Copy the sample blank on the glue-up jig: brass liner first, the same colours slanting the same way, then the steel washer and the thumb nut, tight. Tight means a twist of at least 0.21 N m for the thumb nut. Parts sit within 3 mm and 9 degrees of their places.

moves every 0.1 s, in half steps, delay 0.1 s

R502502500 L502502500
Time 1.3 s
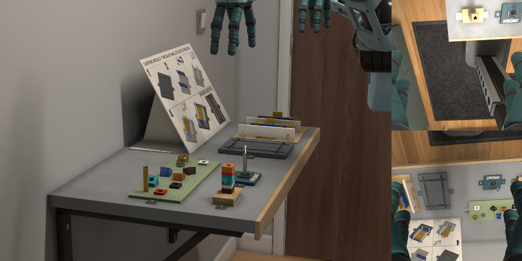C514 R576535666500600500462500408112t519434631i519566631m481566631r481434631e594516732 L521537589500600500538500592111t519566631i519434631m481434631r481566631e569499532

L502502500 B500503502
B501511507
B503521514
B504532521
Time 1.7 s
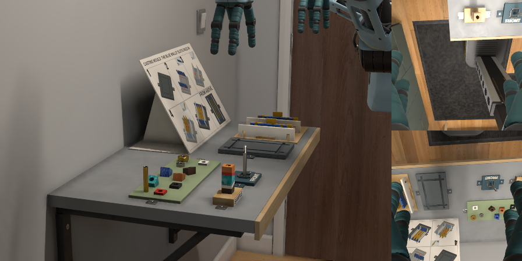C514 R574535663500600500464500407112t519434631i519566631m481566631r481434631e590516727 L520537584500600500537500593111t519566631i519434631m481434631r481566631e569499526

B505541527
B506549532
B506554536
B506558538
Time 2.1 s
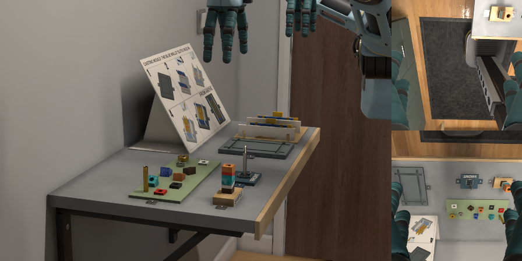C514 R561535638500600500472500404112t519434631i519566631m481566631r481434631e571516705 L514537555500600500528500596111t519566631i519434631m481434631r481566631e569499503

B506559539
B506558538
B506556537
B506551533
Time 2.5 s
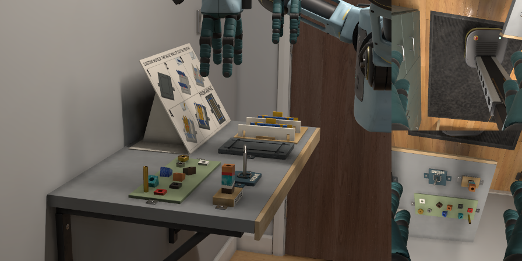C514 R549535607500600500483500401112t519434631i519566631m481566631r481434631e552516675 L512537519500600500517500599111t519566631i519434631m481434631r481566631e572499474

B505544529
B504535524
B503526517
B502515510
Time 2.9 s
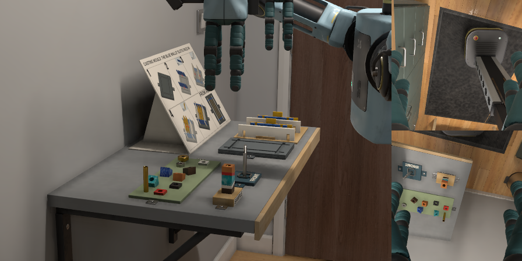C514 R543535586500600500491500400112t519434631i519566631m481566631r481434631e541516655 L513537495500600501509499600111t519566631i519434631m481434631r481566631e576499456

hold
hold
hold
hold
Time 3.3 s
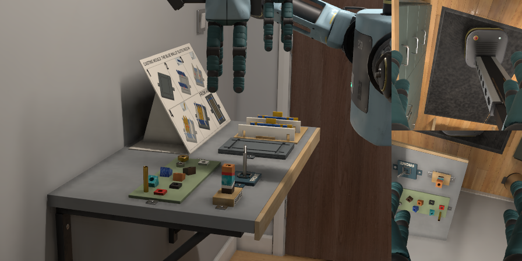C514 R543535586500600500491500400112t519434631i519566631m481566631r481434631e540516653 L513537495500600500509500600111t519566631i519434631m481434631r481566631e576499455

L503502496
hold
R504502503
hold
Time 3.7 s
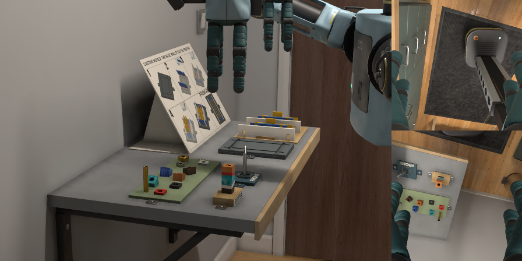C514 R543535586500600500491500400112t519434631i519566631m481566631r481434631e540516653 L513537495500600500509500600111t519566631i519434631m481434631r481566631e576499455

hold
hold
R491514506500504500500t500503500i500497500m500497500r500503500e508494512
R475528513500508500500t500512500i500488500m500488500r500512500e517490526
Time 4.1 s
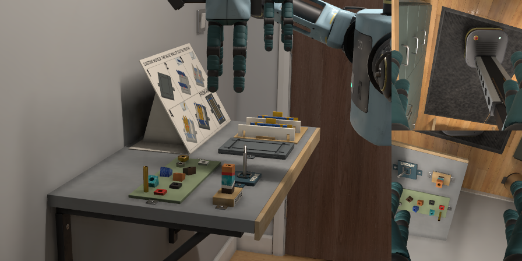C514 R542535586500600500491500400112t519435631i519565631m481565631r481435631e540516654 L513537495500600500509500600111t519566631i519434631m481434631r481566631e576499455

R446554526500516500500e531486547
R421576537500524500500t500511500i500489500m500489500r500511500e542482557
R399594547500530502500t500511499i500490499m500490499r500510499e536496554
R388602553500534502500t500511500i500489500m500489500r500511500e522518545
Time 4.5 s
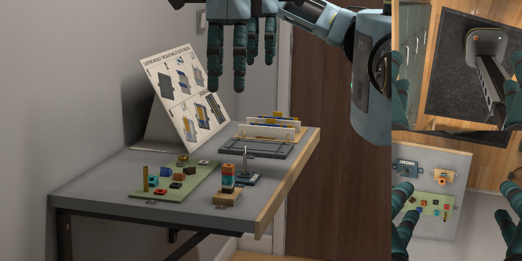C514 R531546591501600500479501402086t519449631i519552631m481552631r481448631e546515662 L513537495500600500509500600111t519566631i519434631m481434631r481566631e576499455

R383608556500536502500t500511500i500489500m500489500r500511500e506538532
R383610556500536502500t500512500i500488500m500488500r500512500e498548522
R383612554499536504500t500512500i500489500m500489500r500511500e493548513
R383612554501536504500t500512500i500489500m500489500r500511500
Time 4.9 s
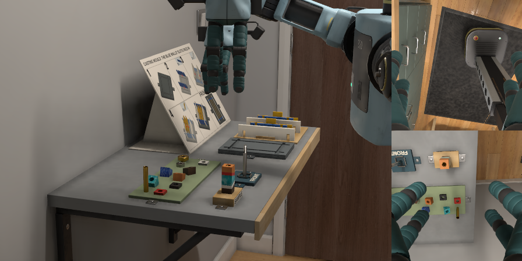C514 R508567601502600500457500410055t519466631i519537631m481537631r481463631e546522666 L513537495500600500509500600111t519566631i519434631m481434631r481566631e576499455

R383612554501536504500t500512500i500488500m500488500r500512500
R383612554501536504500t500505500i500488500m500488500r500512500
R386612553501536504500t500505500i500495500m500495500r500505500
R386612553501536504500t500501500i500498500m500498500r500502500
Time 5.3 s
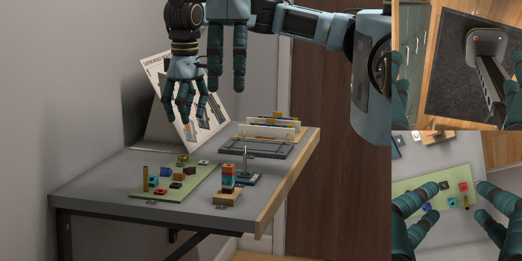C514 R491583609502600500441501419037t519474631i519527632m481527631r481473631e542531664 L513537495500600500509500600111t519566631i519434631m481434631r481566631e576499455

R390608552501534504500t500507499i500493498m500493498r500507498
R397600549499532504500t500501500i500498500m500498500r500502500
R419580537499526504500t500505499i500491498m500491498r500509498
R444558528501518504500t500498500i500501500m500501500r500499500
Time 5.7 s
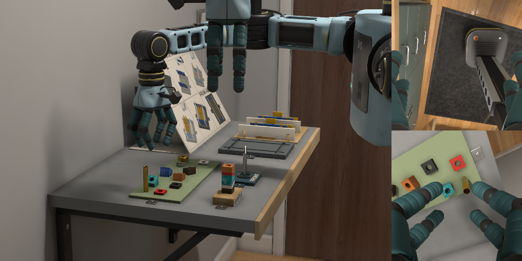C514 R473599617502600499427501431029t519478631i519523631m481523631r481477631e537540657 L513537495500600500509500600111t519566631i519434631m481434631r481566631e576499455

R469532514501510504500i500501500m500501500r500499500
hold
hold
hold
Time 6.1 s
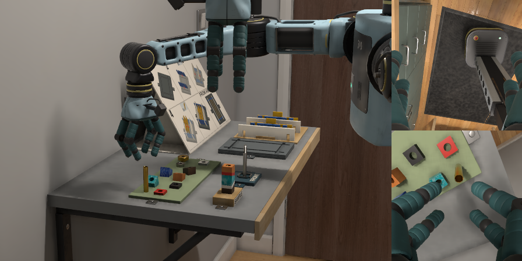C514 R469603619500600500424500435031t519476631i519524631m481524631r481476631e536542654 L513537495500600500509500600111t519566631i519434631m481434631r481566631e576499455

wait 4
R504502501
hold
hold
hold
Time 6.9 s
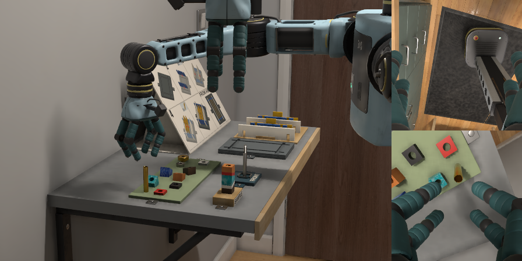C514 R469603619500600500424500435031t519476631i519524631m481524631r481476631e536542655 L513537495500600500509500600111t519566631i519434631m481434631r481566631e576499455

R501524496t500504500i500496500m500496500r500504500
R501546496
R501554496t500504500i500496500m500496500r500504500
R500544498t500504500i500496500m500496500r500504500
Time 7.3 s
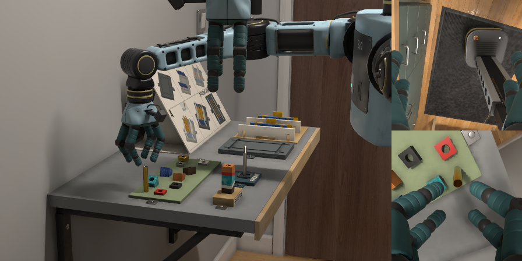C514 R469609618500600500424500435024t519480631i519520631m481520631r481480631e536544653 L513537495500600500509500600111t519566631i519434631m481434631r481566631e576499455

R502526500t500504500i500496500m500496500r500504500
Rt500504500i500496500m500496500r500504500
R502504500t500504500i500496500m500496500r500504500
Rt500504500i500496500m500496500r500504500
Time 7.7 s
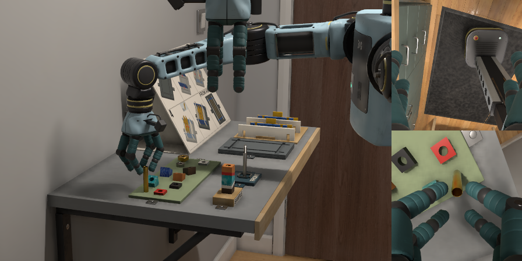C514 R469612618500600500424500435015t519484631i519516631m481516631r481484631e536546653 L513537495500600500509500600111t519566631i519434631m481434631r481566631e576499455

Rt500504500i500496500m500496500r500504500
Rt500504500i500496500m500496500r500504500
Rt500504500i500496500m500496500r500504500
Rt500499500i500501500m500496500r500504500
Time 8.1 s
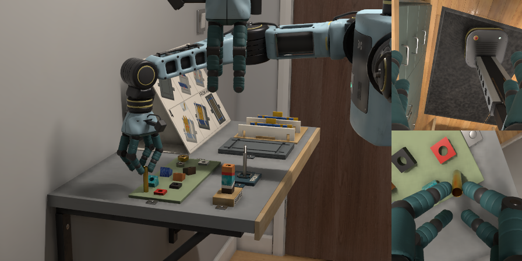C514 R469612618500600500424500435009t519488631i519513631m481512631r481488631e536546653 L513537495500600500509500600111t519566631i519434631m481434631r481566631e576499455

Rm500496500r500504500
R502502500m500496501r500504501
Rm500496500r500504500
Rm500496500r500504500
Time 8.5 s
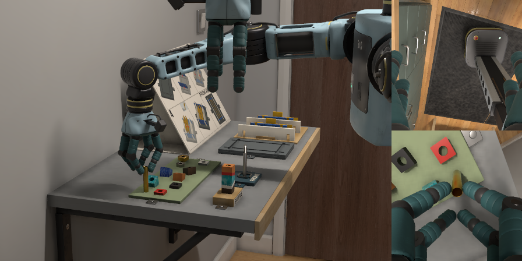C514 R469612618500600500424500435011t519487631i519514631m481507631r481493631e536546653 L513537495500600500509500600111t519566631i519434631m481434631r481566631e576499455

Rt500504499i500495499m500496498r500504498
Rt500505500i500496500m500497500r500503500
Ri500496500
Rt500501499i500496498m500495498r500505498
Rt500504497i500491496m500490495r500510495
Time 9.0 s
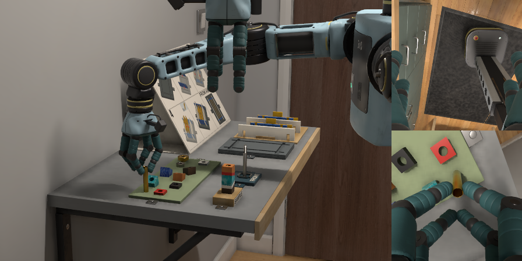C514 R469612618500600500424500435008t519489632i519514632m481507632r481493632e536546653 L513537495500600500509500600111t519566631i519434631m481434631r481566631e576499455

Rt500507496i500486493m500486492r500514492
Ri500488495m500487493r500513493
Rm500487493r500513493
hold
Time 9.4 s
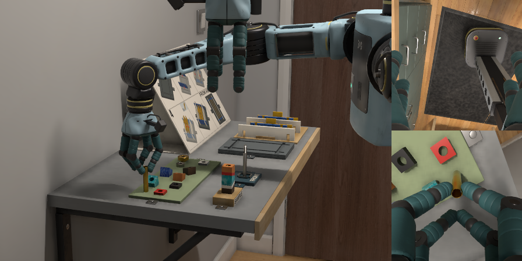C514 R469612618500600500424500435006t519489630i519512630m481506631r481495631e536546653 L513537495500600500509500600111t519566631i519434631m481434631r481566631e576499455

hold
R502480500
R506456501
R524416511e513452535
R553388523e529438561
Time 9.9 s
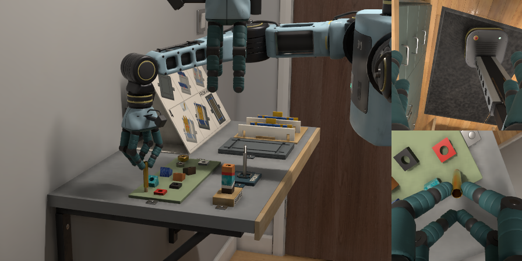C514 R470606618500600500424500435006t519489630i519512630m481506631r481495631e537543655 L513537495500600500509500600111t519566631i519434631m481434631r481566631e576499455

R590392540e557440595
R622416555e580456612
R642452565
R650480566
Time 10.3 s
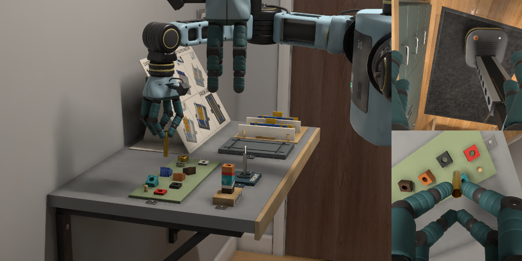C514 R487590626498600500424499435006t519489630i519512630m481506631r481495631e548535673 L513537495500600500509500600111t519566631i519434631m481434631r481566631e576499455

R652496567
R650500564
R650502564
R645502561
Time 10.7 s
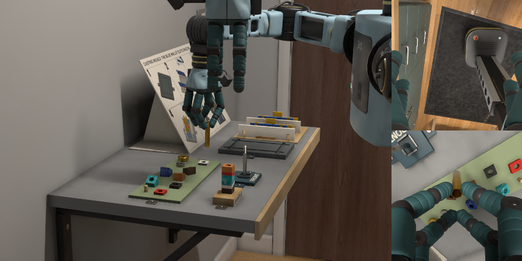C514 R511589637498600500424498435006t519489630i519512630m481506631r481495631e569536688 L513537495500600500509500600111t519566631i519434631m481434631r481566631e576499455

R620504550
R589502536
R551502520
hold
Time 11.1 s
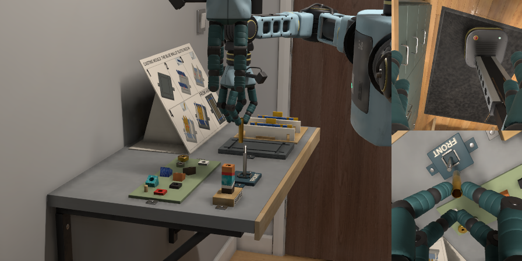C514 R529589644499600500424499435006t519489630i519512630m481506631r481495631e587538694 L513537495500600500509500600111t519566631i519434631m481434631r481566631e576499455

R507504504
hold
R502502500500500498500
R502502500
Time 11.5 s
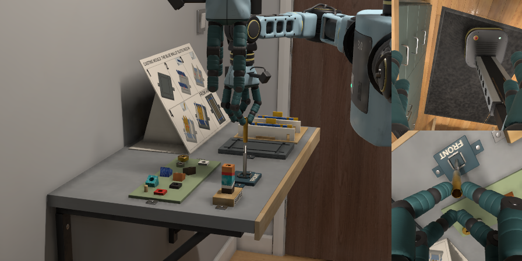C514 R529589645500600500424500435006t519489630i519512630m481506631r481495631e587538694 L513537495500600500509500600111t519566631i519434631m481434631r481566631e576499455

R502504500
R502508500
R502512500
R502514500
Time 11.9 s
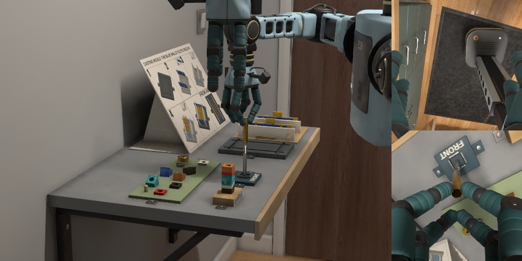C514 R529590645500600500424500435006t519489630i519512630m481506631r481495631e587539694 L513537495500600500509500600111t519566631i519434631m481434631r481566631e576499455

R502514498
R502514498
R502514498
R502516500
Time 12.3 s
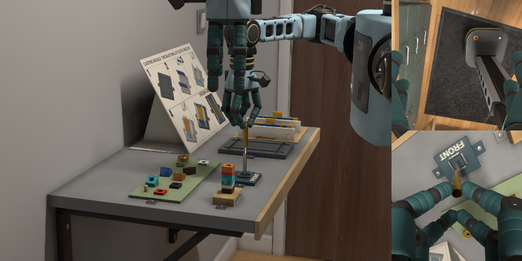C514 R529592644500600500424500435006t519489630i519512630m481506631r481495631e587539694 L513537495500600500509500600111t519566631i519434631m481434631r481566631e576499455

R502516500
R502516500
R502516500
R502514500
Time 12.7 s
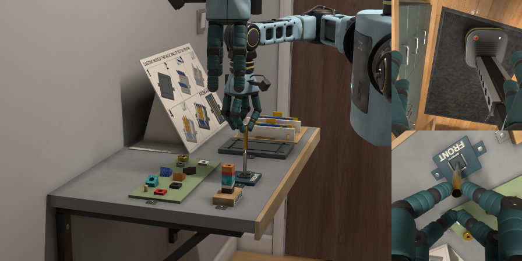C514 R529595645500600500424500435006t519489630i519512630m481506631r481495631e587539694 L513537495500600500509500600111t519566631i519434631m481434631r481566631e576499455

R502514500
R500514500
R500514500
R502502500
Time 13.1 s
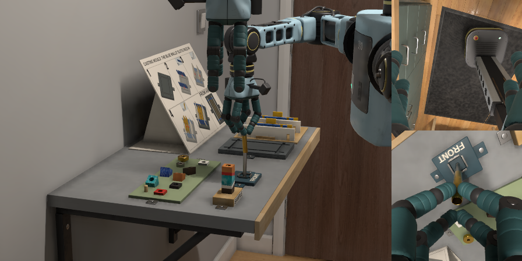C514 R529597644500600500424500435000t519493629i519507629m481506631r481495631e587540694 L513537495500600500509500600111t519566631i519434631m481434631r481566631e576499455

R499498504m500486494r500514494
hold
hold
R499502504t500503499m500486493r500514493
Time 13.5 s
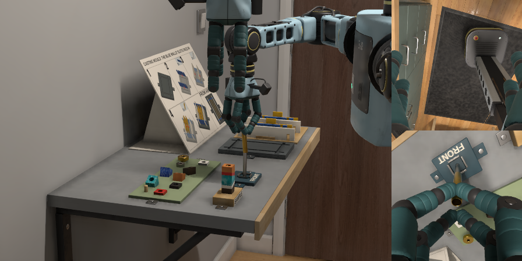C514 R529596644500600500424500435000t519494628i519506628m481506631r481495631e587540694 L513537495500600500509500600111t519566631i519434631m481434631r481566631e576499455

Ri500494498
hold
R497502505t500502499i500496498m500489494r500511494
R496502507t500498501i500501500m500497497r500503497
R496504509t500495502i500505502m500505499r500495499
R494504509t499494503i500506503m500506500r500494500
R494504511t499494503i500506503
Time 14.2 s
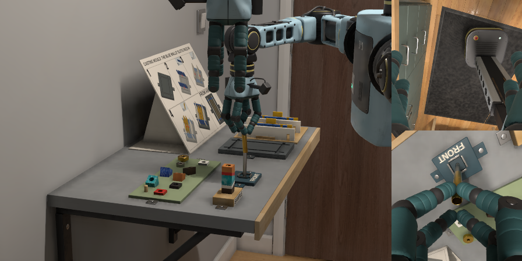C514 R529596645500600500424500435004t519490630i519510630m481509630r481491630e587540694 L513537495500600500509500600111t519566631i519434631m481434631r481566631e576499455

Ri500504502
R497502505
Rt500500499
Rt500501499i500499499
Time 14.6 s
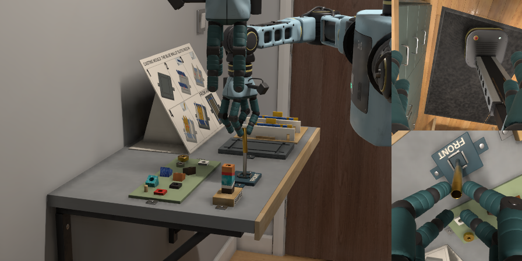C514 R528596646500600500424500435011t518487632i519514632m481512631r481488631e587540694 L513537495500600500509500600111t519566631i519434631m481434631r481566631e576499455

Ri500498499
hold
hold
R505500497t500502499i500497499m500498499r500502499
R505500495t500505498i500492497m500493497r500507497
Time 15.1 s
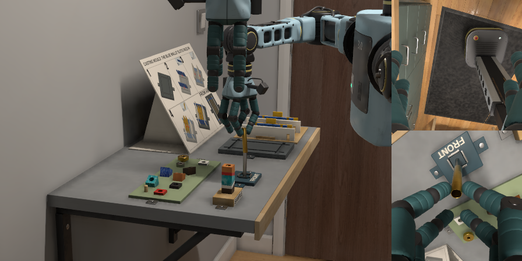C514 R528596646500600500424500435010t518487631i519513632m481512631r481488631e587540694 L513537495500600500509500600111t519566631i519434631m481434631r481566631e576499455

R507500493i500493497m500494498r500506498
R508500491
Ri500494498
R503502496
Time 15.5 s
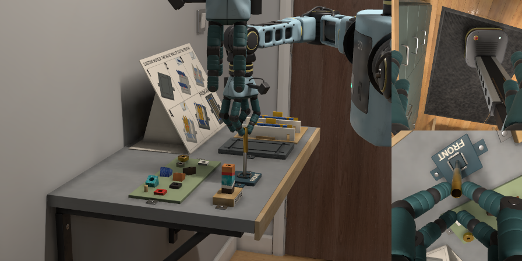C514 R529596645500600500424500435007t518488631i519512631m481507629r481493629e587540694 L513537495500600500509500600111t519566631i519434631m481434631r481566631e576499455

hold
hold
hold
R502502500
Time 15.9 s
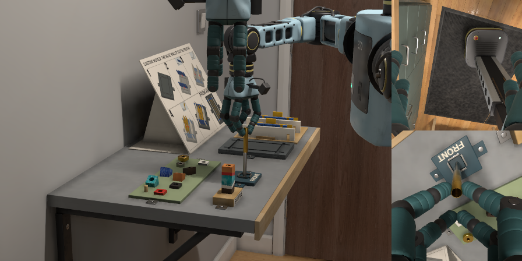C514 R529596644500600500424500435008t518488631i519512631m481507629r481493629e587540694 L513537495500600500509500600111t519566631i519434631m481434631r481566631e576499455

R502506500
R502510502
R502514502
R502514500
R502516500
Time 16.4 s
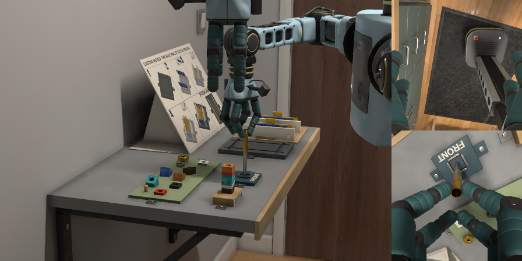C514 R529598645500600500424500435008t518488631i519512631m481507629r481493629e587540694 L513537495500600500509500600111t519566631i519434631m481434631r481566631e576499455

R500514498
R500512500
hold
hold
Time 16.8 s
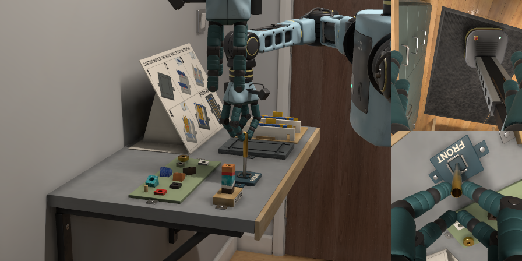C514 R529600645500600500424500435008t518488631i519512631m481507629r481493629e587541694 L513537495500600500509500600111t519566631i519434631m481434631r481566631e576499455

hold
R502512498
R502524498
R502536500
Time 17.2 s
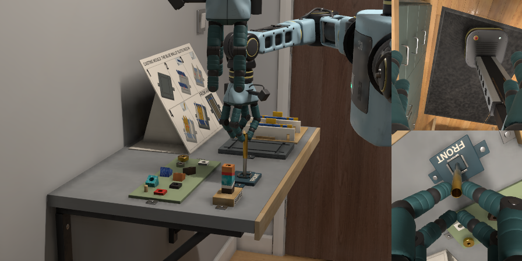C514 R529601645500600500424500435008t518488631i519512631m481507629r481493629e587541694 L513537495500600500509500600111t519566631i519434631m481434631r481566631e576499455

R502544500
R502548500
R502548500
R502540500i500493497m500498499r500502499
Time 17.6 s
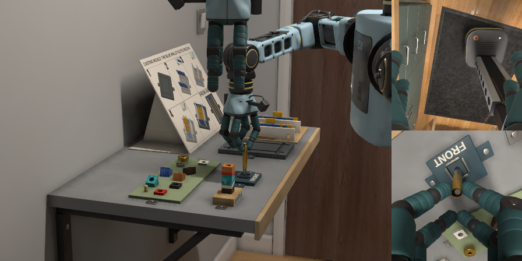C514 R529609645501600500424500435007t518488631i519512631m481507629r481493629e586542694 L513537495500600500509500600111t519566631i519434631m481434631r481566631e576499455

R502530500
R502520500t500504499i500491497m500497499r500503499
R502512500t500503499i500494497m500499499r500501499
hold
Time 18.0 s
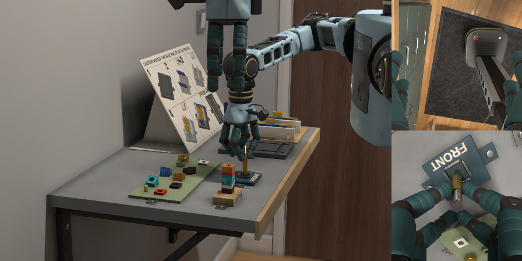C514 R529613645500600500424500435007t518489631i519512631m481507629r481493629e585543694 L513537495500600500509500600111t519566631i519434631m481434631r481566631e576499455

Ri500493497m500498499r500502499
Rt500504499i500491497m500497499r500503499
Ri500490496m500495498r500505498
Rt500505498i500489496m500494498r500506498
Rt500506497i500488495m500493497r500507497
Rt500503499i500494498m500497499r500503499
R502502500t500500501i500501500m500501500r500499500
R502500500t500497500i500502500m500503500r500497500
Rt500495500i500504500m500505500r500495500
R502490500t500489500i500510500m500512501r500488501
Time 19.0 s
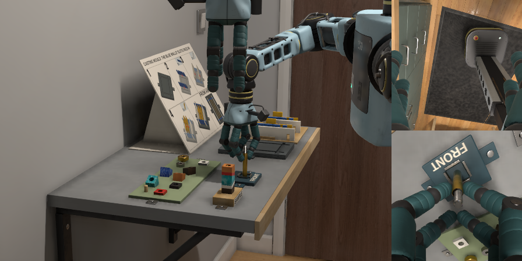C514 R529613645500600500424500435012t518487631i519515631m481509629r481491629e585543694 L513537495500600500509500600111t519566631i519434631m481434631r481566631e576499455

R502474500t500483501i500518500m500519502r500481502
R500452500t500487500i500514500m500517501r500482501
R498430500502500502500t500492500i500508500m500512501
R483428503505502505500m500507500r500493500
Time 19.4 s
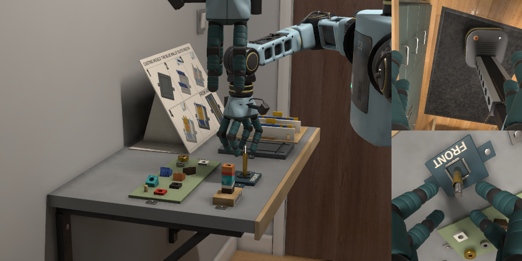C514 R529606645500600500424500435042t518471631i519529631m481526631r481473631e586542694 L513537495500600500509500600111t519566631i519434631m481434631r481566631e576499455

R458446508511504508500
R426480514518508514500
R396516520523510519500e423496479
R379546523528512522500e412504470
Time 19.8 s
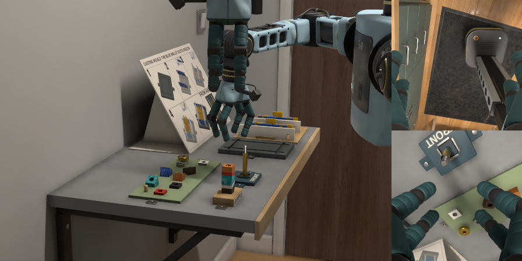C514 R515601648492599510421500438043t518470631i519530631m481530631r481470631e579541692 L513537495500600500509500600111t519566631i519434631m481434631r481566631e576499455

R373568524530514524500e407508463
R388572521528512524500
R413560517523508519500
R445540511516504513500
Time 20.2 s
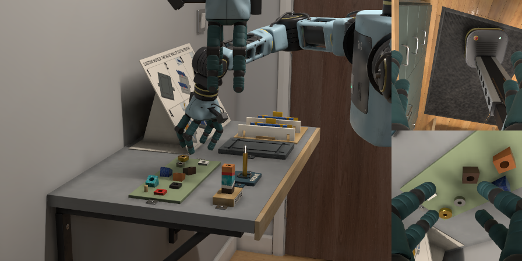C514 R497611651483595526417501444043t518470631i519530631m481530631r481470631e565543686 L513537495500600500509500600111t519566631i519434631m481434631r481566631e576499455

R473522505
hold
hold
R502502500
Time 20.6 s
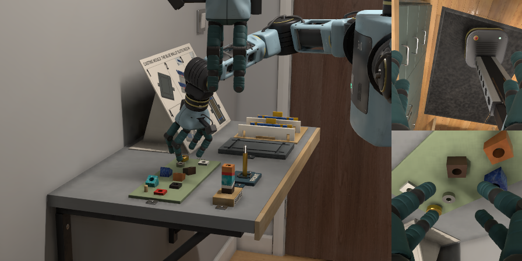C514 R495613652481594528417500444043t518470631i519530631m481530631r481470631e562544684 L513537495500600500509500600111t519566631i519434631m481434631r481566631e576499455

hold
R502504500t500505500i500495500m500495500r500504500
R502524500
R502544500t500505500i500495500r500504500
R502548500t500505500i500495500m500495500r500504500
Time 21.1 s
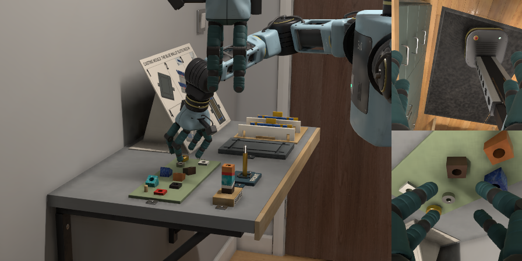C514 R495616652481594528417500444034t518475631i519526631m481526631r481473631e562545684 L513537495500600500509500600111t519566631i519434631m481434631r481566631e576499455

R502540500t500505500i500495500m500495500r500504500
R500524500t500505500i500495500r500504500
Rt500505500i500495500m500496500r500504500
Rt500505500i500495500m500496500r500504500
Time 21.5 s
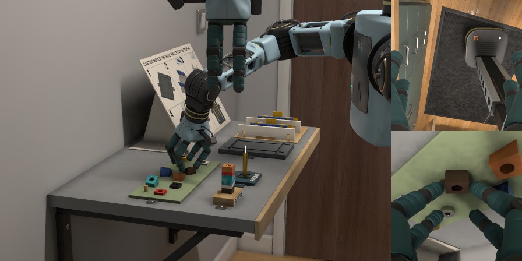C514 R495621652481594528417500444023t518481631i519520631m481521631r481478631e561547683 L513537495500600500509500600111t519566631i519434631m481434631r481566631e576499455

Rt500505500i500495500m500496500r500504500
Rt501500500i500501500m500496500r500504500
Rm500496500r500504500
R502502500t500499499i500500499m500496500r500504500
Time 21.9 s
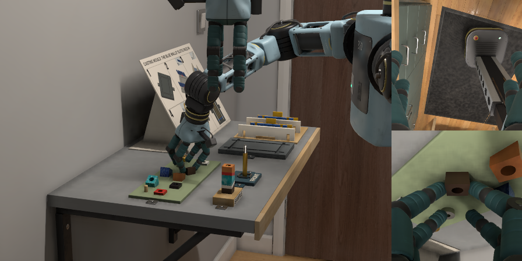C514 R495621652481594528417500444022t519482632i519520632m481517631r481482631e561547683 L513537495500600500509500600111t519566631i519434631m481434631r481566631e576499455

Rm500496500r500499500
Ri500499500m500496501
Rm500496500
Rm500495500
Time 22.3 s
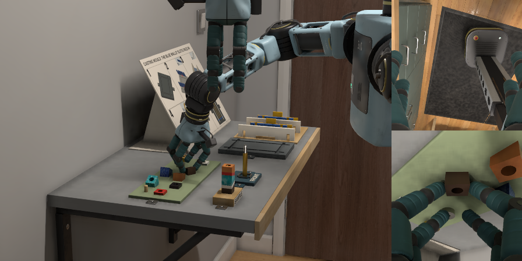C514 R495621652481594528417500444023t518481631i519520631m481513631r481482631e561547683 L513537495500600500509500600111t519566631i519434631m481434631r481566631e576499455

Rm500495500
Rm500495500
Rm500495500
Rt500502500i500496499m500497499r500503500
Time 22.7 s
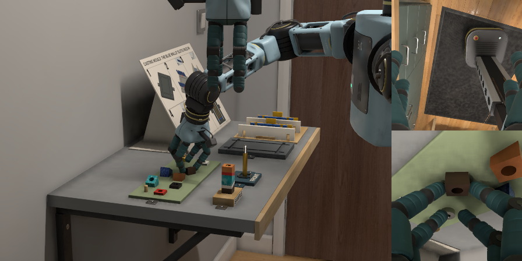C514 R495621652481594528417500444023t518481631i519520631m481508631r481481631e561547683 L513537495500600500509500600111t519566631i519434631m481434631r481566631e576499455

Rt500506498i500489497m500492496r500509497
Rt500510497i500483494m500487493r500515495
Rt500511496i500483494m500488493r500514495
R502490500t500511496m500491495r500511496
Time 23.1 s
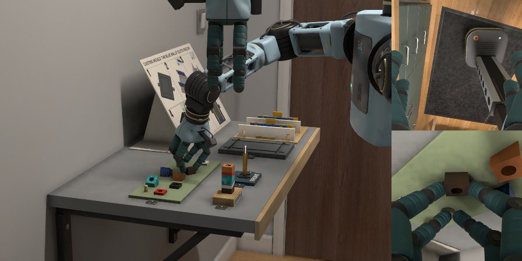C514 R495621652481594528417500444019t518483631i519518631m481501628r481489629e561547683 L513537495500600500509500600111t519566631i519434631m481434631r481566631e576499455

R502472498500498500500m500491495
R511440496500484500500
R522404492500458500500
R537390487500428500500
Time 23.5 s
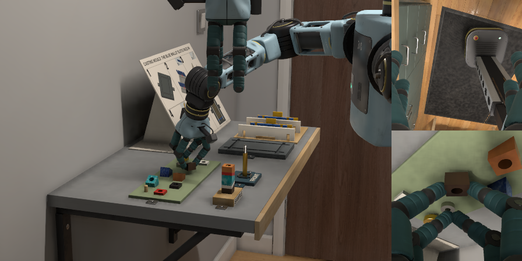C514 R496612651478594526423500437018t518483630i519518631m481500628r481489629e564544686 L513537495500600500509500600111t519566631i519434631m481434631r481566631e576499455

R551402481502402500500
R560432475502386500500
R565464472502378500500
R567486472500374500500
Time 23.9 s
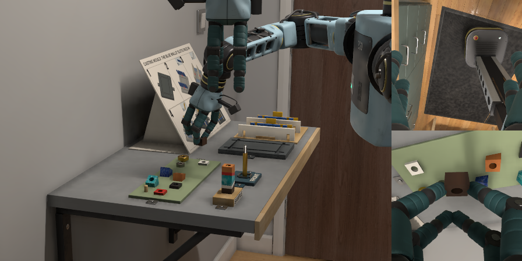C514 R503599648467594512464500407018t518483630i519518631m481500628r481489629e580541692 L513537495500600500509500600111t519566631i519434631m481434631r481566631e576499455

R571498471500374498500
R573502472500374498500
R575502472500374500500
R576502474500374500500
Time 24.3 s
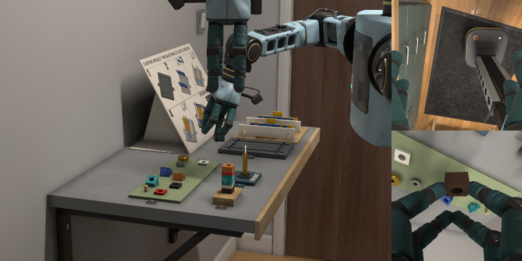C514 R515598643468594489535501406018t518483630i519518631m481500628r481489629e595541695 L513537495500600500509500600111t519566631i519434631m481434631r481566631e576499455

R578502475498376500500
R569504479498390500500
R554504482498414500500
R537502489498442500500
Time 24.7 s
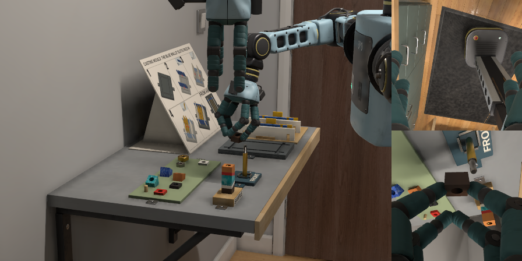C514 R527598639482594471586501450018t518483630i519518631m481500628r481489629e602541695 L513537495500600500509500600111t519566631i519434631m481434631r481566631e576499455

hold
hold
hold
hold
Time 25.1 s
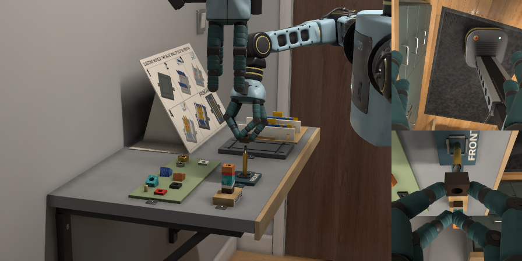C514 R530598638488594467594500467018t518483630i519518631m481500628r481489629e602541695 L513537495500600500509500600111t519566631i519434631m481434631r481566631e576499455

R502504498500500498500
R502506498501498496500
R500510498499496494500
R500514498
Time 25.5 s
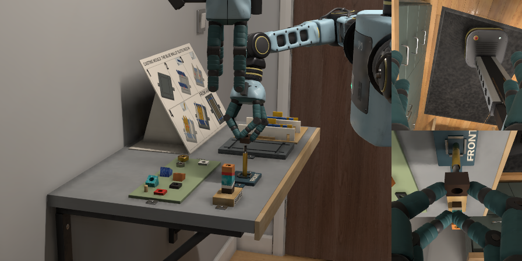C514 R531599637490594467595499468018t518483630i519518631m481500628r481489629e601541695 L513537495500600500509500600111t519566631i519434631m481434631r481566631e576499455

R500516498
R502516498
R502514500
R502514500
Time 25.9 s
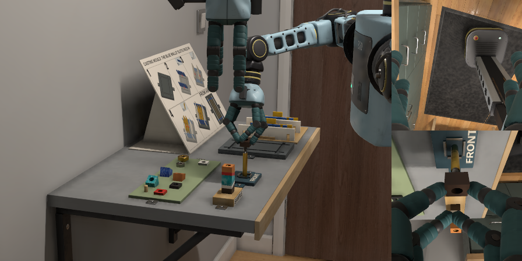C514 R531601637492594467595497468018t518483630i519518631m481500628r481489629e600541695 L513537495500600500509500600111t519566631i519434631m481434631r481566631e576499455

R502514500
R502516500
R500516500
R500516500
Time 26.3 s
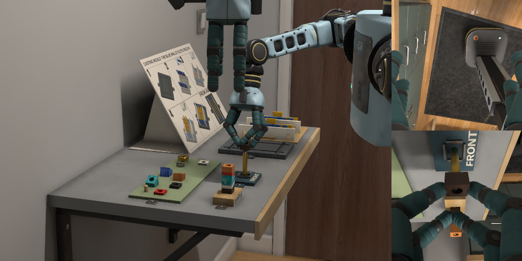C514 R531603637492594467595497468018t518483630i519518631m481500628r481489629e600541695 L513537495500600500509500600111t519566631i519434631m481434631r481566631e576499455

R502514498
R502514498
R502514498
hold
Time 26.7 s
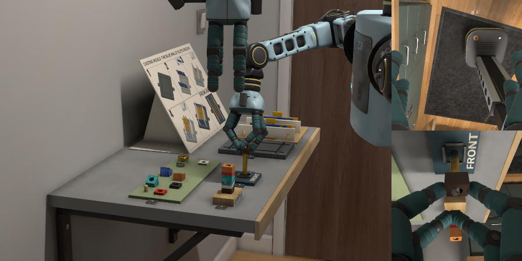C514 R531606637492594467595497468018t518483630i519518631m481500628r481489629e599542695 L513537495500600500509500600111t519566631i519434631m481434631r481566631e576499455

hold
R502504500
hold
hold
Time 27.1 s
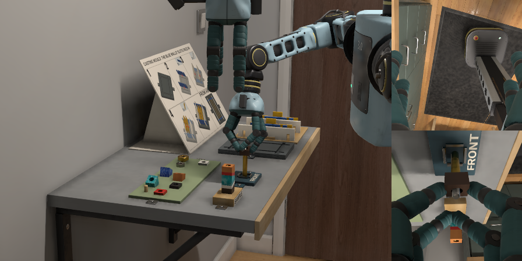C514 R531606637491594467595497468018t518483630i519518631m481500628r481489629e599542695 L513537495500600500509500600111t519566631i519434631m481434631r481566631e576499455

hold
R502514500
R502526500
R502542500
R502550500
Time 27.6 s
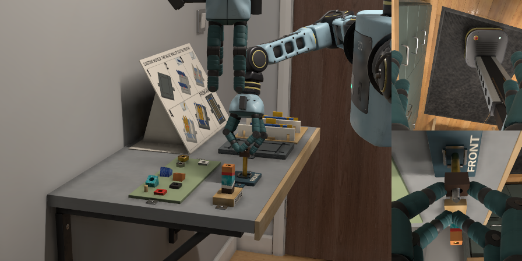C514 R531609637491594467595497468018t518483630i519518631m481500628r481489629e598542695 L513537495500600500509500600111t519566631i519434631m481434631r481566631e576499455

R502554498
R502554498
R502546500
R502534500
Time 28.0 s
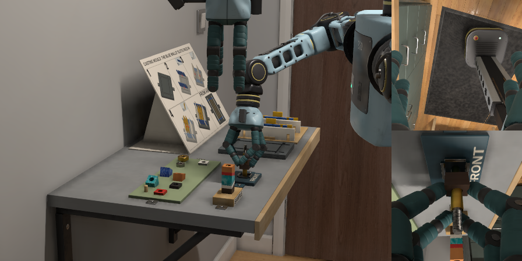C514 R530618637492594467595497468018t518483630i519518631m481500628r481489629e596544695 L513537495500600500509500600111t519566631i519434631m481434631r481566631e576499455

R502520500
R502512500
hold
hold
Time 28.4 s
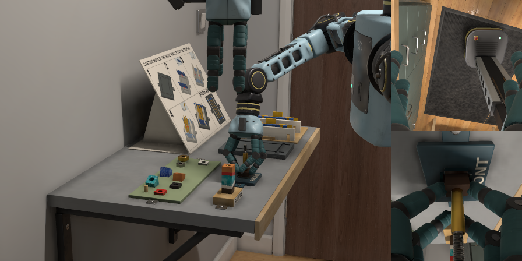C514 R530621637491594467595497468018t518483630i519518631m481500628r481489629e595544695 L513537495500600500509500600111t519566631i519434631m481434631r481566631e576499455

Rt500510497i500483493
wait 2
Rt500507498i500486495m500495497r500507497
Rt500493503i500501502m500512505r500492504
Rt500476505i500522505m500538509r500468507
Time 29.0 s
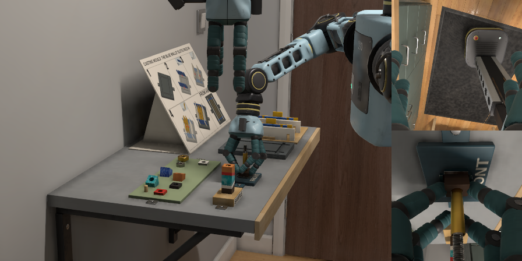C514 R531621637491594467595498468019t518482631i519518631m481502629r481488629e595544695 L513537495500600500509500600111t519566631i519434631m481434631r481566631e576499455

Rt500461503i500540503m500558505r500456505
Rt500460499i500540499m500548501r500458500
Ri500530496m500535495r500471496
Rt501485496i500518495m500519494r500482495
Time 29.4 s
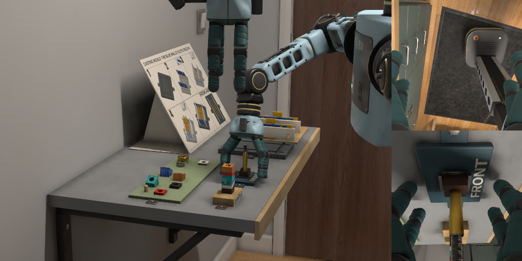C514 R531621637491594467595497468100t518440633i519557634m481555635r481444634e595544695 L513537495500600500509500600111t519566631i519434631m481434631r481566631e576499455

Rm500511496r500490497
hold
R502494498t500511500i500489500m500490500r500511500
R500480500i500488500m500488500r500512500
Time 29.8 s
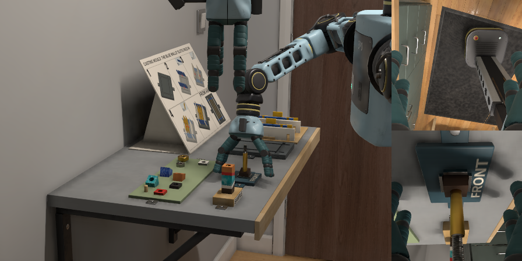C514 R531621637491594467595497468111t519436631i519564631m481564631r481437632e595544695 L513537495500600500509500600111t519566631i519434631m481434631r481566631e576499455

R500454500t500511500i500489500m500489500
R500424500t500510499i500490499m500490499r500510499
R500408502t500511499i500489499m500490499r500510498
R495412507t500511494i500489495m500489495r500511494
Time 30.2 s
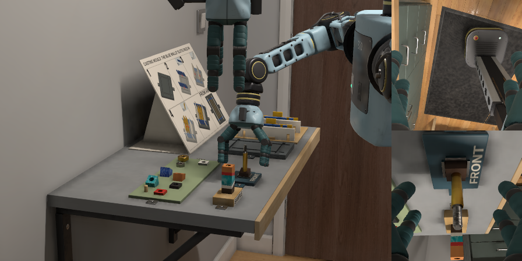C514 R530610637491594467595498468081t519452631i519549631m481549631r481452631e598542695 L513537495500600500509500600111t519566631i519434631m481434631r481566631e576499455

R479434522t500514486i500488488m500488488r500513487
R455462544498498502500t500516483i500483483m500483483r500517483
R432494566495498503500t500513486i500486485m500485485r500514485
R419522582493498505500t500509490i500489488m500489488r500510489
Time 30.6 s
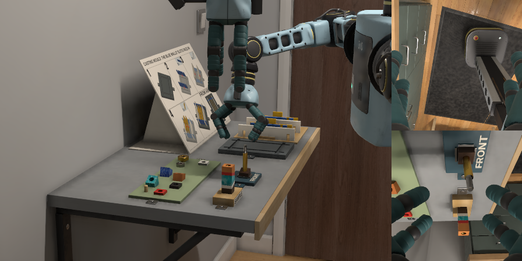C514 R524601643491594466595498469044t518470614i519531617m481532617r481469616e597541695 L513537495500600500509500600111t519566631i519434631m481434631r481566631e576499455

R411552588493498505500t500503496i500496494m500493492r500503495
R411580590495498507500t500502498i500498497m500498497r500502498
R423590581i500500499r500500499
R443578562499500506500t500504498i500495498m500496499r500505498e451512492
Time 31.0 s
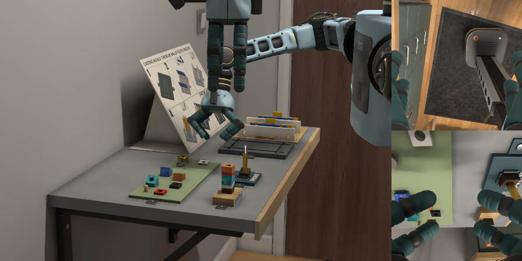C514 R509612658490592461596498471036t519474610i519527611m481526610r481473611e588544694 L513537495500600500509500600111t519566631i519434631m481434631r481566631e576499455

R464554540t500501499i500498498m500499499r500502498
Rt500503498i500495497m500495497r500505497
Rt500499501i500501500m500501500r500500499
Ri500501500m500501500r500499500
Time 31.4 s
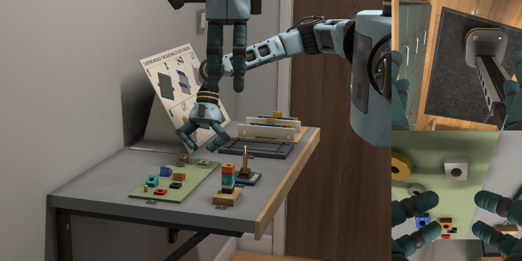C514 R504618663488591461595500470030t519477609i519523609m481523609r481477609e583545693 L513537495500600500509500600111t519566631i519434631m481434631r481566631e576499455

Rt500498501
Rt500499500
R502504500504500499500
R503512496526498493500
R501520496545498487500
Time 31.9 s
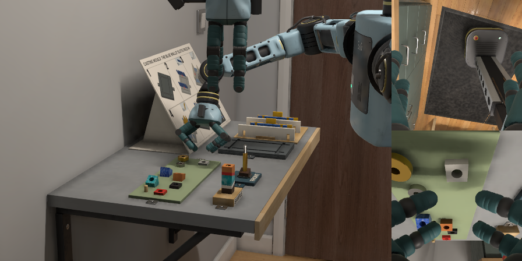C514 R505619663488592463595500470033t519475610i519524609m481524609r481475609e583545693 L513537495500600500509500600111t519566631i519434631m481434631r481566631e576499455

R499518496543498488500
R498510498528500493500
hold
hold
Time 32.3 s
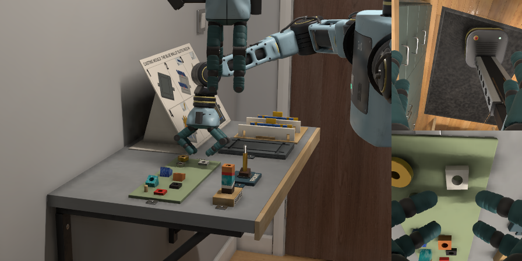C514 R504621663495598483596500471033t519475609i519525609m481524609r481475609e578545692 L513537495500600500509500600111t519566631i519434631m481434631r481566631e576499455

hold
hold
R500516500t500505500i500495500m500495500r500505500
R500528500
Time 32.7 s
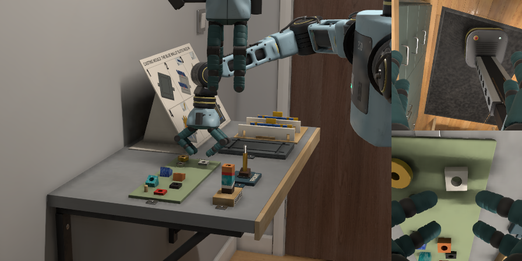C514 R505622663495598484596500471031t519476609i519524609m481524609r481476609e578545692 L513537495500600500509500600111t519566631i519434631m481434631r481566631e576499455

R502534500t500505500i500495500m500495500r500505500
R502530500500498500500t500505500i500495500m500495500r500505500
R502520500t500505500i500495500m500495500r500505500
Rt500505500i500495500m500495500r500505500
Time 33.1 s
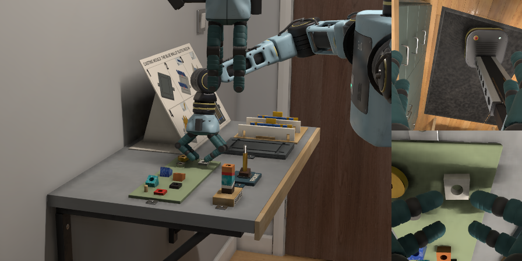C514 R504626663495598483596500471020t519482609i519518609m481518609r481482609e576547691 L513537495500600500509500600111t519566631i519434631m481434631r481566631e576499455

Rt500505500i500495500m500495500r500505500
Rt500501500i500495500m500495500r500505500
Ri500495500m500495500r500505500
Ri500500499m500495500r500505500
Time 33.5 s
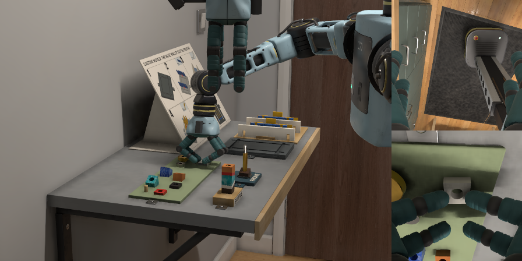C514 R505627663495599484596500472013t519485610i519514610m481512609r481488609e577547691 L513537495500600500509500600111t519566631i519434631m481434631r481566631e576499455

R500504500m500495500r500505500
Rm500495500r500505500
Rm500495500r500505500
Rt500501499i500498499m500499499r500501499
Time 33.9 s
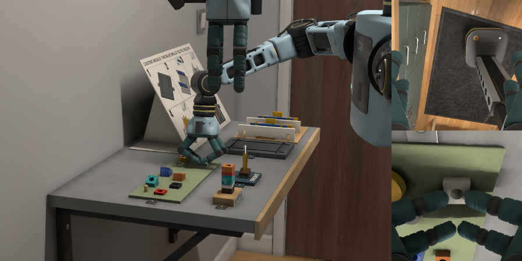C514 R505627663495599484596500472013t519485609i519515609m481507609r481493609e576547691 L513537495500600500509500600111t519566631i519434631m481434631r481566631e576499455

Rt500504498i500494498m500497497r500503497
Rt500505497i500492496m500495495r500505495
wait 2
R502480498500504500500
R503454496498510500500
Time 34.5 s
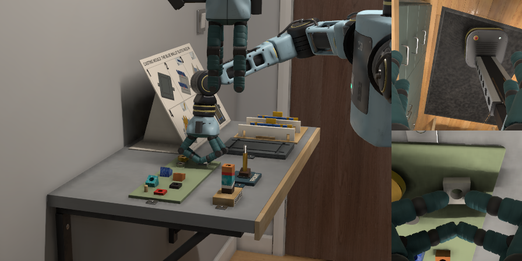C514 R505626663495599484596500471013t519486609i519515609m481506608r481494608e577547691 L513537495500600500509500600111t519566631i519434631m481434631r481566631e576499455

R505412493498536502500i500493496m500497498r500503498
R509384485495566503500t500504498
R514388482493598505500
R518412479491618506500t500505497i500492495m500496497r500504497
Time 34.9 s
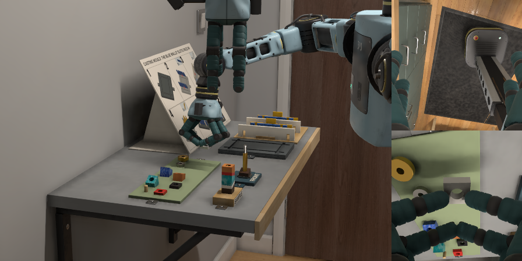C514 R505610661488598485582501443013t519486609i519515609m481506608r481494608e584543693 L513537495500600500509500600111t519566631i519434631m481434631r481566631e576499455

R525450478490628508500
R529478479492632509500
R532494482496632509500
R536498483498634510500
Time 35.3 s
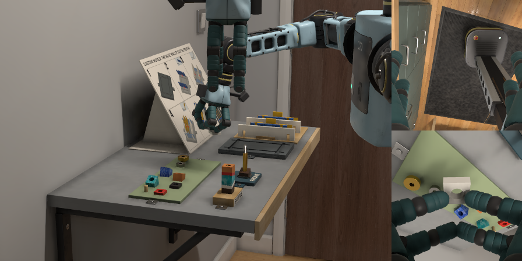C514 R510603658474596498511501401013t519486609i519515609m481506608r481494608e591542695 L513537495500600500509500600111t519566631i519434631m481434631r481566631e576499455

R542498482500634512500
R545500480502634513500
R549500479504634511500e460498496
R552500476506634509500e437500490
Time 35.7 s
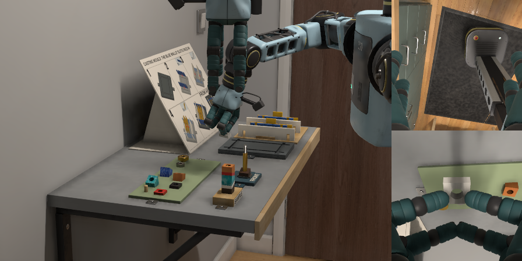C514 R517603656473595518446500416013t519486609i519515609m481506608r481494608e589543694 L513537495500600500509500600111t519566631i519434631m481434631r481566631e576499455

R554500472509634508500e423500485
R557500470509634506500e417506477
R558500467510632502500e416508473
R558500465510628500500e420504470
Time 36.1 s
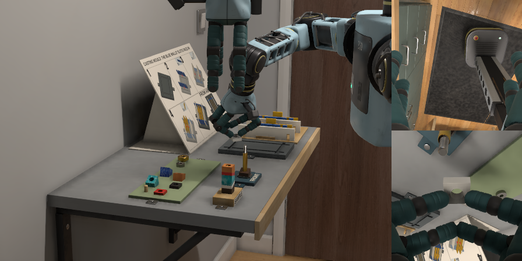C514 R526602651491593537402499479013t519486609i519515609m481506608r481494608e577543691 L513537495500600500509500600111t519566631i519434631m481434631r481566631e576499455

R549500467511606498500e438506475
R536500474509580498500
R522500484505548497500
hold
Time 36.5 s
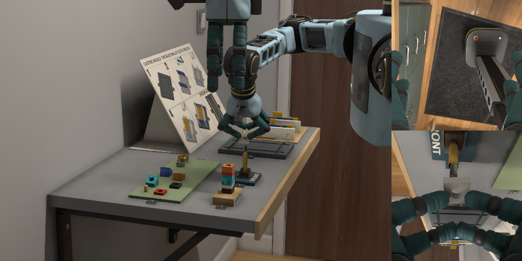C514 R533602646513591540405500532013t519486609i519515609m481506608r481494608e568545688 L513537495500600500509500600111t519566631i519434631m481434631r481566631e576499455

hold
Rt500503498i500494496m500498498r500502498
Rt500502499i500495497m500499499r500501499
hold
R502506500500496502500
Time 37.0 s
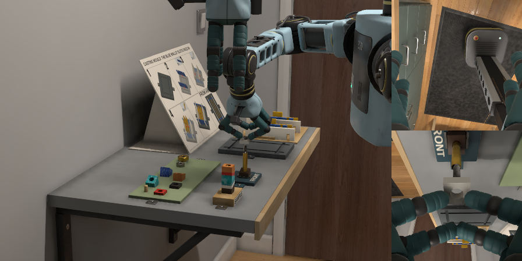C514 R534602646514591540406500533013t519486609i519515609m481506608r481494608e568545687 L513537495500600500509500600111t519566631i519434631m481434631r481566631e576499455

R500510498499490504500
R500516498499488504500
R500522498
R502530498
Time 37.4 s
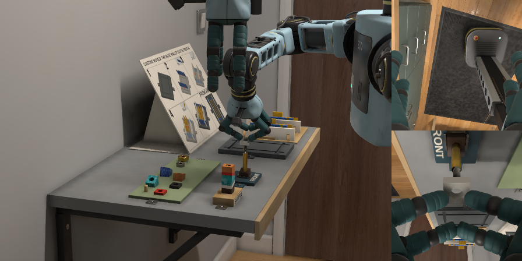C514 R533603646511591540404499529013t519485609i519515609m481506608r481493608e568545688 L513537495500600500509500600111t519566631i519434631m481434631r481566631e576499455

R502538500
R502546500
R502552500
R502554500t500503499
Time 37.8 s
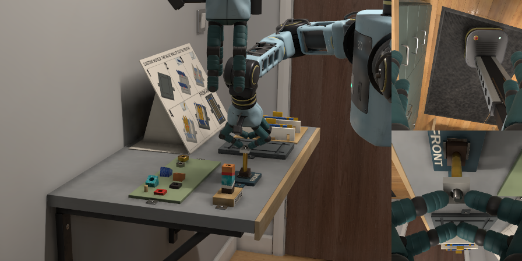C514 R533610646510591541404499528013t519485609i519515609m481506608r481493608e568548687 L513537495500600500509500600111t519566631i519434631m481434631r481566631e576499455

R502556498m500498499r500502499
R502550500t500504498i500494496m500497498r500503498
R502538500i500493496m500496498
R502526500t500505497i500492495m500496497r500504497
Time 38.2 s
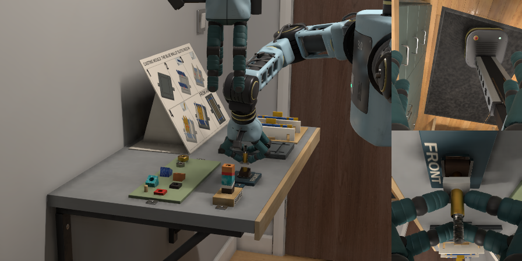C514 R533619646511591541404499528013t519486610i519515609m481506608r481494608e567551686 L513537495500600500509500600111t519566631i519434631m481434631r481566631e576499455

R502516500t500503498i500494496m500498499r500502499
R502510498i500495497m500499499r500501499
hold
Rm500498499r500502499
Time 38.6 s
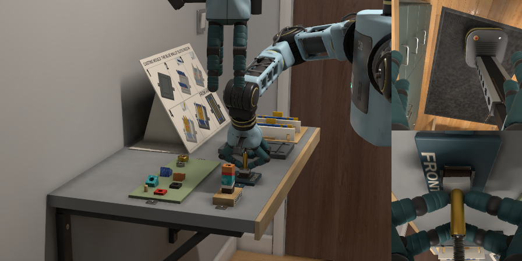C514 R533621646510591540404498528013t519486609i519515609m481506608r481493608e567551686 L513537495500600500509500600111t519566631i519434631m481434631r481566631e576499455

Ri500493496m500497498r500503498
Rt500504499i500492495r500504498
Rt500504498m500496497r500504497
Rt500503499i500493496m500497498r500503498
Rt500501499i500498498m500499499r500501499
R502500500t500499500i500501500m500501500r500498500
R502484500t500496500i500504500m500504500r500496500
R502460500t500494500i500506500m500505500r500494500
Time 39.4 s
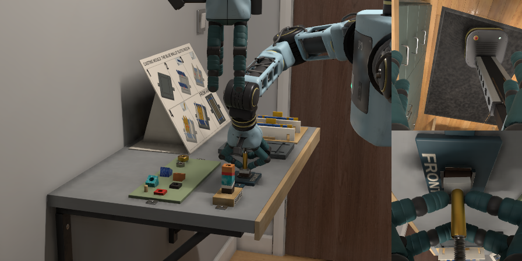C514 R533620646510591540404498528015t519485609i519516609m481507608r481492608e567551686 L513537495500600500509500600111t519566631i519434631m481434631r481566631e576499455

R502426500t500490501i500510501m500517501r500484501e508468510
R498400500t500493500i500507500e506458509
R484404497e494462501
R463426491500502498500e474472489
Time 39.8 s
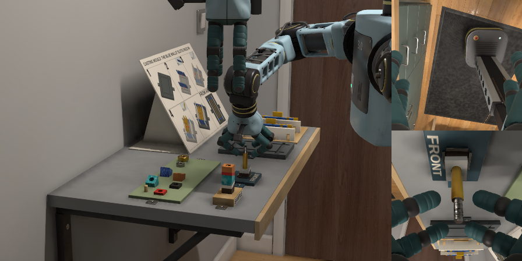C514 R533608646510591540404498527031t519476609i519524610m481521609r481479609e568546687 L513537495500600500509500600111t519566631i519434631m481434631r481566631e576499455

R427460479500504498500r500497500e441474468
R394482471500504498500e418476449
R371496464500504500500e405470432
R361500462500504500500e407472422
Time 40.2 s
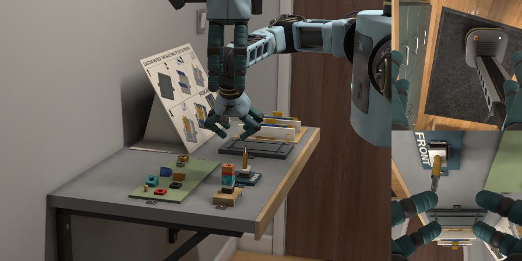C514 R517601642512591540405500530033t519476609i519525609m481524609r481475609e556542680 L513537495500600500509500600111t519566631i519434631m481434631r481566631e576499455

R357506461500504502500e412480411
R355514461500504502500e414494401
R357544461497504504500
R363572463
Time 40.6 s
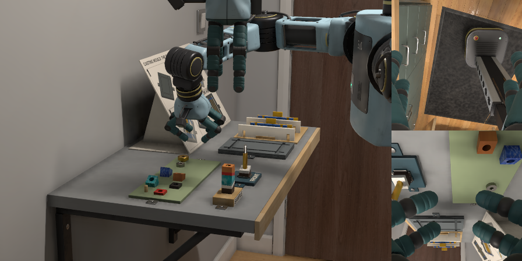C514 R496602636515591539405501533033t519476609i519525609m481524609r481475609e541541664 L513537495500600500509500600111t519566631i519434631m481434631r481566631e576499455

R390582470499502504500
R421570478
R456546487
hold
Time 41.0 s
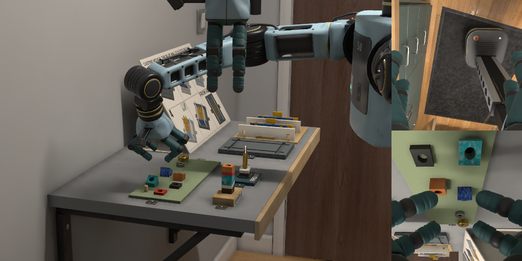C514 R477614631516591538406502535033t519476609i519525609m481524609r481475609e534548647 L513537495500600500509500600111t519566631i519434631m481434631r481566631e576499455

hold
hold
hold
hold
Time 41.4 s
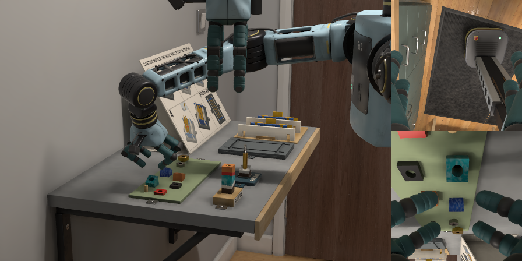C514 R477616631514591539406500534033t519476609i519525609m481524609r481475609e534549646 L513537495500600500509500600111t519566631i519434631m481434631r481566631e576499455

hold
R500520500500502500500t500505500i500495500m500495500r500505500
R500536498500504500500
R500544498t500505500m500495500r500505500
R502536498t500505500i500495500m500495500r500505500
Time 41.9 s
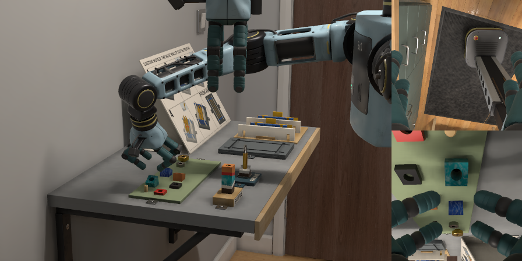C514 R476619630515591538406500535025t519480609i519521609m481521609r481479609e533551644 L513537495500600500509500600111t519566631i519434631m481434631r481566631e576499455

R502522498t500505500i500495500m500495500r500505500
Rt500505500i500495500m500495500r500505500
Rt500505500i500495500m500495500r500505500
Rt500505500i500495500m500495500r500505500
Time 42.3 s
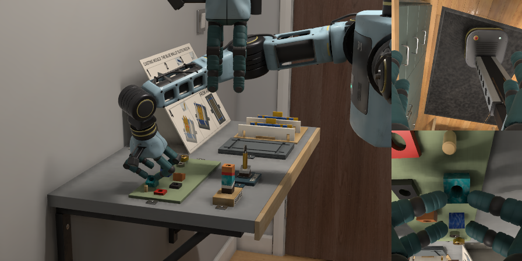C514 R476623630515591538407500536013t519486609i519516609m481515609r481485609e533553643 L513537495500600500509500600111t519566631i519434631m481434631r481566631e576499455

Rt500500499i500495500m500495500r500505500
Rt500500499i500499499m500495500r500505500
Rm500495500r500505500
Rm500495500r500505500
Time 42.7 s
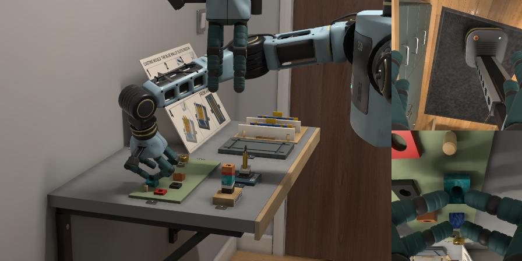C514 R476622630515591538407500536013t519485609i519515609m481509609r481490609e533553643 L513537495500600500509500600111t519566631i519434631m481434631r481566631e576499455

Rm500495500r500505500
Ri500498499m500499499r500501499
Rt500503498i500495497m500498497r500502497
Rt500504497i500493496m500496495r500504495
Rm500495496
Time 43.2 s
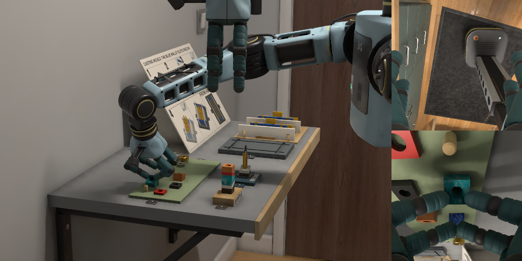C514 R476623630515591538407500536013t519486609i519515609m481506608r481493608e533553643 L513537495500600500509500600111t519566631i519434631m481434631r481566631e576499455

Rt500505497i500492496r500504497
hold
hold
R504480503498498502500
R507454504498490502500
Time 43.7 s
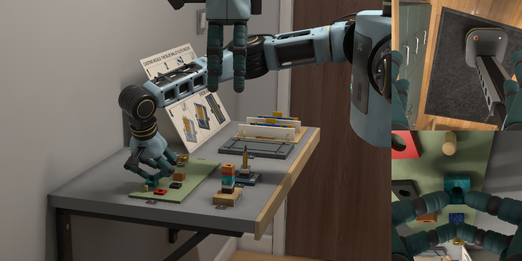C514 R476622630514591538406500535013t519486609i519515610m481506607r481494607e534552644 L513537495500600500509500600111t519566631i519434631m481434631r481566631e576499455

R518412510496464501500e515436568
R534386515496434501500
R551390520492404498500
R561418522490384498500
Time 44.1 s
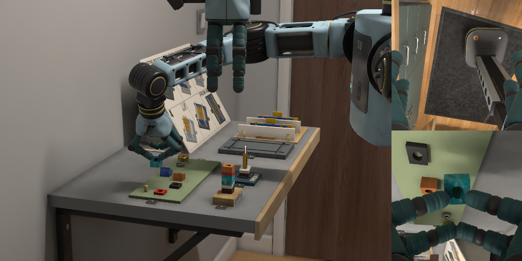C514 R481604632498593537400499496013t519486609i519515610m481506607r481494607e538542659 L513537495500600500509500600111t519566631i519434631m481434631r481566631e576499455

R567454521491374496500
R568480518491370494500
R569496512493368493500e592488590
R570502508494366491500e600492583
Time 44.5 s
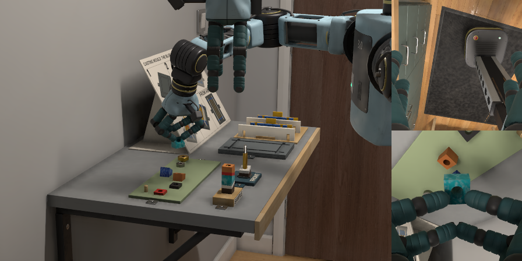C514 R490600635478594525424499435013t519486609i519515610m481506607r481494607e553538678 L513537495500600500509500600111t519566631i519434631m481434631r481566631e576499455

R573504504494366489500t500504498i500492494e597496568
R575504503496366487500e600502563
R579504501498366487500e594504549
R584504500500366488500e588506540
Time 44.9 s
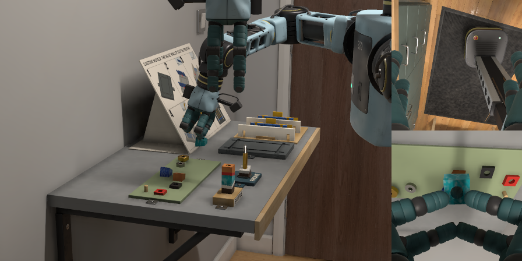C514 R503600635473596503491501400013t519486609i519515610m481506607r481494607e569538688 L513537495500600500509500600111t519566631i519434631m481434631r481566631e576499455

R588504499502368488500e582504530
R592504498504368489500
R596504501504368489500
R596504501506372489500
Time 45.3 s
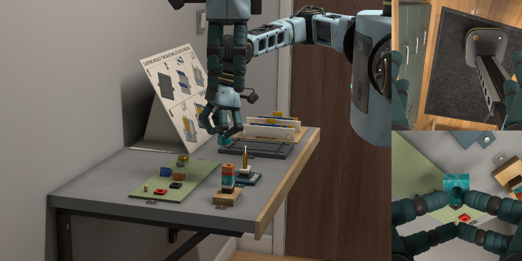C514 R518600635483598488563501422013t519485609i519515609m481506607r481494607e582539693 L513537495500600500509500600111t519566631i519434631m481434631r481566631e576499455

R581504504505392493500
R563504502505420495500
R536504503503452496500
R518504502
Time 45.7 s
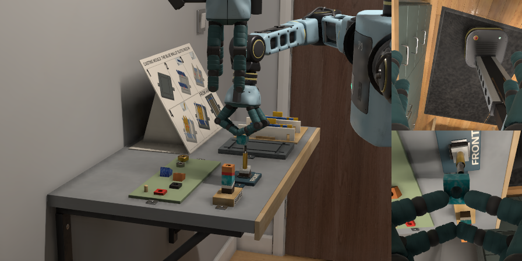C514 R529601635493599485593501464013t519485609i519515609m481506607r481494607e589540694 L513537495500600500509500600111t519566631i519434631m481434631r481566631e576499455

hold
hold
hold
R502506502498500500500
R504510503
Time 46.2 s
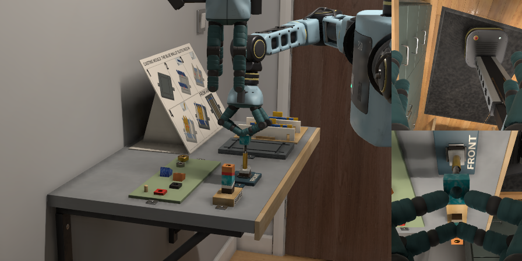C514 R530601635495599485594500467013t519485609i519515609m481506607r481494607e589540694 L513537495500600500509500600111t519566631i519434631m481434631r481566631e576499455

R504518503
R502524502498500502500
R502532500
R502538500
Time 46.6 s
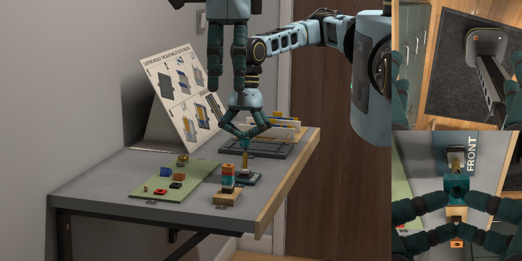C514 R530604636495598484594500467013t519485609i519515609m481506607r481494607e590541695 L513537495500600500509500600111t519566631i519434631m481434631r481566631e576499455

R502544500
R502546500
R502548500
R502548498
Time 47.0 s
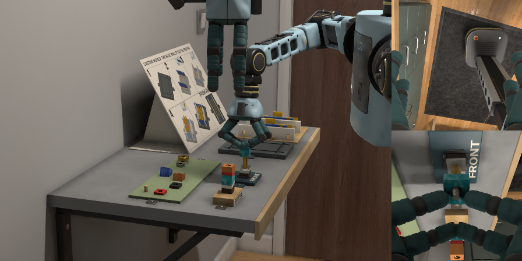C514 R530611636495598483594500467013t519485609i519515609m481506607r481494607e589542694 L513537495500600500509500600111t519566631i519434631m481434631r481566631e576499455

R502540500
R502530500
R502518500
R502512498
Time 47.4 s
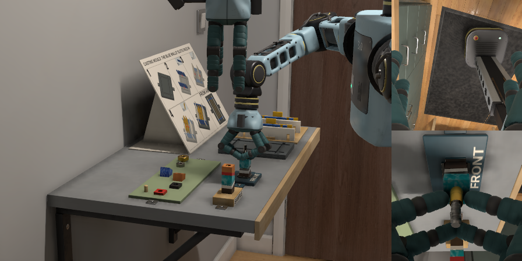C514 R530617636495598483594500467013t519485609i519515609m481506607r481494607e588543694 L513537495500600500509500600111t519566631i519434631m481434631r481566631e576499455

hold
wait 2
R502502500t500503499i500496498m500498499r500502499
R502498500t500500501i500500501m500501500r500501500
R502480500t500498500i500502500m500502500r500498500
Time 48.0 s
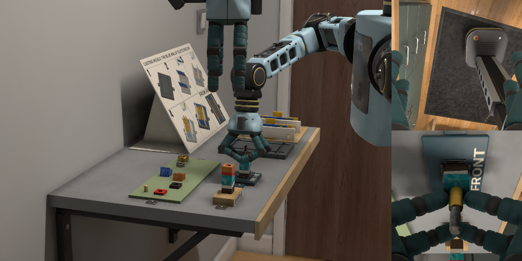C514 R530617636494598483594500467013t519485609i519515609m481506608r481493607e588543694 L513537495500600500509500600111t519566631i519434631m481434631r481566631e576499455

R500456498t500495500i500505500m500504500r500496500
R496428497t500490500i500510500m500515500r500485500
R487414491m500516501r500484501
R458434475502500502500e453476491 Le498498502
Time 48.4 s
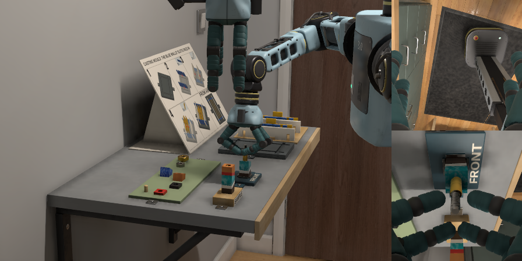C514 R529607635494598483594500467029t519477610i519522610m481517608r481483608e589542694 L513537495500600500509500600111t519566631i519434631m481434631r481566631e576499455

R423468454m500507501r500493501
R388508437503502505500
R368536425503502507500
R359552419m500501500
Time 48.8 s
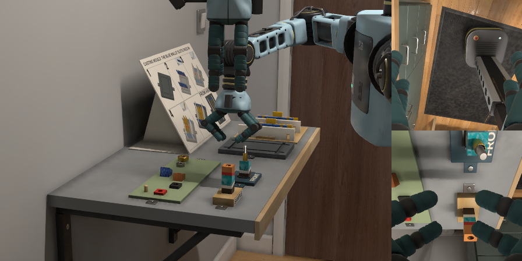C514 R513605626493599485594502467033t519475610i519525610m481524609r481476609e570539689 L513537495500600500509500600111t519566631i519434631m481434631r481566631e576499455

R357558417500502508500e363512410
R357562417502502511500
R363562420502502511500
R387552433502500511500
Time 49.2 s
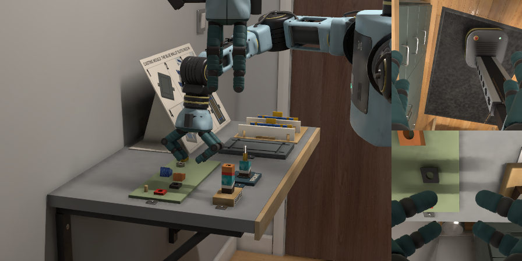C514 R492614615490599486594504466033t519475610i519525610m481524609r481476609e548543672 L513537495500600500509500600111t519566631i519434631m481434631r481566631e576499455

R416538449
R453522470
R478510486499502506500
R495504497
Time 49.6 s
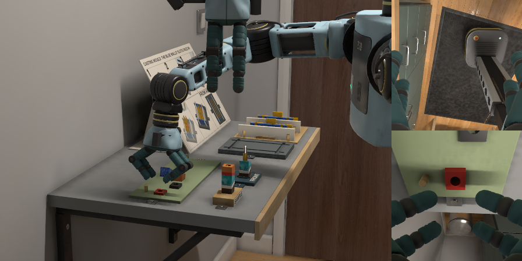C514 R478620606487598487594507466033t519475610i519525610m481524609r481476609e541546662 L513537495500600500509500600111t519566631i519434631m481434631r481566631e576499455

hold
hold
hold
hold
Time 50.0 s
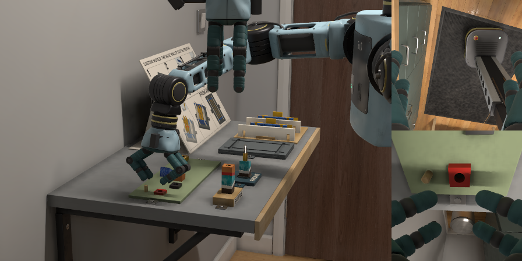C514 R478620606486598486593509466033t519475610i519525610m481524609r481476609e541546662 L513537495500600500509500600111t519566631i519434631m481434631r481566631e576499455

hold
R500502502
hold
hold
R502502500
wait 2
R504520501500498500500t500503499i500496499m500495500r500505500
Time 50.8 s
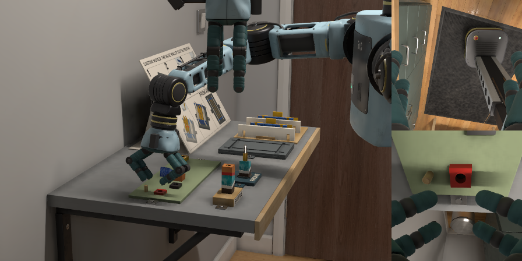C514 R478620606486598486593509466033t519475610i519525610m481524609r481476609e541547662 L513537495500600500509500600111t519566631i519434631m481434631r481566631e576499455

R506536501
R506542501t500504499i500496499m500495500r500505500
R504536501t500505500i500495500m500495500r500505500
Rt500505500i500495500m500495500r500505500
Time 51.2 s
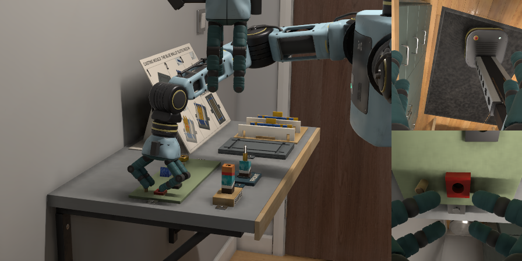C514 R478626606486598486594508466025t519479609i519520609m481519609r481481609e541549662 L513537495500600500509500600111t519566631i519434631m481434631r481566631e576499455

Rt500505500i500495500m500495500r500505500
R502504500t500505500i500495500m500495500r500505500
Rt500505500i500495500m500495500r500505500
Rt500505500i500495500m500495500r500505500
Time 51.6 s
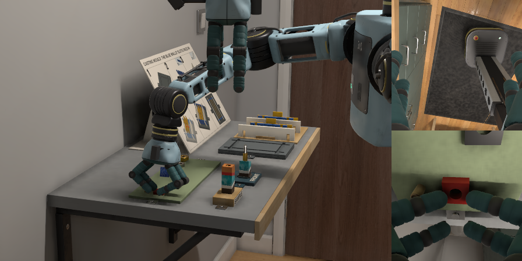C514 R478627606486598486594509466013t519485610i519515609m481513609r481488609e541550661 L513537495500600500509500600111t519566631i519434631m481434631r481566631e576499455

Rt500500499i500501500m500495500r500505500
Rt500500499i500501500m500495500r500505500
Rm500495500r500505500
Rm500495500r500505500
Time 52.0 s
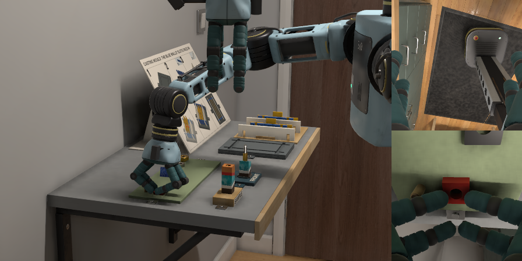C514 R478627606486598486594508466014t519485609i519515609m481507609r481493609e541550661 L513537495500600500509500600111t519566631i519434631m481434631r481566631e576499455

Rt500502499i500498499m500499499r500501499
Rt500504498i500495498m500497497r500503497
Rt500505497i500493497m500496495r500504495
Ri500494497
Ri500493496m500495496r500504496
Rm500496497r500504497
hold
R502492500
R504478503e502478509
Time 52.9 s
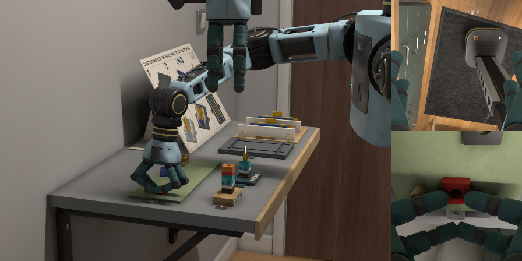C514 R478627606486598486594508466013t519485609i519514608m481506607r481494607e541550661 L513537495500600500509500600111t519566631i519434631m481434631r481566631e576499455

R516446509498500500500
R538412522494500501500
R568392538490500500500
R597392556486498499500
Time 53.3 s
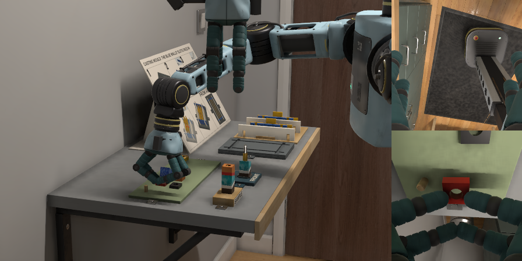C514 R481617608486598485594508466013t519485609i519514609m481506607r481494607e545544669 L513537495500600500509500600111t519566631i519434631m481434631r481566631e576499455

R615418566484498499500
R625448570482498498500e628484603
R628476572480498498500e641496589
R628490572480498498500e654500575
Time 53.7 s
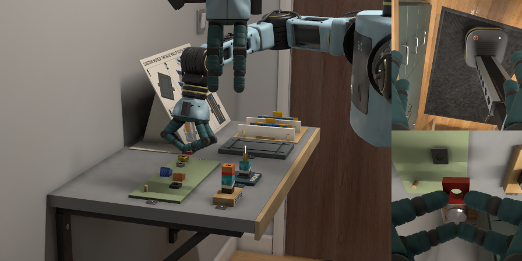C514 R500603619485596476594506466013t519485609i519514609m481506607r481494607e566540687 L513537495500600500509500600111t519566631i519434631m481434631r481566631e576499455

R628498572480498498500
R627500570480498498500
R610500561482498496500
R585500545488498498500
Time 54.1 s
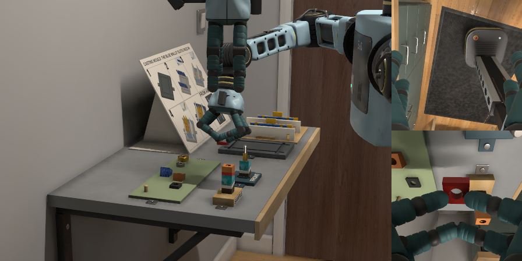C514 R521602631485592465594503466013t519485609i519514609m481506607r481494607e594541695 L513537495500600500509500600111t519566631i519434631m481434631r481566631e576499455

R555502529492498498500
hold
hold
R504502501t500504498i500495498m500498499r500502499
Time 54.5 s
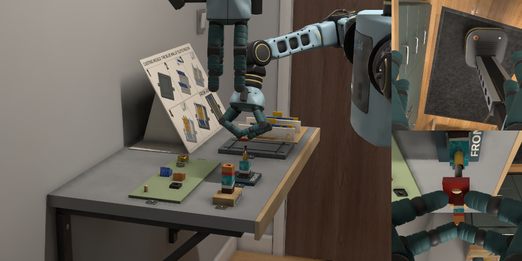C514 R530602636485591460594501467013t519485609i519514609m481506607r481494607e604541695 L513537495500600500509500600111t519566631i519434631m481434631r481566631e576499455

Rt500503499i500497499m500499500r500501500
Ri500496498
hold
R502506498504502501500
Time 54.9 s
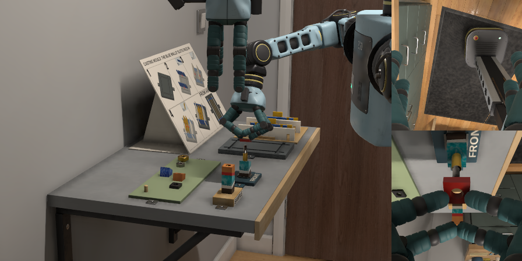C514 R530602636486591460594500467013t519486610i519515609m481507608r481494608e604541695 L513537495500600500509500600111t519566631i519434631m481434631r481566631e576499455

R502512498505502503500
R502520498505502503500
R502524498
R502532498
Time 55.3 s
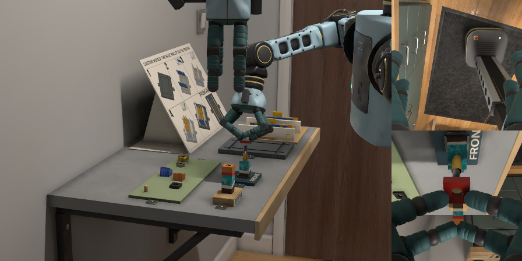C514 R530604636484591463594502466013t519486610i519515609m481507608r481494608e603542695 L513537495500600500509500600111t519566631i519434631m481434631r481566631e576499455

R500536500
R500542500
R502544500
R502538500
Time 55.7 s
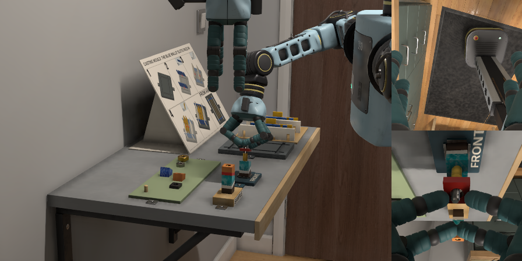C514 R530610636484591463594502466013t519486610i519515609m481507608r481494608e601542695 L513537495500600500509500600111t519566631i519434631m481434631r481566631e576499455

R502528500i500495496m500498498r500502498
R502518500i500496497m500499499r500501499
R502512500
hold
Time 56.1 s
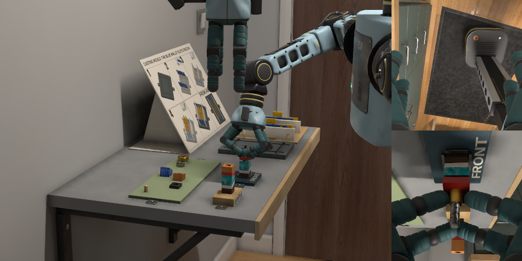C514 R530615636484591463594503466013t519485610i519515609m481507608r481493608e601542695 L513537495500600500509500600111t519566631i519434631m481434631r481566631e576499455

hold
Rm500498499r500502499
Rt500503498i500495497m500498498r500502498
Ri500494497m500497498r500503498
Rt500504498i500493496
Rt500502499i500497498m500498499r500502499
Rt500501500i500501500m500500501r500500501
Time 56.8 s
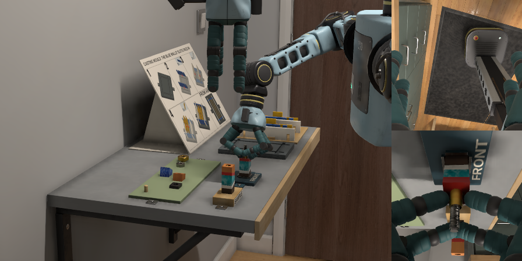C514 R530615636484592463594503466013t519485610i519515609m481507608r481494608e600543695 L513537495500600500509500600111t519566631i519434631m481434631r481566631e576499455

R502492498t500498500i500503500m500503500r500497500
R502472498t500495500i500505500m500505500r500495500
R498448500t500489500i500510501m500515500r500485500
R494426499500500502500t500491500m500516501r500484501
R472430497500498500500
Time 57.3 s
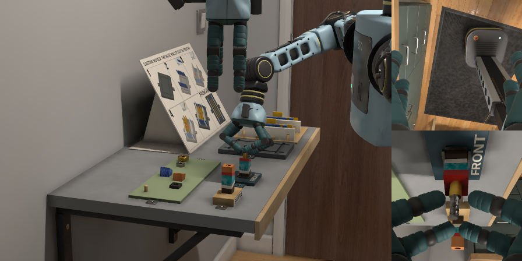C514 R530609636484592463594503466026t519478610i519521609m481515609r481485609e602542695 L513537495500600500509500600111t519566631i519434631m481434631r481566631e576499455

R438454492498494500500t500499500i500502500
R402494489498490498500
R373528485498488498500e360500485
R358554484498486498500e349504468
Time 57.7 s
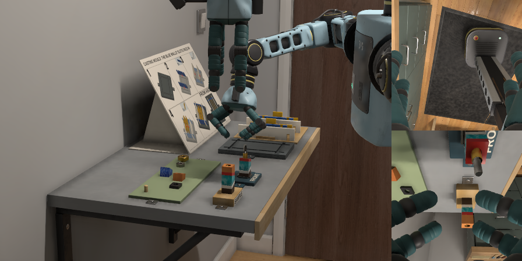C514 R519602635486591462595502469033t519475610i519525610m481524609r481476609e588542694 L513537495500600500509500600111t519566631i519434631m481434631r481566631e576499455

R354568485500486498500e347508451
R370568487500488500500
R398556488500492502500
R434538493502494502500
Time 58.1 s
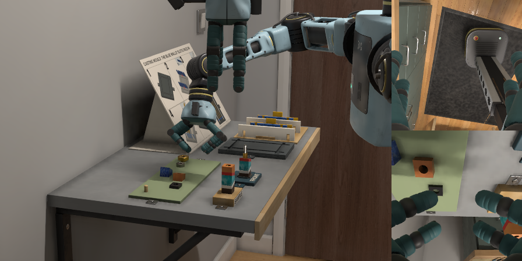C514 R496613632492591460597498477033t519475610i519525610m481525610r481476609e565544686 L513537495500600500509500600111t519566631i519434631m481434631r481566631e576499455

R468522498
hold
hold
R502502500500502502500
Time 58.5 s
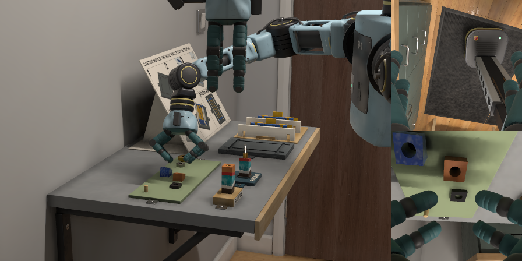C514 R490616631492592460598499479033t519475610i519525610m481525610r481476609e561546683 L513537495500600500509500600111t519566631i519434631m481434631r481566631e576499455

hold
hold
R500520500t500504499i500496499m500495499r500505499
R500538502
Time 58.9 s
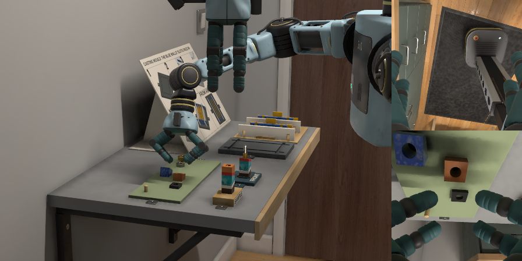C514 R490617631492591460598500479032t519476610i519524610m481524609r481476609e561546683 L513537495500600500509500600111t519566631i519434631m481434631r481566631e576499455

R500544502t500506500i500494500m500495500r500505500
R500534502t500505500i500495500m500495500r500505500
R500520500t500505500i500495500m500495500r500505500
Rt500505500i500495500m500495500r500505500
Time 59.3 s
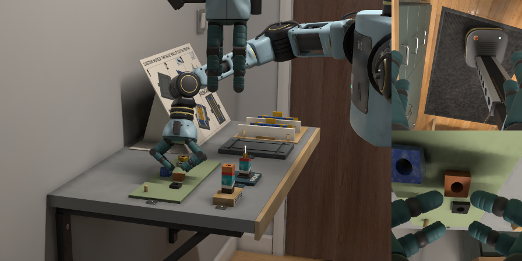C514 R489623632492591460598500479019t519483609i519518609m481518609r481482609e560548682 L513537495500600500509500600111t519566631i519434631m481434631r481566631e576499455

Rt500505500i500495500m500495500r500505500
Rt500505500i500495500m500495500r500505500
Ri500500499m500495500r500505500
Rt500500499i500500499m500495500r500505500
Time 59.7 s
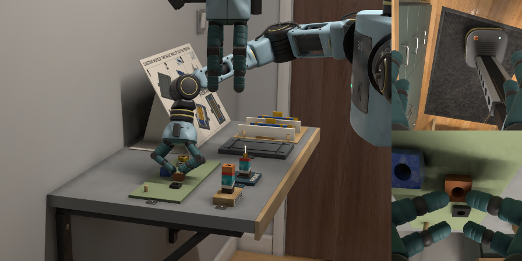C514 R489623632492591460598500479013t519486610i519516610m481513609r481487609e560548682 L513537495500600500509500600111t519566631i519434631m481434631r481566631e576499455

Rm500495500r500505500
Rm500495500r500505500
Rm500495500r500505500
R502502500t500501499i500498499m500499499r500501499
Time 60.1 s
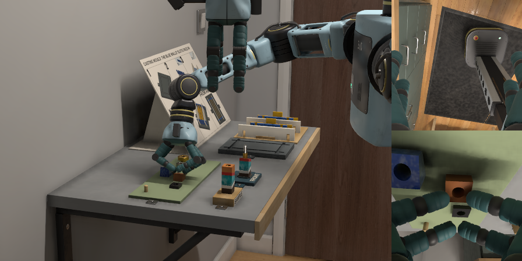C514 R489623632492591460598500479014t519486609i519516609m481507609r481493609e560548682 L513537495500600500509500600111t519566631i519434631m481434631r481566631e576499455

Rt500503498i500495497m500498497r500502497
Rt500505497i500493496m500495495r500505495
Ri500493496
hold
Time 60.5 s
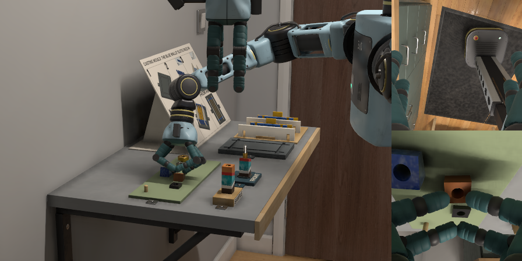C514 R489623632492591460598500479013t519486608i519516609m481506607r481494607e560549682 L513537495500600500509500600111t519566631i519434631m481434631r481566631e576499455

hold
R502482500500502500500
R504460501500508500500
R510420502502528500500
R520394504504554499500e548446534
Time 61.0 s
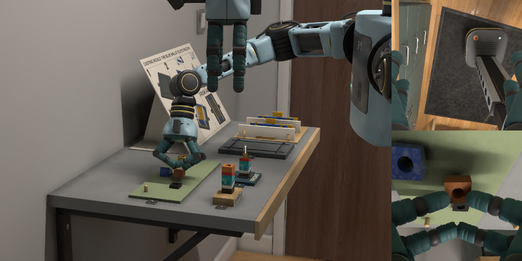C514 R490617632489591461596500473013t519487608i519516609m481506607r481494607e562546684 L513537495500600500509500600111t519566631i519434631m481434631r481566631e576499455

R529392508507584497500
R536410511507606495500
R540446514505618493500
R541474518506622491500
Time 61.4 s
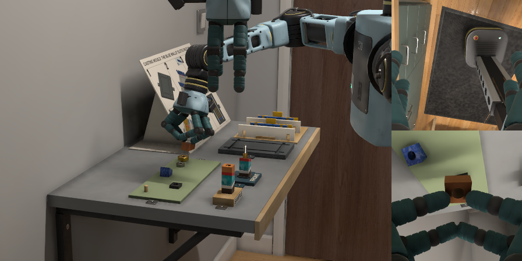C514 R495601634472594478562500421013t519487608i519516609m481506607r481494607e572539689 L513537495500600500509500600111t519566631i519434631m481434631r481566631e576499455

R545494521504624491500
R548500524504624491500
R552502525502624490500e502490500
R554502525500624490500e496490499
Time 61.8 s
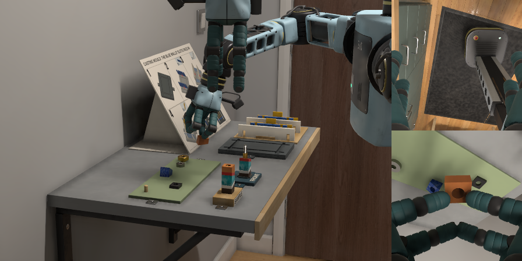C514 R502600638469595499504500400013t519487608i519516609m481506607r481494607e574538691 L513537495500600500509500600111t519566631i519434631m481434631r481566631e576499455

R558504526498624489500e493492496
R562504525498626491500e496496499
R567504523496626491500e500496500
R569504522494626491500
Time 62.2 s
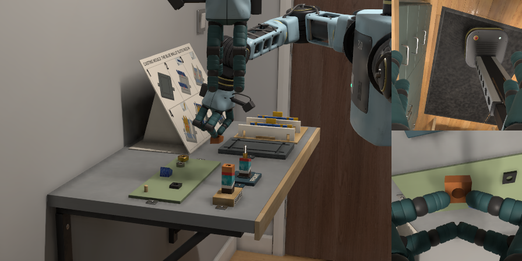C514 R514601643482597517430499429013t519487608i519516609m481506607r481494607e574538690 L513537495500600500509500600111t519566631i519434631m481434631r481566631e576499455

R573504521491624492500
R574504517491624494500
R577504513491622496500
R575504511493618496500
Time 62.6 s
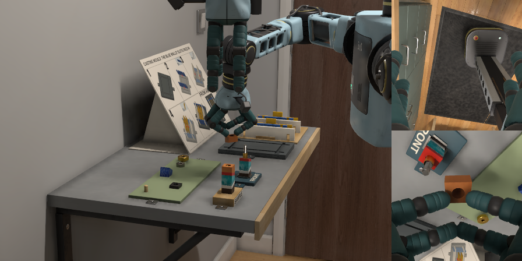C514 R525601646496598519401499484013t519487608i519516609m481506607r481494607e578539692 L513537495500600500509500600111t519566631i519434631m481434631r481566631e576499455

R562504506493596496500
R546504503495572497500
R527504499496542499500
hold
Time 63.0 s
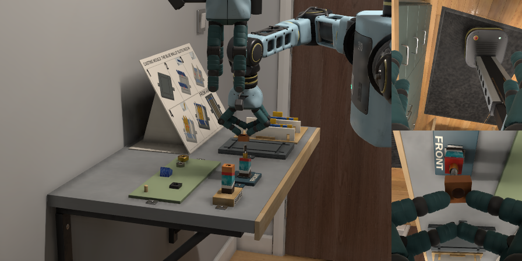C514 R533601646505599515405500531013t519487608i519516609m481506607r481494607e583540693 L513537495500600500509500600111t519566631i519434631m481434631r481566631e576499455

hold
R502502500500500498500
hold
hold
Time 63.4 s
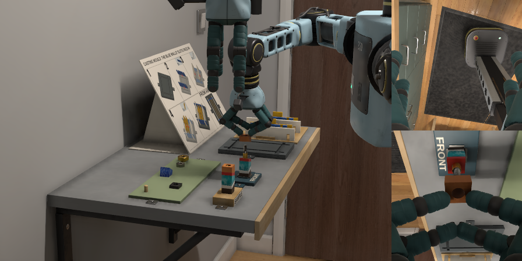C514 R534601646505599515406500533013t519487608i519516609m481506607r481494607e583540693 L513537495500600500509500600111t519566631i519434631m481434631r481566631e576499455

R502506498501500504500
R505512497503500507500
R505522497503500507500
R502530498t500504498i500492494
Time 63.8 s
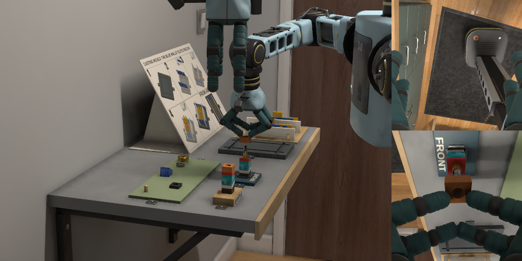C514 R534603646503599516406498533013t519487608i519516609m481506607r481494607e584540693 L513537495500600500509500600111t519566631i519434631m481434631r481566631e576499455

R502540498
R502546500e492500500
R502542500
R502532500
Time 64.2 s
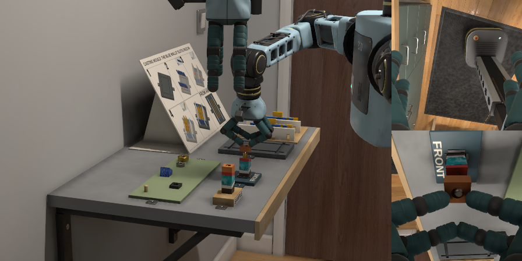C514 R534610646503599516406497533013t519486609i519515609m481506607r481494607e582541693 L513537495500600500509500600111t519566631i519434631m481434631r481566631e576499455

R502520500
R502514498
Ri500493496
hold
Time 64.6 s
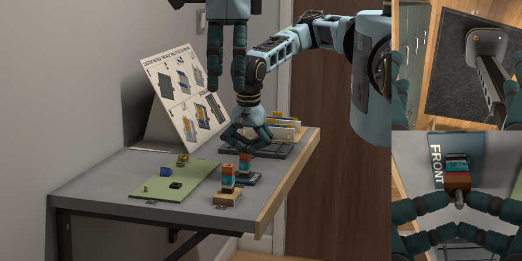C514 R534612646502599516406497533013t519486609i519516609m481506607r481494607e582541693 L513537495500600500509500600111t519566631i519434631m481434631r481566631e576499455

R502504500
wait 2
R502502500t500502499i500496498m500498499r500502499
R502498500t500500501i500499500m500499500r500499500
R502482500t500498500i500502500m500502500r500498500
R500464502502498500500t500495500i500505500m500504500r500496500
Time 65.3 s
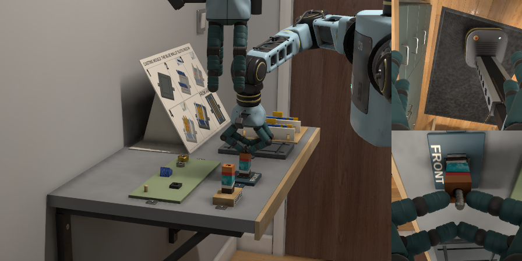C514 R534612646502599516406497533013t519486609i519516609m481506608r481493608e582541693 L513537495500600500509500600111t519566631i519434631m481434631r481566631e576499455

R486456507502488500500t500490500i500510501m500515500r500486500
R468462516502474498500t500491500i500508501m500516501r500484501
R428486537505444497500i500505500
R391512554507414497500t500497500m500508501
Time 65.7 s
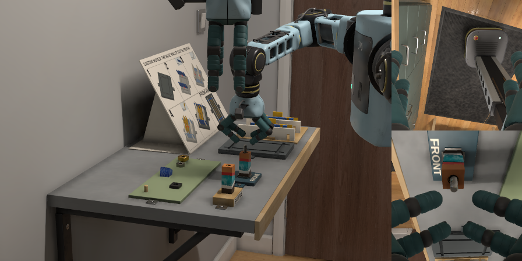C514 R531605648501599517403497524030t519477609i519524610m481519609r481481609e581540693 L513537495500600500509500600111t519566631i519434631m481434631r481566631e576499455

R362538567509392498500
R349552570510380500500r500498500e443504480
R348560570511376504500e443504479
R353560565511380506500e446506475
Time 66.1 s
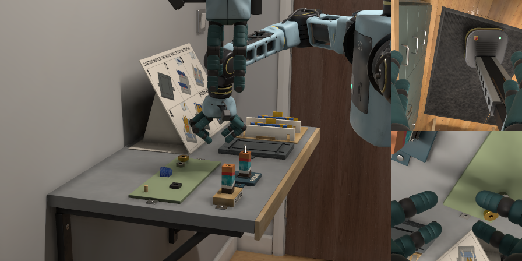C514 R508611658493598519407500464033t519475609i519525609m481525609r481476609e572541690 L513537495500600500509500600111t519566631i519434631m481434631r481566631e576499455

R380548552509400508500
R413536538507426507500
R451520521503458507500
R480510510501480504500
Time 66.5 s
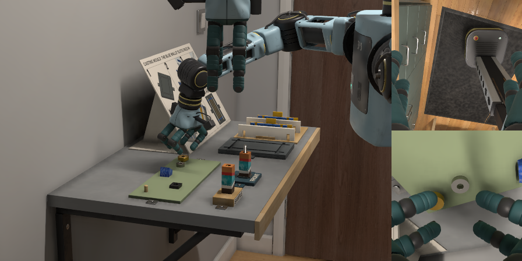C514 R488619667481597515439501420033t519475609i519525609m481525609r481475609e565542686 L513537495500600500509500600111t519566631i519434631m481434631r481566631e576499455

hold
hold
hold
R500520500t500505500i500495500m500495500r500505500
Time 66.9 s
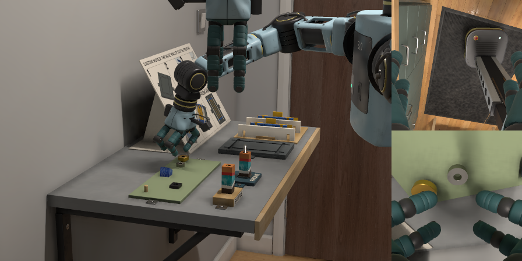C514 R486619667479597514444500417033t519475609i519525609m481525609r481475609e565543686 L513537495500600500509500600111t519566631i519434631m481434631r481566631e576499455

R500538500
R500544498t500505500i500495500r500505500
R500536498t500505500i500495500m500495500r500505500
Rt500505500i500495500m500495500r500505500
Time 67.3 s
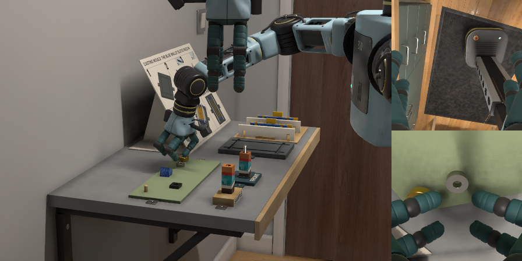C514 R486625667479597514444500417023t519480609i519520609m481520609r481480609e564545685 L513537495500600500509500600111t519566631i519434631m481434631r481566631e576499455

R502510500t500505500i500495500m500495500r500505500
Rt500505500i500495500m500495500r500505500
Rt500505500i500495500m500495500r500505500
Rt500499500i500500499m500495500r500505500
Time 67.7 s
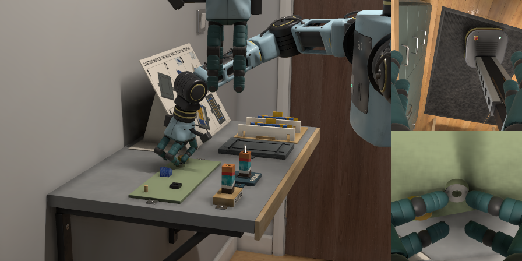C514 R486626667479597514444500417012t519486609i519515609m481514609r481486609e564545685 L513537495500600500509500600111t519566631i519434631m481434631r481566631e576499455

Ri500501500m500495500r500505500
Rm500495500r500505500
Rm500495500r500505500
Rm500495500r500505500
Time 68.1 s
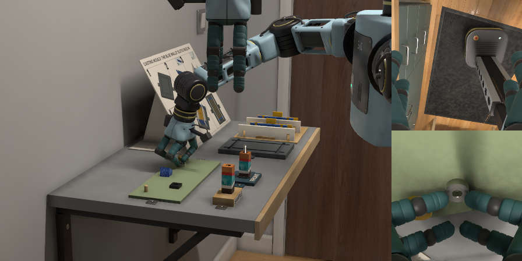C514 R486626667479597514444500417014t519485609i519515609m481508609r481492609e564545685 L513537495500600500509500600111t519566631i519434631m481434631r481566631e576499455

Rt500501500i500499500m500499499r500501500
Rt500503498i500496498m500497497r500502497
Rr500502497
Ri500496498
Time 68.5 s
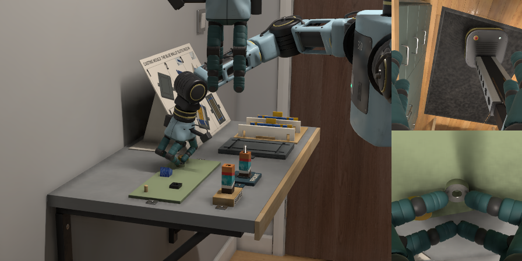C514 R486626667479597514444500417012t519486608i519514608m481507608r481493608e564545685 L513537495500600500509500600111t519566631i519434631m481434631r481566631e576499455

Rt500503499m500497498r500503498
Rt500502500i500497499m500499499r500501500
hold
R502494500t500502499i500496498m500498498r500502499
R502478498t500503499i500495498m500497498r500503498
R516448491t500502499i500496498
R539412479i500497498m500498499r500501499
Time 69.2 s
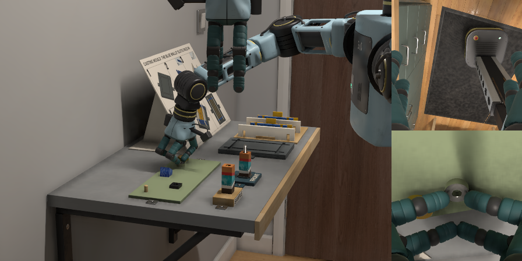C514 R486624667479597514444500417012t519486609i519514609m481507608r481494608e565544686 L513537495500600500509500600111t519566631i519434631m481434631r481566631e576499455

R569394463
R596398448i500496497r500502498e569466530 Le498498502
R614424437t500503498i500495497m500497498r500503498
R624456431
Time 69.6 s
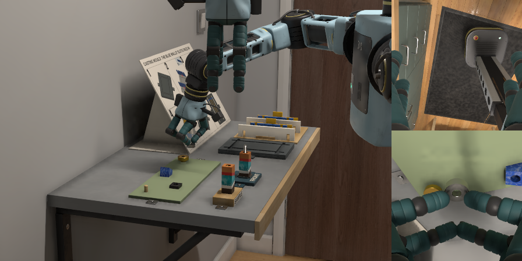C514 R498607661478596514444499417012t519486609i519514609m481506608r481494608e576539691 L513537495500600500509500600111t519566631i519434631m481434631r481566631e576499455

R626482429t500504497i500494496m500496497r500504497
R624496431i500493496m500495497
R610502440r500504497
R585502454
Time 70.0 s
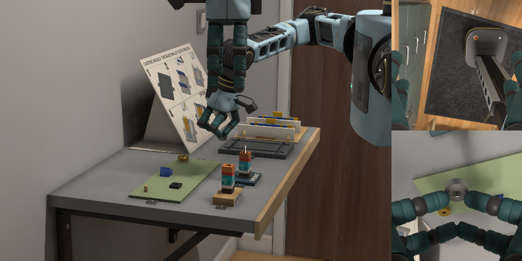C514 R520604648478596515444499417012t519486609i519514609m481506608r481494607e585540694 L513537495500600500509500600111t519566631i519434631m481434631r481566631e576499455

R555502470
R530502483
R514504493500500498500
Rt500503498i500495497m500498498r500502499
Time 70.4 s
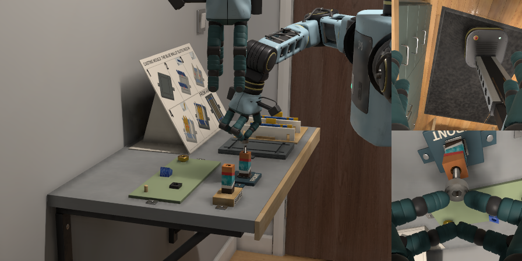C514 R527603644478596515444500417012t519486609i519514609m481506608r481494607e587540694 L513537495500600500509500600111t519566631i519434631m481434631r481566631e576499455

Rt500501499i500497498m500499499r500501500
hold
hold
R500506500t500502499
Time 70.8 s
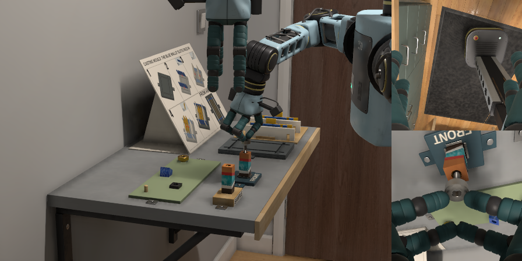C514 R527604644479597515444500417012t519486609i519514609m481506608r481493608e587540694 L513537495500600500509500600111t519566631i519434631m481434631r481566631e576499455

R500510500502500502500
R500512500
R502512500
R502514500500500502500
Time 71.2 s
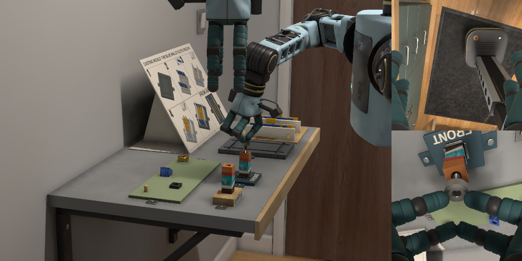C514 R527605644478596515444500417012t519486609i519514609m481506608r481493608e587541694 L513537495500600500509500600111t519566631i519434631m481434631r481566631e576499455

R502514500
R502514500
R502514500
R502514500
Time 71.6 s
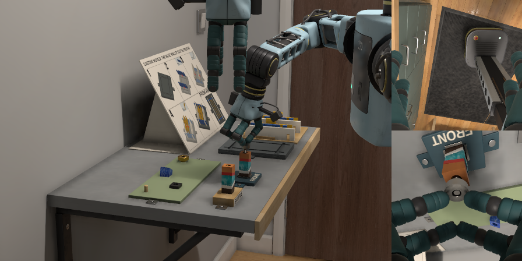C514 R527607644477596515444500417012t519486609i519514609m481506608r481493608e587541694 L513537495500600500509500600111t519566631i519434631m481434631r481566631e576499455

R502514500
R502514500
R500512500
R500510500
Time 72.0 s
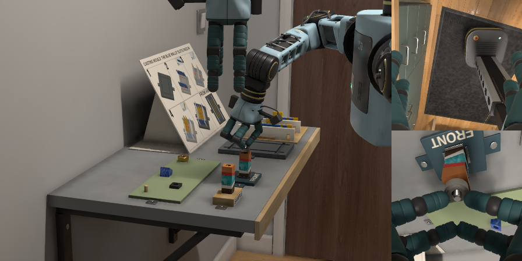C514 R527609644477596515444500417012t519486609i519514609m481506608r481493608e587542694 L513537495500600500509500600111t519566631i519434631m481434631r481566631e576499455

hold
hold
R502502500m500499499
R502498500t500501500i500499500m500499500r500501500
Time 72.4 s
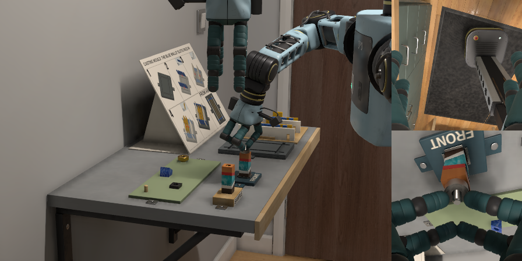C514 R527610644477596515444500417012t519486609i519514609m481507608r481493608e586542694 L513537495500600500509500600111t519566631i519434631m481434631r481566631e576499455

R502484498t500499500i500501500m500501500r500499500
R500470502500498500500t500496500i500503500m500503500r500496500
R487468512498488498500t500494500i500506500m500505500r500494500
R468478528497472493500t500491500i500510500m500516500r500484500
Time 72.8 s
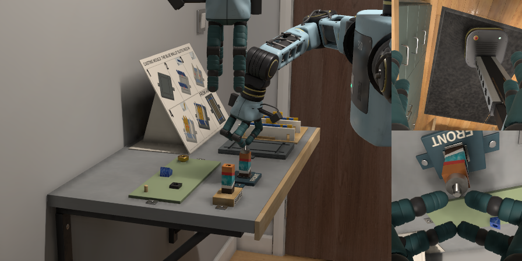C514 R527606645477596515445500416018t519483609i519517609m481509608r481490608e588541694 L513537495500600500509500600111t519566631i519434631m481434631r481566631e576499455

R439502553494448487500i500507500
R415526577493428482500
R398548592494414478500i500502500r500495500e459494492 Le499496504
R393560599496408477500m500502500e430494484
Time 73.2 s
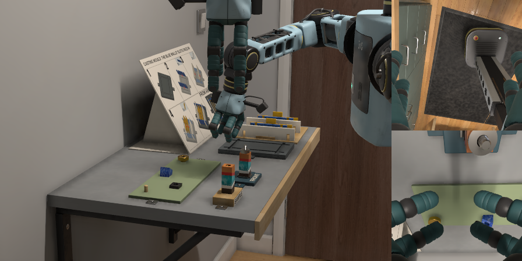C514 R512610657486599502485500401031t519476609i519524609m481523609r481477609e586541694 L513537495500600500509500600111t519566631i519434631m481434631r481566631e576500455

R390566601500406478500e403496473
R395564597504408478500
R413554579505426485500
R438540557504446489500
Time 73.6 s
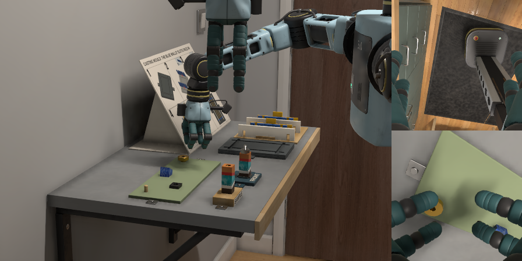C514 R497619671498600498531499405032t519476609i519524609m481523609r481476609e569541688 L513537495500600500509500600111t519566631i519434631m481434631r481566631e576499455

R467524532505468495500
hold
R497504504
hold
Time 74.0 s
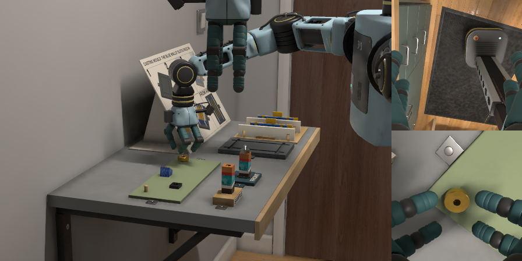C514 R493622675500600500544500410032t519476609i519524609m481524609r481476609e564543686 L513537495500600500509500600111t519566631i519434631m481434631r481566631e576499455

hold
hold
R502520498t500505500i500495500m500495500r500505500
R502538498
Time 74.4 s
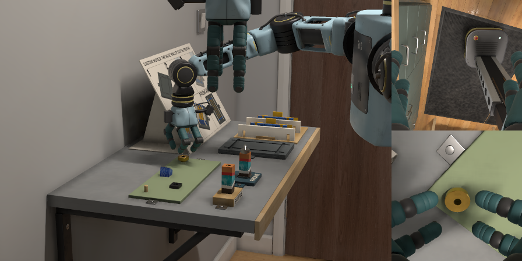C514 R492622675500600500544500410030t519477609i519524609m481523609r481477609e564543685 L513537495500600500509500600111t519566631i519434631m481434631r481566631e576499455

R502544498t500505500i500495500
R500536500t500505500i500495500m500495500r500505500
R500522500t500505500i500495500m500495500r500505500
Rt500505500i500495500
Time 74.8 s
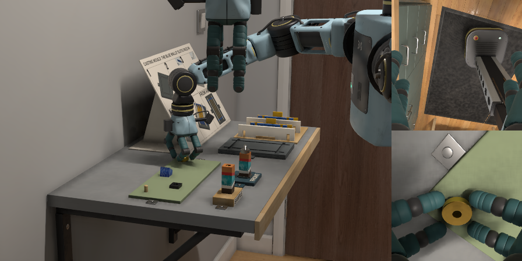C514 R492628675500600500543500410017t519484609i519517609m481517609r481483609e562545684 L513537495500600500509500600111t519566631i519434631m481434631r481566631e576499455

Rt500505500i500495500m500495500r500505500
Rt500505500i500495500m500496500r500505500
R502500500t500505500i500495500m500496500
Rt500503500i500495500m500495500r500505500
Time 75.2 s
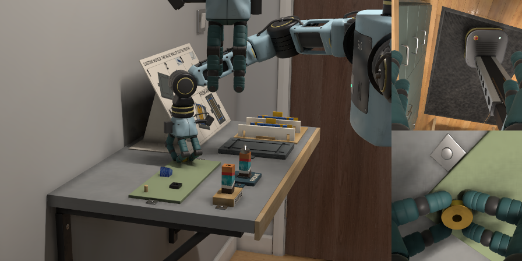C514 R492629675500600500543500410006t519489609i519512609m481512609r481488609e562545684 L513537495500600500509500600111t519566631i519434631m481434631r481566631e576499455

Rt500500499i500499499m500499499r500501499
Rt500502498i500497497m500497497r500503497
Rt500504497i500494495m500494495r500506495
Rt500503498i500496497m500496497r500505497
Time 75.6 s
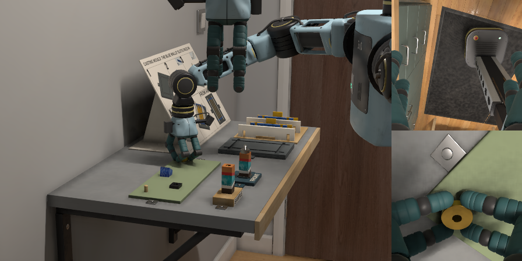C514 R492629675500600500543500410002t519491608i519510608m481510607r481490607e562545684 L513537495500600500509500600111t519566631i519434631m481434631r481566631e576499455

R502492498t500503499i500496498m500496498
R505474497i500496498
R517440485500490500500m500496498
R541402467500472500500t500503498i500495497m500495498r500504498
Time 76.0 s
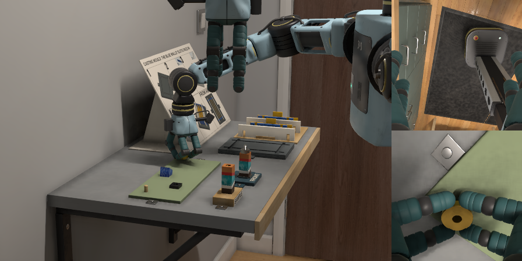C514 R494623674500600500546501411002t519491608i519509608m481510608r481490608e564544685 L513537495500600500509500600111t519566631i519434631m481434631r481566631e576499455

R567384442498452500500
R593390421498436500500t500504498i500494497m500494497r500506497e579464534
R608420405500426498500t500504497i500494496m500494496r500507496
R618454399500420498500
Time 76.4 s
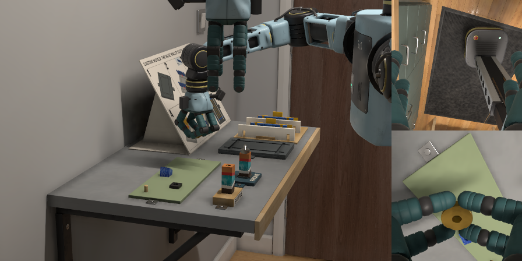C514 R506606663499600500571501429001t519492608i519509608m481509608r481491608e576538691 L513537495500600500509500600111t519566631i519434631m481434631r481566631e576499455

R618482399500418498500
R618496401498418498500t500504498i500494496m500493496
R605506413499428496500
R583514431499444496500
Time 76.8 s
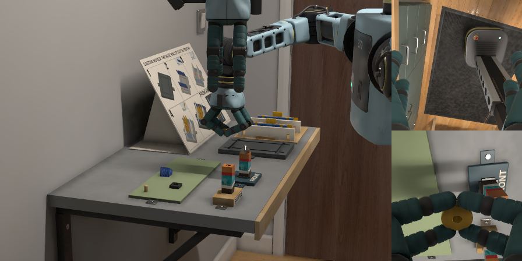C514 R527604645499600501596502472000t519492608i519508608m481509608r481491608e585539694 L513537495500600500509500600111t519566631i519434631m481434631r481566631e576499455

R554516454499464496500
R527512475498480498500
hold
R505504497t500503498i500496497m500495497r500505497
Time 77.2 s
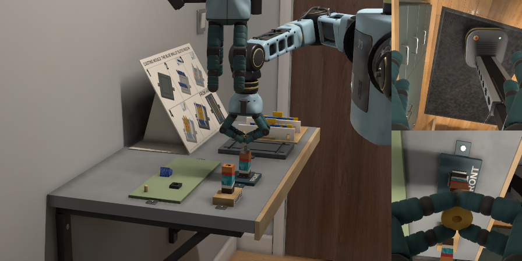C514 R532606641500600501599501484000t519492608i519508608m481509608r481491608e585540694 L513537495500600500509500600111t519566631i519434631m481434631r481566631e576499455

hold
hold
R502502500498498500500
R502506500500486500500
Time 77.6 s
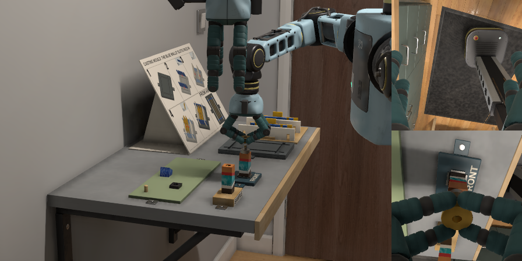C514 R532606641500600500599500484000t519492608i519508608m481509609r481491608e585540694 L513537495500600500509500600111t519566631i519434631m481434631r481566631e576499455

R502510500500472500500
R502512500500474500500
R500512500
R500512500
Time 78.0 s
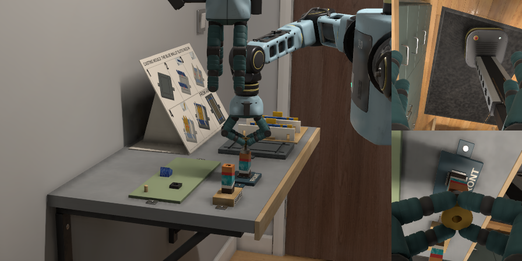C514 R532608641500600500600500497000t519492608i519508608m481509609r481491608e585540694 L513537495500600500509500600111t519566631i519434631m481434631r481566631e576499455

R502512500
R502512498
R502512498
hold
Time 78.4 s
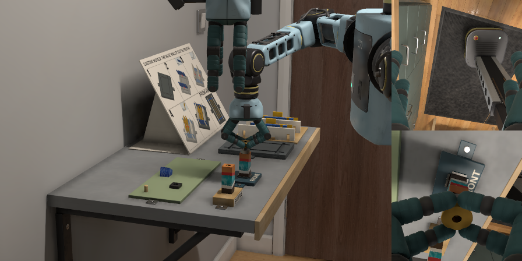C514 R532609641500600500600500497000t519492608i519508608m481509608r481491608e585540694 L513537495500600500509500600111t519566631i519434631m481434631r481566631e576499455

R502500500i500495497
Rm500494496r500506496
Ri500494497
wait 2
R502502498
R502502498500508500500i500496497m500495497r500505497
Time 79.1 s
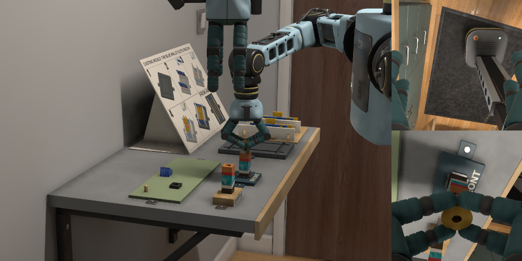C514 R532609641500600500600500497000t519492608i519508608m481509608r481491608e585540694 L513537495500600500509500600111t519566631i519434631m481434631r481566631e576499455

R502502498500546500500
R502502498500592500500
R502502498500628500500
R502502498500642500500i500495496
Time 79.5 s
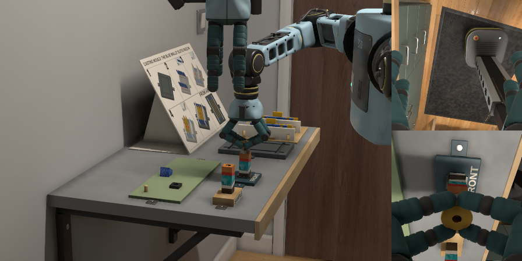C514 R532609641500600500590500457000t519492608i519508608m481509608r481491608e585541694 L513537495500600500509500600111t519566631i519434631m481434631r481566631e576499455

R502502498500646500500t500504498i500494496m500494496r500506496
R502502498500648500500t500505497i500493495m500493495r500507495
R502502498500648500500
R502502498500648500500e500496502
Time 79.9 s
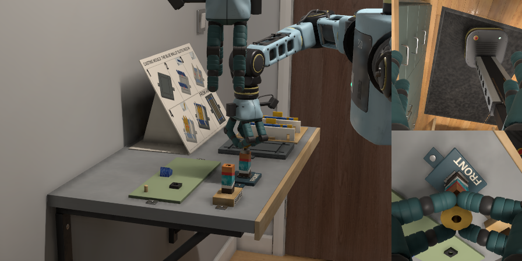C514 R532609641500600500526500404000t519492608i519508608m481509608r481491608e585541694 L513537495500600500509500600111t519566631i519434631m481434631r481566631e576499455

R502502498500648500500
R502502498500648500500
R502502498500648500500
R502502498500648500500
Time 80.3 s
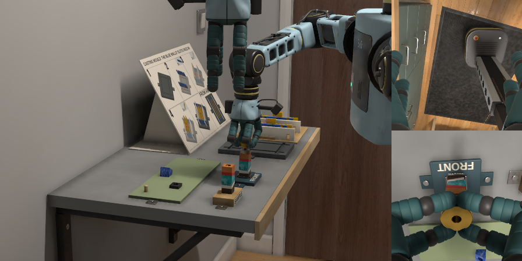C514 R532609641500600500444500417000t519493608i519507608m481509608r481492608e585541694 L513537495500600500509500600111t519566631i519434631m481434631r481566631e576499455

R502502498500646500500
R502502498500646500500e502496502
R502502498500648500500
R502502498500648500500
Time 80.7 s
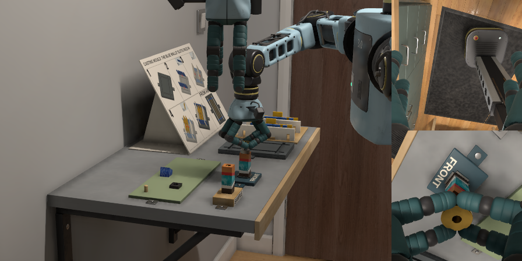C514 R532609641500600500401500489000t519493608i519507608m481509608r481492608e585541694 L513537495500600500509500600111t519566631i519434631m481434631r481566631e576499454

R502502498500648502500
R502502498500648502500
R502502498500648502500
R502502498500648500500e500494502
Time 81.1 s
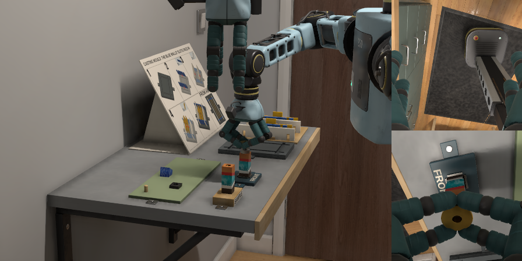C514 R532609641500600500435500576000t519493608i519508608m481509608r481492608e585542694 L513537495500600500509500600111t519566631i519434631m481434631r481566631e576499454

R502502498500646500500
R502502498500646500500
R504502499500648500500
R504502499500640500500
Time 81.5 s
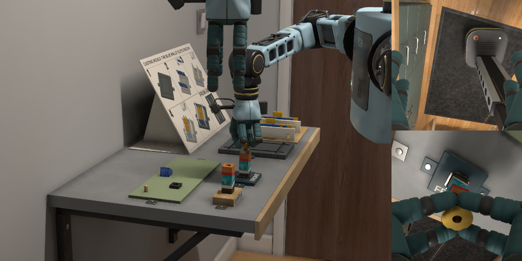C514 R532609641500600500504500600000t519493608i519508608m481509608r481492608e585542694 L513537495500600500509500600111t519566631i519434631m481434631r481566631e576499454

R504502499500600500500
R504502499500554500500
hold
hold
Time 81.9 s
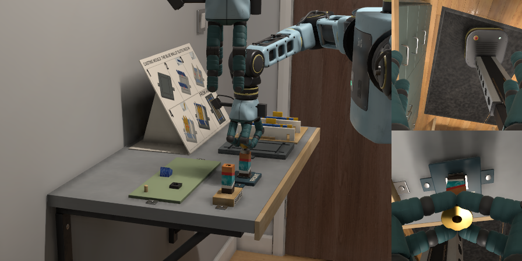C514 R532610641500600500546500589000t519493608i519508608m481509608r481492608e585542694 L513537495500600500509500600111t519566631i519434631m481434631r481566631e576499454

hold
hold
R504502499500494500500t500503497i500495496m500494496r500505496
R504502499500490500500t500499500i500500499m500499499r500500499
R504502499500480500500t500494501i500506501m500505501r500494501
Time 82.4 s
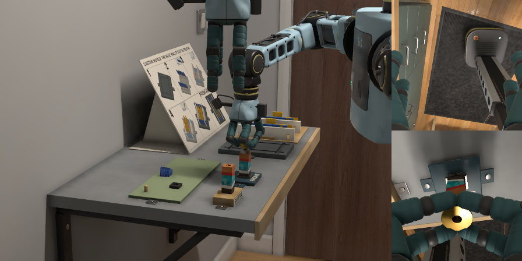C514 R532610641500600500546500589000t519493608i519508608m481509608r481492608e585542694 L513537495500600500509500600111t519566631i519434631m481434631r481566631e576499454

R504502499500466500500t500492501i500507501m500507501r500493501
R502502498500428500500t500492501i500507501m500507501r500493501
R502502498502390500500t500494501i500506501r500495501
R502502500500364502500t500498500i500505500m500502500r500498500e500492502
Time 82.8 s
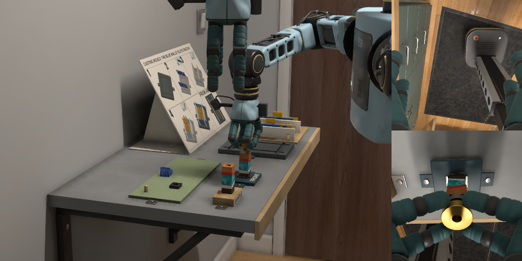C514 R532610641500600500521500598014t519484609i519515609m481515609r481485609e585542694 L513537495500600500509500600111t519566631i519434631m481434631r481566631e576499454

R502502500500354502500t500501500i500501500
R502502500500350500500i500499500m500499500r500501500
R502502500500350500500
R500500500500350500500
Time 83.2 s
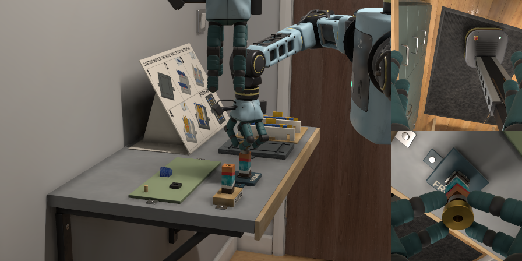C514 R532610641500600500440500580016t519484609i519517609m481516609r481484609e585541694 L513537495500600500509500600111t519566631i519434631m481434631r481566631e576499454

R500502500500350500500
R502502500500350500500
R502502500500350500500
R502502500500350500500e498494502
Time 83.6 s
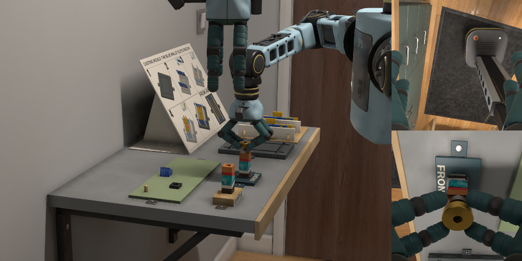C514 R532610641500600500400500494015t519484609i519516609m481515609r481485609e585542694 L513537495500600500509500600111t519566631i519434631m481434631r481566631e576499454

R500502500500348500500
R500502500500348500500
R502502500500350500500
R502502500502350500500
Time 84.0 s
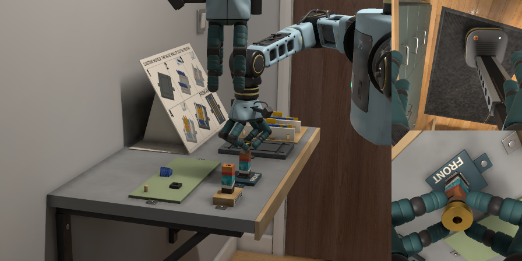C514 R532610641500600500433500426015t519484609i519516609m481515609r481485609e585541694 L513537495500600500509500600111t519566631i519434631m481434631r481566631e576499455

R502502500502350500500
R502502498500350500500e498494502
R502502498500350500500
R500500500500350500500
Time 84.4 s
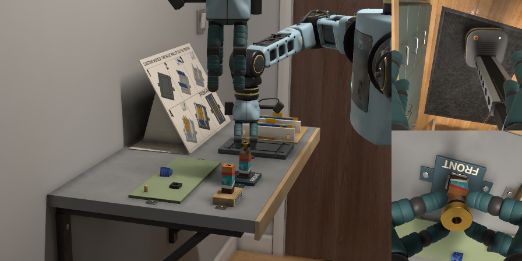C514 R532610641500600500514500401015t519484609i519516609m481515609r481485609e585541694 L513537495500600500509500600111t519566631i519434631m481434631r481566631e576499455

R502502500500348500500
R502502500500348500500
R502502498500350500500
R500500500500350502500e498494502
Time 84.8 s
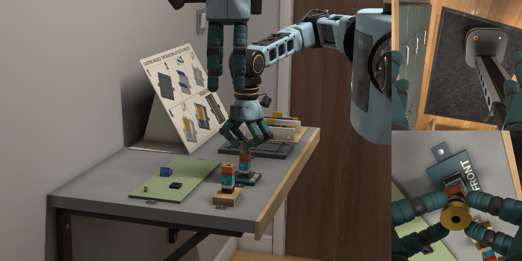C514 R532610641500600500585500448015t519484609i519516609m481515609r481485609e585541694 L513537495500600500509500600111t519566631i519434631m481434631r481566631e576499455

R500502500500350502500
R502502500500350502500
R502502500502358500500
R502502500502398500500
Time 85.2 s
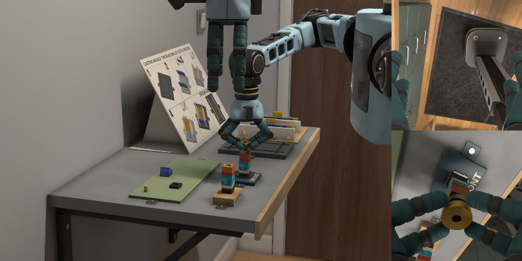C514 R532610641500600500591500542015t519484609i519516609m481515609r481485609e585541694 L513537495500600500509500600111t519566631i519434631m481434631r481566631e576499455

hold
R502502498500480500500
hold
hold
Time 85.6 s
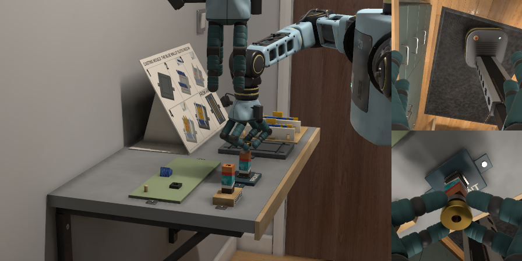C514 R532610641500600500578500562015t519484609i519516609m481515609r481485609e585541694 L513537495500600500509500600111t519566631i519434631m481434631r481566631e576499455

hold
R500500500500508502500t500505500i500495500m500495500r500505500
R500500500500520502500
R500502500500560500500t500505500i500495500m500495500r500505500
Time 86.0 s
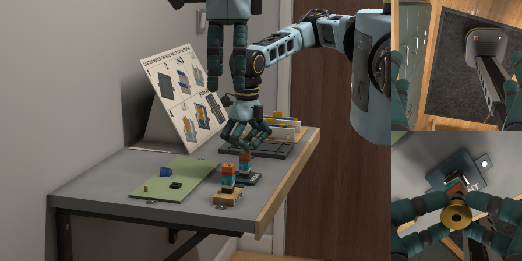C514 R532609641500600500580500559010t519487610i519513609m481513609r481488609e585541694 L513537495500600500509500600111t519566631i519434631m481434631r481566631e576499455

R502502500500604500500t500499500i500500499m500495500r500505500
R502502500500636500500m500499500r500505500e502496502
R502502500500648500500t500502498i500497498m500498498r500501499
R502502500500652500500t500506497i500494497m500496497r500502497
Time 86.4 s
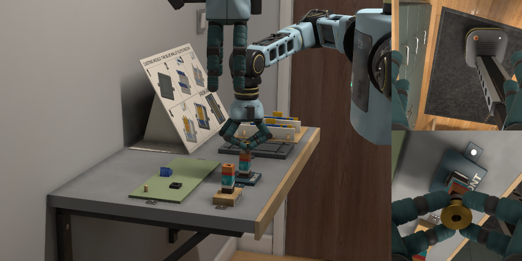C514 R532609641500600500599500485008t519487609i519512609m481510609r481492609e585541694 L513537495500600500509500600111t519566631i519434631m481434631r481566631e576499455

R502504500498652500500t500508495i500491495m500493494r500504495
R502502500498654500500r500505496
R502502500500654500500m500494496r500506496
R502500500500654500500t500505497i500493496e500494502
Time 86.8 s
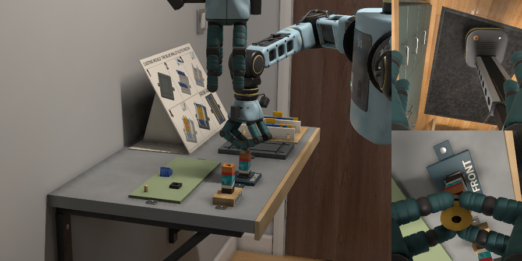C514 R532610641500600500559500419003t519490608i519509608m481508607r481493607e585541694 L513537495500600500509500600111t519566631i519434631m481434631r481566631e576499454

R502500500500652500500
R504500501500652502500
R504500499500652500500
R504500499500654500500
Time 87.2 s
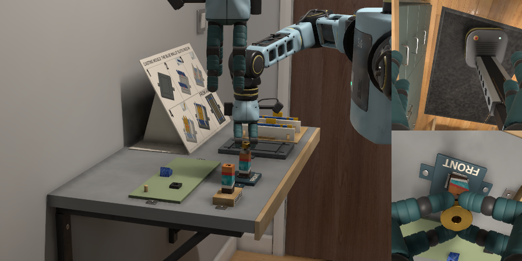C514 R532610641500600500475500403002t519491608i519509608m481508607r481493608e585541694 L513537495500600500509500600111t519566631i519434631m481434631r481566631e576499454

R504500499498654500500
R504500499500654502500
R504500499500652502500e502496502
R502500498500652500500
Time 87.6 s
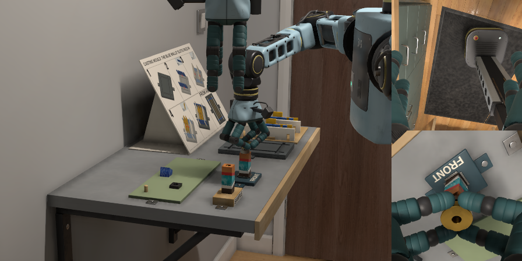C514 R532610641500600500409500459002t519491608i519509608m481508608r481493607e585542694 L513537495500600500509500600111t519566631i519434631m481434631r481566631e576499454

R502500498500652500500
R502500498500654500500
R502500498500654502500
R502500498500654502500
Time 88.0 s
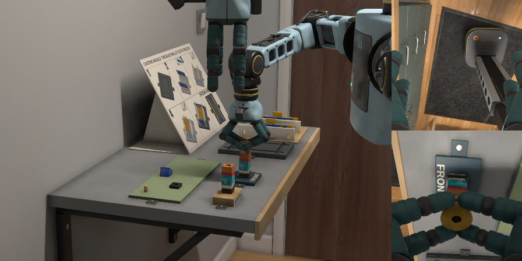C514 R532610641500600500411500546002t519491608i519509608m481508608r481493608e585542694 L513537495500600500509500600111t519566631i519434631m481434631r481566631e576499455

R502500498500652500500e500494502
R502500498500652500500
R502500498500652500500
R502500498500654500500
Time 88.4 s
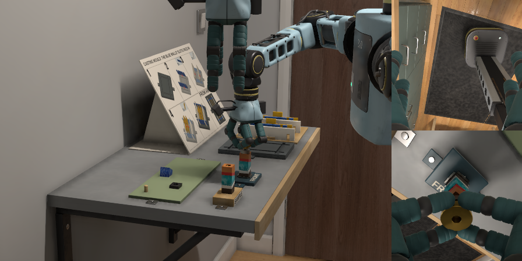C514 R532610641500600500480500598002t519491608i519509608m481508608r481493608e585541694 L513537495500600500509500600111t519566631i519434631m481434631r481566631e576499455

R502500498500646500500
R502500498500604500500
hold
hold
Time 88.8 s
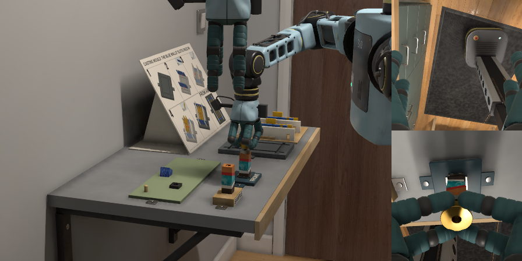C514 R532610641500600500544500590002t519491608i519509608m481508608r481493608e585542694 L513537495500600500509500600111t519566631i519434631m481434631r481566631e576499455

R502500498500504500500
hold
hold
R502500498500496500500t500504498m500495497r500504497
R502500498502492500500t500500499i500499499m500500499r500499499
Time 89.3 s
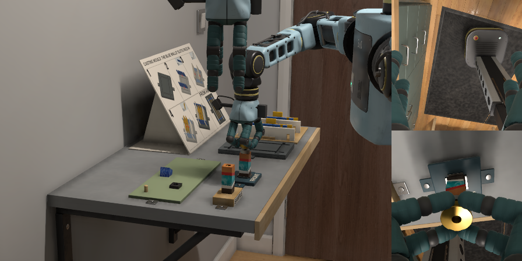C514 R532610641500600500546500589002t519491608i519509608m481508608r481493608e585542694 L513537495500600500509500600111t519566631i519434631m481434631r481566631e576499455

R502500500502482500500t500495501i500505501m500506501r500494501
R502500498500468500500t500494501i500506501m500508501r500492501
R502500498500430500500t500494501i500506501m500508502r500492502
R502502500500392500500i500505501m500506501r500493501
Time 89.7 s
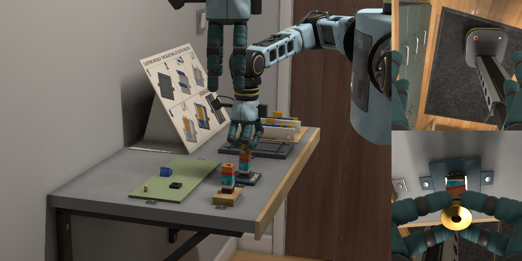C514 R532610641500600500534500594011t519486609i519513609m481513608r481487609e585542694 L513537495500600500509500600111t519566631i519434631m481434631r481566631e576499455

R502502500500364500500t500499500m500502500r500498500e498492502
R502502500500354500500i500501500
R500502500500350500500t500501500i500499500m500499500
R500502500500350500500r500501500
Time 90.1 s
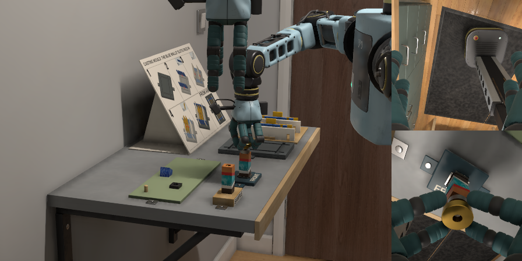C514 R532610641500600500459500591017t519484609i519517609m481516609r481484609e585541694 L513537495500600500509500600111t519566631i519434631m481434631r481566631e576499455

R500502500500350500500
R502502500500350500500
R502502500500350500500
R502502500500350500500
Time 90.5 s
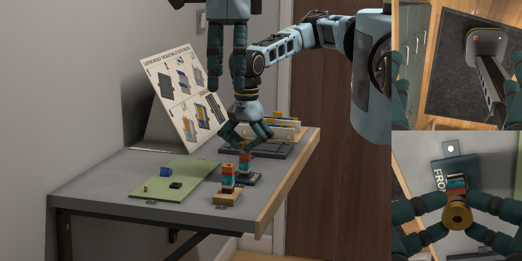C514 R532610641500600500401500516015t519484609i519516609m481516609r481484609e585542694 L513537495500600500509500600111t519566631i519434631m481434631r481566631e576499455

R502502500500350500500e500494502
R502502500500350500500
R500502500500350500500
R500502498500350500500
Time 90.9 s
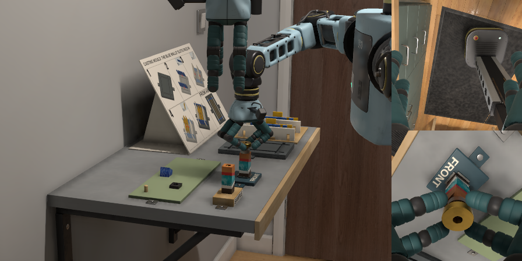C514 R532610641500600500418500443015t519484609i519516609m481516609r481484609e585541694 L513537495500600500509500600111t519566631i519434631m481434631r481566631e576499455

R500502498500350500500
R502500498500350500500
R502502500500350500500e500494502
R502502500502350500500
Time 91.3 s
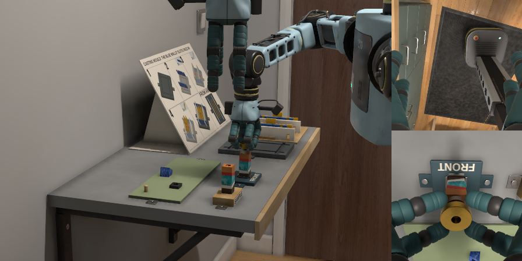C514 R532610641500600500491500400015t519484609i519516609m481516609r481484609e585541694 L513537495500600500509500600111t519566631i519434631m481434631r481566631e576499455

R502502500502350500500
R502502500502350500500
R502502500500348500500
R502502500500348500500
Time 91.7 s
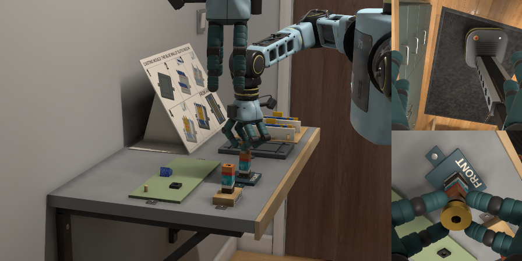C514 R532610641500600500579500438015t519484609i519516609m481516609r481484609e585541694 L513537495500600500509500600111t519566631i519434631m481434631r481566631e576499455

R500500500500350500500e500494502
R502502500500350500500
R500502498500350502500
R502502498500358500500
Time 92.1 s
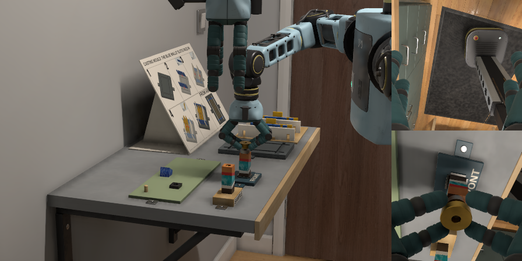C514 R532610641500600500598500521015t519484609i519516609m481516609r481484609e585541694 L513537495500600500509500600111t519566631i519434631m481434631r481566631e576499454

R502502500500398500500
hold
hold
R502500500500496502500
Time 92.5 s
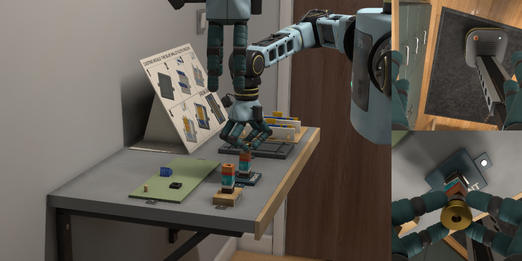C514 R532610641500600500579500561015t519484609i519516609m481516609r481484609e585541694 L513537495500600500509500600111t519566631i519434631m481434631r481566631e576499454

hold
hold
R500502498
R500502498500504500500t500505500i500495500m500495500r500505500
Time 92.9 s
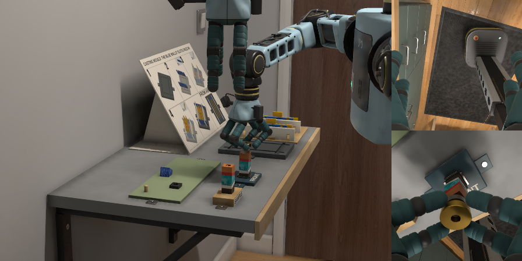C514 R532610641500600500579500562015t519484609i519516609m481516609r481484609e585541694 L513537495500600500509500600111t519566631i519434631m481434631r481566631e576499454

R500502500500510500500
R502502500500538500500t500505500i500495500m500495500r500505500
R502502500500582500500t500499500i500500499m500495500r500505500
R502502498500622500500m500500499r500505500e498494502
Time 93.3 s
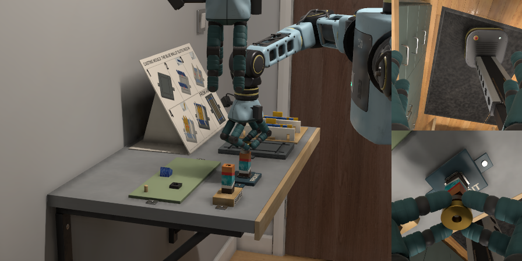C514 R532610641500600500586500552007t519489610i519512610m481511609r481489609e585541694 L513537495500600500509500600111t519566631i519434631m481434631r481566631e576499454

R502502498500642500500t500503498i500497498m500498498r500502498
R502502500500650500500t500506496i500493496m500496496r500503496
R502502500500652500500t500508495i500491495m500492495r500504495
R502502500498654500500m500493496
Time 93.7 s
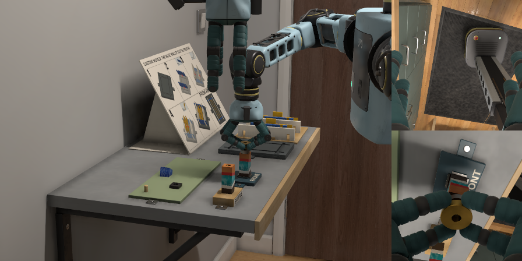C514 R532610641500600500596500474005t519489609i519511608m481509608r481492608e585541694 L513537495500600500509500600111t519566631i519434631m481434631r481566631e576499454

R502500500498654500500t500505497i500493495r500505496
R502500500500654500500i500493496
R502500500500652500500e498496502
R502500500500652500500
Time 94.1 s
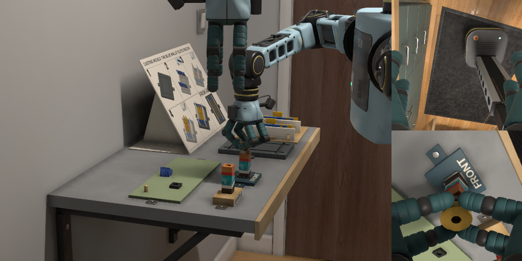C514 R532610641500600500539500408002t519490608i519509608m481508607r481492607e585541694 L513537495500600500509500600111t519566631i519434631m481434631r481566631e576499454

R502500500500652500500
R502500500500654500500
R502500500500654500500
R502500500500654502500
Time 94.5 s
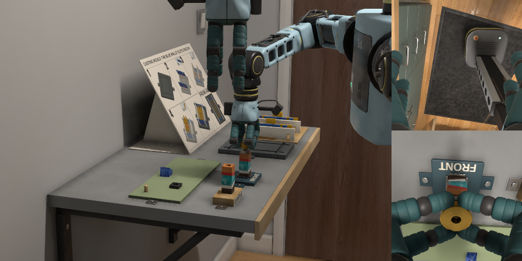C514 R532610641500600500444501417002t519490608i519508608m481508607r481492607e584542694 L513537495500600500509500600111t519566631i519434631m481434631r481566631e576499455

R504500499500652502500e504494503
R504500499500652502500
R504500499500652500500
R502500498500654500500
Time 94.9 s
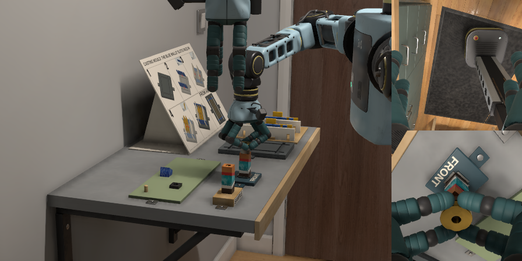C514 R532610641500600500402500481002t519491608i519509608m481508607r481492607e585541694 L513537495500600500509500600111t519566631i519434631m481434631r481566631e576499455

R502500498500654500500
R502500498500654502500
R502500498500652502500
R502500498500652502500e502494502
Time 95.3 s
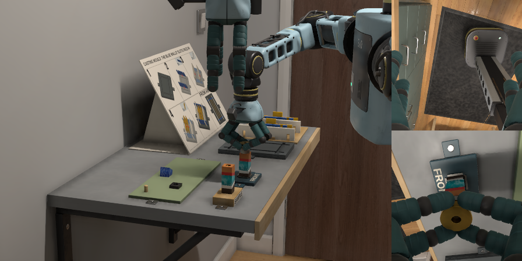C514 R532610641500600500424500565002t519491608i519508608m481508607r481492607e585542694 L513537495500600500509500600111t519566631i519434631m481434631r481566631e576499455

R502500498500652500500
R502500498500652500500
R502500498500654500500
R502500498500626500500
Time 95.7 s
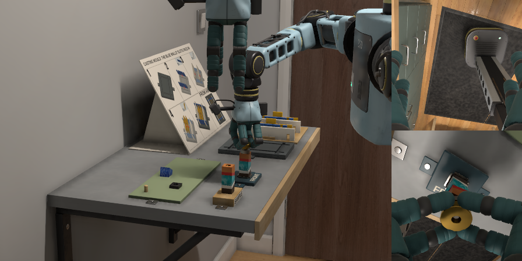C514 R532610641500600500502500600002t519491608i519509608m481508607r481492607e585542694 L513537495500600500509500600111t519566631i519434631m481434631r481566631e576499455

R502500498500580500500
hold
hold
hold
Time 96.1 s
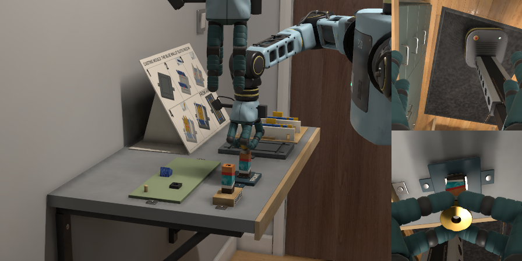C514 R532610641500600500547500589002t519491608i519509608m481508607r481492607e585542694 L513537495500600500509500600111t519566631i519434631m481434631r481566631e576499455

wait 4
R503498496
hold
hold
hold
R503498496500496500500t500505498r500505497
R503498496500490500500t500502498i500497497m500498498r500502498
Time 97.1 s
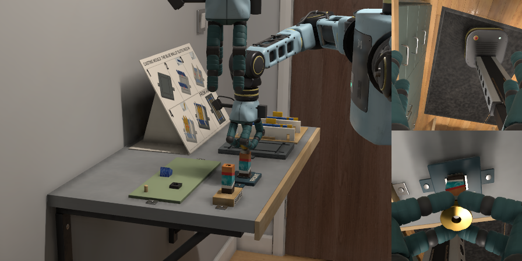C514 R532610641500600500546500589001t519491608i519509608m481508607r481492608e585542694 L513537495500600500509500600111t519566631i519434631m481434631r481566631e576499455

R503500496500482500500t500497500i500502499m500503500r500496500
R503500496500468500500t500494500i500506500m500507501r500493501
R502500498502430500500t500494501i500506501m500508502r500492502
R502500498502392500500t500495501i500505501m500507502r500493502
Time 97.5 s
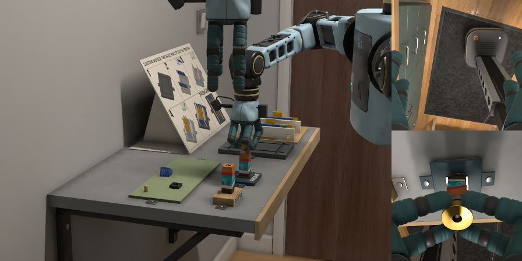C514 R532610641500600500521500598013t519485609i519515609m481514609r481486609e585542694 L513537495500600500509500600111t519566631i519434631m481434631r481566631e576499455

R502502500500364500500t500498501m500504501r500497501
R502502500500354500500i500502500m500501500e498492502
R502502500500350500500t500501500i500500499
R500500500500350502500i500499500
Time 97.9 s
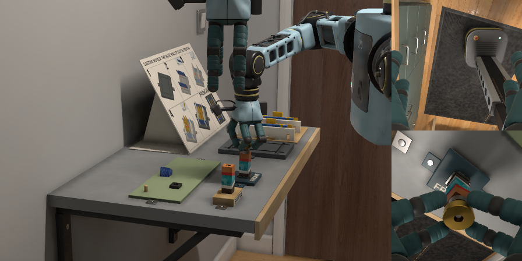C514 R532610641500600500450500587017t519484609i519517609m481516609r481484609e585541694 L513537495500600500509500600111t519566631i519434631m481434631r481566631e576499455

R500502500500350500500m500499500
R500502500500350500500
R502502500500348500500
R502502500500348500500
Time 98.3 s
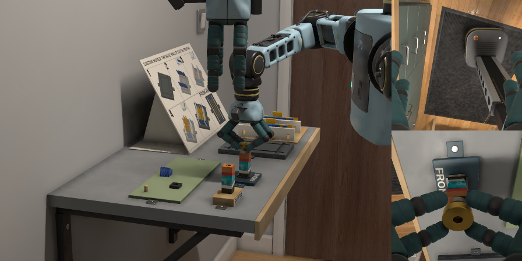C514 R532610641500600500401500516015t519485609i519516609m481516609r481484609e585542694 L513537495500600500509500600111t519566631i519434631m481434631r481566631e576499455

R502502500500350500500
R502500498500350500500e500494502
R502500498500350500500
R500502498500350500500
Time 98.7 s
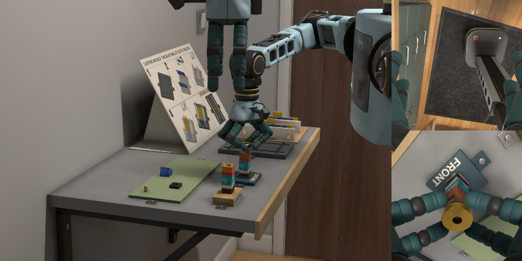C514 R532610640500600500432500426015t519485609i519516609m481515609r481484609e585541694 L513537495500600500509500600111t519566631i519434631m481434631r481566631e576499455

R500502500500350500500
R500502500500350500500
R502502500502348500500e498494502
R502502500502348500500
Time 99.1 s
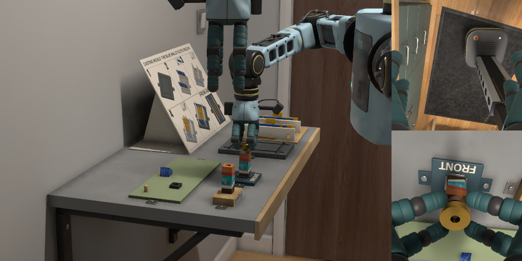C514 R532610640500600500503500400015t519485609i519516609m481515609r481484609e585541694 L513537495500600500509500600111t519566631i519434631m481434631r481566631e576499455

R502502500500348500500
R502502500500350500500
R502502500500350500500
R502502500500350502500
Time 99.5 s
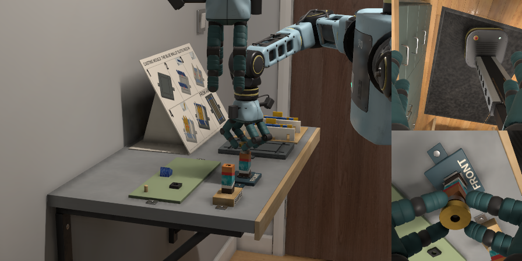C514 R532610641500600500579500439015t519485609i519516609m481515609r481484609e585541694 L513537495500600500509500600111t519566631i519434631m481434631r481566631e576499455

R502502498500350502500e500494502
R502500498500350502500
R500500500500350500500
R502502500502358500500
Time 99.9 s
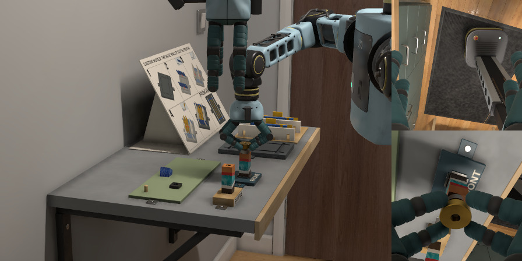C514 R532610640500600500598500522015t519485609i519516609m481515609r481484609e585541694 L513537495500600500509500600111t519566631i519434631m481434631r481566631e576499455

R502502500502398500500
hold
R500500500500480500500
hold
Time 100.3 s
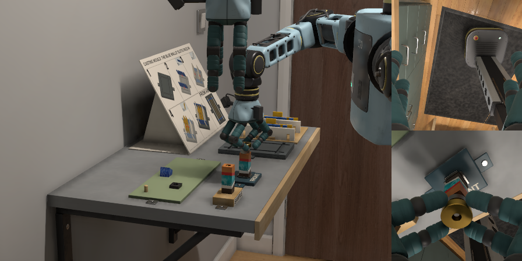C514 R532610641500600500578500562015t519485609i519516609m481515609r481484609e585541694 L513537495500600500509500600111t519566631i519434631m481434631r481566631e576499455

hold
hold
R502502500500508502500t500505500i500495500m500495500r500505500
R502502500500520502500
R502502500500560500500t500505500i500495500m500495500r500505500
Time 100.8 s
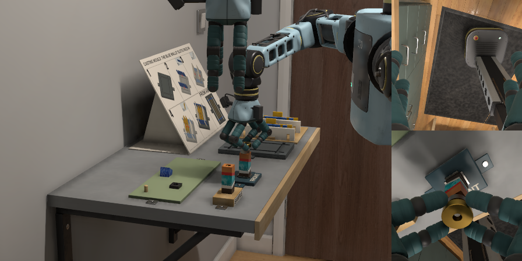C514 R532610641500600500581500559009t519488610i519513610m481512609r481487609e585541694 L513537495500600500509500600111t519566631i519434631m481434631r481566631e576499455

R502502498500604500500t500499500i500501500m500495500r500505500
R502502498498636500500m500499500r500505500
R502502498500648500500t500502498i500498498m500498498r500502498e500496502
R502502500500652500500t500506497i500493496m500496496r500503497
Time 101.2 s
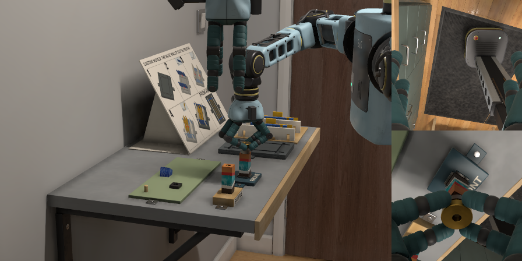C514 R532610641500600500600500507011t519487610i519513610m481510610r481491609e585541694 L513537495500600500509500600111t519566631i519434631m481434631r481566631e576499455

R502502500500652500500t500508495i500490494m500493494r500504495
R502502500500652500500r500505496
R502502498500652500500i500492495m500494496r500505496
R502500498500654500500t500505497r500505496
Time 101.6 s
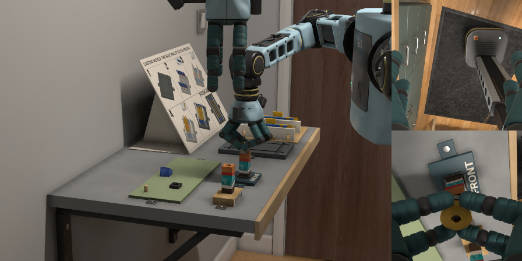C514 R532610641500600500568500427003t519490608i519509608m481507607r481492608e585541694 L513537495500600500509500600111t519566631i519434631m481434631r481566631e576499455

R502500498498654500500e502494502
R504500499498654500500i500494496
R504500499500652500500
R504500499500652500500
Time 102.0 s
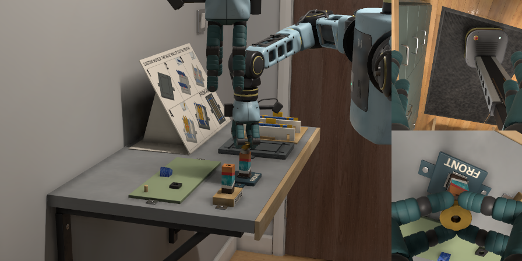C514 R532610641500600500474500403002t519490608i519509608m481507607r481492607e585541694 L513537495500600500509500600111t519566631i519434631m481434631r481566631e576499454

R504500499500652500500
R504500499500654500500
R504500499500654500500
R505500497500654500500e502496502
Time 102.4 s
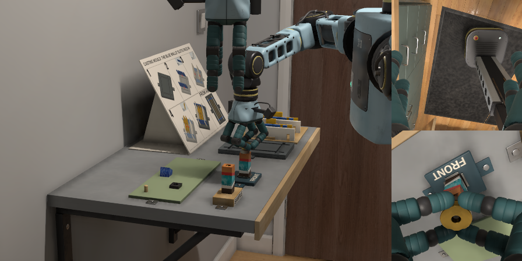C514 R532610641500600500414500449002t519491608i519509608m481507607r481492607e585542694 L513537495500600500509500600111t519566631i519434631m481434631r481566631e576499454

R505500497500652502500
R505500497500652502500
R503500496500652500500
R503500496500652500500
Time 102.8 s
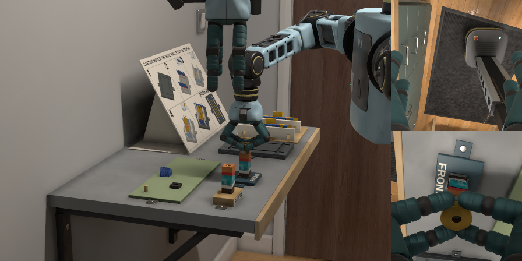C514 R532610641500600500406500535002t519491608i519509608m481507607r481493607e585542694 L513537495500600500509500600111t519566631i519434631m481434631r481566631e576499454

R503500496500652500500
R503500496500654500500e498494502
R503500496500654500500
R503500496500654500500
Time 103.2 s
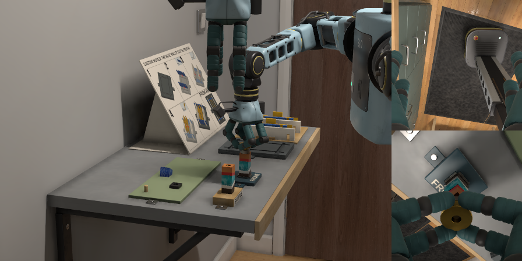C514 R532610641500600499469501595002t519491608i519509608m481507607r481493607e585542694 L513537495500600500509500600111t519566631i519434631m481434631r481566631e576499455

R503500496500644500500
R503500496500602500500
R502500498502556500500
hold
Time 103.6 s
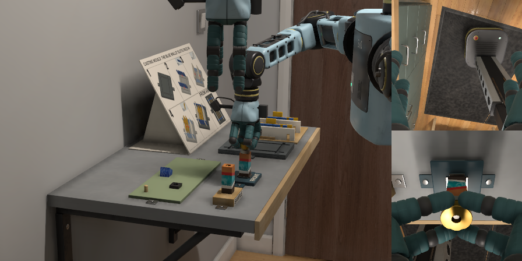C514 R532611641500600499542501591002t519491608i519509608m481507607r481493607e585542694 L513537495500600500509500600111t519566631i519434631m481434631r481566631e576499455

hold
R503500496500500500500
hold
R503500496500496500500t500503497i500495496m500496497r500504497
R502500498500494500500t500500499i500499498m500501499r500499499
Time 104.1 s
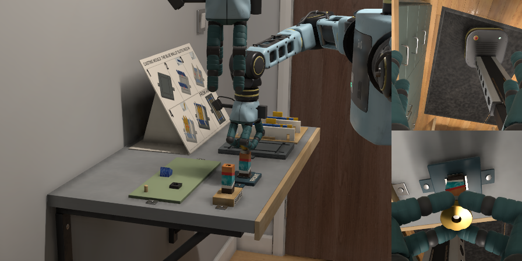C514 R532611641500600500546500589003t519490608i519509608m481507607r481493607e585542694 L513537495500600500509500600111t519566631i519434631m481434631r481566631e576499455

R502500498500486500500t500495500i500504500m500506501r500494501
R502500498500476500500t500494501i500506501m500508502r500492502
R502500498500448500500i500506501m500508502r500492502
R502502498500410500500t500496501m500506502
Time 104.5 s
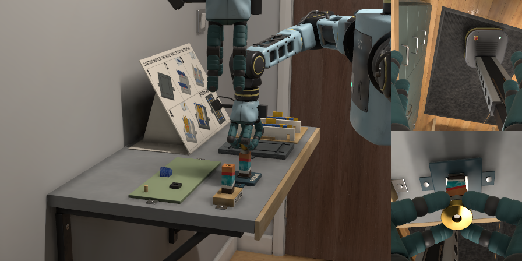C514 R532610641500600500528500596014t519485609i519515609m481515609r481485609e585542694 L513537495500600500509500600111t519566631i519434631m481434631r481566631e576499455

R502502498500376500500t500499501i500503501m500502501r500498501
R500502500500358500500i500501500e498494502
R500502500500352500500t500501500i500499500m500499500r500501500
R500502500500350502500
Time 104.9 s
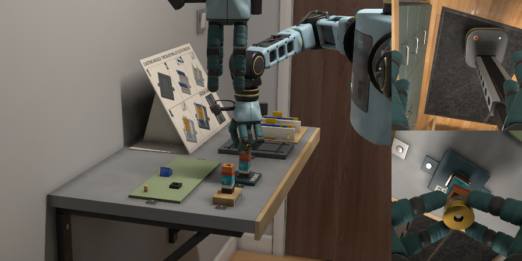C514 R532610641500600500459500591016t519484609i519517609m481516609r481484609e585542694 L513537495500600500509500600111t519566631i519434631m481434631r481566631e576499455

R502502500500350502500
R502502500500350502500
R502500500502348500500
R500500500502348500500e498494502
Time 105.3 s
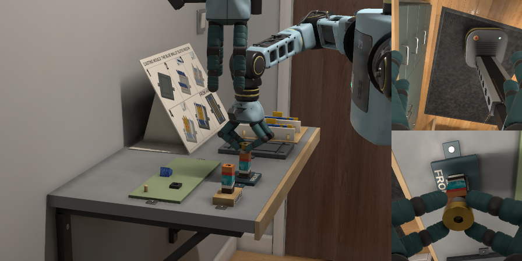C514 R532610641500600500404500527015t519484609i519516609m481516609r481484609e585542694 L513537495500600500509500600111t519566631i519434631m481434631r481566631e576499455

R502502500500348500500
R502502500500350500500
R502502500500350500500
R502502498502350500500
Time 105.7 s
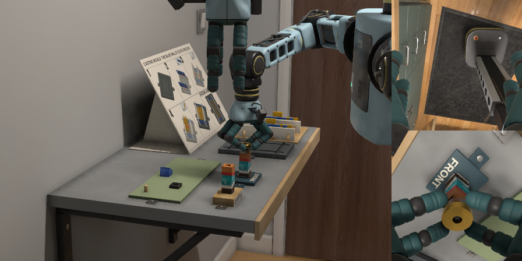C514 R532610641500600500418499442015t519484609i519516609m481515609r481484609e585542694 L513537495500600500509500600111t519566631i519434631m481434631r481566631e576499455

R500502498502350500500
R500502498500350500500e496494501
R500502500500350500500
R502502500500350500500
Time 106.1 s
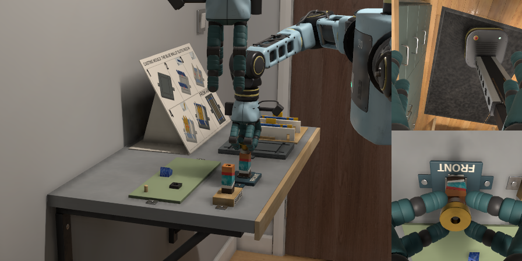C514 R532610640500600500503500400015t519484609i519516609m481515609r481484609e585541694 L513537495500600500509500600111t519566631i519434631m481434631r481566631e576499455

R502502500502348500500
R502502500502348500500
R502502500500348500500
R502500500500350500500e500494502
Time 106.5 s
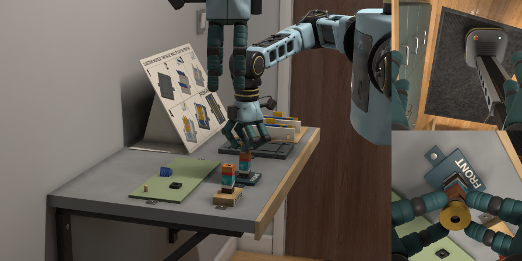C514 R532610641500600500572500431015t519484609i519516609m481515609r481484609e585541694 L513537495500600500509500600111t519566631i519434631m481434631r481566631e576499455

R502500500500350500500
R500500500500350502500
R500502498500350502500
R502502500500350502500
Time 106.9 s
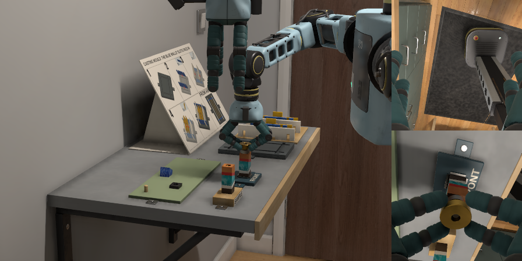C514 R532610641500600500599500512015t519484609i519516609m481515609r481484609e585541694 L513537495500600500509500600111t519566631i519434631m481434631r481566631e576499455

R502502500500376500500
R502502500500422500500
hold
hold
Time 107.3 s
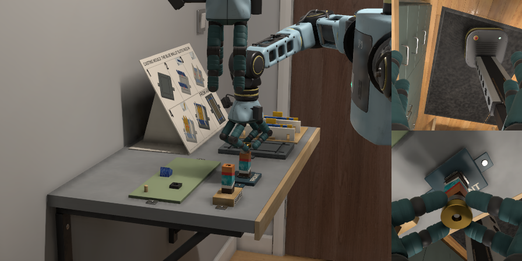C514 R532610641500600500578500562015t519484609i519516609m481515609r481484609e585541694 L513537495500600500509500600111t519566631i519434631m481434631r481566631e576499455

hold
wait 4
R502504500
hold
hold
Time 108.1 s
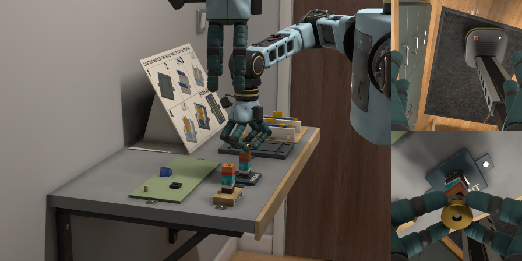C514 R532611641500600500578500563015t519484609i519516609m481515609r481484609e585541694 L513537495500600500509500600111t519566631i519434631m481434631r481566631e576499455

hold
R500502500500506500500t500505500i500495500m500495500r500505500
R500502500502518500500
R500502500502560500500t500505500i500495500m500495500r500505500e498492502
R502502500500604500500t500499500i500501500m500495500r500505500
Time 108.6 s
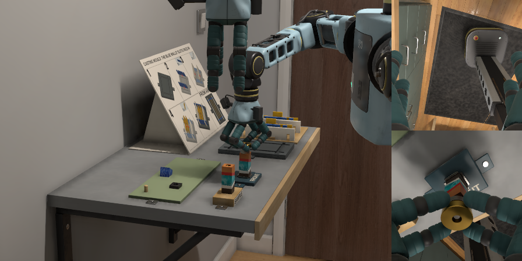C514 R532611641500600500582500558008t519488609i519512609m481512609r481488609e584541694 L513537495500600500509500600111t519566631i519434631m481434631r481566631e576499455

R502502500500636502500t500501499i500499499m500499499r500501499
R502502500500648500500t500503498i500497498m500497497r500503498
R502502500500652500500t500506497i500493496m500494495r500505496
R502502500500652500500t500506496i500492495m500492494r500507495
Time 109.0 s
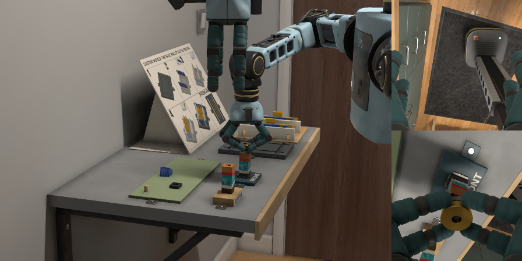C514 R532611641500600500599500485006t519489609i519511609m481510609r481490609e585541694 L513537495500600500509500600111t519566631i519434631m481434631r481566631e576499454

R502500500500654500500m500493495
R502500500500654500500t500505497i500493495m500493495r500507495e500494502
R502500500498654500500m500494496
R502500498500652502500
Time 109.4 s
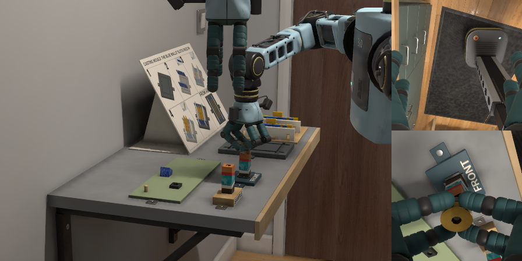C514 R532611641500600500550500414002t519491608i519509608m481508608r481492608e585541694 L513537495500600500509500600111t519566631i519434631m481434631r481566631e576499454

R502500498500652500500i500493496m500494496
R502500498500654500500
R502500498498654500500
R502500498500654502500
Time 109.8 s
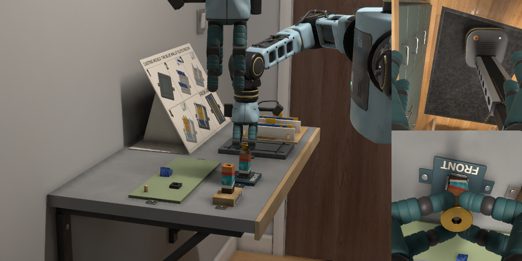C514 R532611641500600500464500407001t519491608i519509608m481508608r481492608e585542694 L513537495500600500509500600111t519566631i519434631m481434631r481566631e576499454

R502500498500654502500e502496502
R502500498500652500500
R502500498500652500500
R502500498500652500500
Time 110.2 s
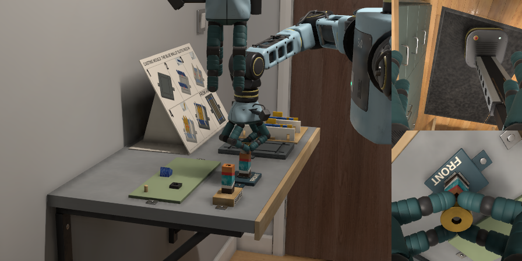C514 R532611641500600500405500469001t519491608i519509608m481508608r481492608e585542694 L513537495500600500509500600111t519566631i519434631m481434631r481566631e576499455

R502500498500654500500
R502500498500654502500
R502500498500654502500e502494502
R502500498500654500500
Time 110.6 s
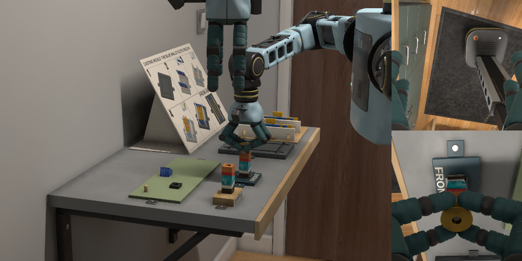C514 R532611641500600500423500564001t519491608i519509608m481508608r481493608e585542694 L513537495500600500509500600111t519566631i519434631m481434631r481566631e576499455

R502500498500654500500
R502500498500652500500
R502500498500652500500
R502500498500644500500
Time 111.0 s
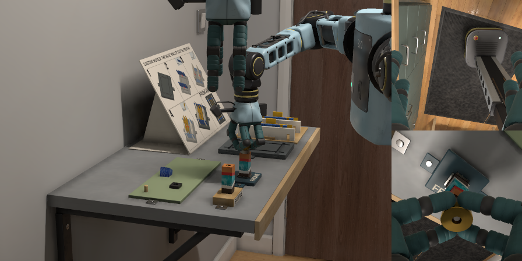C514 R532611641500600500491500600001t519491608i519509608m481508608r481493608e585542694 L513537495500600500509500600111t519566631i519434631m481434631r481566631e576499455

R502500498500604500500
R502500498500556500500
hold
Rt500504498i500494496m500494497r500505497
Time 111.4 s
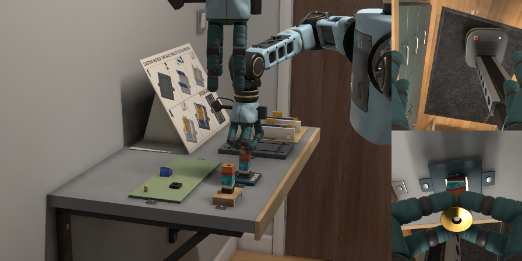C514 R532611641500600500546500589001t519491608i519509608m481508608r481493608e585542694 L513537495500600500509500600111t519566631i519434631m481434631r481566631e576499455

Rt500503498i500495497m500496497r500504497
hold
Rt500502499i500496498m500497498r500503498
R502500500500494500500t500499500i500500499m500501499r500499499
R502500500500486500500t500495500i500505500m500505500r500494500
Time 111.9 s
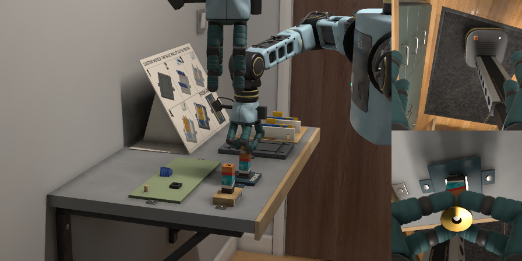C514 R532611641500600500546500589002t519491609i519509609m481508608r481492608e585542694 L513537495500600500509500600111t519566631i519434631m481434631r481566631e576499455

R502500498502478500500t500494500i500506500m500507500r500493500
R500502498502450500500t500494500i500506500m500507501r500493500
R500502498500410500500i500505500m500505501r500495500e496492501
R502502500500376500500m500502500r500498500
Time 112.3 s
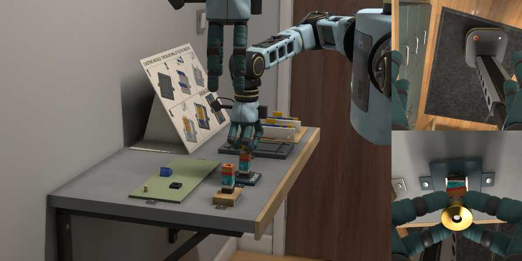C514 R532611641500600500528500596014t519485609i519515609m481515609r481485609e585542694 L513537495500600500509500600111t519566631i519434631m481434631r481566631e576499455

R502500500500358500500t500500501i500500501
R502502500500352500500t500501500i500499500m500499500
R502502500500350500500t500501500
R502502500500350500500
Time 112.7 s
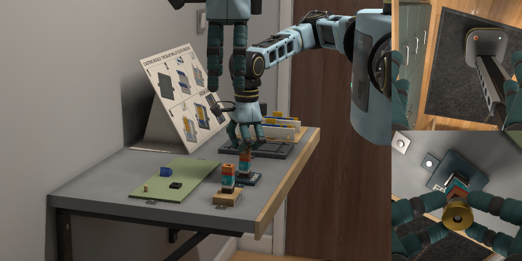C514 R532611641500600500441500580016t519484609i519516609m481516609r481484609e585542694 L513537495500600500509500600111t519566631i519434631m481434631r481566631e576499455

R500502500500350500500
R500502500500350500500e500494502
R502502500500350500500
R502502500500350500500
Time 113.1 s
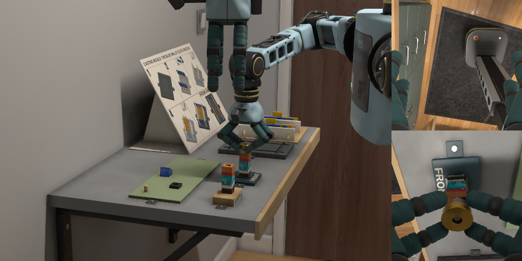C514 R532611641500600500400500506015t519484609i519516609m481515609r481484609e585542694 L513537495500600500509500600111t519566631i519434631m481434631r481566631e576499455

R502502500500348500500
R502502500500348500500
R502502500500350500500
R500502500500350500500e498494502
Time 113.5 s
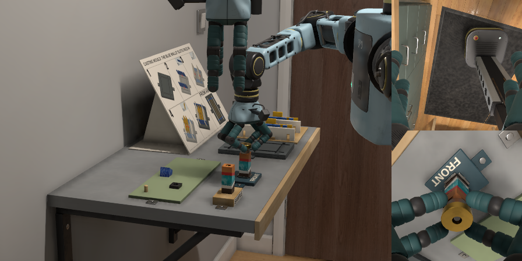C514 R532611641500600500425500434015t519484609i519516609m481515609r481484609e585542694 L513537495500600500509500600111t519566631i519434631m481434631r481566631e576499455

R500500498500350500500
R500500498502350500500
R502502500502350500500
R502502500502350500500
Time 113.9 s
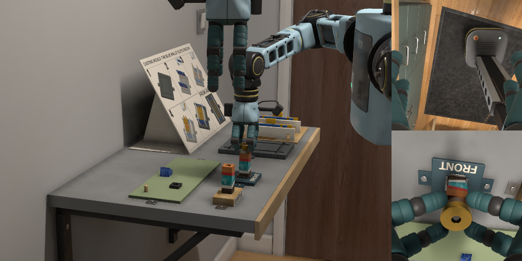C514 R532611641500600500502500400015t519484609i519516609m481515609r481484609e585541694 L513537495500600500509500600111t519566631i519434631m481434631r481566631e576499455

R502502500500350500500
R502502500500350500500e500494502
R502502500500348500500
R500502500500348500500
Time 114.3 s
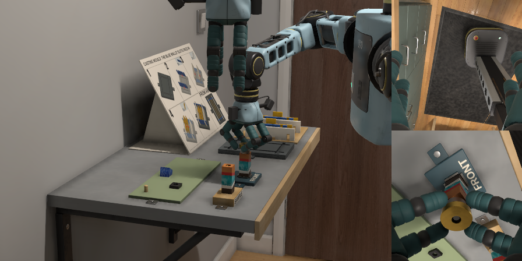C514 R532611641500600500585500447015t519484609i519516609m481515609r481484609e585541694 L513537495500600500509500600111t519566631i519434631m481434631r481566631e576499455

R502502500500350500500
R502502500500350502500
R502500500500350502500
R502500498500376502500e498492502
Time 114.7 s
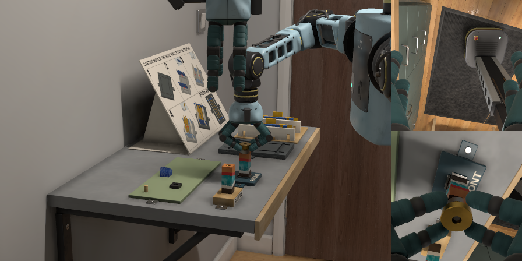C514 R532611641500600500595500532015t519484609i519516609m481515609r481484609e585541694 L513537495500600500509500600111t519566631i519434631m481434631r481566631e576499455

R502502498502422500500
hold
hold
hold
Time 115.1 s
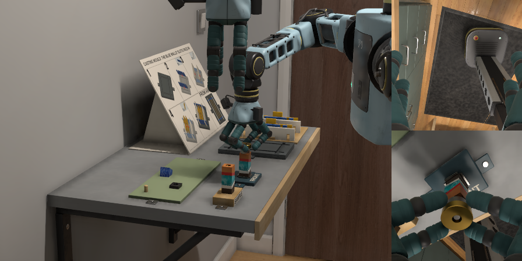C514 R532611641500600500579500562015t519484609i519516609m481515609r481484609e584540694 L513537495500600500509500600111t519566631i519434631m481434631r481566631e576499455

hold
R502502500498506500500t500505500i500495500m500495500r500505500
R502502500498518500500
R500502500500556500500t500505500i500495500m500495500
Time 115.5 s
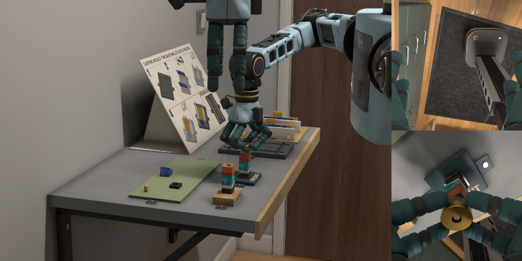C514 R532611641500600500580500559009t519488609i519513609m481512609r481487609e585540694 L513537495500600500509500600111t519566631i519434631m481434631r481566631e576499455

R500502500500598500500t500499500i500499500m500495500r500505500
R502502500500626500500i500501500m500501500
R502502500500638500500t500503499i500497498m500497498r500502499
R502502500500640500500t500509494i500489492m500490492r500508493
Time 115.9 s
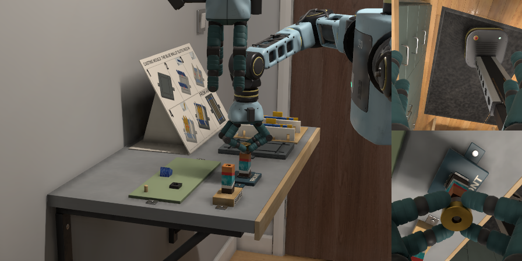C514 R532611641500600500600500500008t519487609i519512609m481511609r481490609e585541694 L513537495500600500509500600111t519566631i519434631m481434631r481566631e576499455

R502502500500642500500t500513490i500483486m500484486r500513487
R502500500500642500500t500512490i500483485m500484485r500515486
R502498500500642500500i500485487m500485487
R502498500500642500500t500509494i500487489m500486489r500514489e500494502
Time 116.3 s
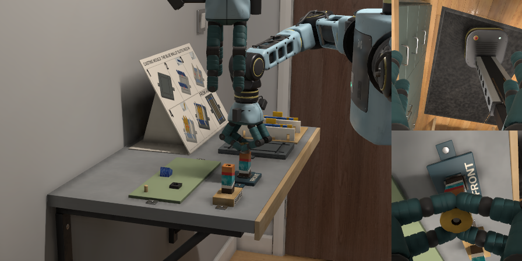C514 R532612641500600500568500427000t519494605i519505605m481505605r481494605e585542694 L513537495500600500509500600111t519566631i519434631m481434631r481566631e576499455

R502496500500642500500t500508495i500488490
R502496500500642500500i500488490
R502498500498642500500
R502498500498644500500t500509494i500487489m500486488r500513489
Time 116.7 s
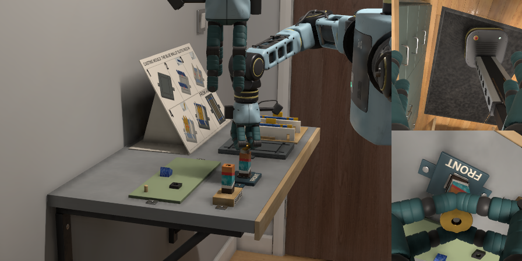C514 R532612641500600500482500402000t519495606i519504606m481505606r481495606e585542694 L513537495500600500509500600111t519566631i519434631m481434631r481566631e576499455

R502498500500636500500
R502498500500598500500
hold
hold
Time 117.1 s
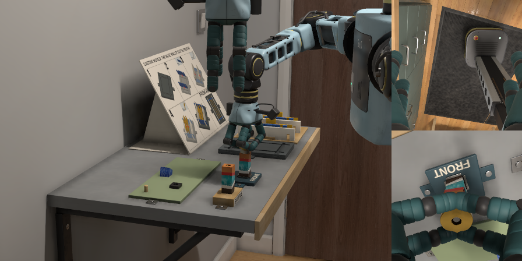C514 R532611641500600500436500423000t519495606i519504606m481505606r481495606e585542694 L513537495500600500509500600111t519566631i519434631m481434631r481566631e576499455

hold
hold
hold
hold
R502498500500524500500
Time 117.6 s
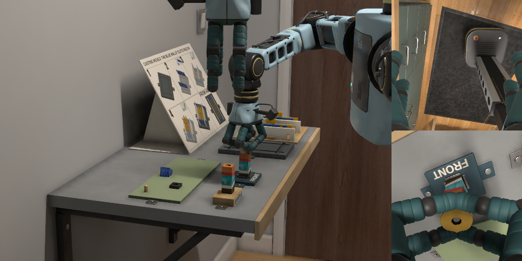C514 R532611641500600500435500424000t519495606i519504606m481505606r481495606e585542694 L513537495500600500509500600111t519566631i519434631m481434631r481566631e576499455

R502498500500548500500i500486488m500485488r500514488
R502498500500566500500e500492502
R502498500500572500500
R502500500500572500500
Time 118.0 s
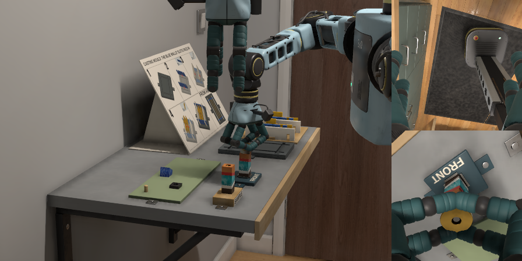C514 R532611641500600500414500448000t519495607i519504607m481504607r481496607e585541694 L513537495500600500509500600111t519566631i519434631m481434631r481566631e576499455

R502500500500572500500
R502500500500572500500
R502500500500572500500
R502500498500572502500t500510493i500486487m500485487r500514487
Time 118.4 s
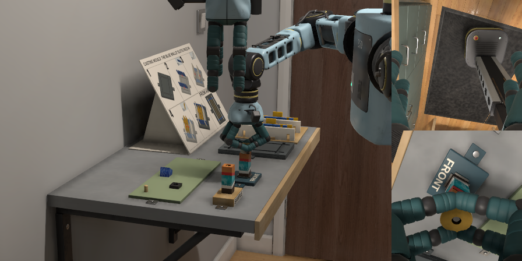C514 R532611641500600500400500493000t519495607i519504607m481504607r481496607e584542694 L513537495500600500509500600111t519566631i519434631m481434631r481566631e576499455

R502500498500572502500
R502500498498572500500
R502500498498572500500
R502500498500572500500
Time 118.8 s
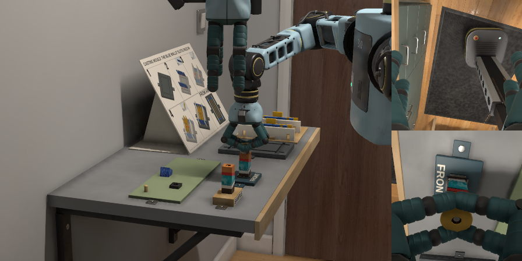C514 R532611641500600500404500528000t519495607i519504607m481505608r481496607e585542694 L513537495500600500509500600111t519566631i519434631m481434631r481566631e576499455

R502500498500574500500
R502500500500574500500t500511491m500483484
R502500500500572500500
R502500500500558500500
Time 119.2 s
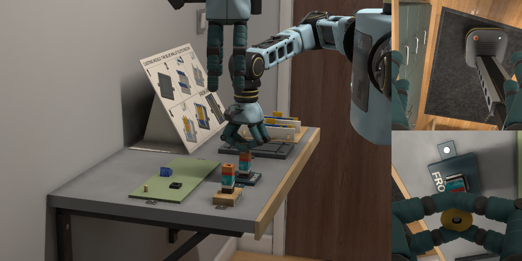C514 R532611641500600500423500564000t519493608i519502607m481508609r481499607e585542694 L513537495500600500509500600111t519566631i519434631m481434631r481566631e576499455

R502500500500546500500e498494500
R502502500500490500500
hold
hold
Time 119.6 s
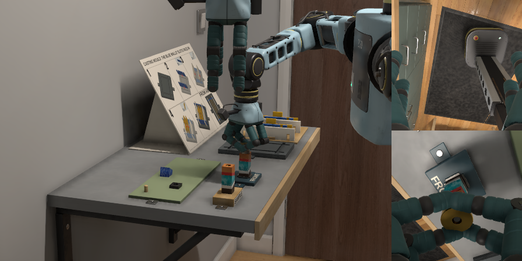C514 R532611641500600500425500566000t519492608i519501607m481508609r481499607e585542694 L513537495500600500509500600111t519566631i519434631m481434631r481566631e576499455

Rr500510488
hold
R502500500500502500500i500489489m500481484r500510489
R502500500500500500500t500504496i500499496m500491492r500500496
R502500500500496500500t500490501i500515502m500507499r500484502
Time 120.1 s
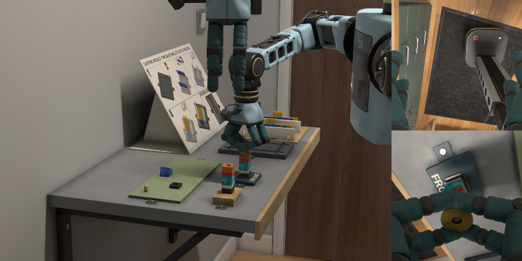C514 R532611641500600500424500565000t519492608i519502607m481508609r481498606e585542694 L513537495500600500509500600111t519566631i519434631m481434631r481566631e576499455

R502500500500494500500t500486502i500520503m500518501r500478504
R502492500500498500500i500527505m500519502r500477505
R502478502500506500500t500488502i500525504m500517502r500478503
R498452498500510500500t500493501i500513501m500507501r500490501
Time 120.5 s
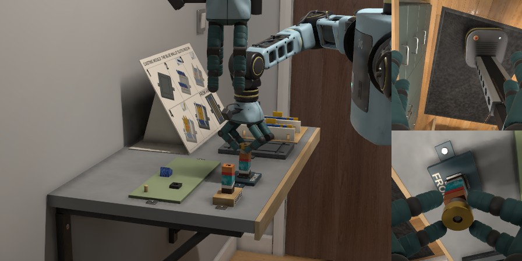C514 R532609641500600500423500564034t519476611i519527611m481526610r481474611e585542694 L513537495500600500509500600111t519566631i519434631m481434631r481566631e576499455

R489414486502510498500i500503500m500502500r500497500
R472392466507506493500i500500499
R445400438515502487500i500501500
R428426419520500482500i500500501m500500501
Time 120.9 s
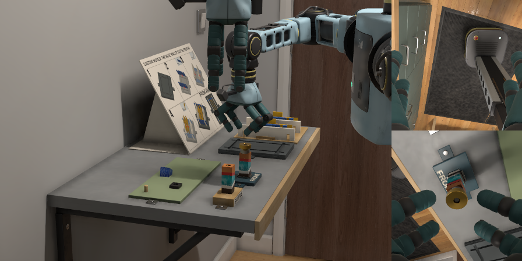C514 R528594637503600503426500567036t519474611i519526610m481526610r481474611e577538691 L513537495500600500509500600111t519566631i519434631m481434631r481566631e576499455

R430458419520500483500i500500501m500500501
R448482435514500489500
hold
R493500484502498498500
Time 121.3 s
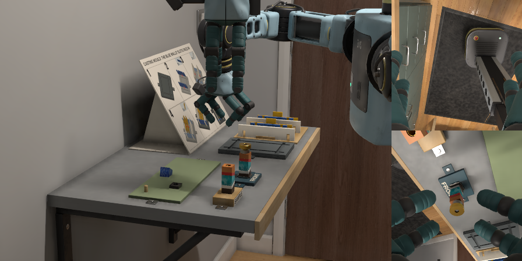C514 R518589625512598513426500567036t519474611i519526611m481526611r481474611e557536680 L513537495500600500509500600111t519566631i519434631m481434631r481566631e576499455

hold
Rm500500499
R500502500500500500500
hold
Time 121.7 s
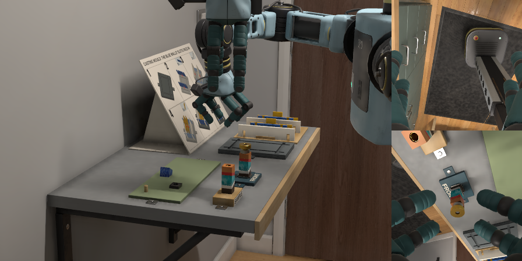C514 R518589625512598513425500567036t519474611i519526611m481526611r481474611e556536680 L513537495500600500509500600111t519566631i519434631m481434631r481566631e576499455

hold
hold
hold
hold
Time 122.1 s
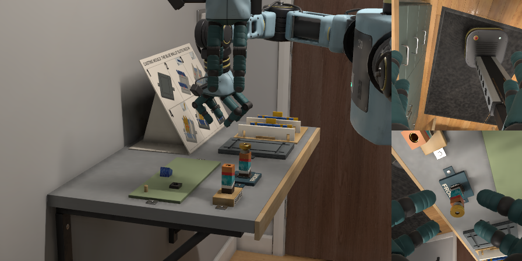C514 R518589625512598513425500567036t519474611i519526611m481526610r481474611e556536680 L513537495500600500509500600111t519566631i519434631m481434631r481566631e576499455

hold
hold
hold
hold
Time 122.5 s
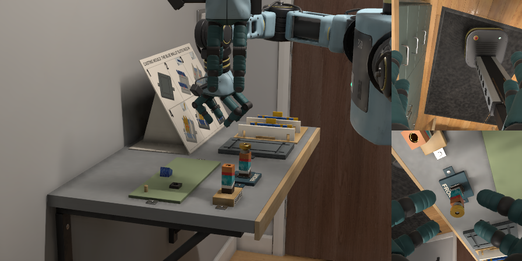C514 R518589625512598513425500567036t519474611i519526611m481526610r481474611e556536680 L513537495500600500509500600111t519566631i519434631m481434631r481566631e576499455

done
